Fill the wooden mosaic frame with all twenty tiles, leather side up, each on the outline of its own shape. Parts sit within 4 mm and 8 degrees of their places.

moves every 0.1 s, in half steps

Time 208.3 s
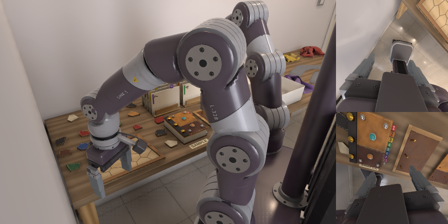C532 R548647497499600500552500586094e567541452 L467627364501600499552500585094e520532340

R501498498 L501498498
R501492498 L501492498
R501478498e501482498 L501480498e500482500
R501464498e500464500 L501464498e500464500
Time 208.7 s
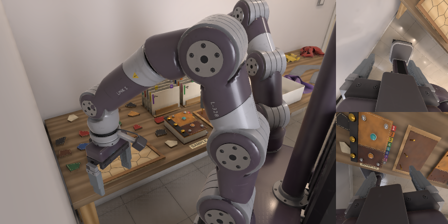C532 R548644497499600500552501586094e567540451 L467623364501600499552500585094e520531339

R501458498e499458502 L503458497e499458502
R501462498e499462502 L503464497e497460500
R500474497e499472502 L500476497e497472500
hold
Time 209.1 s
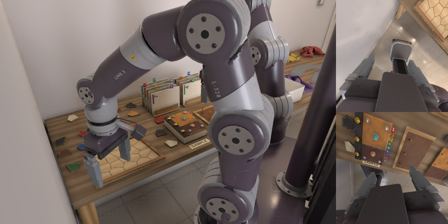C532 R548638497499600500552501586094e567532452 L467617364501600499552500585094e519522340

hold
hold
R501496498 L501496498
hold
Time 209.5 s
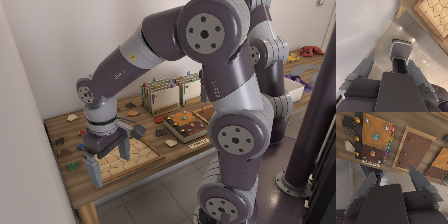C532 R548638497499600500552501586094e567532452 L467617364501600499552500585094e520522340

B501499499
R501498498 B504496494
B510490486
B516484478
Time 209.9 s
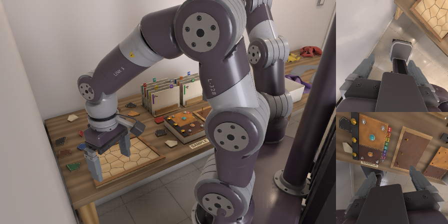C532 R551637501499600500554500584094e568532454 L466617370501600500555500584094e518522343

B522478471
B527473464
B532467457
B535463450
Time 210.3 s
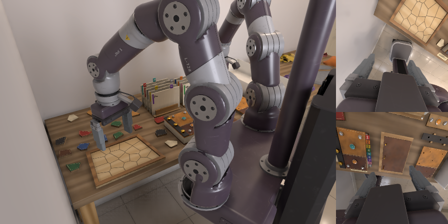C532 R563637521499600500564500577094e574532470 L463617400501600500564500577094e513522365

B539459445
B541456442
B544453438
B546451435
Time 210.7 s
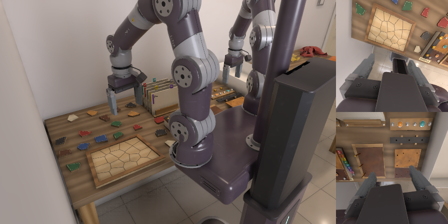C532 R584637543499600500575500566094e588532494 L466617440501600499576500566094e509522402

B547449434
B547449434
B546450434
B545451435
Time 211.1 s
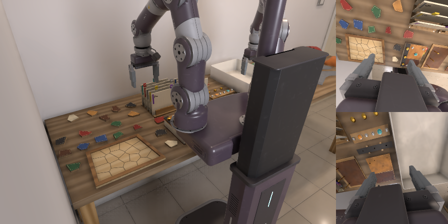C532 R619638570499600500588501547094e609532518 L481617497500600499589500546094e513522444

B543453438
B541456442
B539459446
B535463451
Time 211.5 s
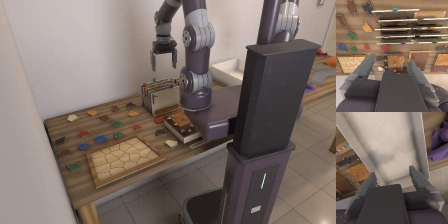C532 R646638582499600500595501532094e631531535 L498617532500600499595500532094e523522479

B531468457
B526473464
B521479471
B516484478
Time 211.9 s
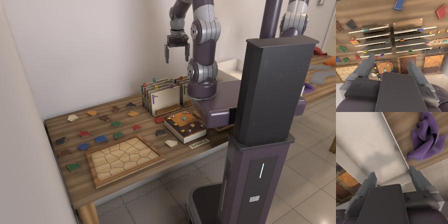C532 R669638589499600500598501520094e647531543 L516617558500600499598500520094e533522501

B510490486
hold
hold
hold
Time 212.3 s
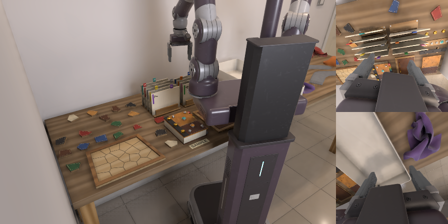C532 R672638590499600500598501519094e650531545 L518617561500600499598500518094e536522505

hold
hold
L501506511500498500500
L498512522500494500500
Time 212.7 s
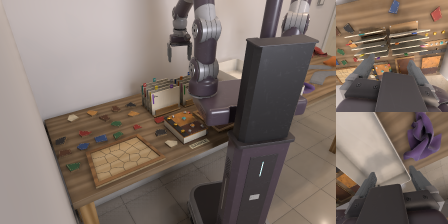C532 R672638590499600500598501519094e650532545 L518618562500600499598500520094e535523506

L494524542500488500500
L494538563500482500467
R498498499 L502552582501476498500
L510564597503472500500
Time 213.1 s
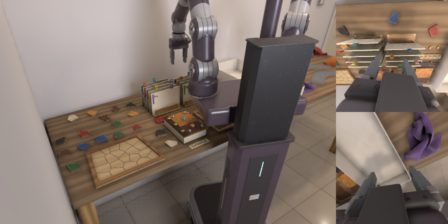C532 R672637590499600500598500519094e650532545 L518627578500600498594500535061e532528522

L519570599502470501500
L530570595503468500500
L542570590503468500500
L553570583503468500500
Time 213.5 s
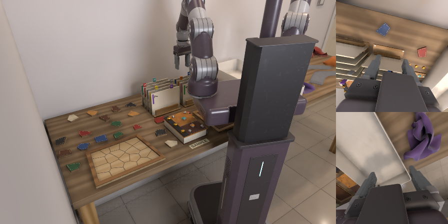C532 R672637590499600500598500519094e650531545 L526643599500600498583501556061e532541543

L563572577504468501500
L573572569504468501500
L583568559504468498500
L588564550504470498500
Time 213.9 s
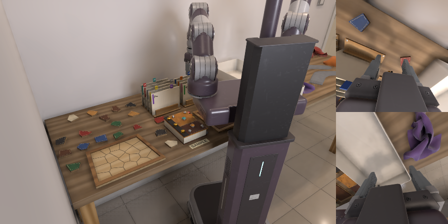C532 R672638590499600500598500519094e650531545 L542659614500600499567501574061e540557558

L580556538503474500500
L569544527503480500500
L550528516503488497500
L529516509503492497500
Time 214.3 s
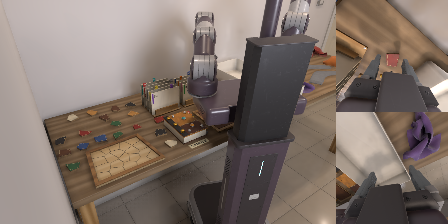C532 R672638590499600500598501519094e650531545 L556668619500600499557501582061e548568564

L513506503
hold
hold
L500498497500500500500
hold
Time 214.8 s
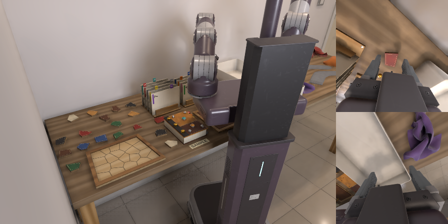C532 R672638590499600500598501519094e650531545 L557668619500600500556500583061e549570564

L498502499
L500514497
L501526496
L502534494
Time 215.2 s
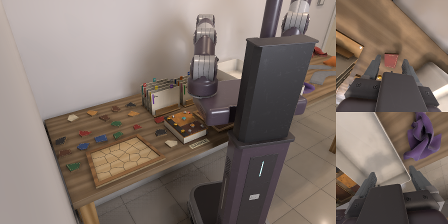C532 R672638590499600500598501519094e650531545 L557672619500600499556500583061e549572565

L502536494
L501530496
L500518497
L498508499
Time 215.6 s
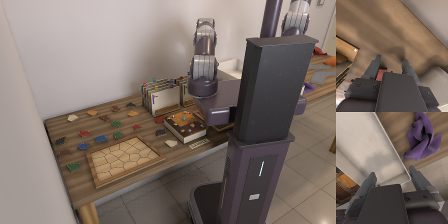C532 R672638590499600500598501519094e650531545 L558678619500600500556500583061e550576566

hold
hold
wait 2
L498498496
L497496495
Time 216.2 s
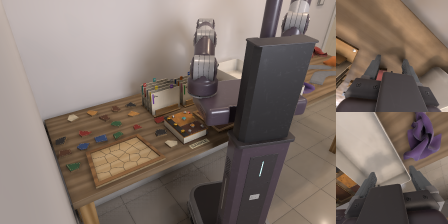C532 R672638590499600500598501519094e650531545 L558679619500600500556500583061e550576566

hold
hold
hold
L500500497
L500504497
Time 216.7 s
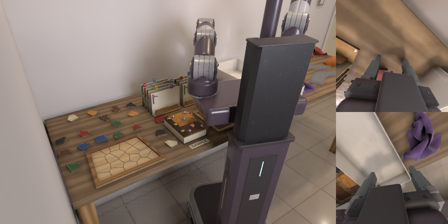C532 R672638590499600500598501519094e650531545 L558679618500600500556500583061e550576566

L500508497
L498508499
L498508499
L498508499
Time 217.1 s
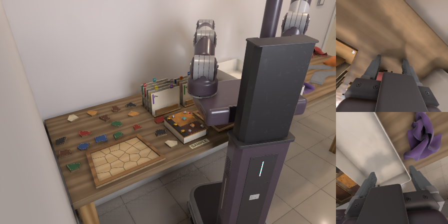C532 R672637590499600500598501519094e650531545 L558681618500600500556500583061e550578567

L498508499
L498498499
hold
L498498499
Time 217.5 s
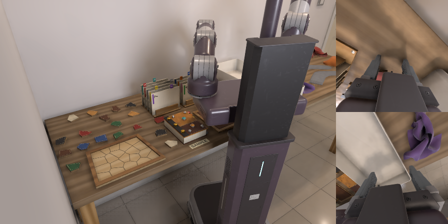C532 R672638590499600500598501519094e650531545 L557681619500600499556501583061e550578567

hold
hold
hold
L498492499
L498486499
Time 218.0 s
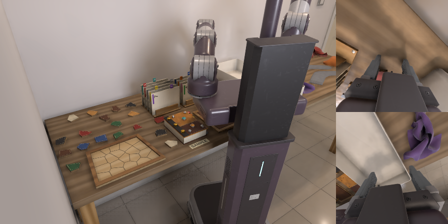C532 R672638590499600500598501519094e650531545 L557680619500600500556500583061e550577567

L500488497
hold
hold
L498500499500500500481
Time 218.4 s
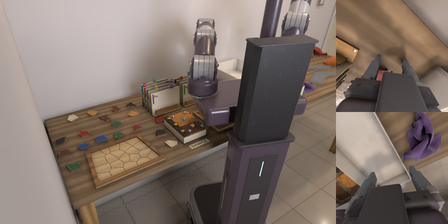C532 R672638590499600500598501519094e650531545 L558679618500600500556500583061e550576566

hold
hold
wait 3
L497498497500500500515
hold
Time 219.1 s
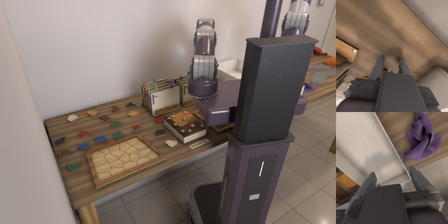C532 R672638590499600500598501519094e650531545 L557679618500600500556500583051e550576566

hold
L500498497
L500494497
L500490497
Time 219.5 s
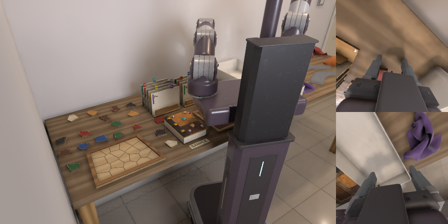C532 R672638590499600500598501519094e650531545 L557679618500600500556500583057e550576566

L498482499
L498476499
L498478499
hold
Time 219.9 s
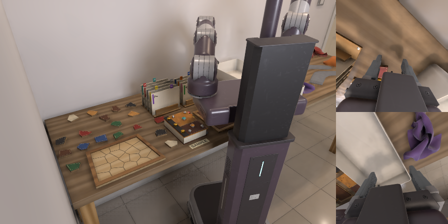C532 R672637590499600500598501519094e650531545 L557674618500600500556500583057e550573565

hold
hold
L500496497
hold
L503496487
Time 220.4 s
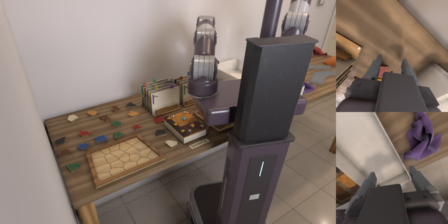C532 R672638590499600500598501519094e650531545 L558674618500600500556500583057e550573565

L509498474500502500504
L518498457
L523498444500502500500
L520498451
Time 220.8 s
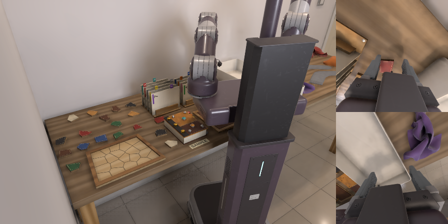C532 R672638590499600500598501519094e650531545 L561674610500600500557500582061e552567562

L513498466
L504498483
hold
hold
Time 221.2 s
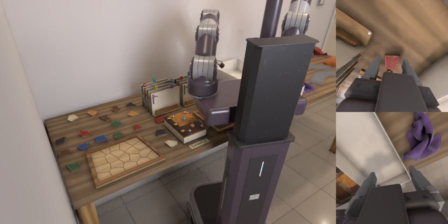C532 R672638590499600500598501519094e650531545 L563674606500600500557500582061e554565560

hold
L498510499
L500522500
L498520499
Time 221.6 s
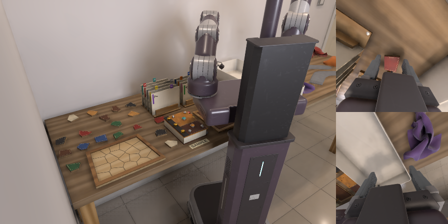C532 R672637590499600500598501519094e650531545 L563677606500600500557501582061e554567561

L498514499
L498506499
hold
L498498496501500498481
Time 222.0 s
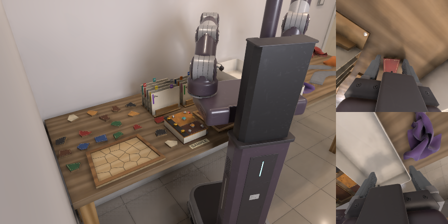C532 R672638590499600500598501519094e650531545 L563679606500600500557501582061e554569562

hold
hold
hold
L500498500502500501495
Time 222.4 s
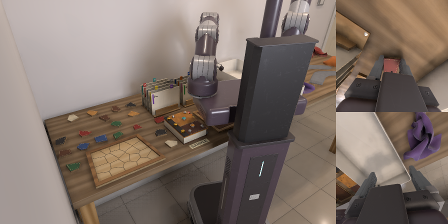C532 R672638590499600500598501519094e650531545 L563679606500600500557500582045e554568561

hold
hold
hold
L498488499
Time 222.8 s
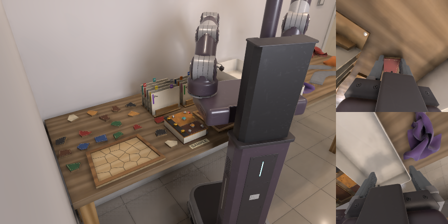C532 R672638590499600500598501519094e650531545 L563679606500600500557500582045e554568561

L496474502
L488462511
L476458516
L456462515
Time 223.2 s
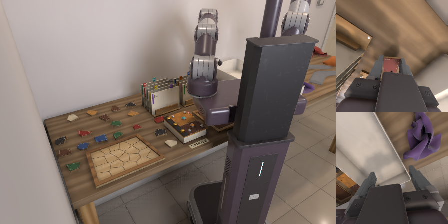C532 R672638590499600500598501519094e650531545 L560671609500600501557500582045e552565560

L433470509
L407480495
L389486483
L381490473
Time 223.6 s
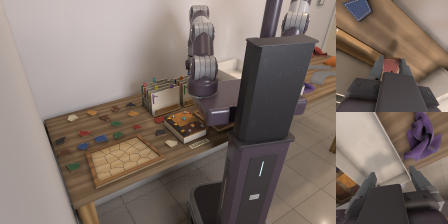C532 R672638590499600500598501519094e650531545 L538667608501600501557499582045e540560559

L379494467499500502500
L382498461
L383498459
L384500455
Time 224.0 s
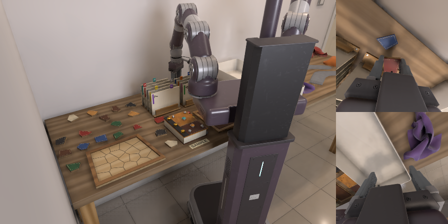C532 R672637590499600500598501519094e650531545 L513666600501600500557499582045e525557555

L384500452
L385502448499502502500
L387502445
L390502441
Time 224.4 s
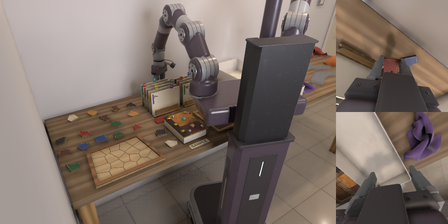C532 R672637590499600500598501519094e650531545 L488667589501600500558499582045e510557549

L390502439500500503500
L393504434
L397504429
L402502423
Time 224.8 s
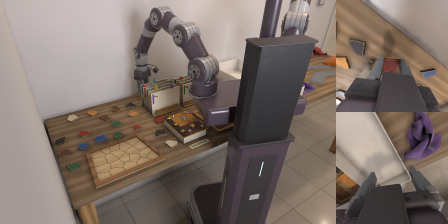C532 R671637590499600500598501519094e650531545 L464668574501600501558499582045e497558541

L408502417
L419502406
L433502397499502502500
L455500386
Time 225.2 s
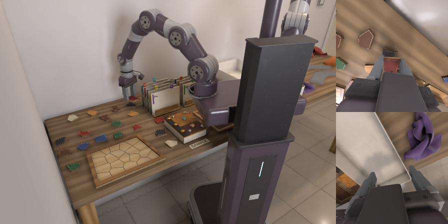C532 R671637590499600500598501519094e650531545 L448668553501600501558499581045e486559529

L475498380
L498498378
L513498378497502500500
L526498378497504500500
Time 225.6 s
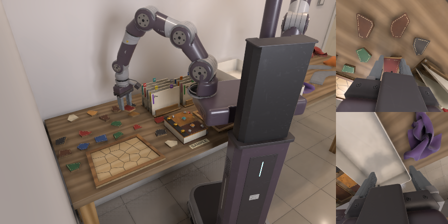C532 R671637590499600500598500519094e650532545 L448668527500600501559499581045e483554514

L536498379497506500500
L542500381497508500500
L545500381497508500500
L545500381497510500500
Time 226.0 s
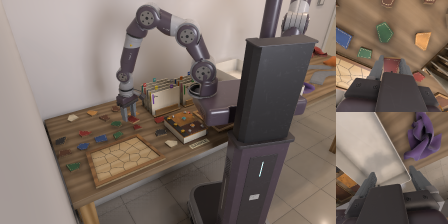C532 R671637590499600500598500519094e650532545 L456668501500600501564499577045e486548499

L544502383497512500500
L541504383498514499500
L538506386498516499500
L531506401497514500500
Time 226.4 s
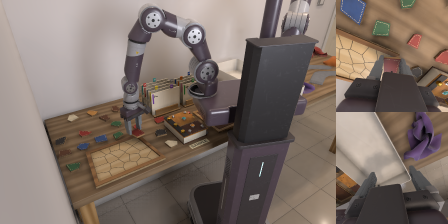C532 R671637589499600500598501519094e650532545 L464669476500600502572499570045e489547482

L524510418496512499500
L515512445496510499500
L507512470497506500500
L503508487
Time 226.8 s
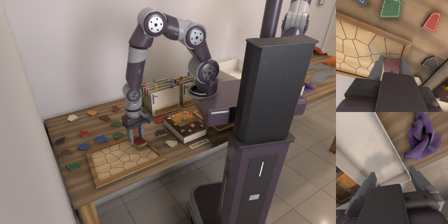C532 R671637589499600500598500519094e650532545 L467672466500600500576500565045e489549474

hold
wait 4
L502498501
hold
L502500501
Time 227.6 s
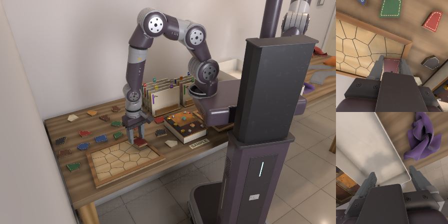C532 R671637589499600500598500519094e650532545 L467672466500600500576500565045e489549474

hold
hold
L502502504
Re500502500 L505506507e488502498
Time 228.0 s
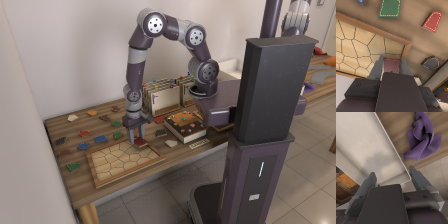C532 R671637589499600500598500519094e650532545 L468673466500600500576500565045e489549474

L503508505
L500508500
L500508500
L503510500
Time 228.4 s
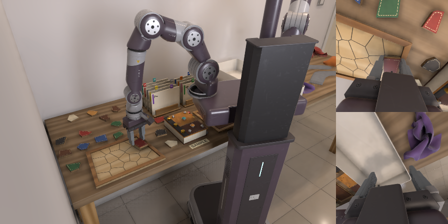C532 R671637589499600501598500519094e650532545 L468675467500600500576500565045e487551473

L503512500
L500510500
L500504500
L500500500500500500510
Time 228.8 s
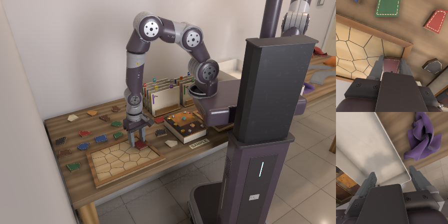C532 R671637589499600500598500519094e650532545 L468677467500600500576500565045e486552473

L502500501500500500509
hold
hold
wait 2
L500488503
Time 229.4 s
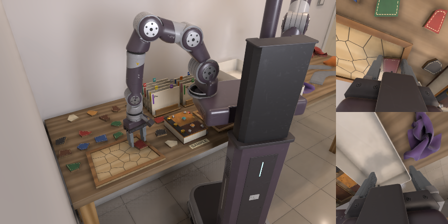C532 R671637589499600500598500519094e650532545 L468677467500600500576500565054e486552473

L498476514
L495470540500498500500
L490472568500496500510
L480476595502492501500
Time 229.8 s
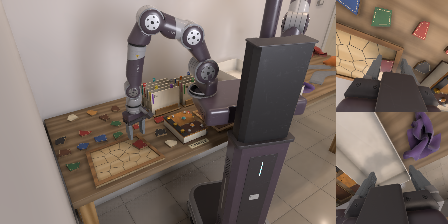C532 R672637589499600501598500519094e650532545 L467671475500600499575501566054e488548480

L472482615503486500500
L467488621503482500500
L464492624503478500500
L461496624503472500500
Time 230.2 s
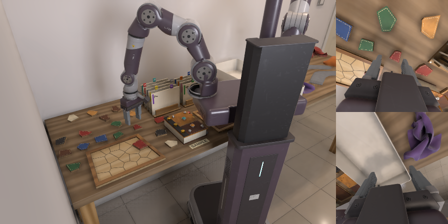C532 R671637590500600500598500519094e650532545 L461669497500600499567501574057e487547498

L461500624503470500500
L468500625503470500500
L474498627504468501500
L484498628504470501500
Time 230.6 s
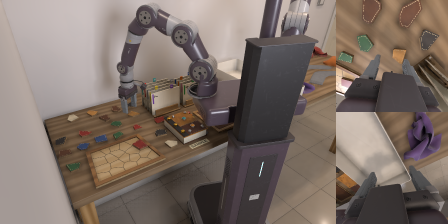C532 R671637590500600500598500519094e650532545 L452668528500600499546501589064e485551515

L496498630503472500500
L510496628503472500500
L522496626503472500500
L540498620503474500500
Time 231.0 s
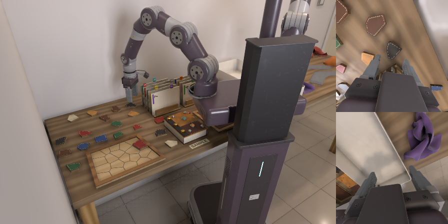C532 R671637590500600500598500519094e650532545 L454668556500600499526501597064e489557530

L555500614503474500500
L570502606503472500500
L581502599503472500500
L592504590503474500500
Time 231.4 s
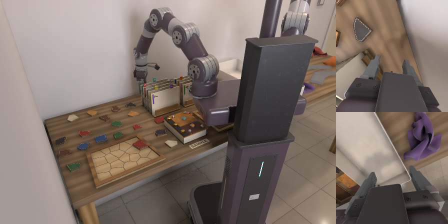C532 R671637590500600500598500519094e650532545 L468669580500600499506501600064e498560544

L601508579503476500500
L606510570503476500500
L607512566501476498500
L596512554501478498500
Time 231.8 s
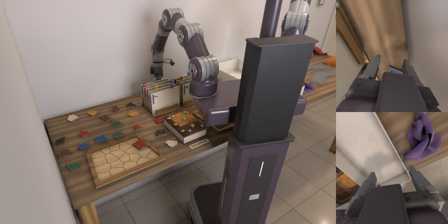C532 R672637590500600500598500519094e650532544 L491671596499600499487501599064e511562554

L579512540501482498500
L553512527503488497500
L531510516503494497500
L516506506
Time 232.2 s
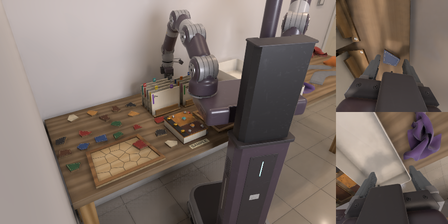C532 R672637590499600500598501519094e650532544 L503674603500600500477500597064e518565558

hold
hold
hold
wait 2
L498498496
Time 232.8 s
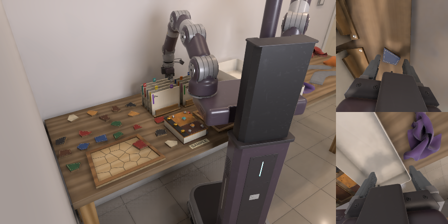C532 R672637590499600500598501519094e650532544 L504674603500600500477500597064e518565558

hold
hold
hold
L501510498502498501500
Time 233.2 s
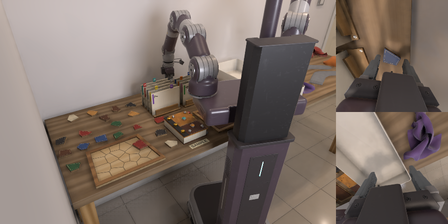C532 R672637590499600500598501519094e650532544 L504674603500600500477500597064e518565558

L503522500
L502522501500500500500
L500516500
hold
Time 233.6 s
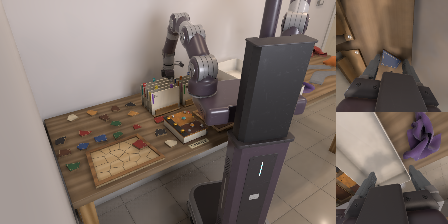C532 R672637590499600500598501519094e650532544 L505679603500600500477500597064e518569559

L500500497
hold
hold
L498498499500500500486
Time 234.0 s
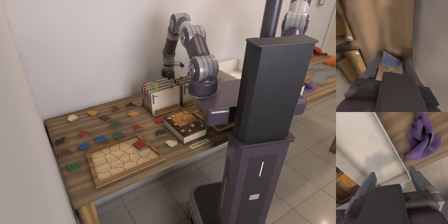C532 R672637590499600500598501519094e650532544 L505679603500600500477500597061e518569559

hold
hold
L500498497500500500494
hold
hold
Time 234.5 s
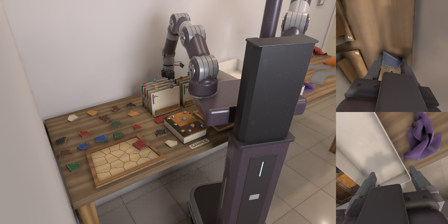C532 R672637590499600500598501519094e650532544 L504679603500600500477500597053e518569559

hold
hold
L500488497
L498474496
L488462490
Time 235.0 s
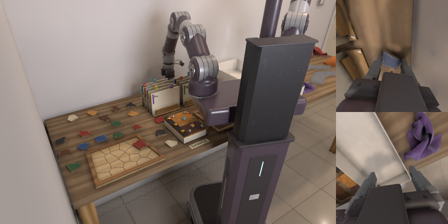C532 R672637590499600500598501519094e650532544 L504676603500600500477500597053e518567559

L476458482500502500500
L455464470500506500500
L432476456500508500500
L414484444499514502500
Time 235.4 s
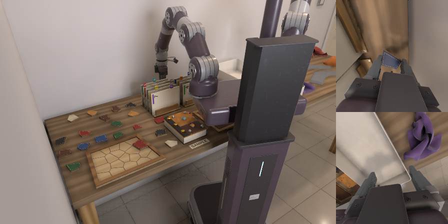C532 R672637590499600500598501519094e650532544 L492668595500600501482499598053e513560553

L402490436499518502500
L398494432499520502500
L400500426499522502500
L404502422499522502500
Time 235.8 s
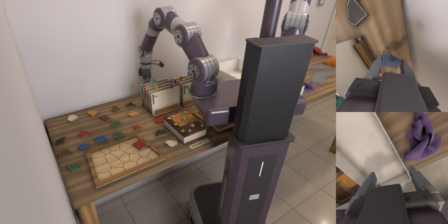C532 R672637590499600500598501519094e650532545 L470668580500600501498499600053e500559544

L408502417499524502500
L416502411499524502500
L424502404499524502500
L440502395499524502500
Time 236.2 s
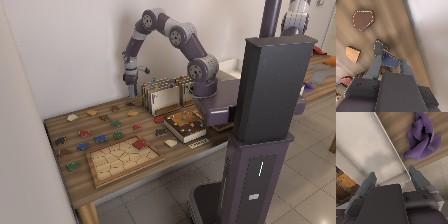C532 R671637590499600500598501519094e650532545 L454668563501600501514499599053e489559533

L459500384499522502500
L481500380499520502500
L501500378499520502500
L516498378497518500500
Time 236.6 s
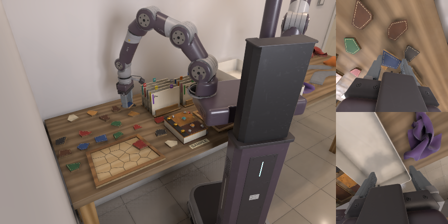C532 R671637590499600500598501519094e650532545 L449669535500600502531499595053e485555519

L525498377497516500500
L532500378497514500500
L535500378497514500500
L533502379497516500500
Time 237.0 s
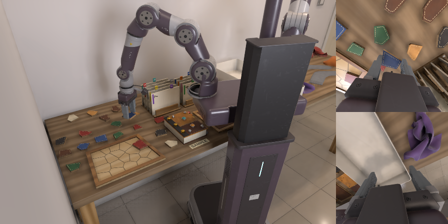C532 R671637590499600500598501519094e650532545 L455669508500600501542499591053e486549504

L531502379497516500500
L528504380497516500500
L525506383497516500500
L520508399497514500500
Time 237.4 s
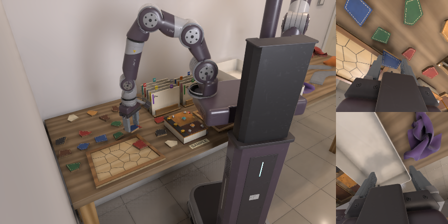C532 R671637589499600500598501519094e650532545 L460670486499600501552499586053e487548487

L514510418497512500500
L509514445498508499500
L506514468498504499500
L503508487
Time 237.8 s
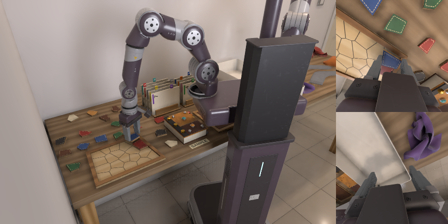C532 R671637589499600500598500519094e650532545 L462673472500600501557499582053e487550478

hold
hold
hold
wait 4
Re500502500 L500504503500502500500e487502500
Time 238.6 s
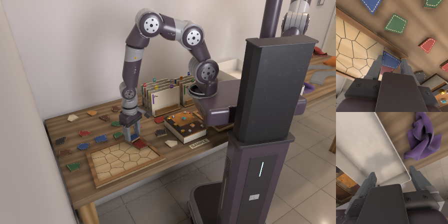C532 R671637589499600500598500519094e650532545 L462673472500600501557500582053e487550478

L500510503e484506500
L500512500
L501512498
L501510498
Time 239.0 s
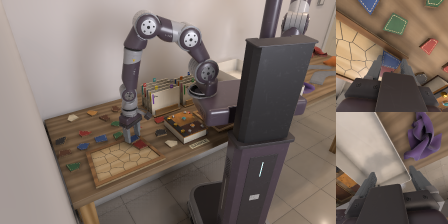C532 R671637589499600500598500519094e650532544 L462675473500600501558499582053e484552478

L500508500
L500506500
L502502501500500500510
L503500500500500500509
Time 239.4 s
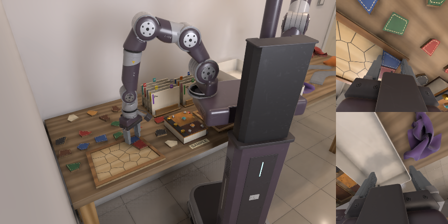C532 R671637589499600500598500519094e650532544 L462677473500600501558499582054e483553477

hold
hold
L500498500
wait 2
L500488500
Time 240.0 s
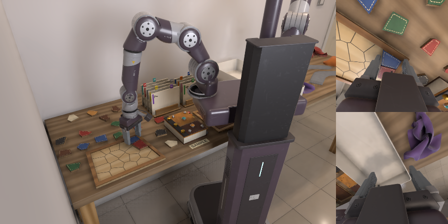C532 R671637589499600500598500519094e650532544 L462677473500600501558499582062e483553477

L502478501
L499468510498494499500
L496466523498486499504
L495476546498474499500
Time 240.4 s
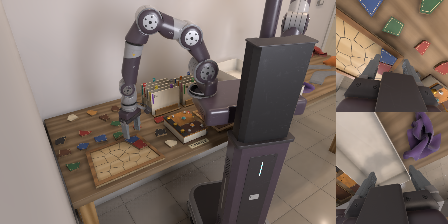C532 R671637589499600501598500519094e650532544 L462671475500600500553500585066e486548480

L492490569500462497500
L487498593501450496500
L483500611500440494500
L483500619500436494500
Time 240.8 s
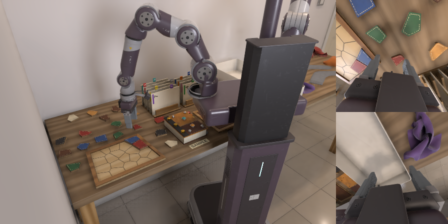C532 R671637589500600501598500519094e650532544 L459670494504600499519501598066e485548494

L485500623502434494500
L485498623505434494500
L485498623505432494500
L482500624505432494500
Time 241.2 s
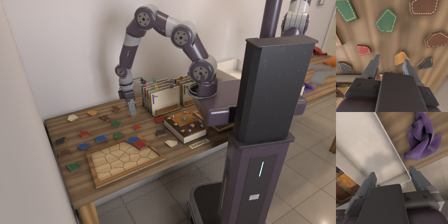C532 R671637590499600500598500519094e650532544 L455670525509600502463501593066e483552510

L484500622507434495500
L484498612507440495500
L486498598507448498500
L489504575506460500500
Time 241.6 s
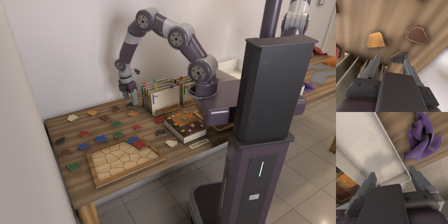C532 R671637590499600500598500519094e650532544 L452670548509599508428501569066e483557522

L493508552504472498500
L497514526504484498500
L498518509
L499512502
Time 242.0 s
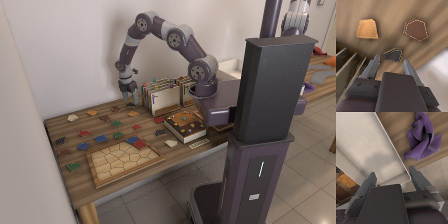C532 R671637590499600500598500519094e650532544 L451673553509599511421501561066e482561526

hold
hold
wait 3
L503498497
hold
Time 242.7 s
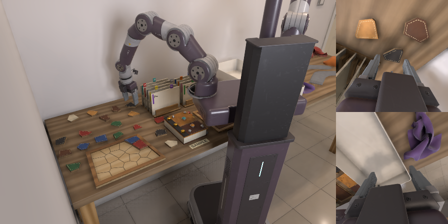C532 R671637590499600500598500519094e650532544 L452673553509599511421500561066e482561526

hold
hold
L500512497
L500526497
L501526498
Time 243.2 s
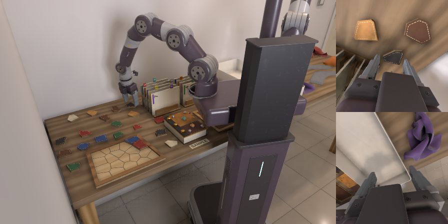C532 R671637590499600500598501519094e650532544 L451675553509599511421500561066e481563526

L501518498
L501508498
hold
hold
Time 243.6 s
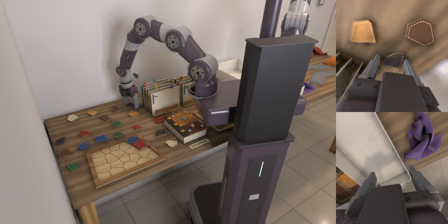C532 R671637590499600500598500519094e650532544 L451679553509599511421500561066e480565527

L501498498500500500486
hold
hold
L500498500502500501495
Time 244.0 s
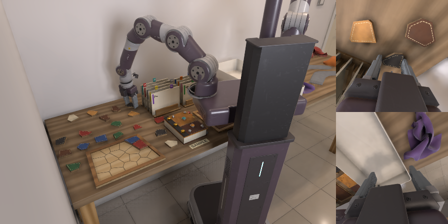C532 R671637590499600500598500519094e650532544 L452679553509599511421500562055e480565527

hold
L500498497
hold
L501498498
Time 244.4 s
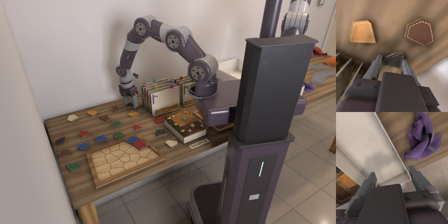C532 R671637590499600500598500519094e650532544 L451679553508599511421500561055e480565526

hold
L501496498
L501488498
L503478497
L503462490
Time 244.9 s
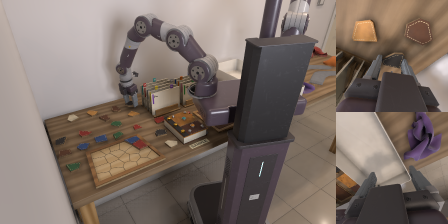C532 R671637590499600500598500519094e650532544 L452676553508599511421499562055e481563526

L504448477
L506454455
L511468434498498499500
L515484411
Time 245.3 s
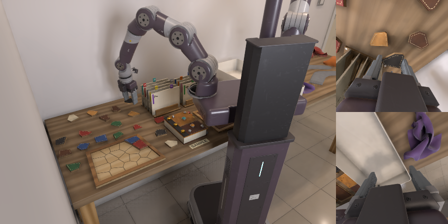C532 R671637590499600500598500519094e650532544 L453668544508599512421499561055e484554519

L516496394
L517498384
L518500379
L518500379497498500500
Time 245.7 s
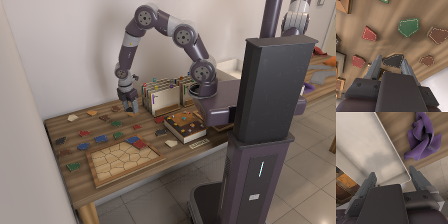C532 R671637590499600500598501519094e650532544 L456667516508599512420499561055e484550505

L519500380
L521500379
L519500380
L519500380
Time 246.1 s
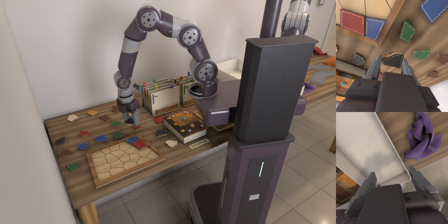C532 R671637589499600500598501519094e650532544 L460667491508599512420499560055e486548488

L518500379497498497500
L519500380
L518504385
L515512401497500500500
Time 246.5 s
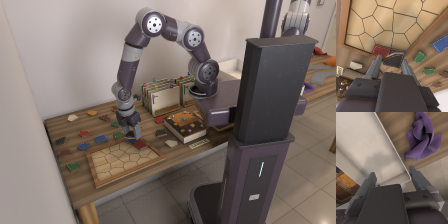C532 R671637589499600500598501519094e650532544 L464668465508599512419499559055e488549472

L513522419
L508526444
L504522467
L502512486
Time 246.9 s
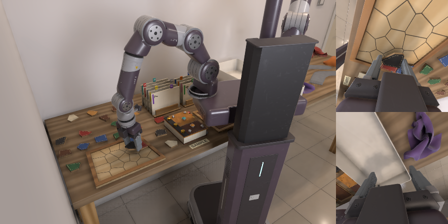C532 R671637589499600501598500519094e650532544 L465673455508599512419500559055e488553463

L501504496
hold
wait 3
L500498503
hold
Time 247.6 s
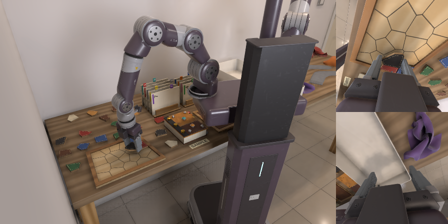C532 R671637589499600501598500519094e650532544 L465673455508599511419500559055e488554463

hold
hold
L499502502
L496506502
L497506500
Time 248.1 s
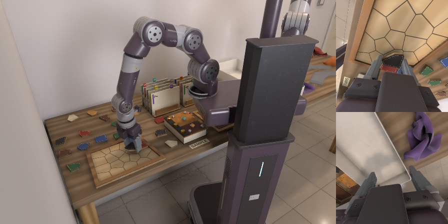C532 R671637589499600501598500519094e650532544 L465674455508599511419500559055e487555463

L500506500
L502508501
L502512501
L502512501
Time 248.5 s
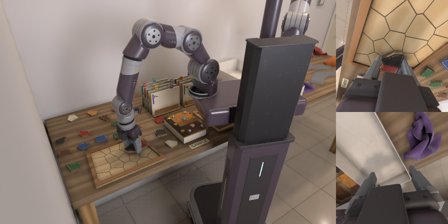C532 R671637589499600500598500519094e650532544 L465675455508599511419500559055e486556463

L502508501
hold
L501500498500498500510
L501500498500498500504
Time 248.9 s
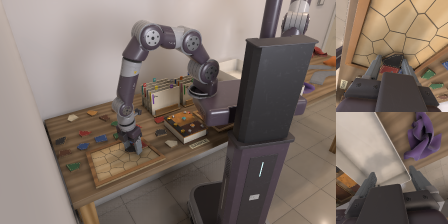C532 R671637589499600501598500519094e650532544 L465677455508599511419500559058e486557462

hold
hold
hold
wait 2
L502486501
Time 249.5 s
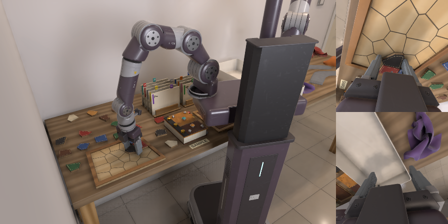C532 R671637589499600501598500519094e650532544 L465677455508599511419500558059e486557462

L500476503
L495474512499496502500
L489476525499490502494
L479484550499480502500
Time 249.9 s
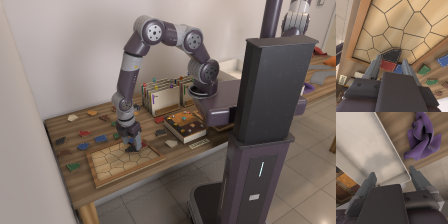C532 R671637589499600501598500519094e650532544 L464673457507599511417500556059e487553465

L470494574499470502500
L462498596497460500500
L454500610496454502500
L452500619497452503500
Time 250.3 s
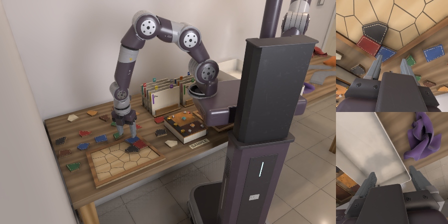C532 R671637589500600501598500519094e650532544 L455671478504600509405501530053e483552479

L452498619497450503500
L452498619496450502500
L452498619497450500500
L452500619499452502500
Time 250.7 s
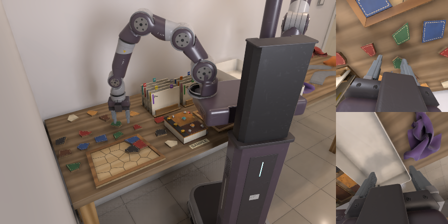C532 R671637589499600500598500519094e650532544 L445671504500600505400501492053e479554497

L452500619497452500500
L454498618497450500500
L456498615497452500500
L462500601498458499500
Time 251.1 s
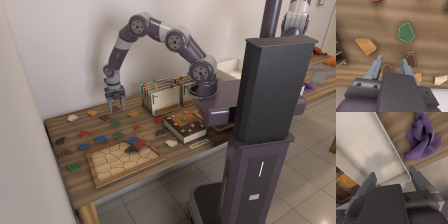C532 R671637590499600500598500519094e650532544 L435671530499600501410500457053e477560514

L467504582500466500500
L477510556500476500500
L487514534500486500500
L496510515502492501500
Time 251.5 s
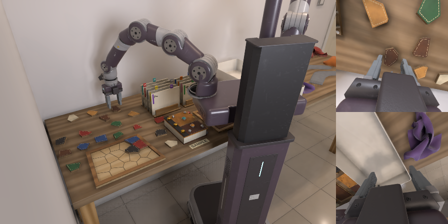C532 R671637590499600500598500519094e650532544 L430673543500600499419500441053e475568522

hold
L501498498
hold
hold
hold
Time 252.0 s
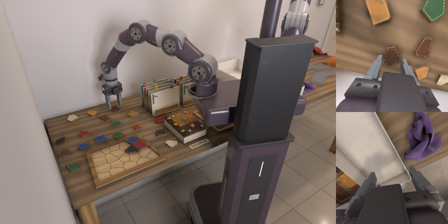C532 R671637590499600500598500519094e650532544 L429674544500600500421500439053e474569522

hold
L500496497
hold
L501498498
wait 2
L501510498
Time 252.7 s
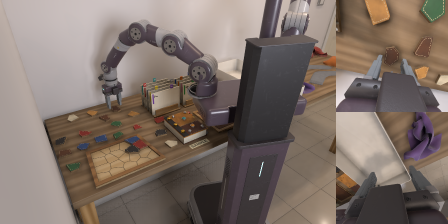C532 R671637590499600500598500519094e650532544 L429674544500600500421500439053e474569522

L501520498
L501518498
L501512498
L501506498
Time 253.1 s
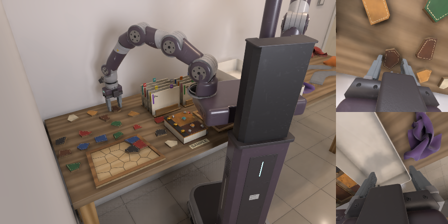C532 R671637590499600500598500519094e650532544 L429678544500600500421500439053e473572523

hold
hold
hold
L501498498500500500485
hold
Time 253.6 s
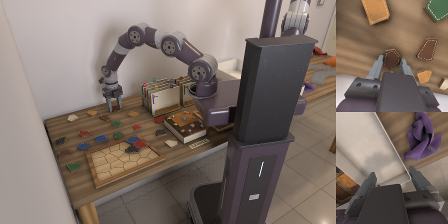C532 R671637590499600500598500519094e650532544 L429679544500600500421500439042e473572523

hold
hold
L501498498500500500495
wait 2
L501488498
L503476497
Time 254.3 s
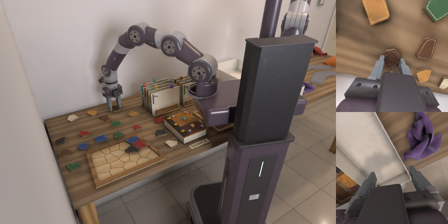C532 R671637590499600500598500519094e650532544 L429678544500600500421500439042e473571523

L506462490500504500500
L512454479500508500500
L525464458501514498500
L534480437500520497500
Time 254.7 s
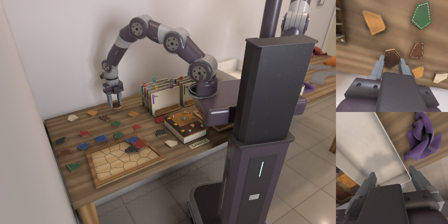C532 R671637590499600500598500519094e650532544 L433670537500600500416500446042e476563519

L544492417498526499500
L552498400498532499500
L557498394500534500500
L560498391498536499500
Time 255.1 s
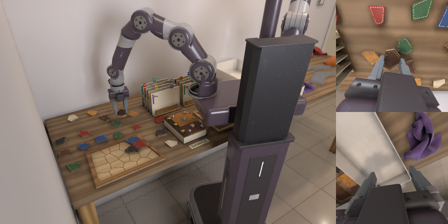C532 R671637590500600500598500519094e650532544 L442669519500600501407500464042e480554508

L559498390497536500500
L559498390497536500500
L559500390498536499500
L559500390498536499500
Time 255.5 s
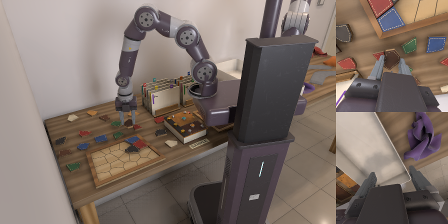C532 R671637589499600500598500519094e650532544 L457669492500600501400500495042e484549493

Re500502500 L560500391497534500500e515484429
L560500391496534499500
L557500391497536497500
L556500396498536499500
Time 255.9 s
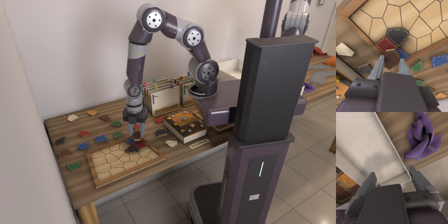C532 R671637589499600500598500519094e650532544 L469669468500600501402499522042e489546477

L550502409498530499500
L539506426497524497500
L525514448496516499500
L516518469497510500500
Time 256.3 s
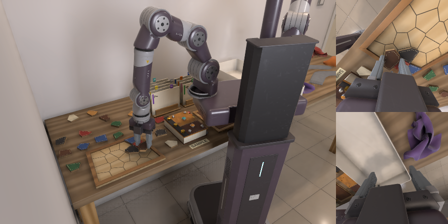C532 R672637589499600501598501519094e650532544 L476671455500600500407500536042e493547465

L507512485
hold
L501500498
hold
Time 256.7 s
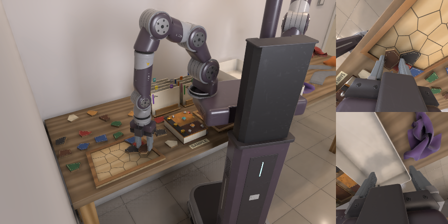C532 R671637589499600501598500519094e650532544 L477673453500600500408500538042e493548463

hold
L500504500
L500510500
L500512500
L500510500
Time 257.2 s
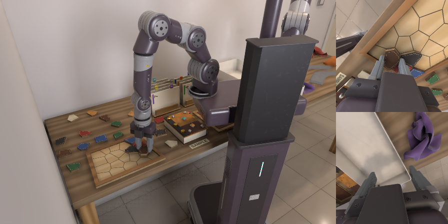C532 R671637589499600501598500519094e650532544 L477674453500600500408500538042e492550462

L500506500
L500502500
hold
L502500501500500500510
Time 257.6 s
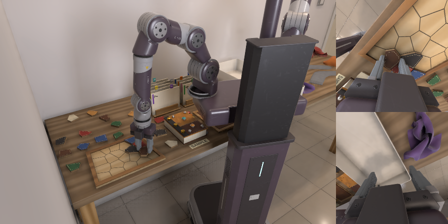C532 R671637589499600501598500519094e650532544 L477676453500600500408500538042e491551462

L502500501500500500509
hold
L500498500
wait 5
L502500501
hold
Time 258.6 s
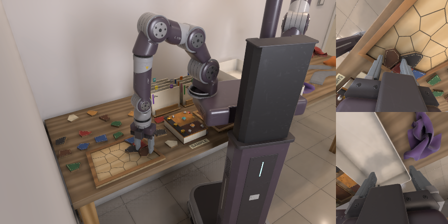C532 R671637589499600501598500519094e650532544 L477676453500600500408500538051e491551462

hold
hold
L500490500
L500480503500502500500
L504480511500508500500
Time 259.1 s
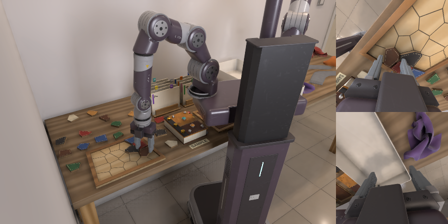C532 R671637589499600501598500519094e650532544 L477674453500600500408500539051e492549463

L509486523500516500506
L521494546500530500500
L529498568500544500500
L536498591501558498500
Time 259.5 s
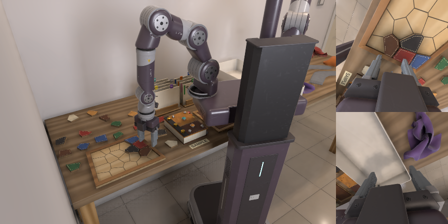C532 R671637589499600501598500519094e650532544 L481672463500600499419500558057e493546469

Re500498500 L543498604501568498500e517494577
Re502496501 L541502597500564500500e535500579
Re502496501 L537504581500554500500e530504564
Re502496501 L528510557500538500500e511508543
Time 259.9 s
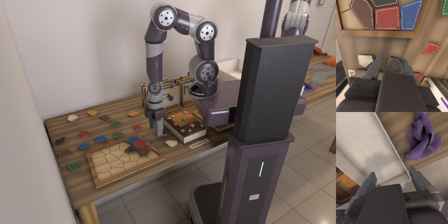C532 R672637590500600501598500519094e650532545 L489672483500600499454500589057e501546485

Re503498503 L517516533501522498500e498514524
L507512514501510498500
L503506505
hold
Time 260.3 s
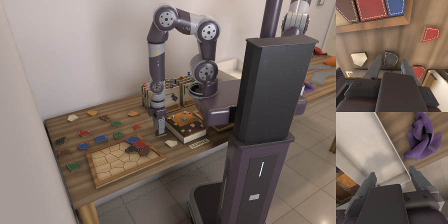C532 R671637589499600500598500519094e650531545 L492674488500600500463500593057e501548489

L501500498
L501502498
L501510498
Re499500502 L500520497e506520500
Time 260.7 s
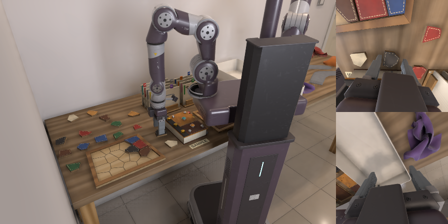C532 R672637589499600500598501519094e650531545 L492675488500600500463500593057e499549488

L500520497e506522500
Re498500499 L502514501e504514501
L500506500
hold
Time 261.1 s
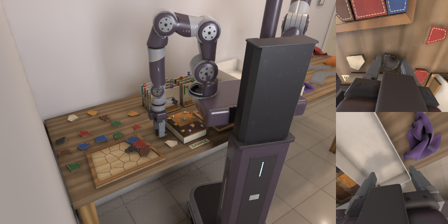C532 R672637589499600501598500519094e650531545 L492679488500600500463500593057e500552488

hold
hold
L500498500500500500486
hold
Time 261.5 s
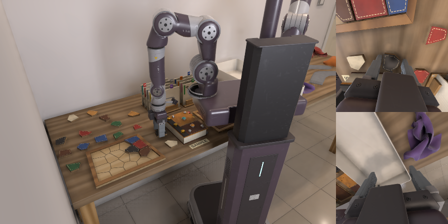C532 R672637589499600500598500519094e650531545 L492679488500600500463500593047e500552488

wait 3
L501500498500500500495
hold
L500500500
hold
L500494500
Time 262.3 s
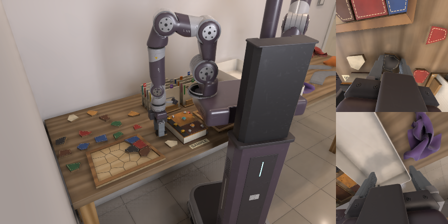C532 R672637589499600500598501519094e650531545 L492679488500600500463500593046e500552488

L500484500
Re502500501 L497472495e495472496
Re500500500 L492460485500498500500e485460487
Re500502500 L484462469500496500500e481462473
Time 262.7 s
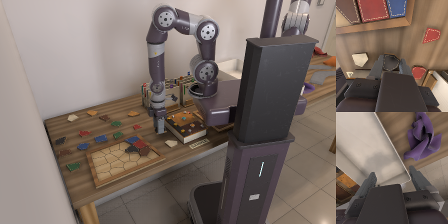C532 R672637589499600500598501519094e650531545 L491673486500600500463500593046e499546487

Re498502499 L473474448500496500500e474476457
Re498502499 L466486438500496500500e470488449
Re498502499 L466494440500496500500e475496453
L468496445500496500500
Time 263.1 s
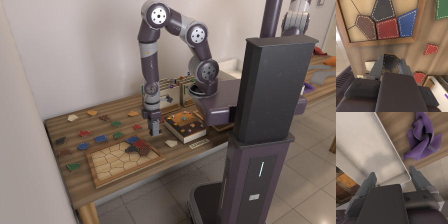C532 R671637589499600500598501519094e650532545 L485670475500600501460500592046e492543477

L470496446499494502500
L470496446497494500500
L471496450
L473496451500496500500
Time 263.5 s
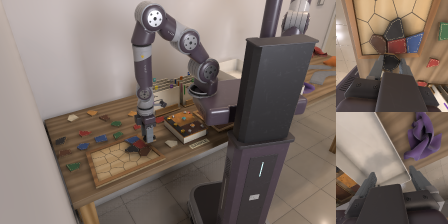C532 R671637589499600500598501519094e650532545 L479670464500600499457501590046e488543468

L471496450502496501500
L471498450502496501500
L464498434499494502500
L452498410499494502500
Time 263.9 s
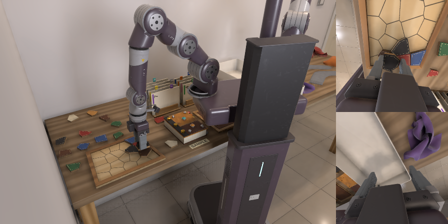C532 R671637589499600500598501519094e650532545 L472669452500600500453500588046e489545462

L452502410500494500500
L461508423498494499500
L471512444497494500500
L483516467
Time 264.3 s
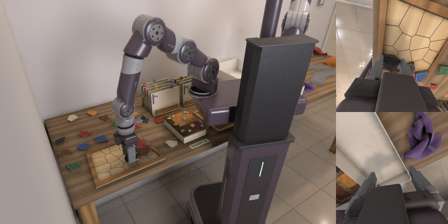C532 R671637589499600501598501519094e650532545 L463671435500600501449500586046e488552453

L492512485
hold
hold
hold
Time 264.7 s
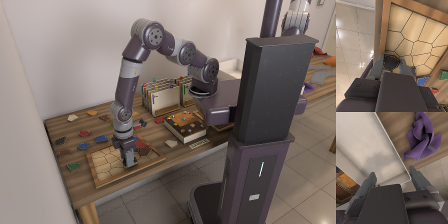C532 R671637589499600501598500519094e650532545 L462673433500600500449500586046e487553452

hold
L502504501
L500510503
L499512502
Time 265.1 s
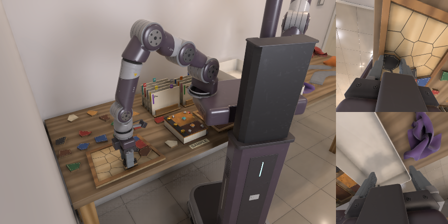C532 R671637589499600501598500519094e650532545 L462674433500600500449500586046e487554452

L500512500
L503510500
L503508500
L502506501
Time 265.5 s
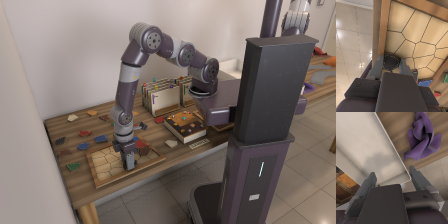C532 R671637589499600501598500519094e650532545 L462677433500600500449500586046e486556451

L500502500500500500510
L500500500500500500509
hold
L502498501
hold
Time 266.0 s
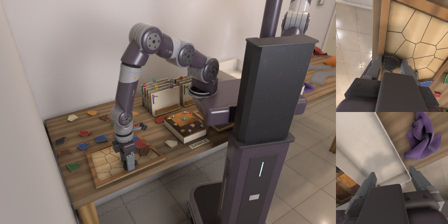C532 R671637589499600501598500519094e650532545 L462677433500600500449500586055e486557451

hold
hold
L500490500
L500478503
L502464510
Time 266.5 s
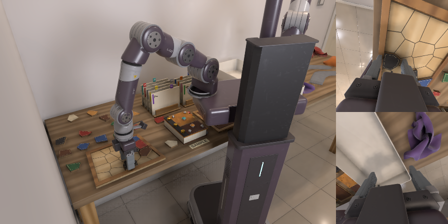C532 R671637589499600501598500519094e650532545 L462675433500600500449500586055e486555452

L506456521
L512464542
L518480562
L523492585
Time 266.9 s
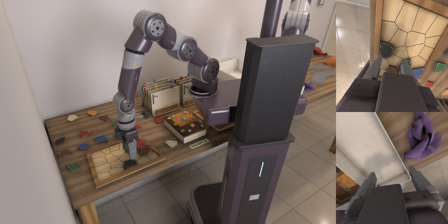C532 R672637589499600501598500519094e650532545 L464668442500600500449500586055e489547458

L524496601
L528498613
L530500614
L530500614
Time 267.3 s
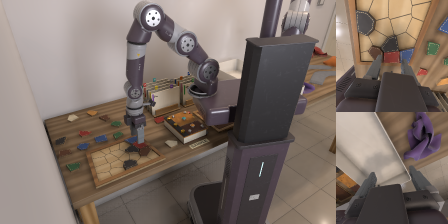C532 R671637589500600501598500519094e650532545 L470667465500600499449501586055e487543472

Re500498500 L528500610e499492575
L525500594
L522500576
L516500553
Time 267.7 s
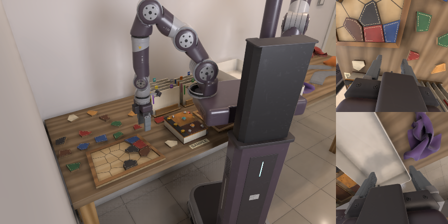C532 R671637590500600500598500519094e650532545 L476667486500600500449500586055e487541487

L508500531
L504500514
hold
hold
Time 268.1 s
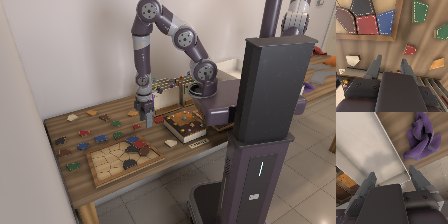C532 R671637589499600500598500519094e650532545 L477667490500600500449500586055e487541490

B500501500
B499507504
B497520510
B494534517
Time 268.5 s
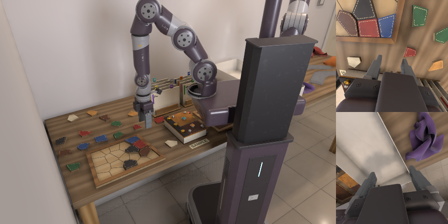C532 R668638590499600500598501520094e646532544 L474667487499600500448500585055e483541487

B492545523
B491553527
B490557528
B490557528
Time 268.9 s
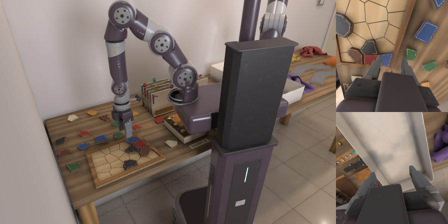C532 R636637587500600500596500528094e620532540 L452668470500600500441500581055e462541471

B490554527
B492547524
B494537519
B496524513
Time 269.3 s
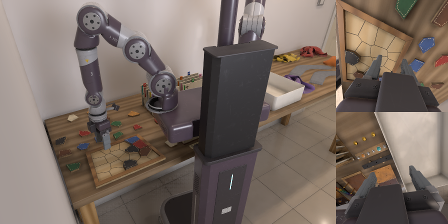C532 R611637582500600501594500534094e596532535 L435668453500600500436500577055e444541454

B498510506
hold
hold
hold
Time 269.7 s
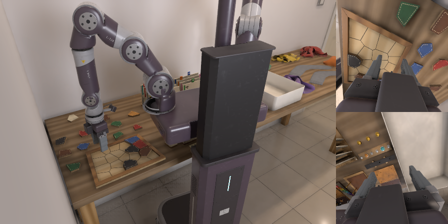C532 R607638582499600500593501536094e593532534 L433667450500600500435500576055e442541451

hold
hold
hold
hold
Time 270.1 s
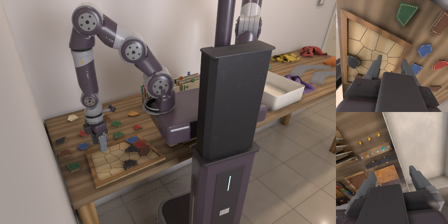C532 R606637582499600500593500536094e593532534 L432668449500600500435500576055e442541451

L504498511500506500500
L504500524500512500500
Re500498500 L505504544500522500500e500504537
Re500498500 L507506566500534500500e505508556
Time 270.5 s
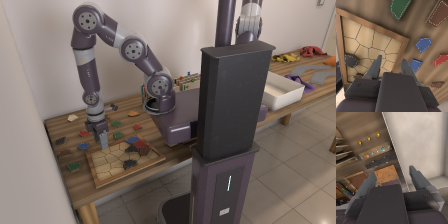C532 R606637582499600500593500536094e593532534 L432668453500600500440500580055e441541456

Re500498500 L511508590500546500500e511508574
Re500498500 L513510605500554500500e512510588
Re500498500 L517510613500558500500e517512595
L516510615500560500500
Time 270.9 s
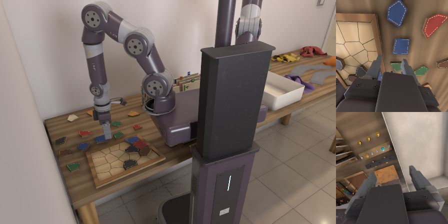C532 R606637582499600500593500536094e593532534 L435670477500600500478500598055e445544474

L517510613500560500500
L517510611502558501500
L516506597502550501500
L514504577503540500500
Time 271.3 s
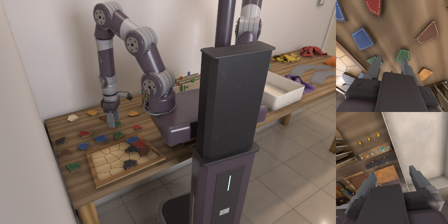C532 R606637582499600500593500536094e593532534 L437671498500600499516501599055e450546492

L509506552503526500500
L506508531503516500500
L503506515
L500502503500502500500
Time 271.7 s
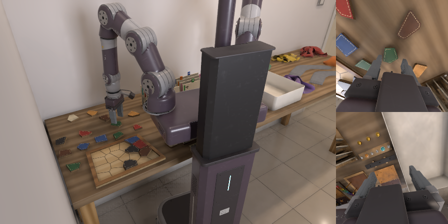C532 R606637582499600500593500536094e593531534 L439673508500600500534500594055e451548498

L500498500
hold
hold
hold
hold
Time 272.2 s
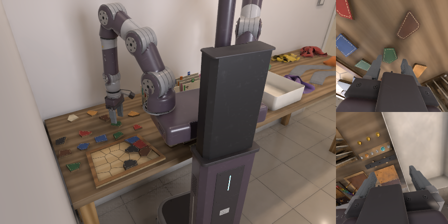C532 R606637582499600500593501536094e593532534 L439673509500600500534500594055e451548498

L500498497
L498498496
hold
hold
hold
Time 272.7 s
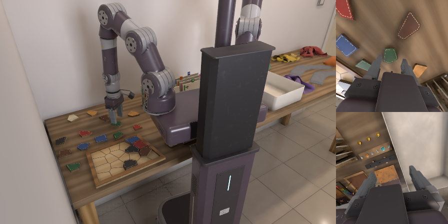C532 R606637582499600500593501536094e593532534 L439673508500600500534500594055e451548498

L501514496
L501528493
L500530494
L500526497
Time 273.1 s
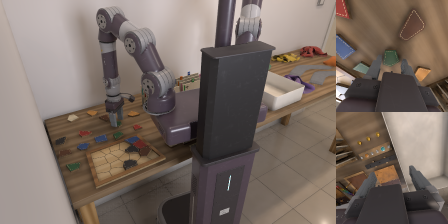C532 R606637582499600500593501536094e593532534 L439678508500600500534500594055e448552500

L501514498
hold
hold
hold
hold
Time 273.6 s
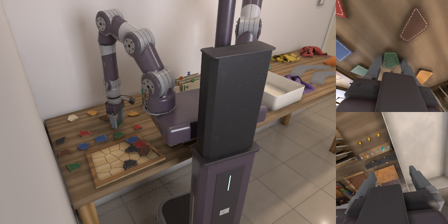C532 R606637582499600500593501536094e593532534 L439680508500600500534500594055e447554501

L500500497500500500487
hold
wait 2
L500498500500500500495
hold
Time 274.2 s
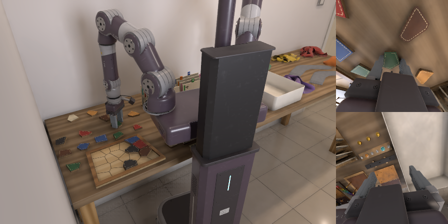C532 R606637582499600500593501536094e593532534 L439680508500600500534500594046e447554501

hold
hold
L501490498
L501478496
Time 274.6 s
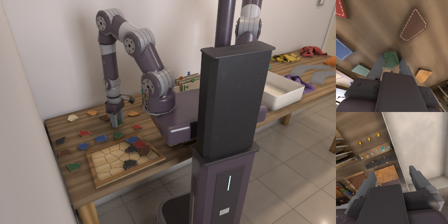C532 R606637582499600500593500536094e593532534 L439679508500600500534500594046e448553500

L502464488
L505456478500496500500
L508464457500492500500
L511480434500488500500
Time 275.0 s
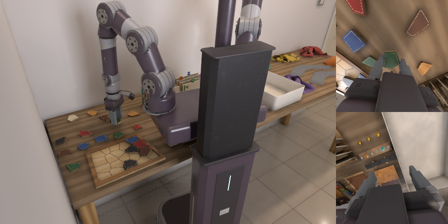C532 R606637582499600500593501536094e593532534 L440671501499600500530500595046e451546494

L515492411500484500500
L518496395501480498500
L520496386498480499500
L518496382497478500500
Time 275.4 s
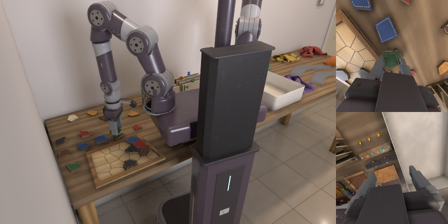C532 R606637582499600500593501536094e593532534 L444671478500600501516499599046e447544479

L521498379497478500500e505498397
L522500380497478500500e506500393
Re500500497 L522500383497478500500e515500395
L523500389498480499500
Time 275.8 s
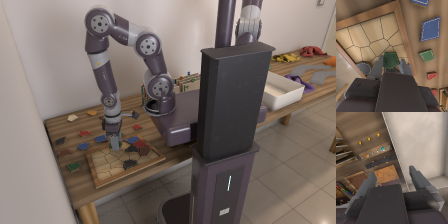C532 R606637582499600500593501536094e593532533 L448670455500600501501499600046e450543454

L519502403497482500500
L514504421496484499500
L509510445496490499500e506510453
L506516468498494499500
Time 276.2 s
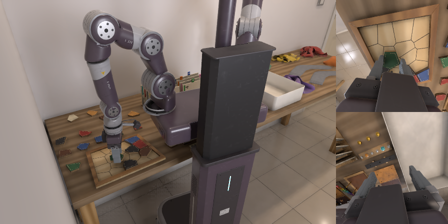C532 R606637582499600500593501536094e593532534 L452672437500600500490500599046e454545438

L502512486
hold
hold
hold
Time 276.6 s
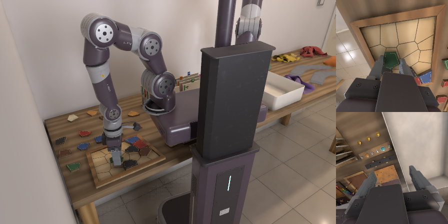C532 R606637582499600500593500536094e593531534 L452673436500600500489500599046e453546436

hold
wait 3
L500504503
L499508504
L500508503
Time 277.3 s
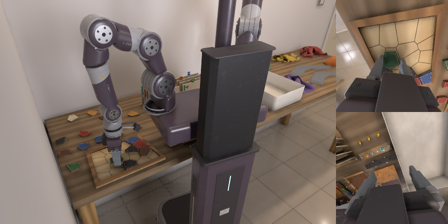C532 R606637582499600500593501536094e593531534 L452674436500600500489500599046e452547436

L502508501
L500510500
L500512500
L500510500
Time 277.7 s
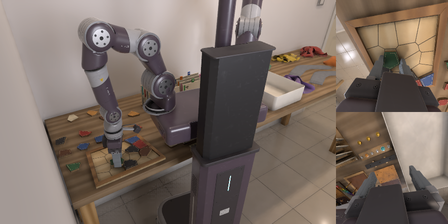C532 R606637582499600500593501536094e593531534 L452676436500600500489500599046e450550435

L500508500
L500504500
L500500500500500500510
L500500500500500500509
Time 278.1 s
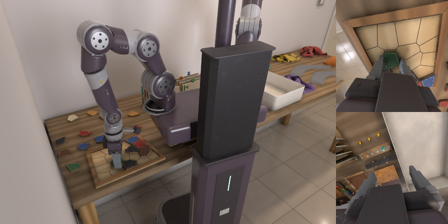C532 R606637582499600500593500536094e593531534 L452678437500600500489500599055e449551435

hold
hold
L501498498
hold
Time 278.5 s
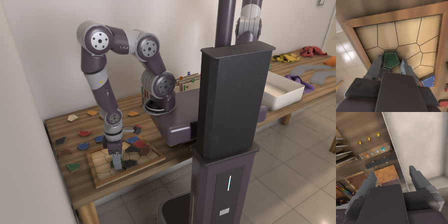C532 R606637582499600500593500536094e593531534 L452678436500600500489500599055e449551435

hold
hold
L500490500
L499480502
L497474510500506500500
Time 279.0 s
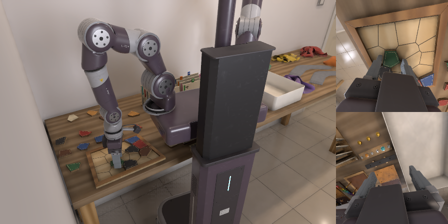C532 R606637582499600500593500536094e593531534 L451676436500600500489500599055e450549436

L489474522500514500512
L480482543500526500500
L470494564500540500500
L464500587502554501500
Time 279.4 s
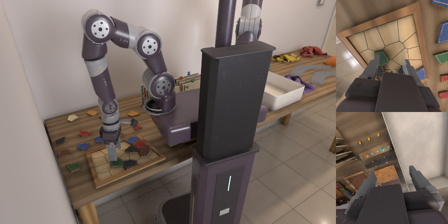C532 R606637582499600500593500536094e593531534 L447672446500600500509500600067e449545446

L461500603502564501500
L468500609500570500500
L479500613501572498500
L487500612503572500500
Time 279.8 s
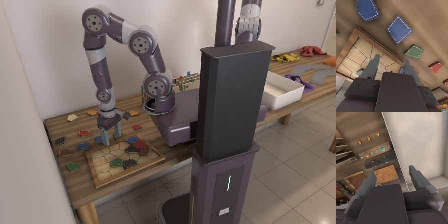C532 R606637582499600500593500536094e593531534 L441672466500600499551501586067e445545469

Re501500498 L492500606502572501500e526504582
L503500605502572501500e530504580
L515502609502572501500e521506580
L528502613503572500500e531508578
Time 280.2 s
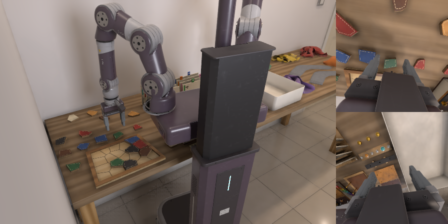C532 R606637582499600500593500536094e593532534 L441672493500600499591500541067e452546487

Re500502497 L534502612501574498500e542508572
L541498610501574498500
L549498606503570500500
L551500592503560500500
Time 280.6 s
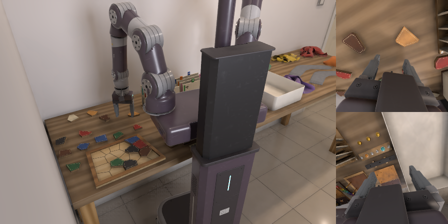C532 R606637582499600500593500536094e593532534 L449672517500600499599500487067e462548502

L546502575503550500500
L533506551504536498500
L521512531503522497500
L510510513501510498500
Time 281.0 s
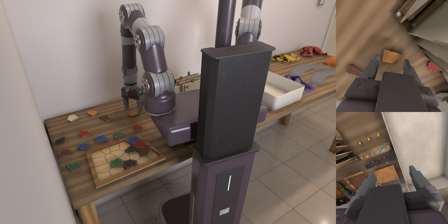C532 R606637582499600500593501536094e593532534 L457674530500600500592500460067e468551509

hold
hold
L501498498
L500500500
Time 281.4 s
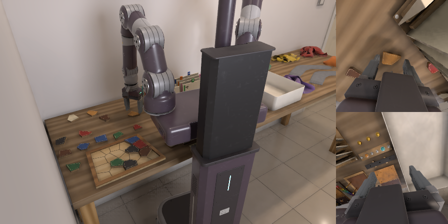C532 R606637582499600500593501536094e593532534 L458674530500600500591500459067e468551510

L498510499
L498522499
L500524497
L500520497
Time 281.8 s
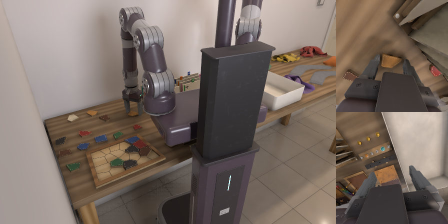C532 R606637582499600500593501536094e593532534 L457678530500600500591500459067e467554512

L500512497
L501504498
hold
hold
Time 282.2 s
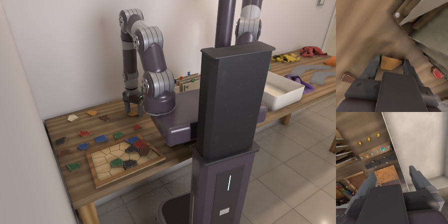C532 R606637582499600500593501536094e593532534 L457680530500600500591500459067e466556513

L498498499500500500485
hold
L500500497
hold
hold
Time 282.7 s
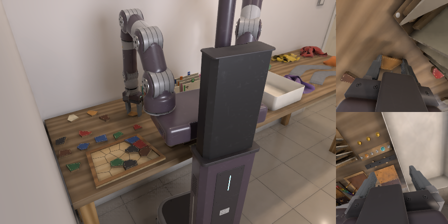C532 R606637582499600500593501536094e593532534 L457680530500600500591500459055e466556513

L501500498500500500495
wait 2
L500490497
L498478496
L494464492500494500500
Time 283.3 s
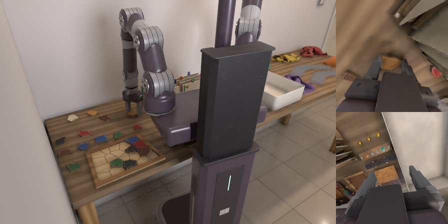C532 R606637582499600500593501536094e593532534 L457678530500600500591500459055e467554512

L487456484500484500500
L475464471500466500500
L461480457500448500500
L454492440500432500500
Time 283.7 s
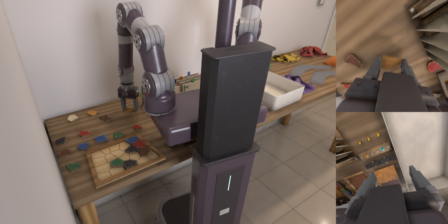C532 R606637582499600500593501536094e593532534 L452671524500600500599500483055e465548504

L450496429500418500500
L452500420500412500500
L457500417497410500500
L466500416497408500500
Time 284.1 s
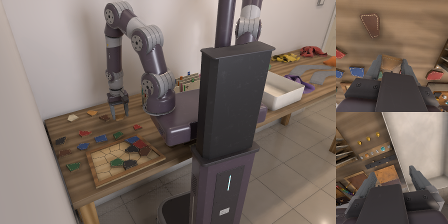C532 R606637582499600500593501536094e593532534 L442670508501600501589499546055e457546494

L473500417499408502500
L480500415499408502500
L487500413500408500500
L495500412500408500500
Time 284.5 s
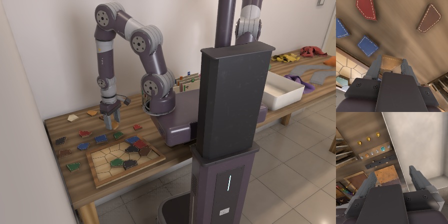C532 R606637582499600500593501536094e593532534 L437670490500600501537499593055e451545482

L502498410498408499500
Re500498500 L511500410498408499500e503498437
Re500496500 L516500409499408502500e520502436
Re500496500 L526500410499410502500e528502435
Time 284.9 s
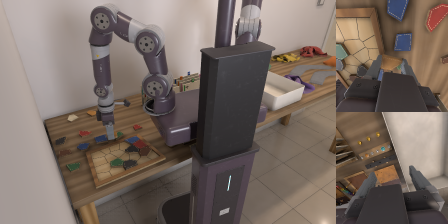C532 R606637582499600500593500536094e593532534 L439670471499600501468499595055e452545468

L532500412498412499500e523502438
L532504422498424499500e508502444
Re500498500 L529508438498438499500e490504450
L520514457500456500500e482508459
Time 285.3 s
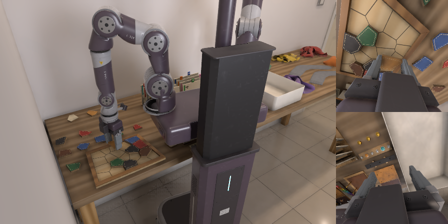C532 R606637582499600500593501536094e593531534 L445671455500600500421500562055e454545456

Re502500501 L512518473500474500500e476514469
L507512488e484510484
Le497504497
hold
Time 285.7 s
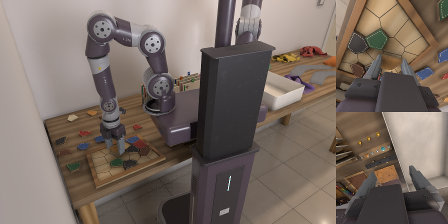C532 R606637582499600500593500536094e593531534 L447674451500600500415500552055e451547452

hold
L498506499500498500500
L498512499
L500514500
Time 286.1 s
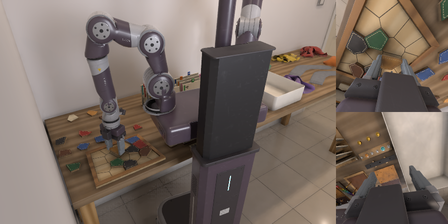C532 R606637582499600500593501536094e593531534 L447675451500600500414500552055e450548452

L500512500
L501510498
L501508498
hold
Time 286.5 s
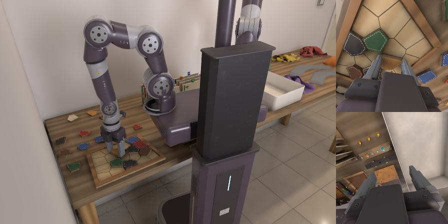C532 R606637582499600500593501536094e593531534 L447678451500600500414500552055e448551451

L500500500500500500510
L500500500500500500509
hold
hold
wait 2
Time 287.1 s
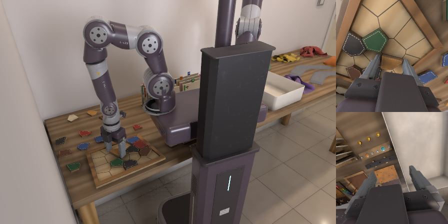C532 R606637582499600500593500536094e593531534 L447678451500600500414500552064e448551451

L500488500
L500476503
Re501500498 L495472512500502500500e508474512
Re498500499 L488474524500504500508e495476522
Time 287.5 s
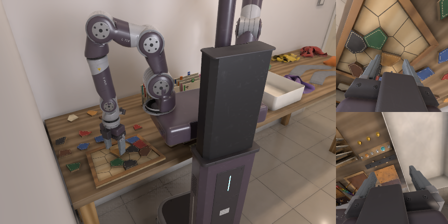C532 R606637582499600500593501536094e593531534 L446674452500600500415500552064e450547453

Re501500498 L473486545500508500500e479486540
Re501500498 L459496565500512500500e468496560
Re498500499 L448500587500516500500e464500577
L439500603502518501500e479504584
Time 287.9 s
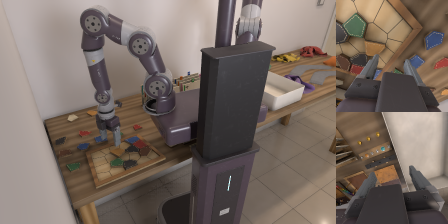C532 R606637582499600500593500536094e593532534 L438672466500600499419500559072e443545466

L436498611503518500500e498508580
L433494611502518501500e508512572
L432494610500520503500e504516566
L436498611503518500500e494522563
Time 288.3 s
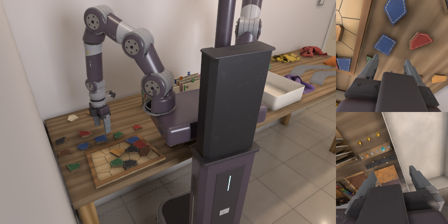C532 R606637582499600500593500536094e593532534 L424672490500600499429501570072e443548483

L437500612503518500500e491526560
L435498612503520500500e489532556
L436498611503520500500
L438498605502518501500
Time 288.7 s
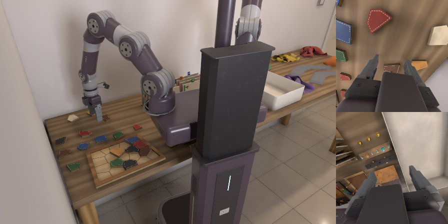C532 R606637582499600500593500536094e593532534 L412672512501600499438501578072e440555496

L444498591503516503500
L454500576503514503500
L468506554502510501500
L480512530
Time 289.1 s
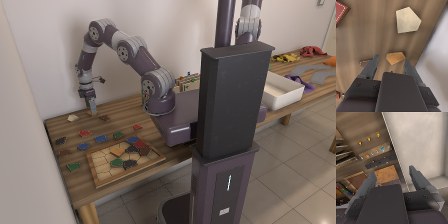C532 R606637582499600500593500536094e593532533 L401672531500600499447501585072e438564504

L490508512502502501500
hold
hold
hold
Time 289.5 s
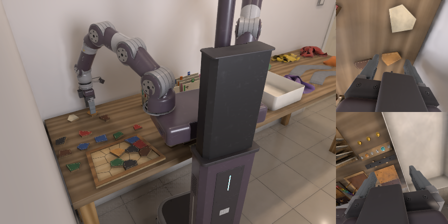C532 R606637582499600500593500536094e593532533 L399674534500600500449500586072e437566505

hold
hold
L501510498
L503522500
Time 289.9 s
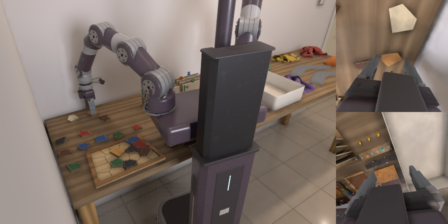C532 R606637582499600500593501536094e593532533 L399675534500600500449500586072e437567505

L502522501
L500514500
L500506497
hold
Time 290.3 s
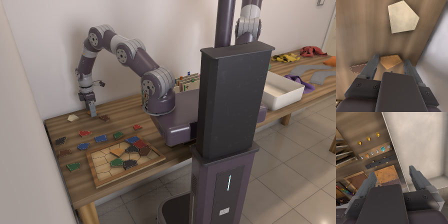C532 R606637582499600500593500536094e593532533 L399679534500600500449500586072e436570506

hold
L501498498500500500486
hold
hold
hold
L501498498500500500495
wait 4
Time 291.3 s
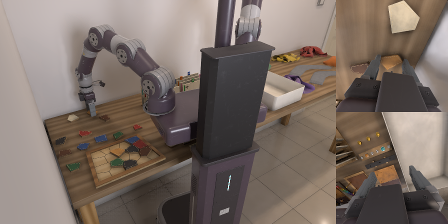C532 R606637582499600500593500536094e593532533 L399679534500600500449500586062e436570506

hold
hold
L503486497
L503474497500502500500
L503462487500508500500
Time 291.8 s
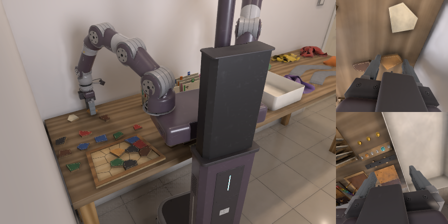C532 R606637582499600500593500536094e593532533 L399675534500600500450500587062e437568505

L508454472500518500500
L514464446500536500500
L520482423500554500500
L528492401498570499500
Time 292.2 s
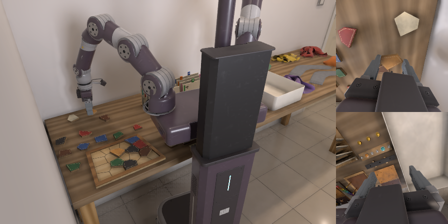C532 R606637582499600500593501536094e593532533 L402669523499600501474499596062e439558498

L534496385498582499500
L541498380497588500500
L543500380497590500500
L548500381497590500500
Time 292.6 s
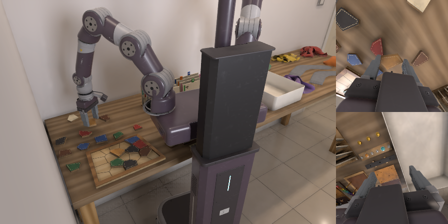C532 R606637582499600500593501536094e593532534 L411669495500600501546499589062e440550484

L549500382497590500500
L554498383496590499500
L557498386496590499500
L560500385497590500500
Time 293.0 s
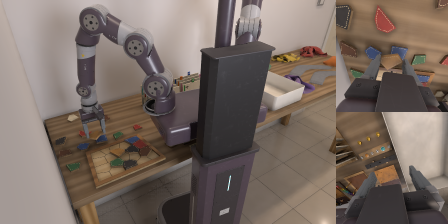C532 R606637582499600500593501536094e593532534 L423669470500600501592500539062e443545469

L564500387497586500500
L567500389497576500500
L570500392496562499500
L572500393498544499500
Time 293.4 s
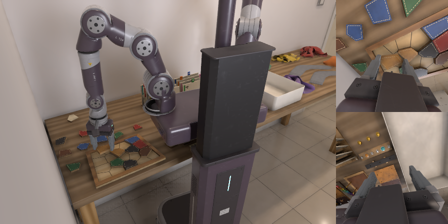C532 R606637582499600500593501536094e593532534 L438669446500600500599500487062e447543451

L572498399500526497500
L560496410498512499500
L550498425
L538506448
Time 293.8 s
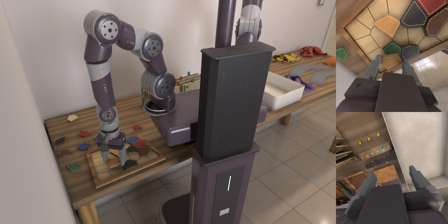C532 R606637581499600500593501536094e593532534 L450670430500600501598500479062e456544434

L521514468498500499500
L507510482
L501502493
hold
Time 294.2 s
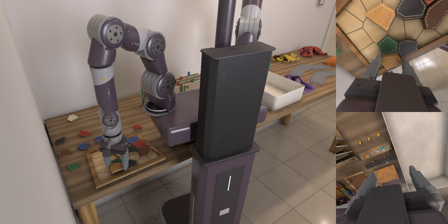C532 R606637582499600500593500536094e593532534 L453672425500600500598500478062e459546431

hold
hold
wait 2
L499500502
hold
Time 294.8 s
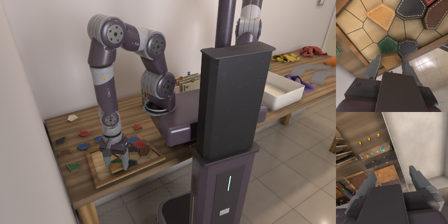C532 R606637582499600500593500536094e593532534 L453672426500600500598500479062e459546432

hold
hold
L500506500
L500512500
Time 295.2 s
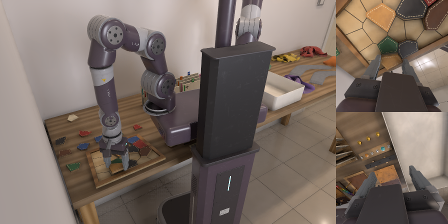C532 R606637582499600500593501536094e593532534 L453673426500600500598500479062e459547432

L498512499
L500510500
L502506501
L500502500
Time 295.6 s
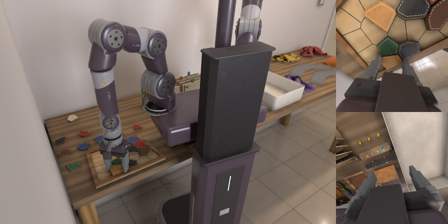C532 R606637582499600500593500536094e593532534 L453676426500600500598500479062e459549432

hold
L500500500500500500510
L500500500500500500509
hold
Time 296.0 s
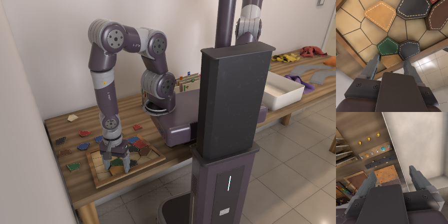C532 R606637582499600500593500536094e593532534 L453676426500600500598500479071e459549432

hold
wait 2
L500490500
L502482501
L501484508500496500500
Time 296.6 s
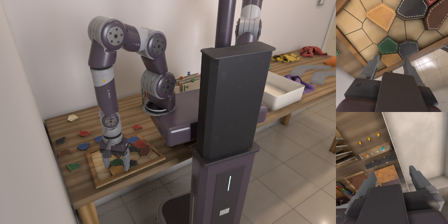C532 R606637582499600500593500536094e593532534 L453673426500600500598500479071e459547432

L497488519500492500484
L492492540500486500500
L490496562500478500500
L489500585502470501500
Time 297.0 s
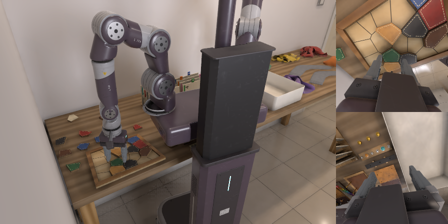C532 R606637582499600500593500536094e593532534 L451672437500600499600500493055e460546440

L486502603502464501500e465498570
Re500498503 L484502612502460501500e440498578
L486504613500458500500e440498588
L484502612503460500500e470502598
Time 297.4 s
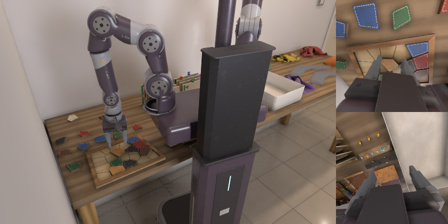C532 R606637582499600500593500536094e593531534 L448672461500600499597500523055e451545459

Re500500503 L484500609504460501500e487500596
Re500504500 L487500593503466500500e489502582
L489504575503474500500e494504563
L493510549502482501500e495510543
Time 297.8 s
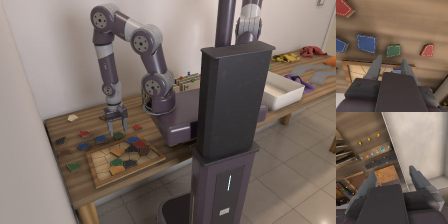C532 R606637582499600500593500536094e593532534 L445673481501600499589500545055e450546478

L495514527502488501500e490514528
L495508512e493510512
L497502503e497502500
hold
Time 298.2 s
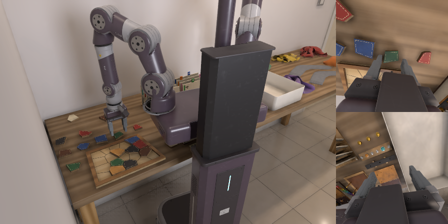C532 R606637582499600500593500536094e593532534 L445675483500600500588500548055e448548482

hold
hold
hold
L501508498
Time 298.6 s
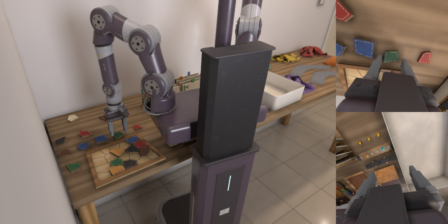C532 R606637582499600500593501536094e593532534 L445675483500600500588500548055e448548481

L501520498
L500520497
L500514497
hold
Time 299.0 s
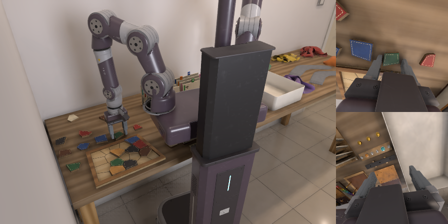C532 R606637582499600500593500536094e593532534 L445679483501600500588500548055e445552482

L500500500
hold
hold
L501498498502500501486
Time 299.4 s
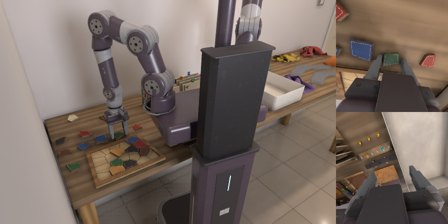C532 R606637582499600500593501536094e593532534 L444679483500600500588500548055e445552483

hold
hold
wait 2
L500500500500500500495
hold
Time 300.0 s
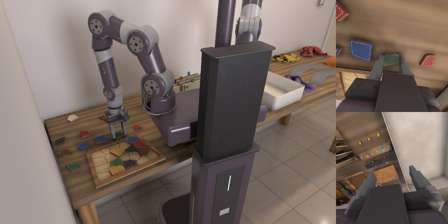C532 R606637582499600500593501536094e593532534 L445679483500600500588500548044e445552483

hold
L500488497
L500476497500498500500
L490464497500492500500
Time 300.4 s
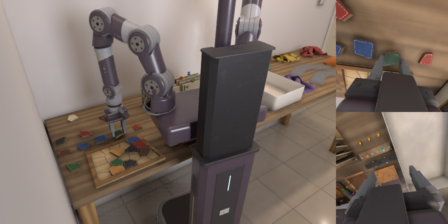C532 R606637582499600500593500536094e593532534 L444675483500600500587500550044e447549482

Re500502500 L477456496500482500500e513460485
Re500502500 L460466492500462500500e492470485
L442482488501444498500e483490480
L429494485501428498500e480504478
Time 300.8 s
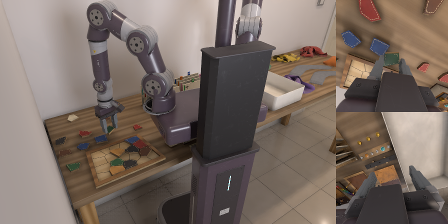C532 R606637582499600500593501536094e593532534 L434669481500600501565499576044e447543478

L426498482500414500500
L437500479499408502500
L450500476499408502500
L465498476500406500500
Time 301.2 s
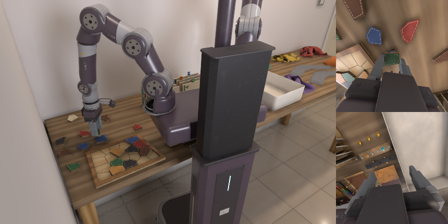C532 R606637582499600500593501536094e593532534 L421669477500600500501500600044e442546473

L479498475502406501500
L496498473502406501500
L512498473500406500500
L527498471500408500500
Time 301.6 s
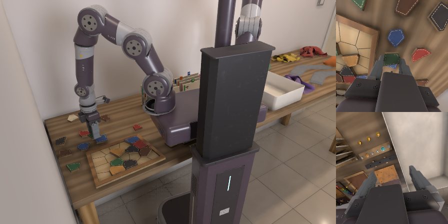C532 R606637582499600500593500536094e593532534 L421669471500600500434500575044e441546469

L541500469500408500500
L557500469500406500500
L567498470500410500500
L570502473500422500500
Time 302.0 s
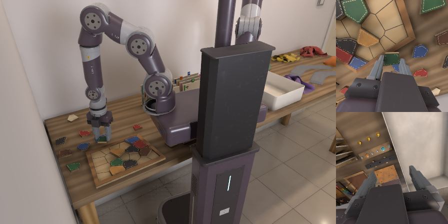C532 R606637582499600500593500536094e593532534 L431669466499600500403499522044e445543465

L565508476498436499500
L548514483500456500500e495510488
L532518490500474500500e485516490
L517512496501488498500e490512497
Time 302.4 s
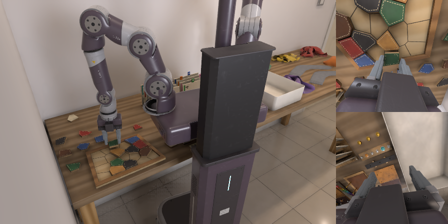C532 R606637582499600500593501536094e593532533 L442672462499600500401499487044e444545462

L504504498e497504500
Le499502502
L500498500500500500500
L500500500
L500506500
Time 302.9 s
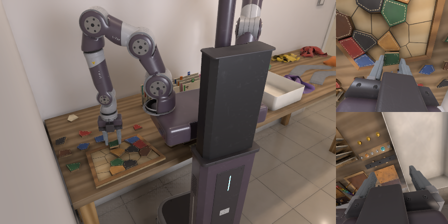C532 R606637582499600500593501536094e593532533 L443673462500600500401500485044e444546461

L500510500
L498510499
L501510498
L501510498
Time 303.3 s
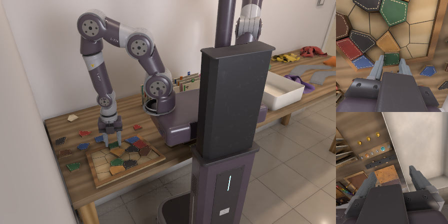C532 R606637582499600500593501536094e593532533 L442675462500600500401500485044e442548461

L501510498
L500506500
L500500500500500500510
L500500500500500500509
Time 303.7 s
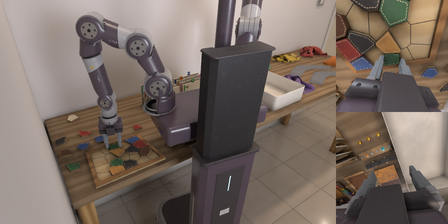C532 R606637582499600500593500536094e593532533 L443677462500600500401500485044e440550461

hold
hold
L501498498
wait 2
L500490500
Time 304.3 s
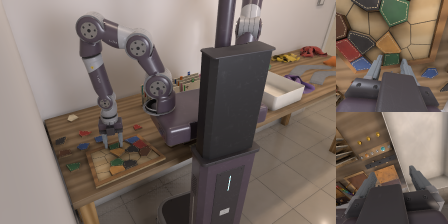C532 R606637582499600500593500536094e593532533 L443677462500600500401500485053e440550461

L500480500
L499476510500506500500
L501480524500516500497
L503488547500532500500
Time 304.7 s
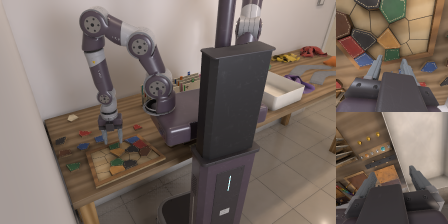C532 R606637582499600500593500536094e593532533 L443672464500600500400500491053e444545464

L505496569500548500500
L518500588500566500500
L533500598501578498500
L551498595503584500500
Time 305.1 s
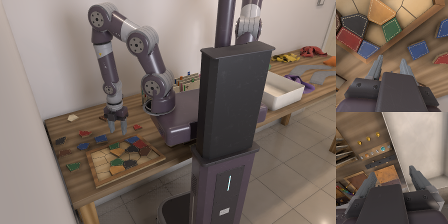C532 R606637582500600500593500536094e593532533 L446672483500600499407500537050e448545482

L564498585503584500500
L568500568503574500500
L564502548501560498500
L548508530501542498500
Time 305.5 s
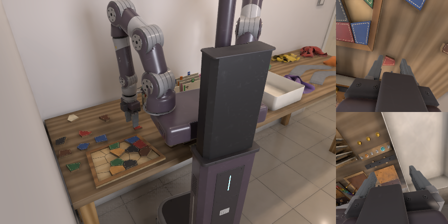C532 R606637582499600500593500536094e593532533 L461672498499600499441500581050e461545499

L531514516503524497500
L515510507503510497500
hold
hold
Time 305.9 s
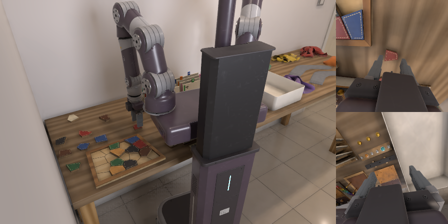C532 R606637582499600500593501536094e593532533 L465674501500600500450500587050e463547503

hold
hold
hold
L501498496
hold
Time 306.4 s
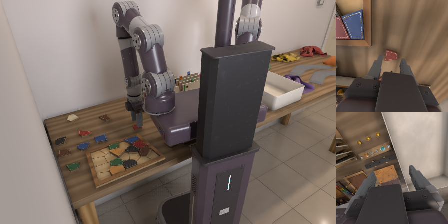C532 R606637582499600500593501536094e593532533 L465674501500600500450500587050e463547502

L500500497
hold
hold
L500510497502502501500
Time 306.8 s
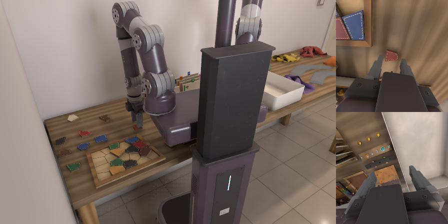C532 R606637582499600500593501536094e593532533 L465674500500600500450500587050e463547502

L500520497
L498518499
L498512499
L500506497
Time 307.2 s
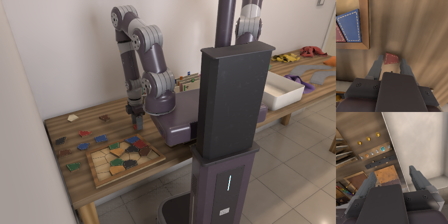C532 R606637582499600500593501536094e593532533 L465678500500600500451500587050e461552505

hold
hold
L501500498500500500486
hold
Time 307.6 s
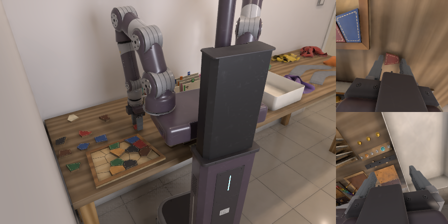C532 R606637582499600500593501536094e593532533 L465679500500600500451500587039e461552505

hold
L498498499500500500494
hold
hold
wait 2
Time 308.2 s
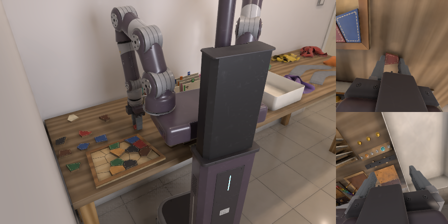C532 R606637582499600500593501536094e593532533 L465679500500600500451500587039e461552505

L501488498500502500500
L498474499500506500500
L493462499500520500500
L485456503500536500500
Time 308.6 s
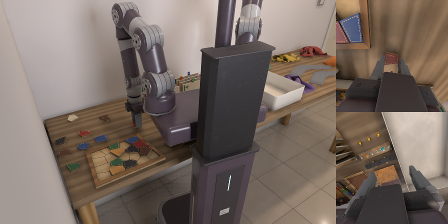C532 R606637582499600500593501536094e593532533 L464674500500600500457500590039e463547501

L472458508500556500500
L456464512500572500500
L434476513499582502500e480484478
L420488508497586500500e468496479
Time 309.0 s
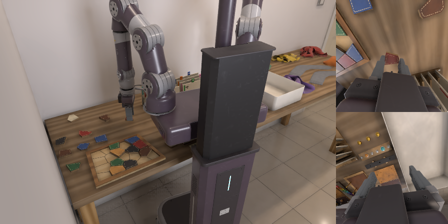C532 R606637582499600500593501536094e593532533 L455666503500600500508500600039e461540495

L413494498500586500500e463504472
L416498479500586500500e459508468
L427500457500588503500
L437502442500588503500
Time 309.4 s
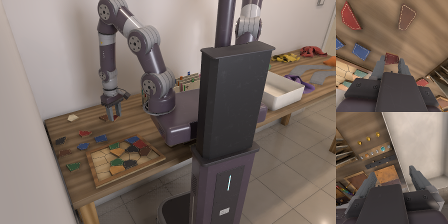C532 R606637582499600500593501536094e593532533 L437666499501600501569499573039e453541488

L450502429497586503500
L459500421497586503500
L469498416499588502500
L477500413499588502500
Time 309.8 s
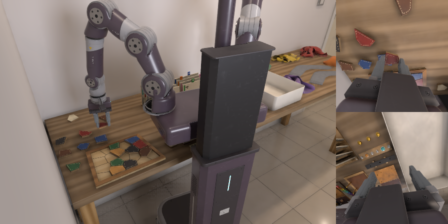C532 R606637582499600500593501536094e593532533 L427666483501600501599499514039e447542476

L489502410497586503500
L501504412496586502500
L514508418497586500500
L527512424497584500500
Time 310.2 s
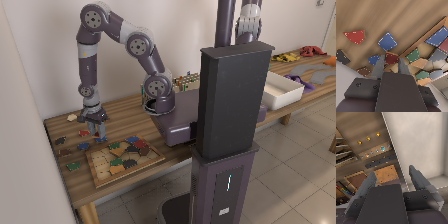C532 R606637582499600500593501536094e593532533 L426667465500600501586500449039e445543464

L536518439497572500500
L539522454497558500500
L529520472500538500500
L517516489500520500500
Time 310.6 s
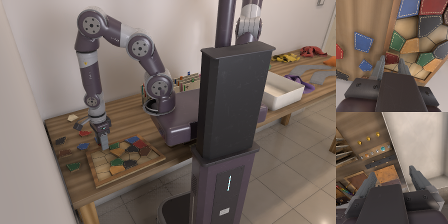C532 R606637582499600500593501536094e593532533 L434671455500600500556500417039e443545456

L505508497500508500500
L503502500500502500500
hold
hold
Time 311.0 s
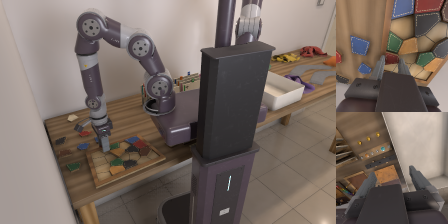C532 R606637582499600500593500536094e593532533 L434673454500600500553500415039e443546455

L501506498
L501512498
L501512498
L501508498
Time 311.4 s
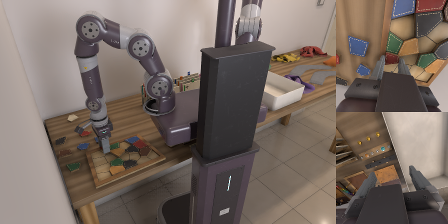C532 R606637582499600500593500536094e593532533 L434675454500600500553500415039e442548455

L501506498
hold
hold
L500500500500500500510
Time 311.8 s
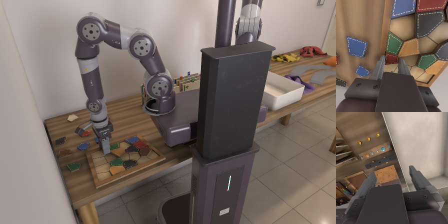C532 R606637582499600500593500536094e593532533 L435676454500600500553500415039e443549455

L500500500500500500509
L500498500
hold
hold
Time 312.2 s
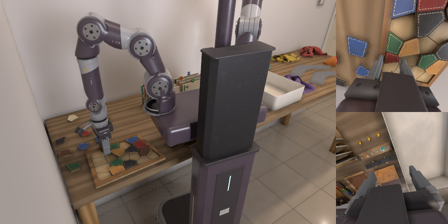C532 R606637582499600500593500536094e593532533 L434676454500600500553500415048e443549455

hold
L500494500
L500490503
L498492512500504500500
L495496525500510500514
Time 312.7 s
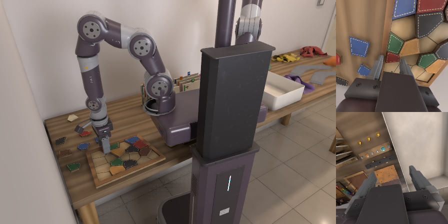C532 R606637582499600500593500536094e593532533 L434674455500600500552500414048e443548456

L489500551500516500500
Re499500502 L484500572500522500500e477500562
Re500502500 L482500581502526501500e471500569
Re500504500 L483502580502526501500e472502568
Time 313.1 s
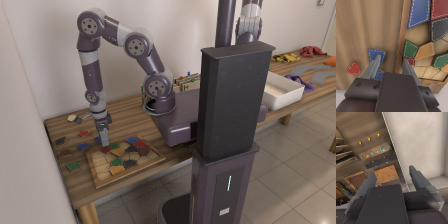C532 R606637582499600500593501536094e593532533 L430674469500600500538500407062e440548468

L490504559500520500500e478504552
Re500498503 L496504536500512500500e483504533
L500502516502506501500
hold
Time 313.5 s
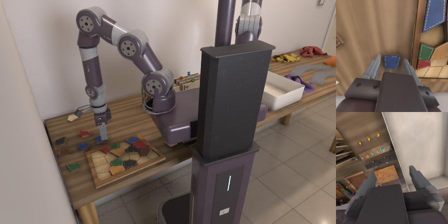C532 R606637582499600500593500536094e593532534 L428674479500600500527499404062e437548476

hold
hold
hold
L501510498
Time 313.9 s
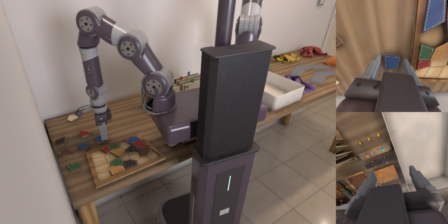C532 R606637582499600500593500536094e593532533 L429674479500600500527500404062e437548476

Re500498500 L501520498e494520500
L500518497e500520500
Re500502497 L501512498e503514500
Re500498500 L500506500e503508500
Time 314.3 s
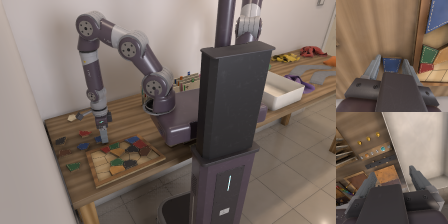C532 R606637582499600500593500536094e593532533 L429679479500600500527500404062e436552476

hold
hold
hold
L501498498500500500486
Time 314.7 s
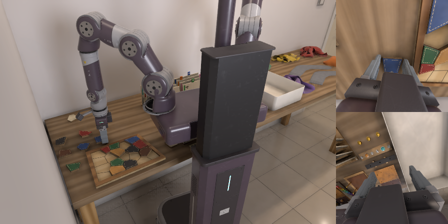C532 R606637582499600500593500536094e593532533 L429679479500600500527500404059e437552476

hold
hold
L501500498500500500495
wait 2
L501488498
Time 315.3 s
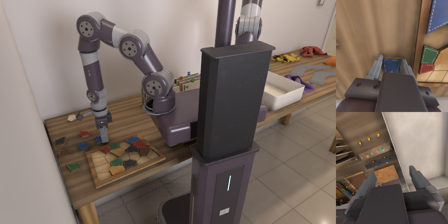C532 R606637582499600500593500536094e593532533 L429679479500600500527500404051e437552476

Re500498500 L500476497500498500500e500476500
Re500500500 L500460494500492500500e497462497
Re500502500 L501452490500482500500e512456489
L501462483500462500500
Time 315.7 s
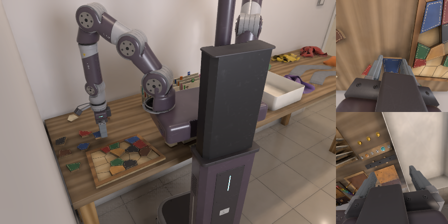C532 R606637582499600500593501536094e593532534 L428670477500600500538500407051e438545475

L501476474500444500500
L501488464501428498500
L499496460500414500500e505498465
L499500457500408500500e504502467
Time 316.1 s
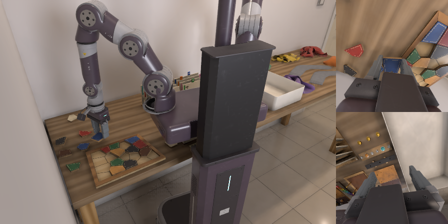C532 R606638582499600500593501536094e593532533 L428668470500600500583500445051e440542469

Re500496503 L500498456500408500500e508502465
L500498456500408500500e505500465
L503500456500408500500e499502467
L500500456500408500500e500500466
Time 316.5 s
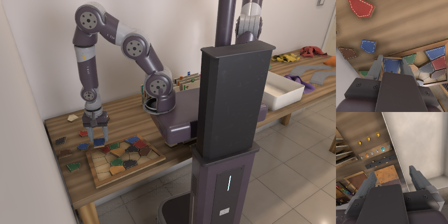C532 R606637582499600500593501536094e593532534 L428668460500600500599500513051e441542461

L500500456500406500500
L500500456500406500500
L502498457500406500500
L502500457500406500500
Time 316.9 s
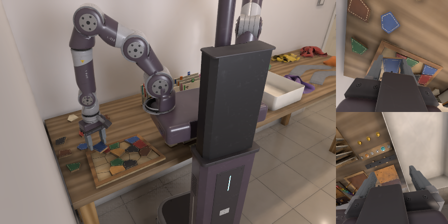C532 R606637582499600500593501536094e593532533 L428668451500600501565500576051e442542454

L500500456500408500500
L500498456500408500500
L502500457500410500500
L501508464500420500500
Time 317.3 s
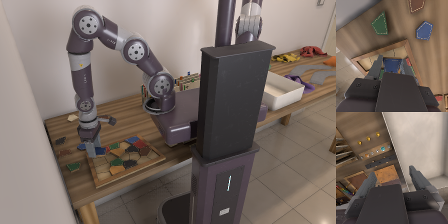C532 R606637582499600500593501536094e593532533 L428668441500600500502500600051e442542446

L500516472500434500500
L501520480500456500500
L500520487500474500500
L501512496500488500500
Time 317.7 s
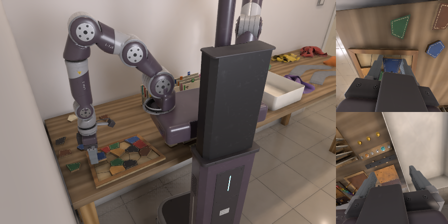C532 R606637582499600500593500536094e593532533 L428673438500600501472499596051e440546442

hold
hold
L501498498
L501500498
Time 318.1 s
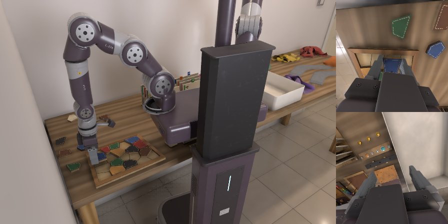C532 R606637582499600500593500536094e593532533 L428673437500600500471500596051e440547442

L500504500
L502508501
L502510501
L500510500
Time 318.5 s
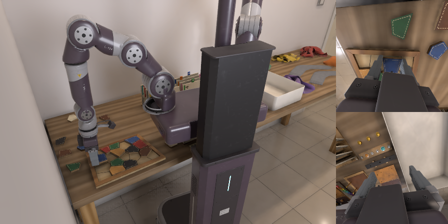C532 R606637582499600500593500536094e593532533 L428675438500600500471500596051e438548441

L500510500
L500510500
hold
L500500500500500500510
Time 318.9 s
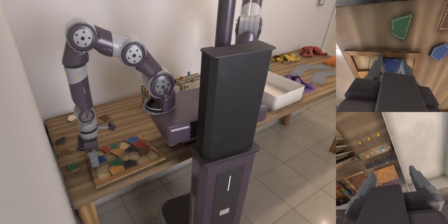C532 R606637582499600500593500536094e593532533 L428677438500600500471500596054e437550441

L500500500500500500509
hold
L501498498
hold
hold
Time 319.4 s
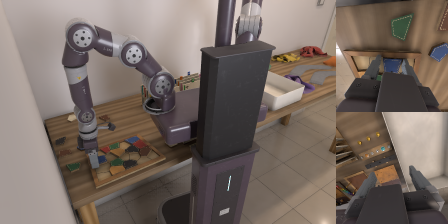C532 R606637582499600500593500536094e593532533 L428677438500600500471500596060e437550441

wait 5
L502498501
hold
L502500501
hold
hold
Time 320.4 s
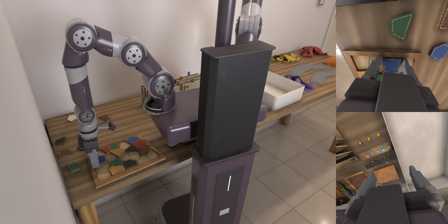C532 R606637582499600500593500536094e593532533 L428677438500600500471500596060e437550441

L500488500
L499478502
L491478505
L480482512501498498490
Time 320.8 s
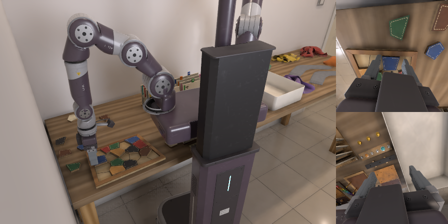C532 R606637582499600500593500536094e593532533 L426673439500600501471500596060e439548442

L457488524501494498500
L433496533500490500500
L412498543500488500500
L402500551502488501500
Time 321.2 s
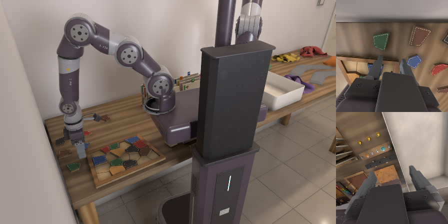C532 R606637582499600500593500536094e593532533 L410672447501600500464500593050e435549450

L409500549502488501500
L424500541502490501500
L447506526502494501500
L469512516502496501500
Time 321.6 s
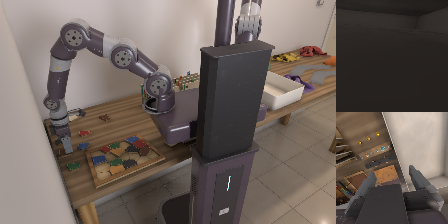C532 R606637582499600500593500536094e593532533 L396673455501600500458500591050e429554457

L486508507
L496502502500500503500
hold
hold
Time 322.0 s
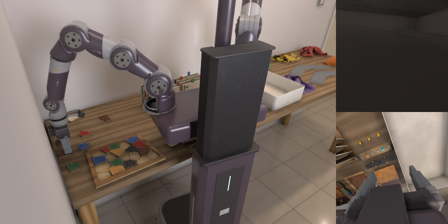C532 R606637582499600500593500536094e593532533 L394674455500600501458500591050e427556457

L503510500
L501520498
L501520498
L501514498
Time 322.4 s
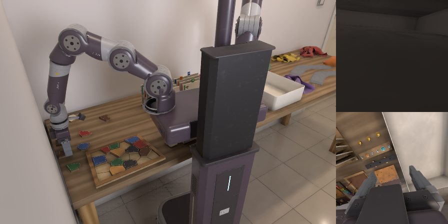C532 R606637582499600500593500536094e593532533 L394678455500600501458500591050e426558457

hold
L503500500
L503498500500500500486
hold
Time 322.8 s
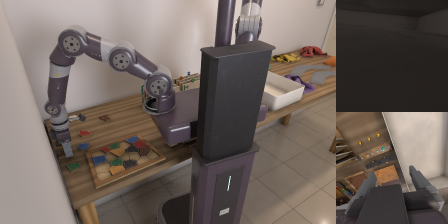C532 R606637582499600500593500536094e593532533 L395679455500600501458500591039e425559457

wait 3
L501498498500500500496
hold
hold
L500490500
L503478500
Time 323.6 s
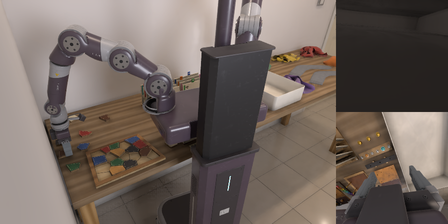C532 R606637582499600500593500536094e593532533 L394678455500600501458500591038e426559457

L511464493
L520456485
L539464475
L556478464500498500500
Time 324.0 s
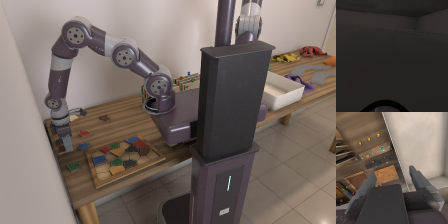C532 R606637582499600500593500536094e593532533 L399670452500600501458499591038e431551455

L574490450
L590498437498496499500
L598500433
L601500433498498499500
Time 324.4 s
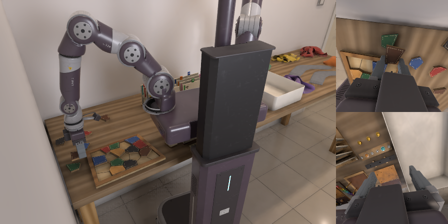C532 R606637582499600500593500536094e593532533 L417669439500600501456499590038e439546445

L601498433498496499500
L598500436
L584504443498498499500
L567508454
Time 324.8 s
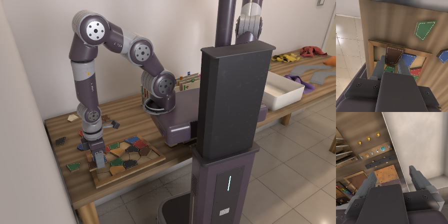C532 R606637582499600500593500536094e593532533 L436669427499600501454499589038e448544433

L549516470
Re500498500 L530520483500498500500e515518476
L513512490e509512489
Le507504498
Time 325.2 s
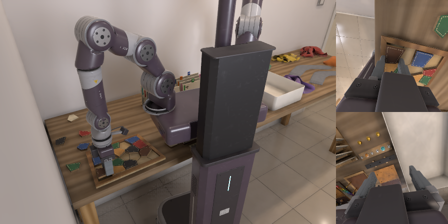C532 R606637582499600501593500536094e593532533 L445673421500600500453500588038e452546427

hold
hold
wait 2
L499500502
hold
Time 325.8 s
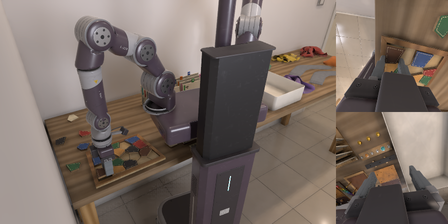C532 R606637582499600500593500536094e593532534 L445673421500600500453500588038e452546427

hold
hold
Re500498500 L500504500e507506504
L500510500e506512502
Re500500497 L500510500e501512498
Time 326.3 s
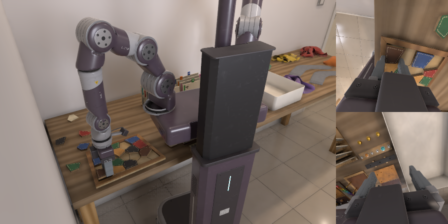C532 R606637581499600500593501536094e593532533 L444674421500600500453500588038e452548427

Re500498500 L500510500e498510499
L500506500
L500502500
hold
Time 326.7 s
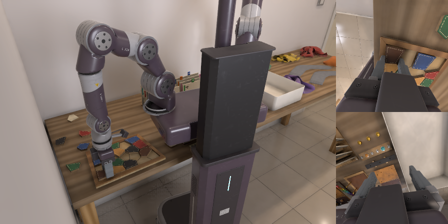C532 R606637582499600500593500536094e593532533 L444676421500600500453500588038e452549427

L501500498500500500510
L500500500500500500509
hold
hold
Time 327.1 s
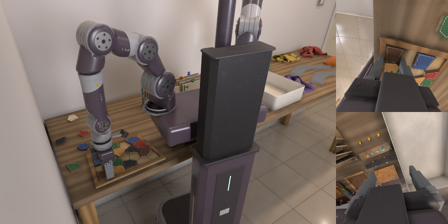C532 R606637582499600500593500536094e593532534 L444676421500600500453500588047e452550427

hold
hold
L501488498
L500480500
L491480508
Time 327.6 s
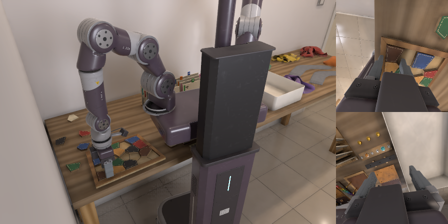C532 R606637582499600500593500536094e593532533 L444674421500600500453500588047e453548428

L478486520501498498515
L458494535500496500500
L436498551500494500500
L418500567502492501500
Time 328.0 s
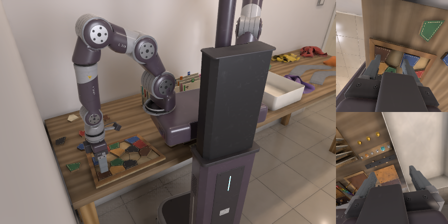C532 R606637581499600500593500536094e593532533 L435672428500600500450500587062e448547436

L406500578502490501500
L401498581502490501500
L399498583502490501500
L398500584502490501500
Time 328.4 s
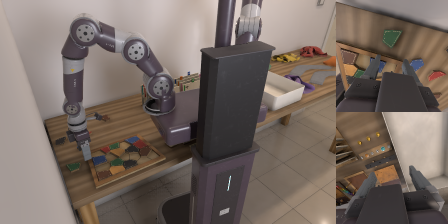C532 R606637582499600500593500536094e593532533 L414672445501600499444501583062e438549451

L398500584503490503500
L401498584503490503500
L405498579503490503500
L415500570502490501500
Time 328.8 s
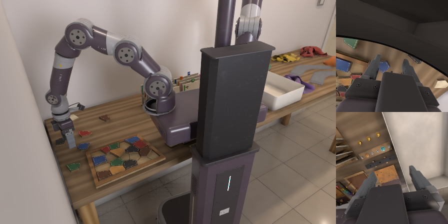C532 R606637582499600500593500536094e593532534 L392672463500600500438501578062e430556463

L430502559502492501500
L451508540503496503500
L471512522503498503500
L487508510
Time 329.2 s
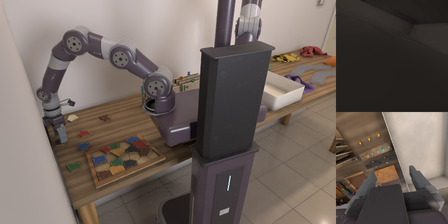C532 R606637582499600500593500536094e593532534 L381674473500600500434500576062e425563469

hold
hold
hold
hold
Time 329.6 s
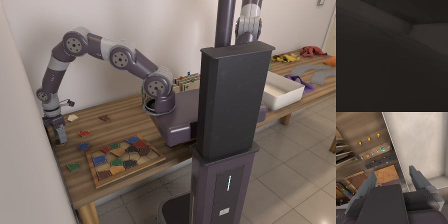C532 R606637582499600500593500536094e593532534 L380674473500600501434499575062e425563469

hold
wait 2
L503508497
L503520497
L501520498
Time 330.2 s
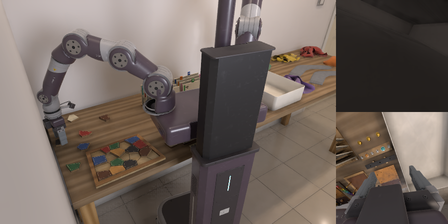C532 R606637582499600500593500536094e593532534 L381677473500600501434500575062e424565469

L500512500
L503506500
L503500500
hold
hold
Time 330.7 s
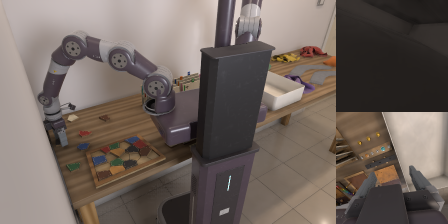C532 R606637582499600500593500536094e593532534 L381679473500600501434499575062e423567469

L501498498500500500486
hold
hold
L501498498500498500495
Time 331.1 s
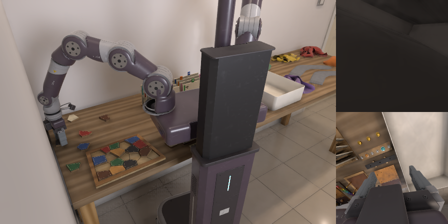C532 R606637582499600500593500536094e593532534 L380679473500600501434500575051e423567469

hold
L501498498500500500500
hold
hold
L503488500
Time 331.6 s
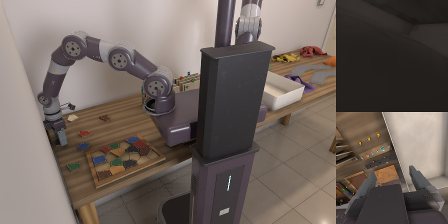C532 R606637582499600500593500536094e593532534 L381679473500600500434500575051e423567469

L504474498500502500500
L512460495500510500500
L524454487500520500500
L549464473500540500500
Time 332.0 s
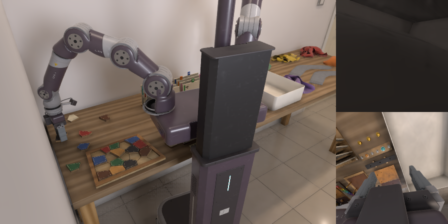C532 R606637582499600500593500536094e593532534 L384670471499600501444499583051e427560468

L572482461498560499500
L592494452498576499500
L607498444498588499500
L613498440498594499500
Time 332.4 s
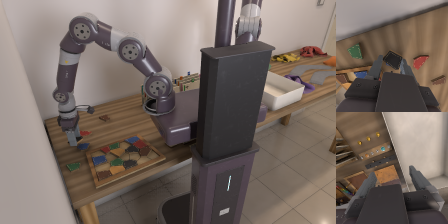C532 R606637582499600500593500536094e593532534 L405669460499600501501499600051e435550462

L613500440498594499500
L599502447497584497500
L580506458497568497500
L556514471498548499500
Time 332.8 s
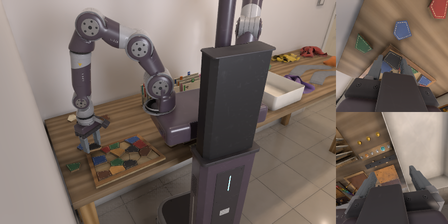C532 R606637582499600500593500536094e593532533 L425670450500600500556500583051e442546454

L535520483498528499500
L518514491498514499500
hold
hold
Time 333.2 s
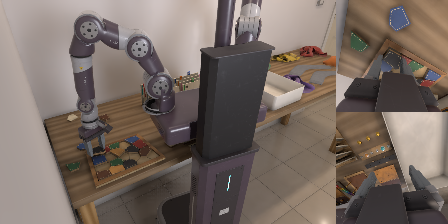C532 R606637582499600500593500536094e593532534 L428673448500600500564500577051e442547451

hold
hold
hold
L498500499
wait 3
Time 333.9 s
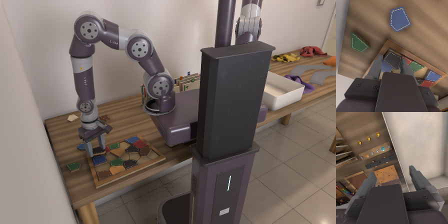C532 R606637582499600500593500536094e593532534 L427673448500600500564500577051e442547451

L500504500
L500510500502498501500
L501510498
L503508500500500500500
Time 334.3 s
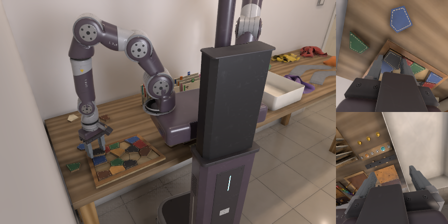C532 R606637582499600500593500536094e593532534 L427675448500600500563500578051e441549451

L503506500
L500504500
hold
L500500500500500500510
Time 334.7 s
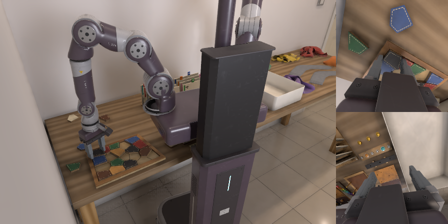C532 R606637582499600500593500536094e593532534 L427676448500600500563500578052e440550451

L501500498500500500504
hold
hold
L502498501
hold
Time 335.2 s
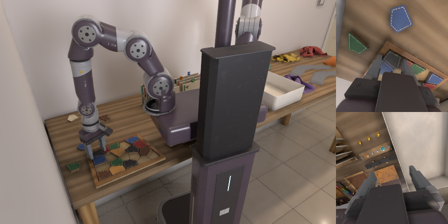C532 R606637582499600500593500536094e593532534 L427676448500600500563500578055e440550451

hold
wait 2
L501490498
L500482500
L498482509500506500500
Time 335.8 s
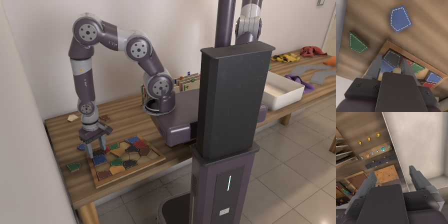C532 R606637582499600500593500536094e593532533 L427674448500600500563500578055e441548451

L498486522500516500513
L497492541500530500500
L493496562500546500500
L490498586500562500500
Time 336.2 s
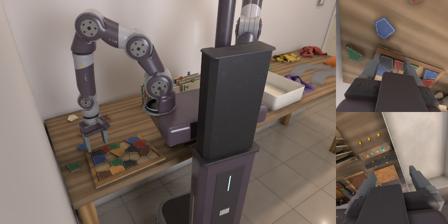C532 R606637582499600500593500536094e593532533 L427672455500600500576500565068e441547458

L488498605500576500500
L487498615502582501500
L486500619503584500500
L488500617501586498500
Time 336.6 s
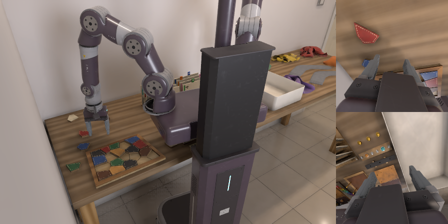C532 R606637582499600500593500536094e593532533 L424672478500600499599500514068e441548477

L488498617502586501500
L488498617503584500500
L489500613503582500500
L490500596503570500500
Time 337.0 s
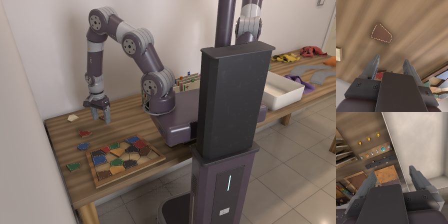C532 R606637582499600500593500536094e593532533 L421672507500600499583499444068e444551493

L491502579503556500500
L495508553503540500500
L497512531503524500500
L498508514
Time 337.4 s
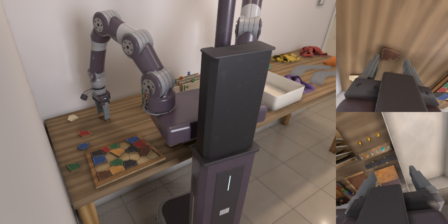C532 R606637582499600500593500536094e593532533 L419674519500600499562499421068e444555500

L499502502502502501500
hold
hold
L500510500
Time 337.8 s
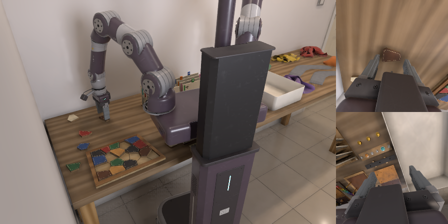C532 R606637582499600500593500536094e593532533 L419675520500600500561500421068e444555500

L500520500
L501518498
L501512498
L501506498
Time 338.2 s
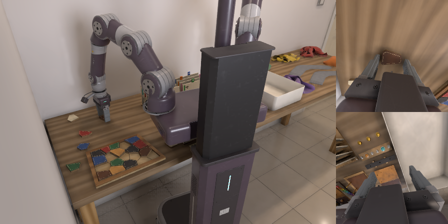C532 R606637582499600500593500536094e593532533 L419679520500600500561500421068e443558501

L501502498
hold
L500498497500500500485
hold
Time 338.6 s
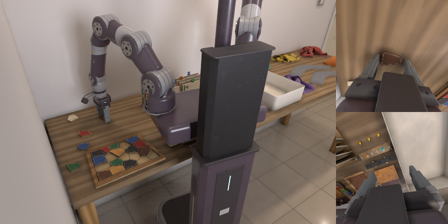C532 R606637582499600500593501536094e593532533 L419679520500600500561500421059e443559502

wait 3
L501500498500500500495
hold
hold
L501488498
L501476498
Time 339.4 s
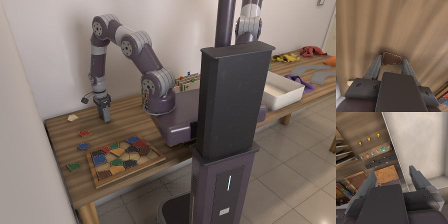C532 R606637582499600500593500536094e593532533 L419678520500600500561500421056e443558501

L504462493500492500500
L506454484500482500500
L510464469501464498500
L516480453501446498500
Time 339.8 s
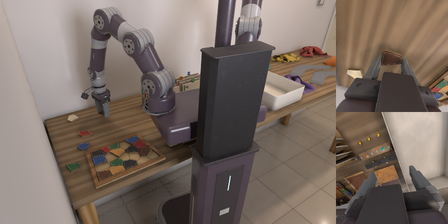C532 R606637582499600500593501536094e593532533 L421670516500600500572500431056e446551497

L519492437500428500500
L522498427498414499500
L525500424498410499500
L527500421500408500500
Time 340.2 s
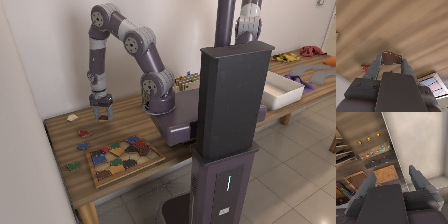C532 R606637582499600500593501536094e593532533 L425669502500600500599500486056e447547489

L527498421500406500500
L526498422498406499500
L526500420498408499500
L526500420500408500500
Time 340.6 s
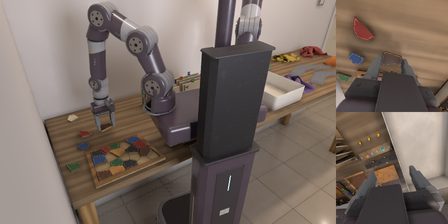C532 R606637582499600500593501536094e593532534 L431669484500600500584500555056e447544478

L526498420500406500500
L526498420498406499500e508496444
Re498502496 L527500421498408499500e512498442
L526500422500408500500e503498440
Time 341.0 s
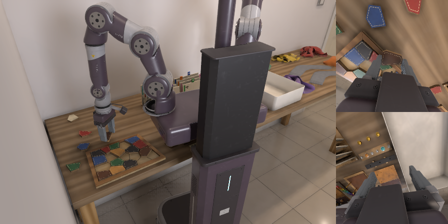C532 R606637582499600500593501536094e593533533 L436669467500600500527500596056e448543466

L524498421500406500500e500496438
L524500421500410500500e506500437
L523506433500422500500e505506444
Re498502496 L521512447500436500500e502512454
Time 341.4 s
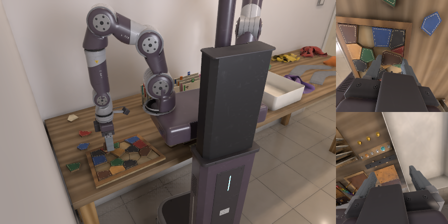C532 R606637582499600500593501536094e593532533 L441669451500600500461500592056e452543453

Re498498499 L515520463500456500500e499518467
Re500496500 L508522478500474500500e495520481
L503514490500488500500e492514491
Le495504496
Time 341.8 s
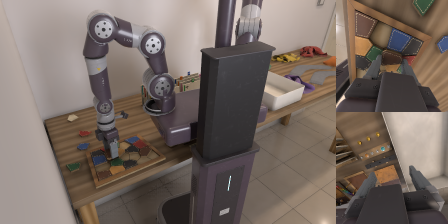C532 R606637582499600500593500536094e593532533 L443673446500600500440500580056e452546448

hold
hold
L501504498
Re501500498 L500510500e485508496
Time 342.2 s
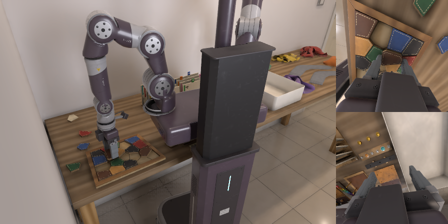C532 R606637582499600500593500536094e593532533 L443673446500600500440500580056e451547448

L500512500e478510495
L500510500e487510494
L500506500e493506496
Re500502500 Le490504497
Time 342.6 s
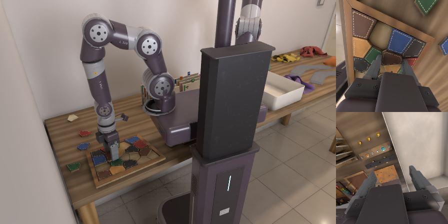C532 R606637582499600500593500536094e593532534 L443676446500600500440500580056e448549447

L500500500
hold
hold
hold
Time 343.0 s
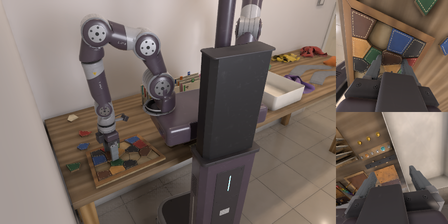C532 R606637582499600500593500536094e593532533 L443676446500600500440500580056e447549447

L501500498500500500510
L501500498500500500509
L500498500
L500498500
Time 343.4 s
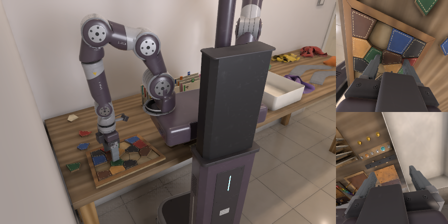C532 R606637582499600500593500536094e593532533 L443676446500600500440500580065e447549447

hold
hold
L500490500
L499482502
Re498500499 L495482506500504500500e501482508
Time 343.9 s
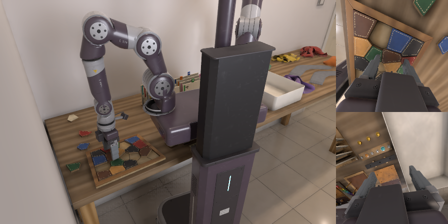C532 R606637582499600500593500536094e593532533 L443673446500600500441500581065e448547447

L487486515500512500500
Re499500502 L472492534500528500500e502496535
Re500498500 L458496551500540500500e503504552
L443498567500554500500e488508561
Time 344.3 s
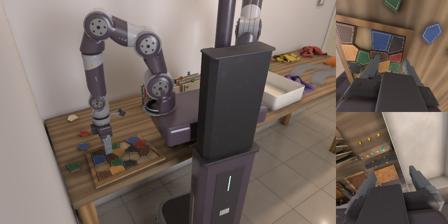C532 R606637582499600500593500536094e593532533 L436672455500600500462500592065e448546455

L432500581500566500500e476510566
L423500589500572500500e473514566
L420500592502574501500
L423500592502574501500
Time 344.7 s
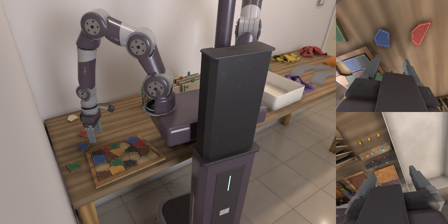C532 R606637582499600500593500536094e593532533 L421672472500600499509501600065e443549469

L423498592502574501500
L423498592503574500500
L423500592503574500500
L421500591502574501500
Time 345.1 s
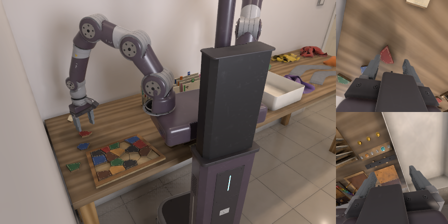C532 R606637582499600500593500536094e593532533 L404672492501600499561500580065e437555481

L423498589502574501500
L424498588502572501500
L426498585502570501500
L435500574502562501500
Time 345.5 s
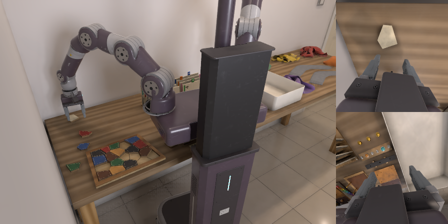C532 R606637582499600500593500536094e593532533 L386672514501600499595500530065e431565491

L448502558503550503500
L465508541503534503500
L479512525502520501500
L489508509
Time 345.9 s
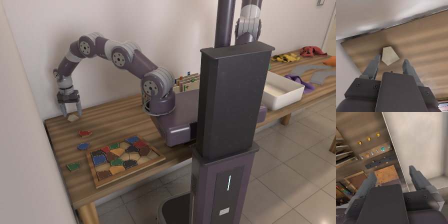C532 R606637582499600500593500536094e593532533 L379674522501600500600499508065e428575496

L497502500502502501500
hold
L501498498
L501500498
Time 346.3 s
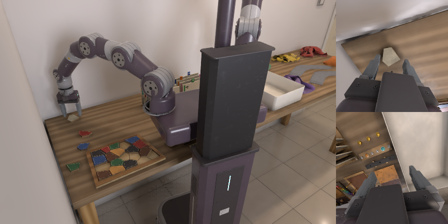C532 R606637582499600500593500536094e593532533 L379674522500600500600500508065e428575496

L500510500
L500520500
L500520500
L501514498
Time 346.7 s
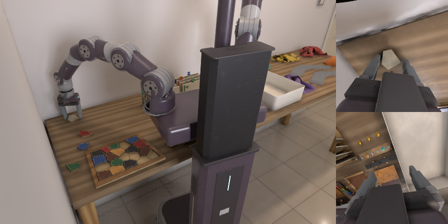C532 R606637582499600500593500536094e593532533 L378679522500600500600500508065e427578496

L501506498
hold
hold
L501498498499500502486
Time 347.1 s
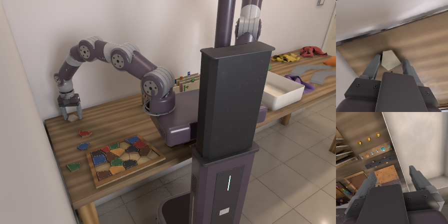C532 R606637582499600500593500536094e593532533 L378679522500600500600500508065e427579497

hold
L501498498500500500500
L501498498500500500495
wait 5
R501488498
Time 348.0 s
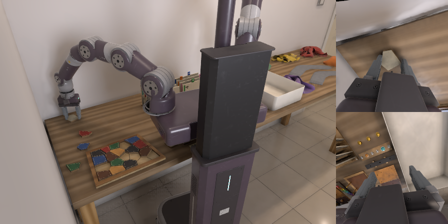C532 R606637582499600500593500536094e593532533 L378679522500600500600500508054e427579497

R501476498
R501472498
R501474498
R501484498
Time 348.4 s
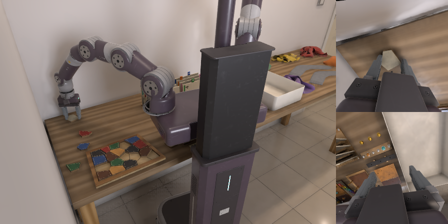C532 R606632582499600500593501536094e592530530 L378679522500600500600500508054e427579497

R501494498
hold
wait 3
R504498498
hold
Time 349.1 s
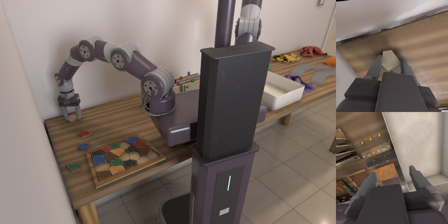C532 R606631582499600500593501536094e592530530 L378679522500600500600500508054e427579497

hold
hold
L501488498
L503476500
L510460501
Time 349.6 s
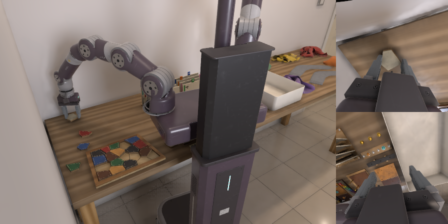C532 R606631582499600500593500536094e592530530 L378677522499600500600501508054e427577497

L522448502
L539446507
L560456509
L583474513
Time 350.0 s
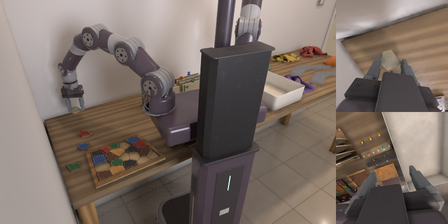C532 R606631582499600500593500536094e592530530 L385668523499600500600501508054e434565497

L601488517
L608496518
L608498518
L595498514
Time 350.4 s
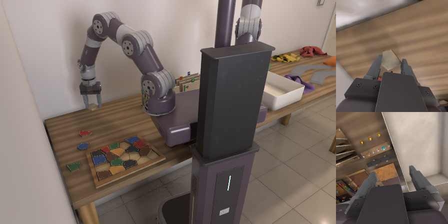C532 R606631582499600500593500536094e592530530 L406665527499600500600501508054e446555500

L575500511
L552500507
L531500503
L514500502501500498500
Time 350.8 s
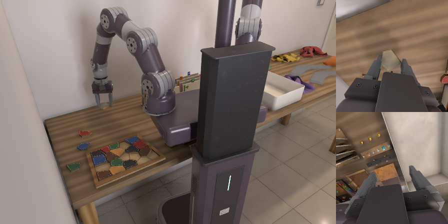C532 R606631582499600500593501536094e592530530 L421665529499600500600501508054e452552501

hold
hold
hold
B494503503
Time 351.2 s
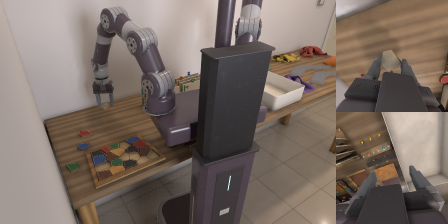C532 R606631582499600500593501536094e592530530 L422665529500600500600500508054e452552501

B483508508
B470514514
B460519519
B452523522
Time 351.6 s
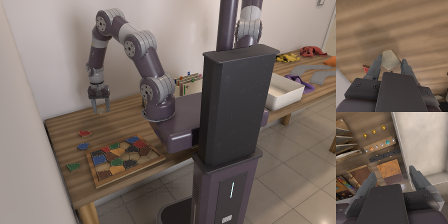C532 R601632571499600500592501539094e588530518 L419665512500600500599501512054e450551484

B447525524
B445525526
B446525526
B449524524
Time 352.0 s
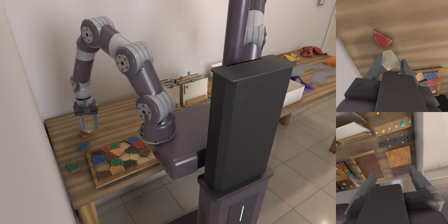C532 R592631551499600500589501546094e583530496 L414665480500600500598500518054e447552451

B455521521
B464517518
L503498503 B475512513
B486506506
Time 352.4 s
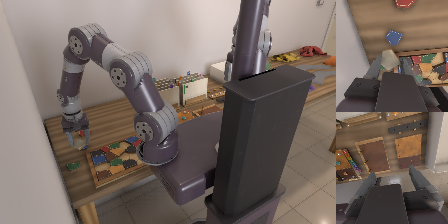C532 R585631532499600501586500551094e579530480 L412665449500600501597500525054e446552427

hold
hold
hold
hold
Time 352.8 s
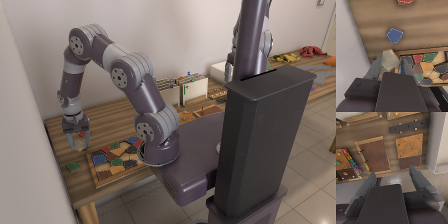C532 R585632533499600500586501551094e580530479 L412665449500600500597500525054e447552426

hold
hold
hold
hold
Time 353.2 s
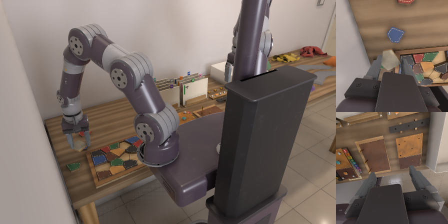C532 R585631532499600500586501551094e580530479 L412665448500600500597500525054e447552426

L510500503
L525502505500502500500
L543504510500504500500
L563508519500504500500
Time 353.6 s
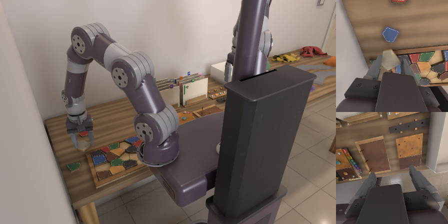C532 R585631532499600500586501551094e580530479 L417666450500600500597501524054e449551428

L583510528500506500500
L601512532501506498500
L605510533501506498500
L604506532501508498500
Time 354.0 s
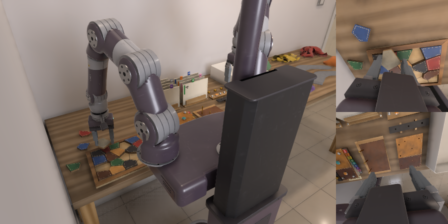C532 R585631532499600500586501551094e580530479 L435669456499600499598501520054e459549434

L591506529
L573506522501504498500
L550510516501504498500
L530514507
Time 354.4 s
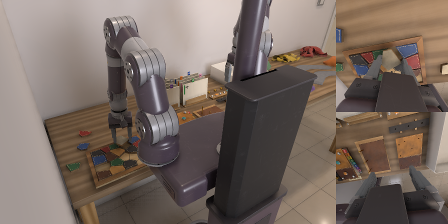C532 R585631532499600500586501551094e580530479 L454671462498600500599502515054e468549439

L513508503
L503502500
L500500497501502498500
L500498497
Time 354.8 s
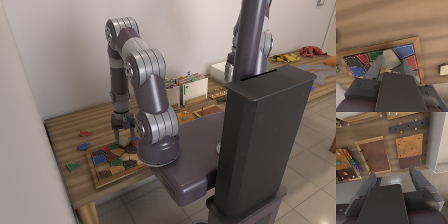C532 R585631532499600500586501551094e580530479 L456672463499600500599501515054e468550440

L500498497500500500500
hold
hold
L500502497
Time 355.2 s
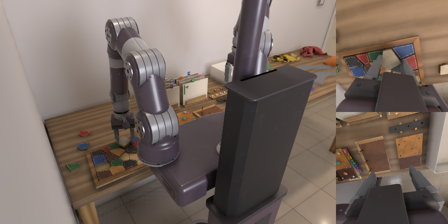C532 R585631532499600500586501551094e580530479 L456672463499600500599501515054e468550440

L500508494500498500500
L498510496
L500510497
L500508497
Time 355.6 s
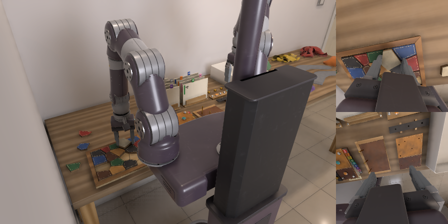C532 R585631532499600500586501551094e580530479 L455674462500600500599500515054e468552441

L500508497
L501506498
hold
L500500500
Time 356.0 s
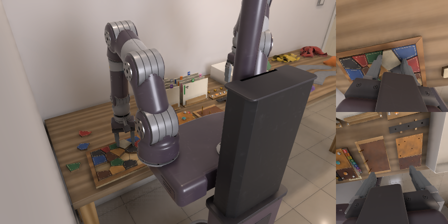C532 R585631532499600500586501551094e580530479 L456676462499600500599501515054e467553442

hold
hold
L500498497
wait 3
L500498497
hold
hold
L500500497500500500510
L500500497500500500509
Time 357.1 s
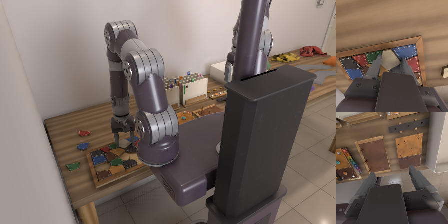C532 R585631532499600500586501551094e580530479 L455676462499600500599501515059e467553442

hold
hold
hold
hold
L498488499
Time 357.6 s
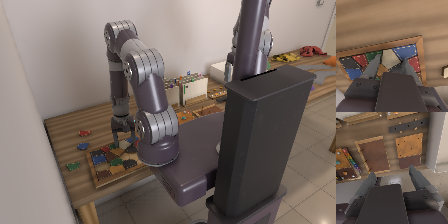C532 R585631532499600500586501551094e580530479 L455676462499600500599501515063e467553442

L500480500
L504480508500496500500
L508486525500492500508
L516494550501484498500
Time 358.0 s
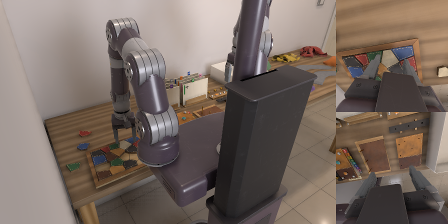C532 R585631532499600500586501551094e580530479 L456672465499600500598501518071e469551442

L523498572501474498500
L538498589500468500500
L551498601501464498500
L563498600501466498500
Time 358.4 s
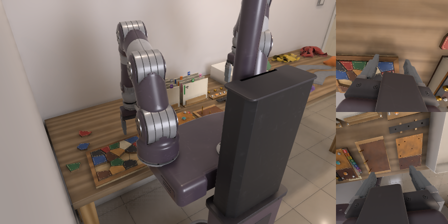C532 R585631532499600500586501551094e580530479 L464672484499600499591501541071e475555450

L572498594501470498500
L583500588501480498500
L588500579501488498500
L584498565
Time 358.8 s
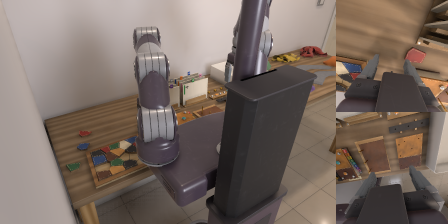C532 R585632532499600500586501551094e580530479 L481672504499600499583501555071e487562460

L572500548
L551506530
L533510517
L516508506
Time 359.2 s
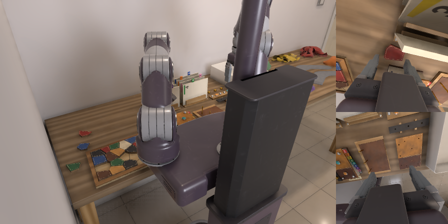C532 R585632532499600500586501551094e580530479 L493673511499600499583501556071e494566464

hold
hold
hold
L500510497
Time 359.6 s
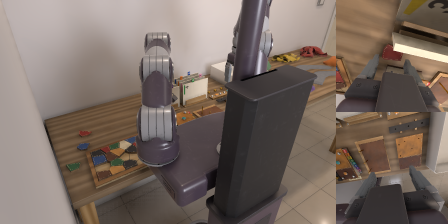C532 R585631532499600500586501551094e580530479 L494674512500600500583500556071e494567464

L497522497
L497522497
L500514497
L500506497
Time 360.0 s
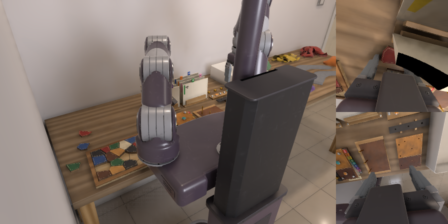C532 R585632532499600500586501551094e580530479 L494679512500600499583500556071e494570465

L500502497
hold
L500498497501500498485
hold
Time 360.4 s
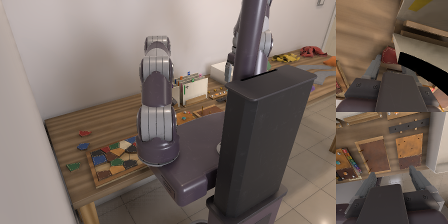C532 R585631532499600500586501551094e580530479 L494679512500600500583500556060e494570465

hold
hold
L500498497502500501495
hold
L498498499500500500500
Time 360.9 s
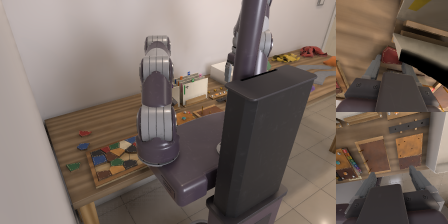C532 R585632532499600500586501551094e580530479 L494679512500600500583500556060e494570465

hold
hold
L500488497
L500478497
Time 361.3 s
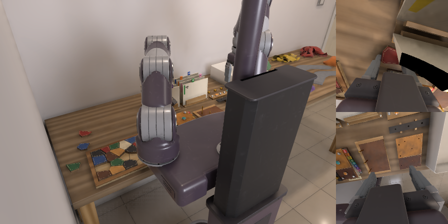C532 R585632532499600500586501551094e580530479 L494678512500600500583500556060e494569465

L494464492500494500500
L484456484500484500500
L469464471500468500500
L453478460498450499500
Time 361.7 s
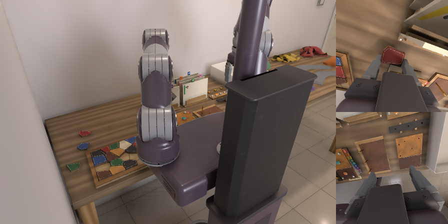C532 R585632532499600500586501551094e580530479 L490670509500600501575500566060e492562461

L437490447498432499500
L429496435500420500500
L425498427499414502500
L427500423499410502500
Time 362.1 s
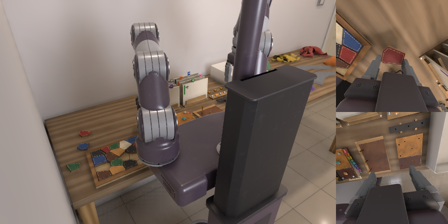C532 R585631532499600500586501551094e580530479 L475669496500600500526499597060e483556454

L429500420499410502500
L432498419500410500500
L434498416500410500500
L437500413499410502500
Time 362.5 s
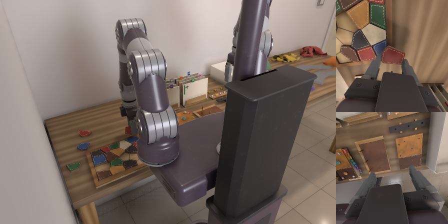C532 R585631532499600500586501551094e580530479 L460669478501600501458500591060e473551446

L440500413497410500500
L442498410497410500500
L446498405499410502500
L450500404499410502500
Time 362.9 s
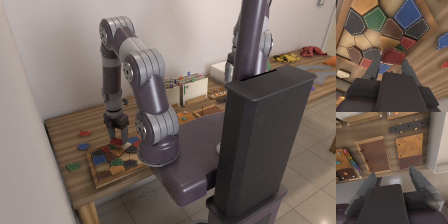C532 R585631532499600500586501551094e580530479 L448669459501600500409500542060e464548435

L453500403499410502500
L458500407499414502500
L464502418499426502500
L473506430497440500500
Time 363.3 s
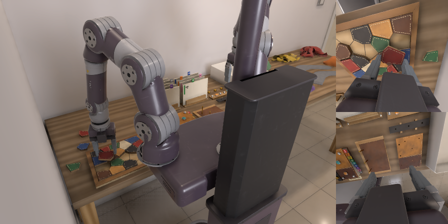C532 R585631532499600500586501551094e580530479 L439670439500600501402500480060e457547424

L483512452497460500500
L490516471499476502500
L494510485500488500500
hold
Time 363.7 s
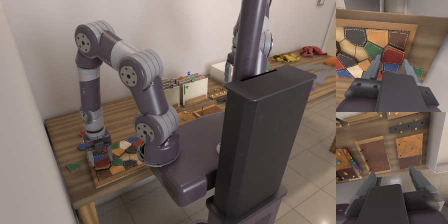C532 R585631532499600500586501551094e580530479 L436672432500600500409500459060e453548421

hold
hold
hold
L501506498
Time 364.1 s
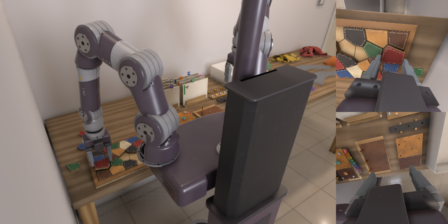C532 R585631532499600500586501551094e580530479 L436672432500600500409500459060e453549421

L503514500
L503514500
L501508498
L500504497
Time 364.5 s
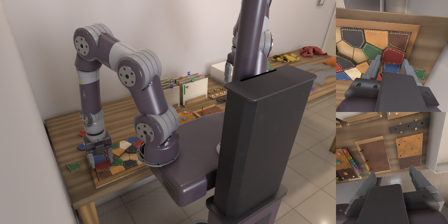C532 R585631532499600500586501551094e580530479 L436675432501600500409500459060e452551422

L500502497
hold
hold
L501498498502500501510
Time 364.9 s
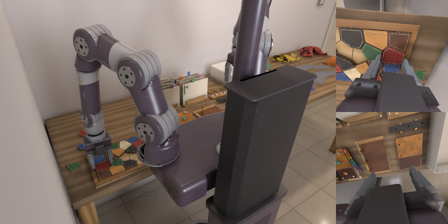C532 R585631532499600500586501551094e580530479 L436676432501600500409500459060e451551422

L501498498502500501509
hold
hold
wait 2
L498494499
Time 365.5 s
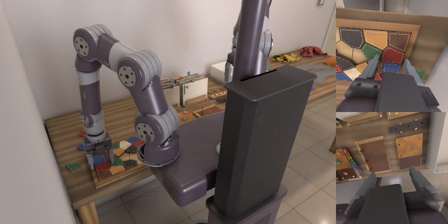C532 R585631532499600500586501551094e580530479 L436676432500600500409500459069e451551422

L498488499
L494490498500498500500
L484496500500496500493
L466498500500490500500
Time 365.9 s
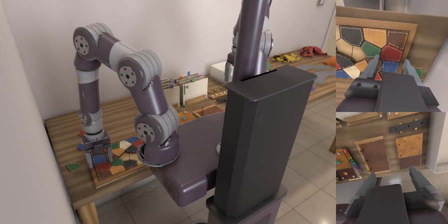C532 R585631532499600500586501551094e580530479 L434674432500600500410500457062e451550421

L448498500500484500500
L425498502500478500500
L414498503499474502500
L419498503499474502500
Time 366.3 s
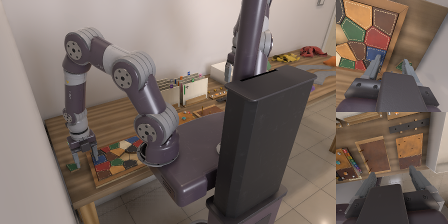C532 R585631532499600500586501551094e580530479 L422674433500600500416500446062e445553420

L433498502500478500500
L454498498502486501500
L473498498500492503500
L487498500
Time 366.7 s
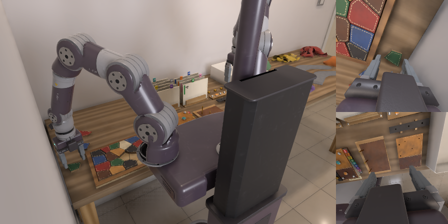C532 R585631532499600500586501551094e580530479 L408674433500600500425500434062e440557419

hold
hold
hold
hold
hold
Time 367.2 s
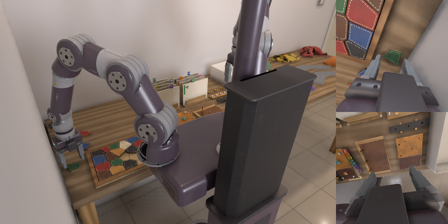C532 R585631532499600500586501551094e580530479 L407674434500600500425500434062e440557419

L501510498
L501520498
L501520498
L501514498
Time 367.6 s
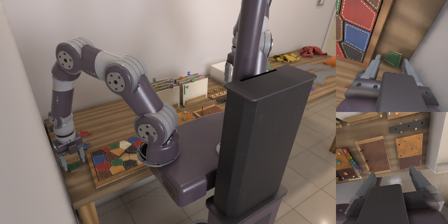C532 R585631532499600500586501551094e580530479 L408678434500600500425500434062e438559420

L501506498
hold
hold
L501498498500500500485
hold
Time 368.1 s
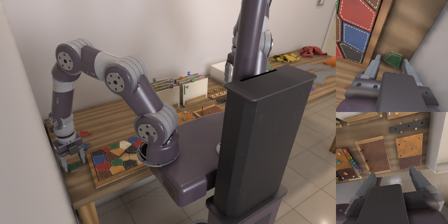C532 R585631532499600500586501551094e580530479 L408679433500600500425500434056e438560420

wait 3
L501500498500500500495
hold
hold
L501488498
L503476500
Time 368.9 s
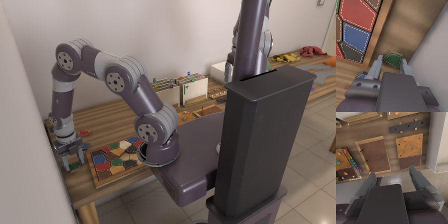C532 R585631532499600500586501551094e580530479 L408678433500600500425500434050e438559420

L513462500500504500500
L527456505500512500500
L553466508500522500500
L579484512501530498500
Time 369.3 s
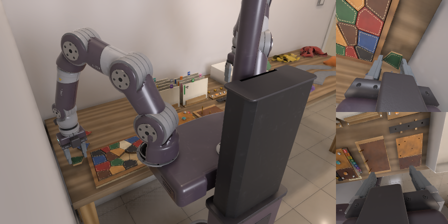C532 R585631532499600500586500551094e580530479 L414670435499600500419499441050e445552419

L601494517501540498500
L617498520498548499500
L625498519500550497500
L627500520501550498500
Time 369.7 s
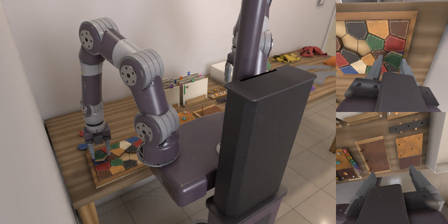C532 R585631532499600500586500551094e580530479 L438669439499600499404499471050e457546424

L630500520501550498500
L630500520500550497500
L627500520500550497500
L622500519501548496500
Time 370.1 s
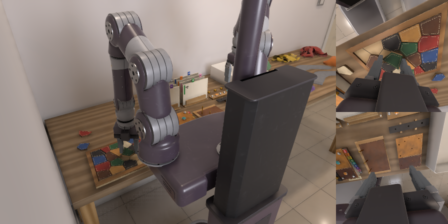C532 R585631532499600500586501551094e580530479 L466669443498600499400498509050e474544430

Re499500502 L612502516501542496500e575502513
L592506512500536497500e567508504
Re500502497 L563512509501526498500e548514501
Re500498500 L537516505501514498500e527518502
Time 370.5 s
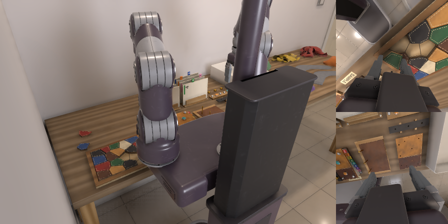C532 R585632532499600500586501551094e580531478 L485671446500600500407500536050e488545433

L519510503500506500500e514512502
Le506504502
hold
hold
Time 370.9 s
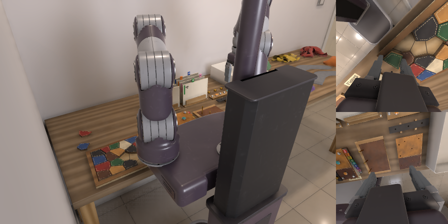C532 R585631532499600500586501551094e580530479 L488672447500600500408500538050e489547433

L500506494e497508500
Re500502497 L498512490e497512497
Re500498500 L498510493e497512495
L498506499e498508499
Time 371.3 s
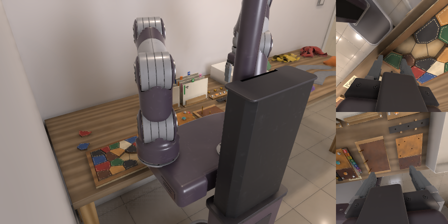C532 R585631532499600500586501551094e580530479 L488674445500600500408500538050e489549433

L497504503e499506502
L496502505e497504503
L497500503e499502502
L500502500e499504502
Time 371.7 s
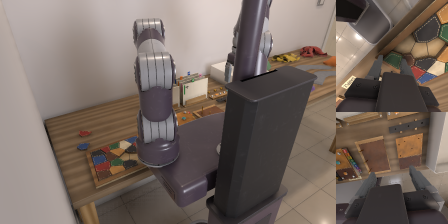C532 R585631532499600500586501551094e580530479 L487675447500600500408500538050e489549434

Le500504500
L503502497
hold
hold
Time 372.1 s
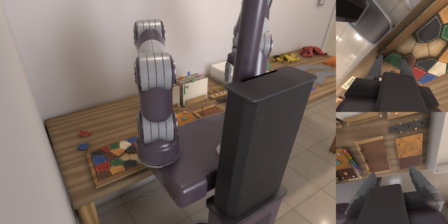C532 R585631532499600500586501551094e580531478 L488676446500600500408500538050e489550434

hold
L498500499501500498510
L498500499501500498509
hold
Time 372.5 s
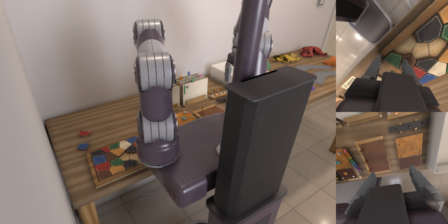C532 R585631532499600500586501551094e580531478 L487676447500600500408500538059e489550434

L500498497500500500500
hold
hold
hold
L498488499
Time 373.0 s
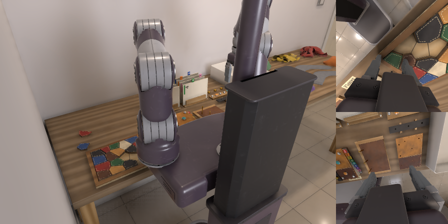C532 R585631532499600500586501551094e580531478 L487676446500600500408500538059e489550434

L500478500500502500500
L509482508500508500500
L520488520500518500497
L538494542500536500500
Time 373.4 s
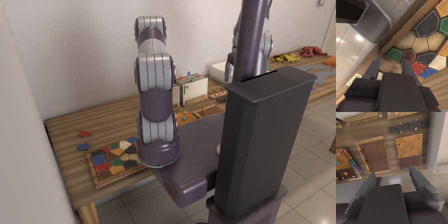C532 R585631532499600500586501551094e580531478 L490672449500600500411500545057e491547433

L555498559500552500500
L561500564500558500500
L559500563501556498500
L544508547500542497500
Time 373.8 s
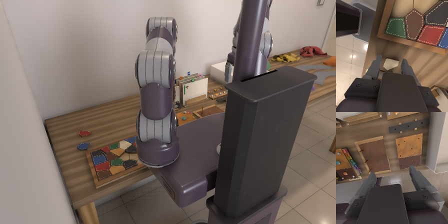C532 R585632532499600500586501551094e580531478 L502672463499600500436499577056e499550439

L527514527500526497500
L511510512501512498500
hold
hold
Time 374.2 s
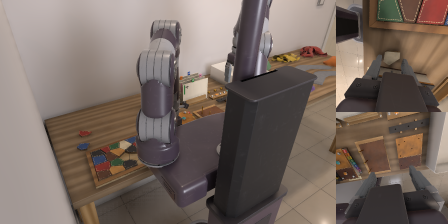C532 R585631532499600500586501551094e580531478 L505674467500600500446500584056e501552442

hold
L500510497
L498520496
L497518497
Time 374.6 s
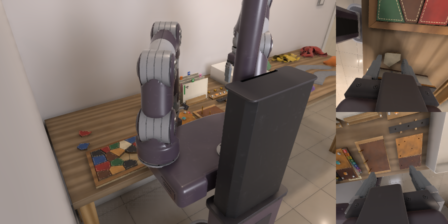C532 R585631532499600500586501551094e580531478 L505677466500600500446500584056e502554443

L498512499
L500508497
hold
hold
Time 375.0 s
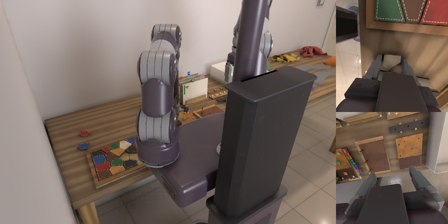C532 R585631532499600500586501551094e580531478 L505679467500600500446500584056e502556444

L498498499500500500487
hold
hold
L500498497501500498495
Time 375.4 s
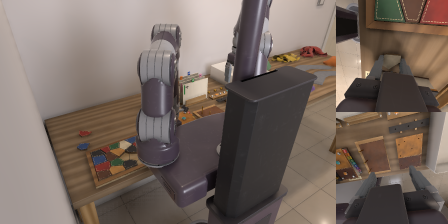C532 R585632532499600500586501551094e580531478 L505679467500600499446500584046e502556444

hold
hold
L500488497
L497474497
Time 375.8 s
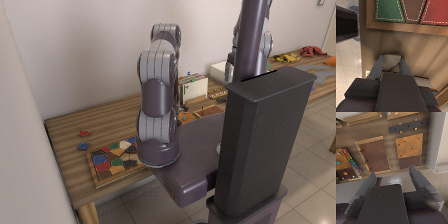C532 R585632532499600500586501551094e580531478 L505678467501600500446500584046e501555444

L488460493500508500500
L475450487500518500500
L451460474499534502500
L429478464499552502500
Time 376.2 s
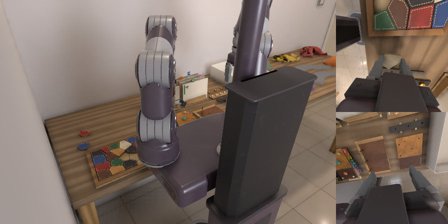C532 R585631532499600500586501551094e580531478 L499669464501600500459500591046e497547437

L408490454500568503500
L392496446500578503500
L384500442499582504500
Re500498500 L386502443499582504500e436502467
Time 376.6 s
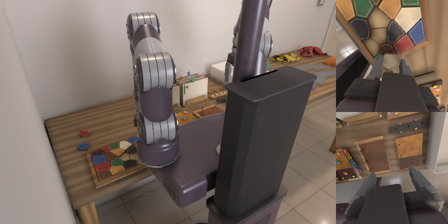C532 R585631532499600500586501551094e580531478 L477668454501600501514499599046e483545430

L399510449497572503500
L417516456497560503500
L442522470499542504500
L464522480499524504500
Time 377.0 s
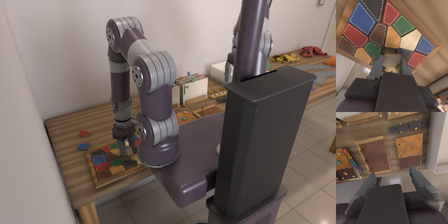C532 R585631532499600500586501551094e580531479 L461670446501600500554499584046e472548427

L483514489499512502500
hold
hold
hold
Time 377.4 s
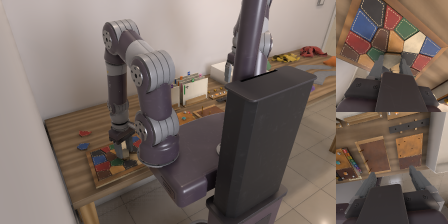C532 R585631532499600500586501551094e580531479 L457673444500600500560500580046e470549427

L500504500
L500510500
L501512498
L501510498
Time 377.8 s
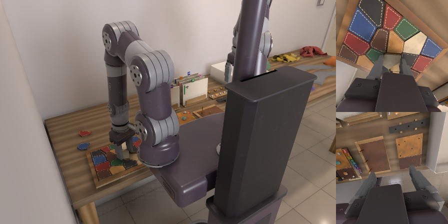C532 R585631532499600500586501551094e580531479 L458674444500600500560500580046e469551428

L500508497
hold
hold
L500498500502500501510
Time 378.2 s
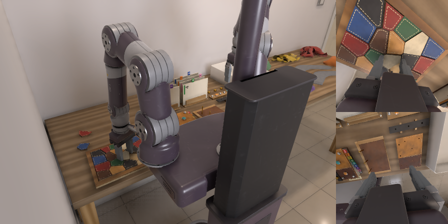C532 R585631532499600500586501551094e580531479 L458676444500600500560500580046e468551429

L500500500502500501509
L500500497500500500500
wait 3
L501498498
hold
hold
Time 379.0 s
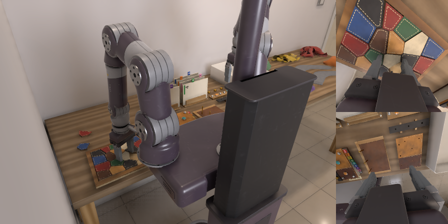C532 R585631532499600500586501551094e580531479 L458676444500600500560500580055e469551429

L500488497
L498480499
L490480502
L475484508500500500507
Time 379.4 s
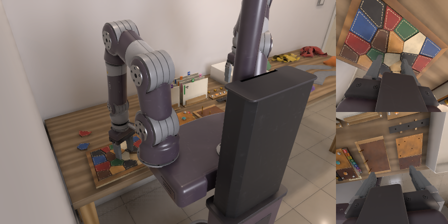C532 R585631532499600500586501551094e580531479 L457673445500600500560500580055e469549427

L452492517500498500500
L430498527
L408500535
L392500542500498500500
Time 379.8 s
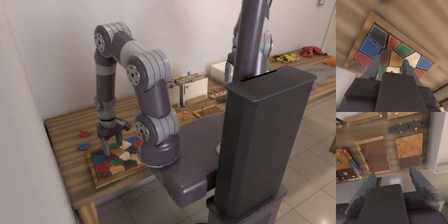C532 R585631532499600500586501551094e580530479 L442672451501600500559500581062e462552429

L385500544
L386498543500498503500
L401498537500498503500
L419500531
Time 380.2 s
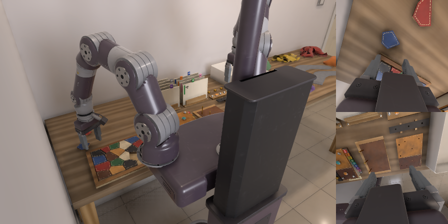C532 R585631532499600500586501551094e580530478 L418672460501600500558500582062e450560433

L444508521
L467512511
L485508506
hold
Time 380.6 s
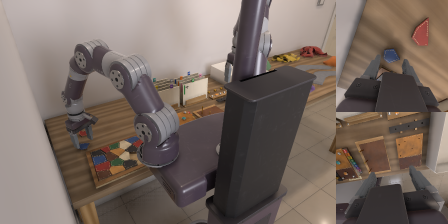C532 R585631532499600500586501551094e580530478 L409674464501600500558500582062e445565434

hold
hold
hold
L500512500500498500500
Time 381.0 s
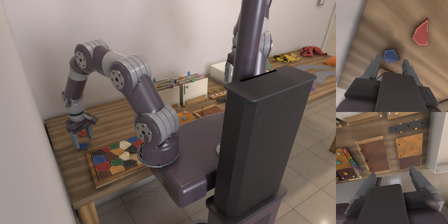C532 R585631532499600500586501551094e580530478 L409674464500600500558500582062e445565434

L500522500
L501520498
L501514498
L501508498
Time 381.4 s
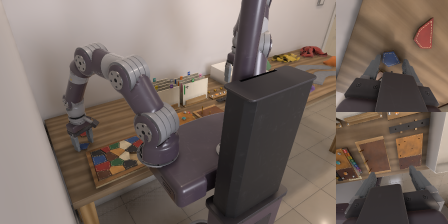C532 R585631532499600500586501551094e580530478 L409679464500600500557500582062e444568435

hold
hold
L500498497502500501486
hold
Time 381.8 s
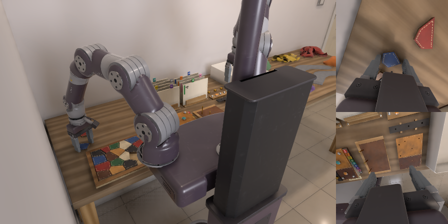C532 R585631532499600500586501551094e580530478 L409679464500600500557500582062e444568435

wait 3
L501498498500500500495
hold
hold
L500488500
L501476498
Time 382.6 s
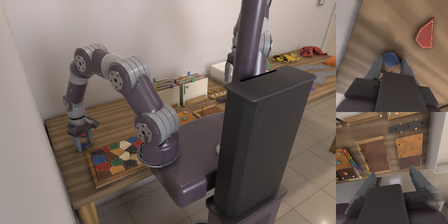C532 R585631532499600500586501551094e580530478 L409678464500600500557500582052e444568435

L511462496500492500500
L523454491500482500500
L544464485500464500500
L565482479500446497500
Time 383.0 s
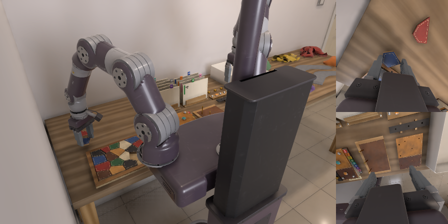C532 R585631532499600500586501551094e580530478 L414670462499600500544500590052e449560433

L586492473500428497500
L604498467500414497500
L610500465501408498500
L612500463501408498500
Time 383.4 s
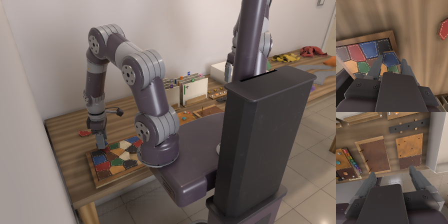C532 R585631532499600500586501551094e580530478 L436669456499600500483499599052e460552430

L612498463500408497500
L609500463500410497500
L595504468500420497500
L576508475500436497500
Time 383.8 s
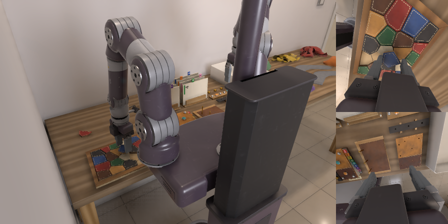C532 R585631532499600500586501551094e580531479 L458670448499600500426499567052e472547428

L552514481500456497500
L532518487501474498500
L515512494501488498500
L504504498
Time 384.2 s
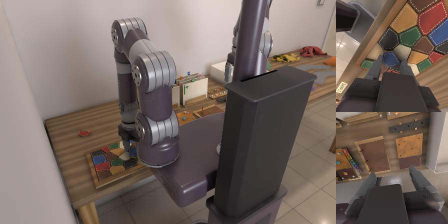C532 R585631532499600500586501551094e580531479 L466673445500600500413500549052e475548429

hold
hold
L500504497
L500510497
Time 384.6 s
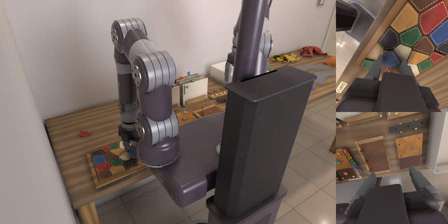C532 R585631532499600500586501551094e580531479 L466673446500600500412500548052e475549430

L501512498
L501510498
hold
L498502499
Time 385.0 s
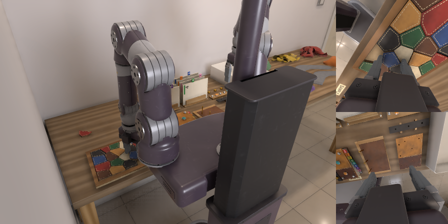C532 R585631532499600500586501551094e580531479 L467676446500600500412500548052e474551431

hold
hold
hold
L501498498500500500510
L501498498500498500509
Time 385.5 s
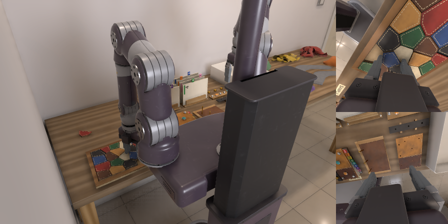C532 R585631532499600500586501551094e580531479 L466676446500600500412500548060e474551431

hold
hold
hold
hold
L500490497
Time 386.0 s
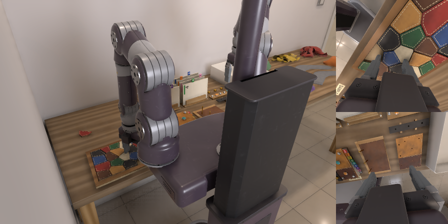C532 R585631532499600500586501551094e580531479 L467676446500600500412500548061e474551431

L498480499500502500500
L490482502500506500500
L479488509500510500490
L459494523500522500500
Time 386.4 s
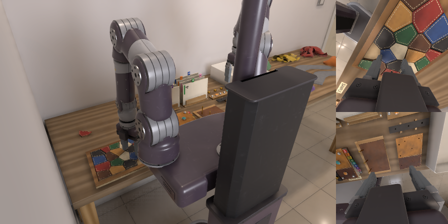C532 R585631532499600500586501551094e580531479 L463672448500600500415500553051e474548429

L441498536500532500500
L420498548500542500500
L406498557502552501500
L399500561502556501500
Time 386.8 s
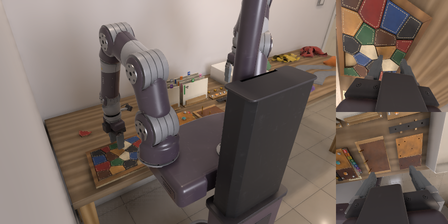C532 R585631532499600500586501551094e580530478 L445672459501600500439500579051e465552433

L398500563500556503500
L398498563500558503500
L398498563500558503500
L396498562502556501500
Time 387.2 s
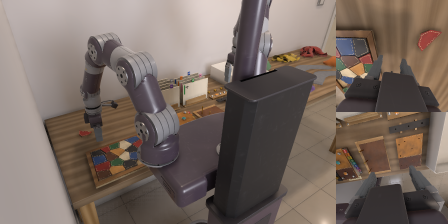C532 R585631532499600500586501551094e580530478 L422672474501600500478501598051e454561439

L400498560502554501500
L415500551500548503500
L431502542500538503500
L451508530502526501500
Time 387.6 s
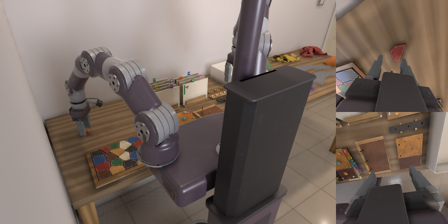C532 R585631532499600500586501551094e580530478 L405673485501600499511501599051e445574445

L472512518502516501500
L488508508
hold
L503500500502500501500
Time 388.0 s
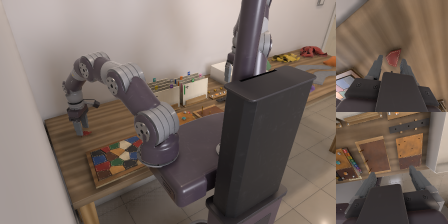C532 R585631532499600500586501551094e580530478 L402674486501600500516500599051e442578446

hold
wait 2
L500498497
L500504497
L503514497
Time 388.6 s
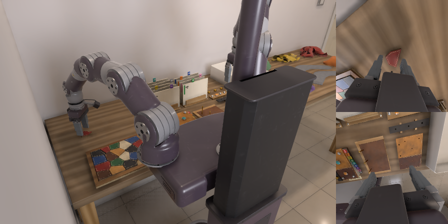C532 R585631532499600500586501551094e580530478 L402675487500600500516500599051e442579446

L503518497
L501516498
L500508500
L500502500
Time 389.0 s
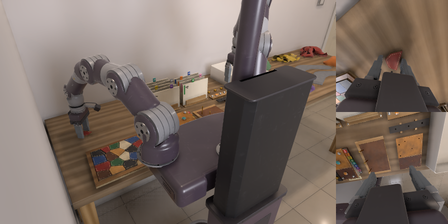C532 R585631532499600500586501551094e580530478 L402679486500600500516500599051e442581446

L501500498
hold
L501498498500500500486
hold
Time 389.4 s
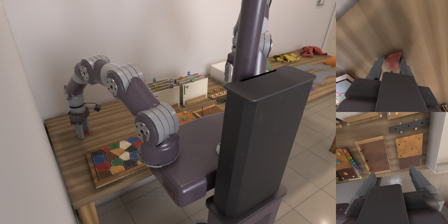C532 R585631532499600500586501551094e580530478 L402679486500600500516500599040e442581446

hold
L500498497500500500494
hold
hold
hold
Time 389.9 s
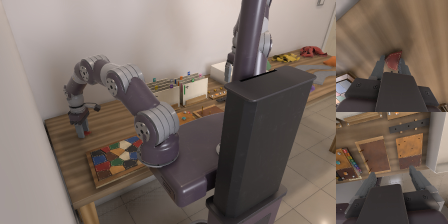C532 R585631532499600500586501551094e580530478 L402679486500600500516500599040e442581446

L501488498
L503476497500502500500
L511462493500508500500
L522454487500520500500
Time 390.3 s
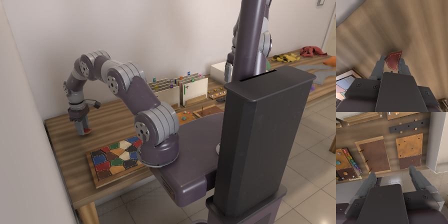C532 R585631532499600500586501551094e580530478 L404673486500600500521500598040e443577446

L540464474500538500500
L559482461500554500500
L576492449500572500500
L593496439497588500500
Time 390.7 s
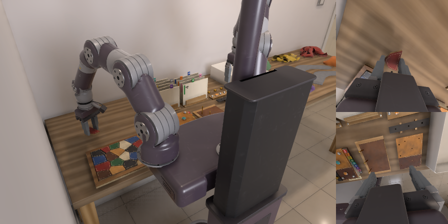C532 R585631532499600500586501551094e580530478 L418669477499600501563500578040e450564441

L601498436497594500500
L602500434498594499500
L601500436498594499500
L599500435498596499500
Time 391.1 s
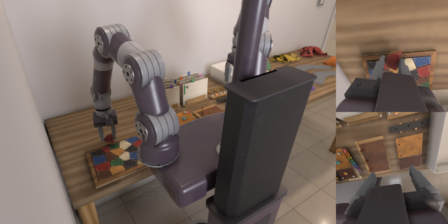C532 R585631532499600500586501551094e580530478 L440669463499600501599501516040e462554434

L601500433497596497500
L602498434498594499500
L600498437498594499500
Re500498500 L597500438498592499500e553484471
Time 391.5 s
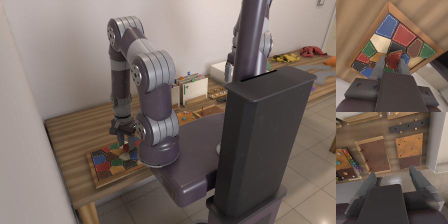C532 R585631532499600500586501551094e580530479 L462669449500600500585500447040e473547428

L585504446498580499500e544488479
L570508454498566499500e532496493
L547514469500546500500e517504504
L528518479501528498500
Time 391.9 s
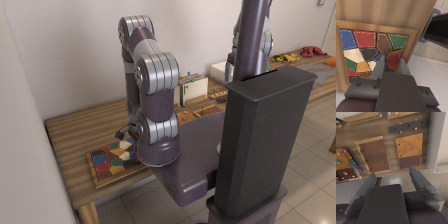C532 R585631532499600500586501551094e580530479 L475672440500600500554500416040e481546426

L513512490
L503504497500504500500
hold
hold
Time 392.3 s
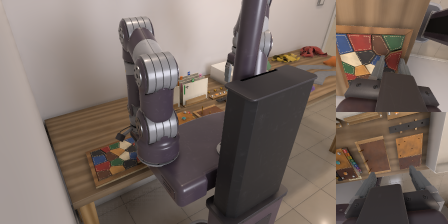C532 R585631532499600500586501551094e580530479 L476673439500600500551500414040e481547427

L501504498
L501510496
L498512499
L497510500
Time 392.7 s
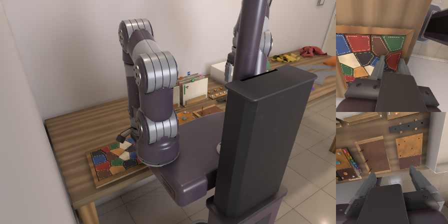C532 R585631532499600500586501551094e580530479 L476675439500600500551500414040e480549429

L498506499
L503504497
hold
L500498497500500500510
L498498499500500500509
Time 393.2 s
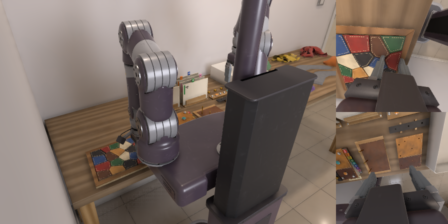C532 R585631532499600500586501551094e580530479 L476676439500600500551500414040e480550430

hold
hold
hold
hold
hold
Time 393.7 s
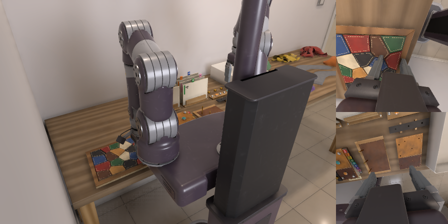C532 R585631532499600500586501551094e580530479 L476676439500600500551500414049e480550430

hold
hold
hold
Re500502500 L500490497e497490503
Re500502500 L500478497e499478502
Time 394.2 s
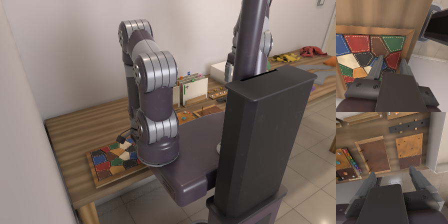C532 R585631532499600500586501551094e580530479 L476675439500600500551500414049e480549430

Re498500499 L498460499e504462485
Re501500498 L494440498500500500540e512450463
Re498500499 L481420495500500500540e512436442
Re500502500 L464406490498500499540e512434427
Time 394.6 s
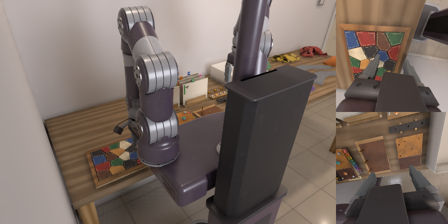C532 R585631532499600500586501551094e580530479 L474662439500600501551501414082e482538422

L438408487498500499512e508446426
Re500498503 L415418486e499458442
L399434483e487476466
L395456482e476492485
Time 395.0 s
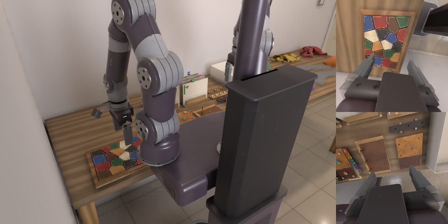C532 R585631532499600500586501551094e580530479 L457644437501600501551500414094e482528409

L404474484
L421490486
L447496489
L467498493
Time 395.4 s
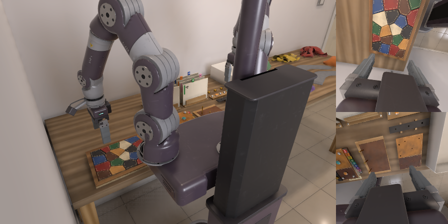C532 R585631532499600500586501551094e580530479 L440641434501600500551500414094e475529409

hold
L497500497
hold
hold
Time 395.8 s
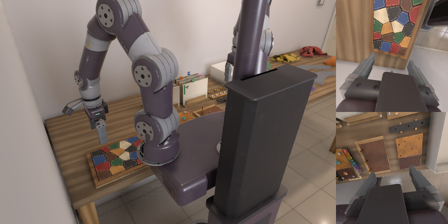C532 R585631532499600500586501551094e580530479 L438641434501600500551500414094e474529409

L500498497
hold
hold
hold
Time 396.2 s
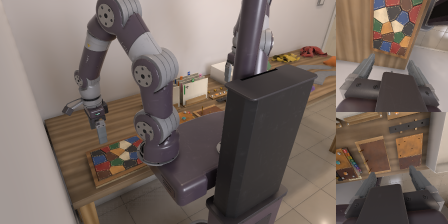C532 R585631532499600500586501551094e580530479 L438641434500600500551500414094e474529409

hold
hold
hold
hold
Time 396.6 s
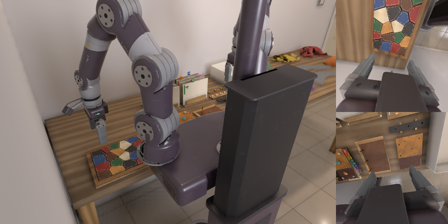C532 R585631532499600500586501551094e580530479 L438641434500600500551500414094e474529409

done
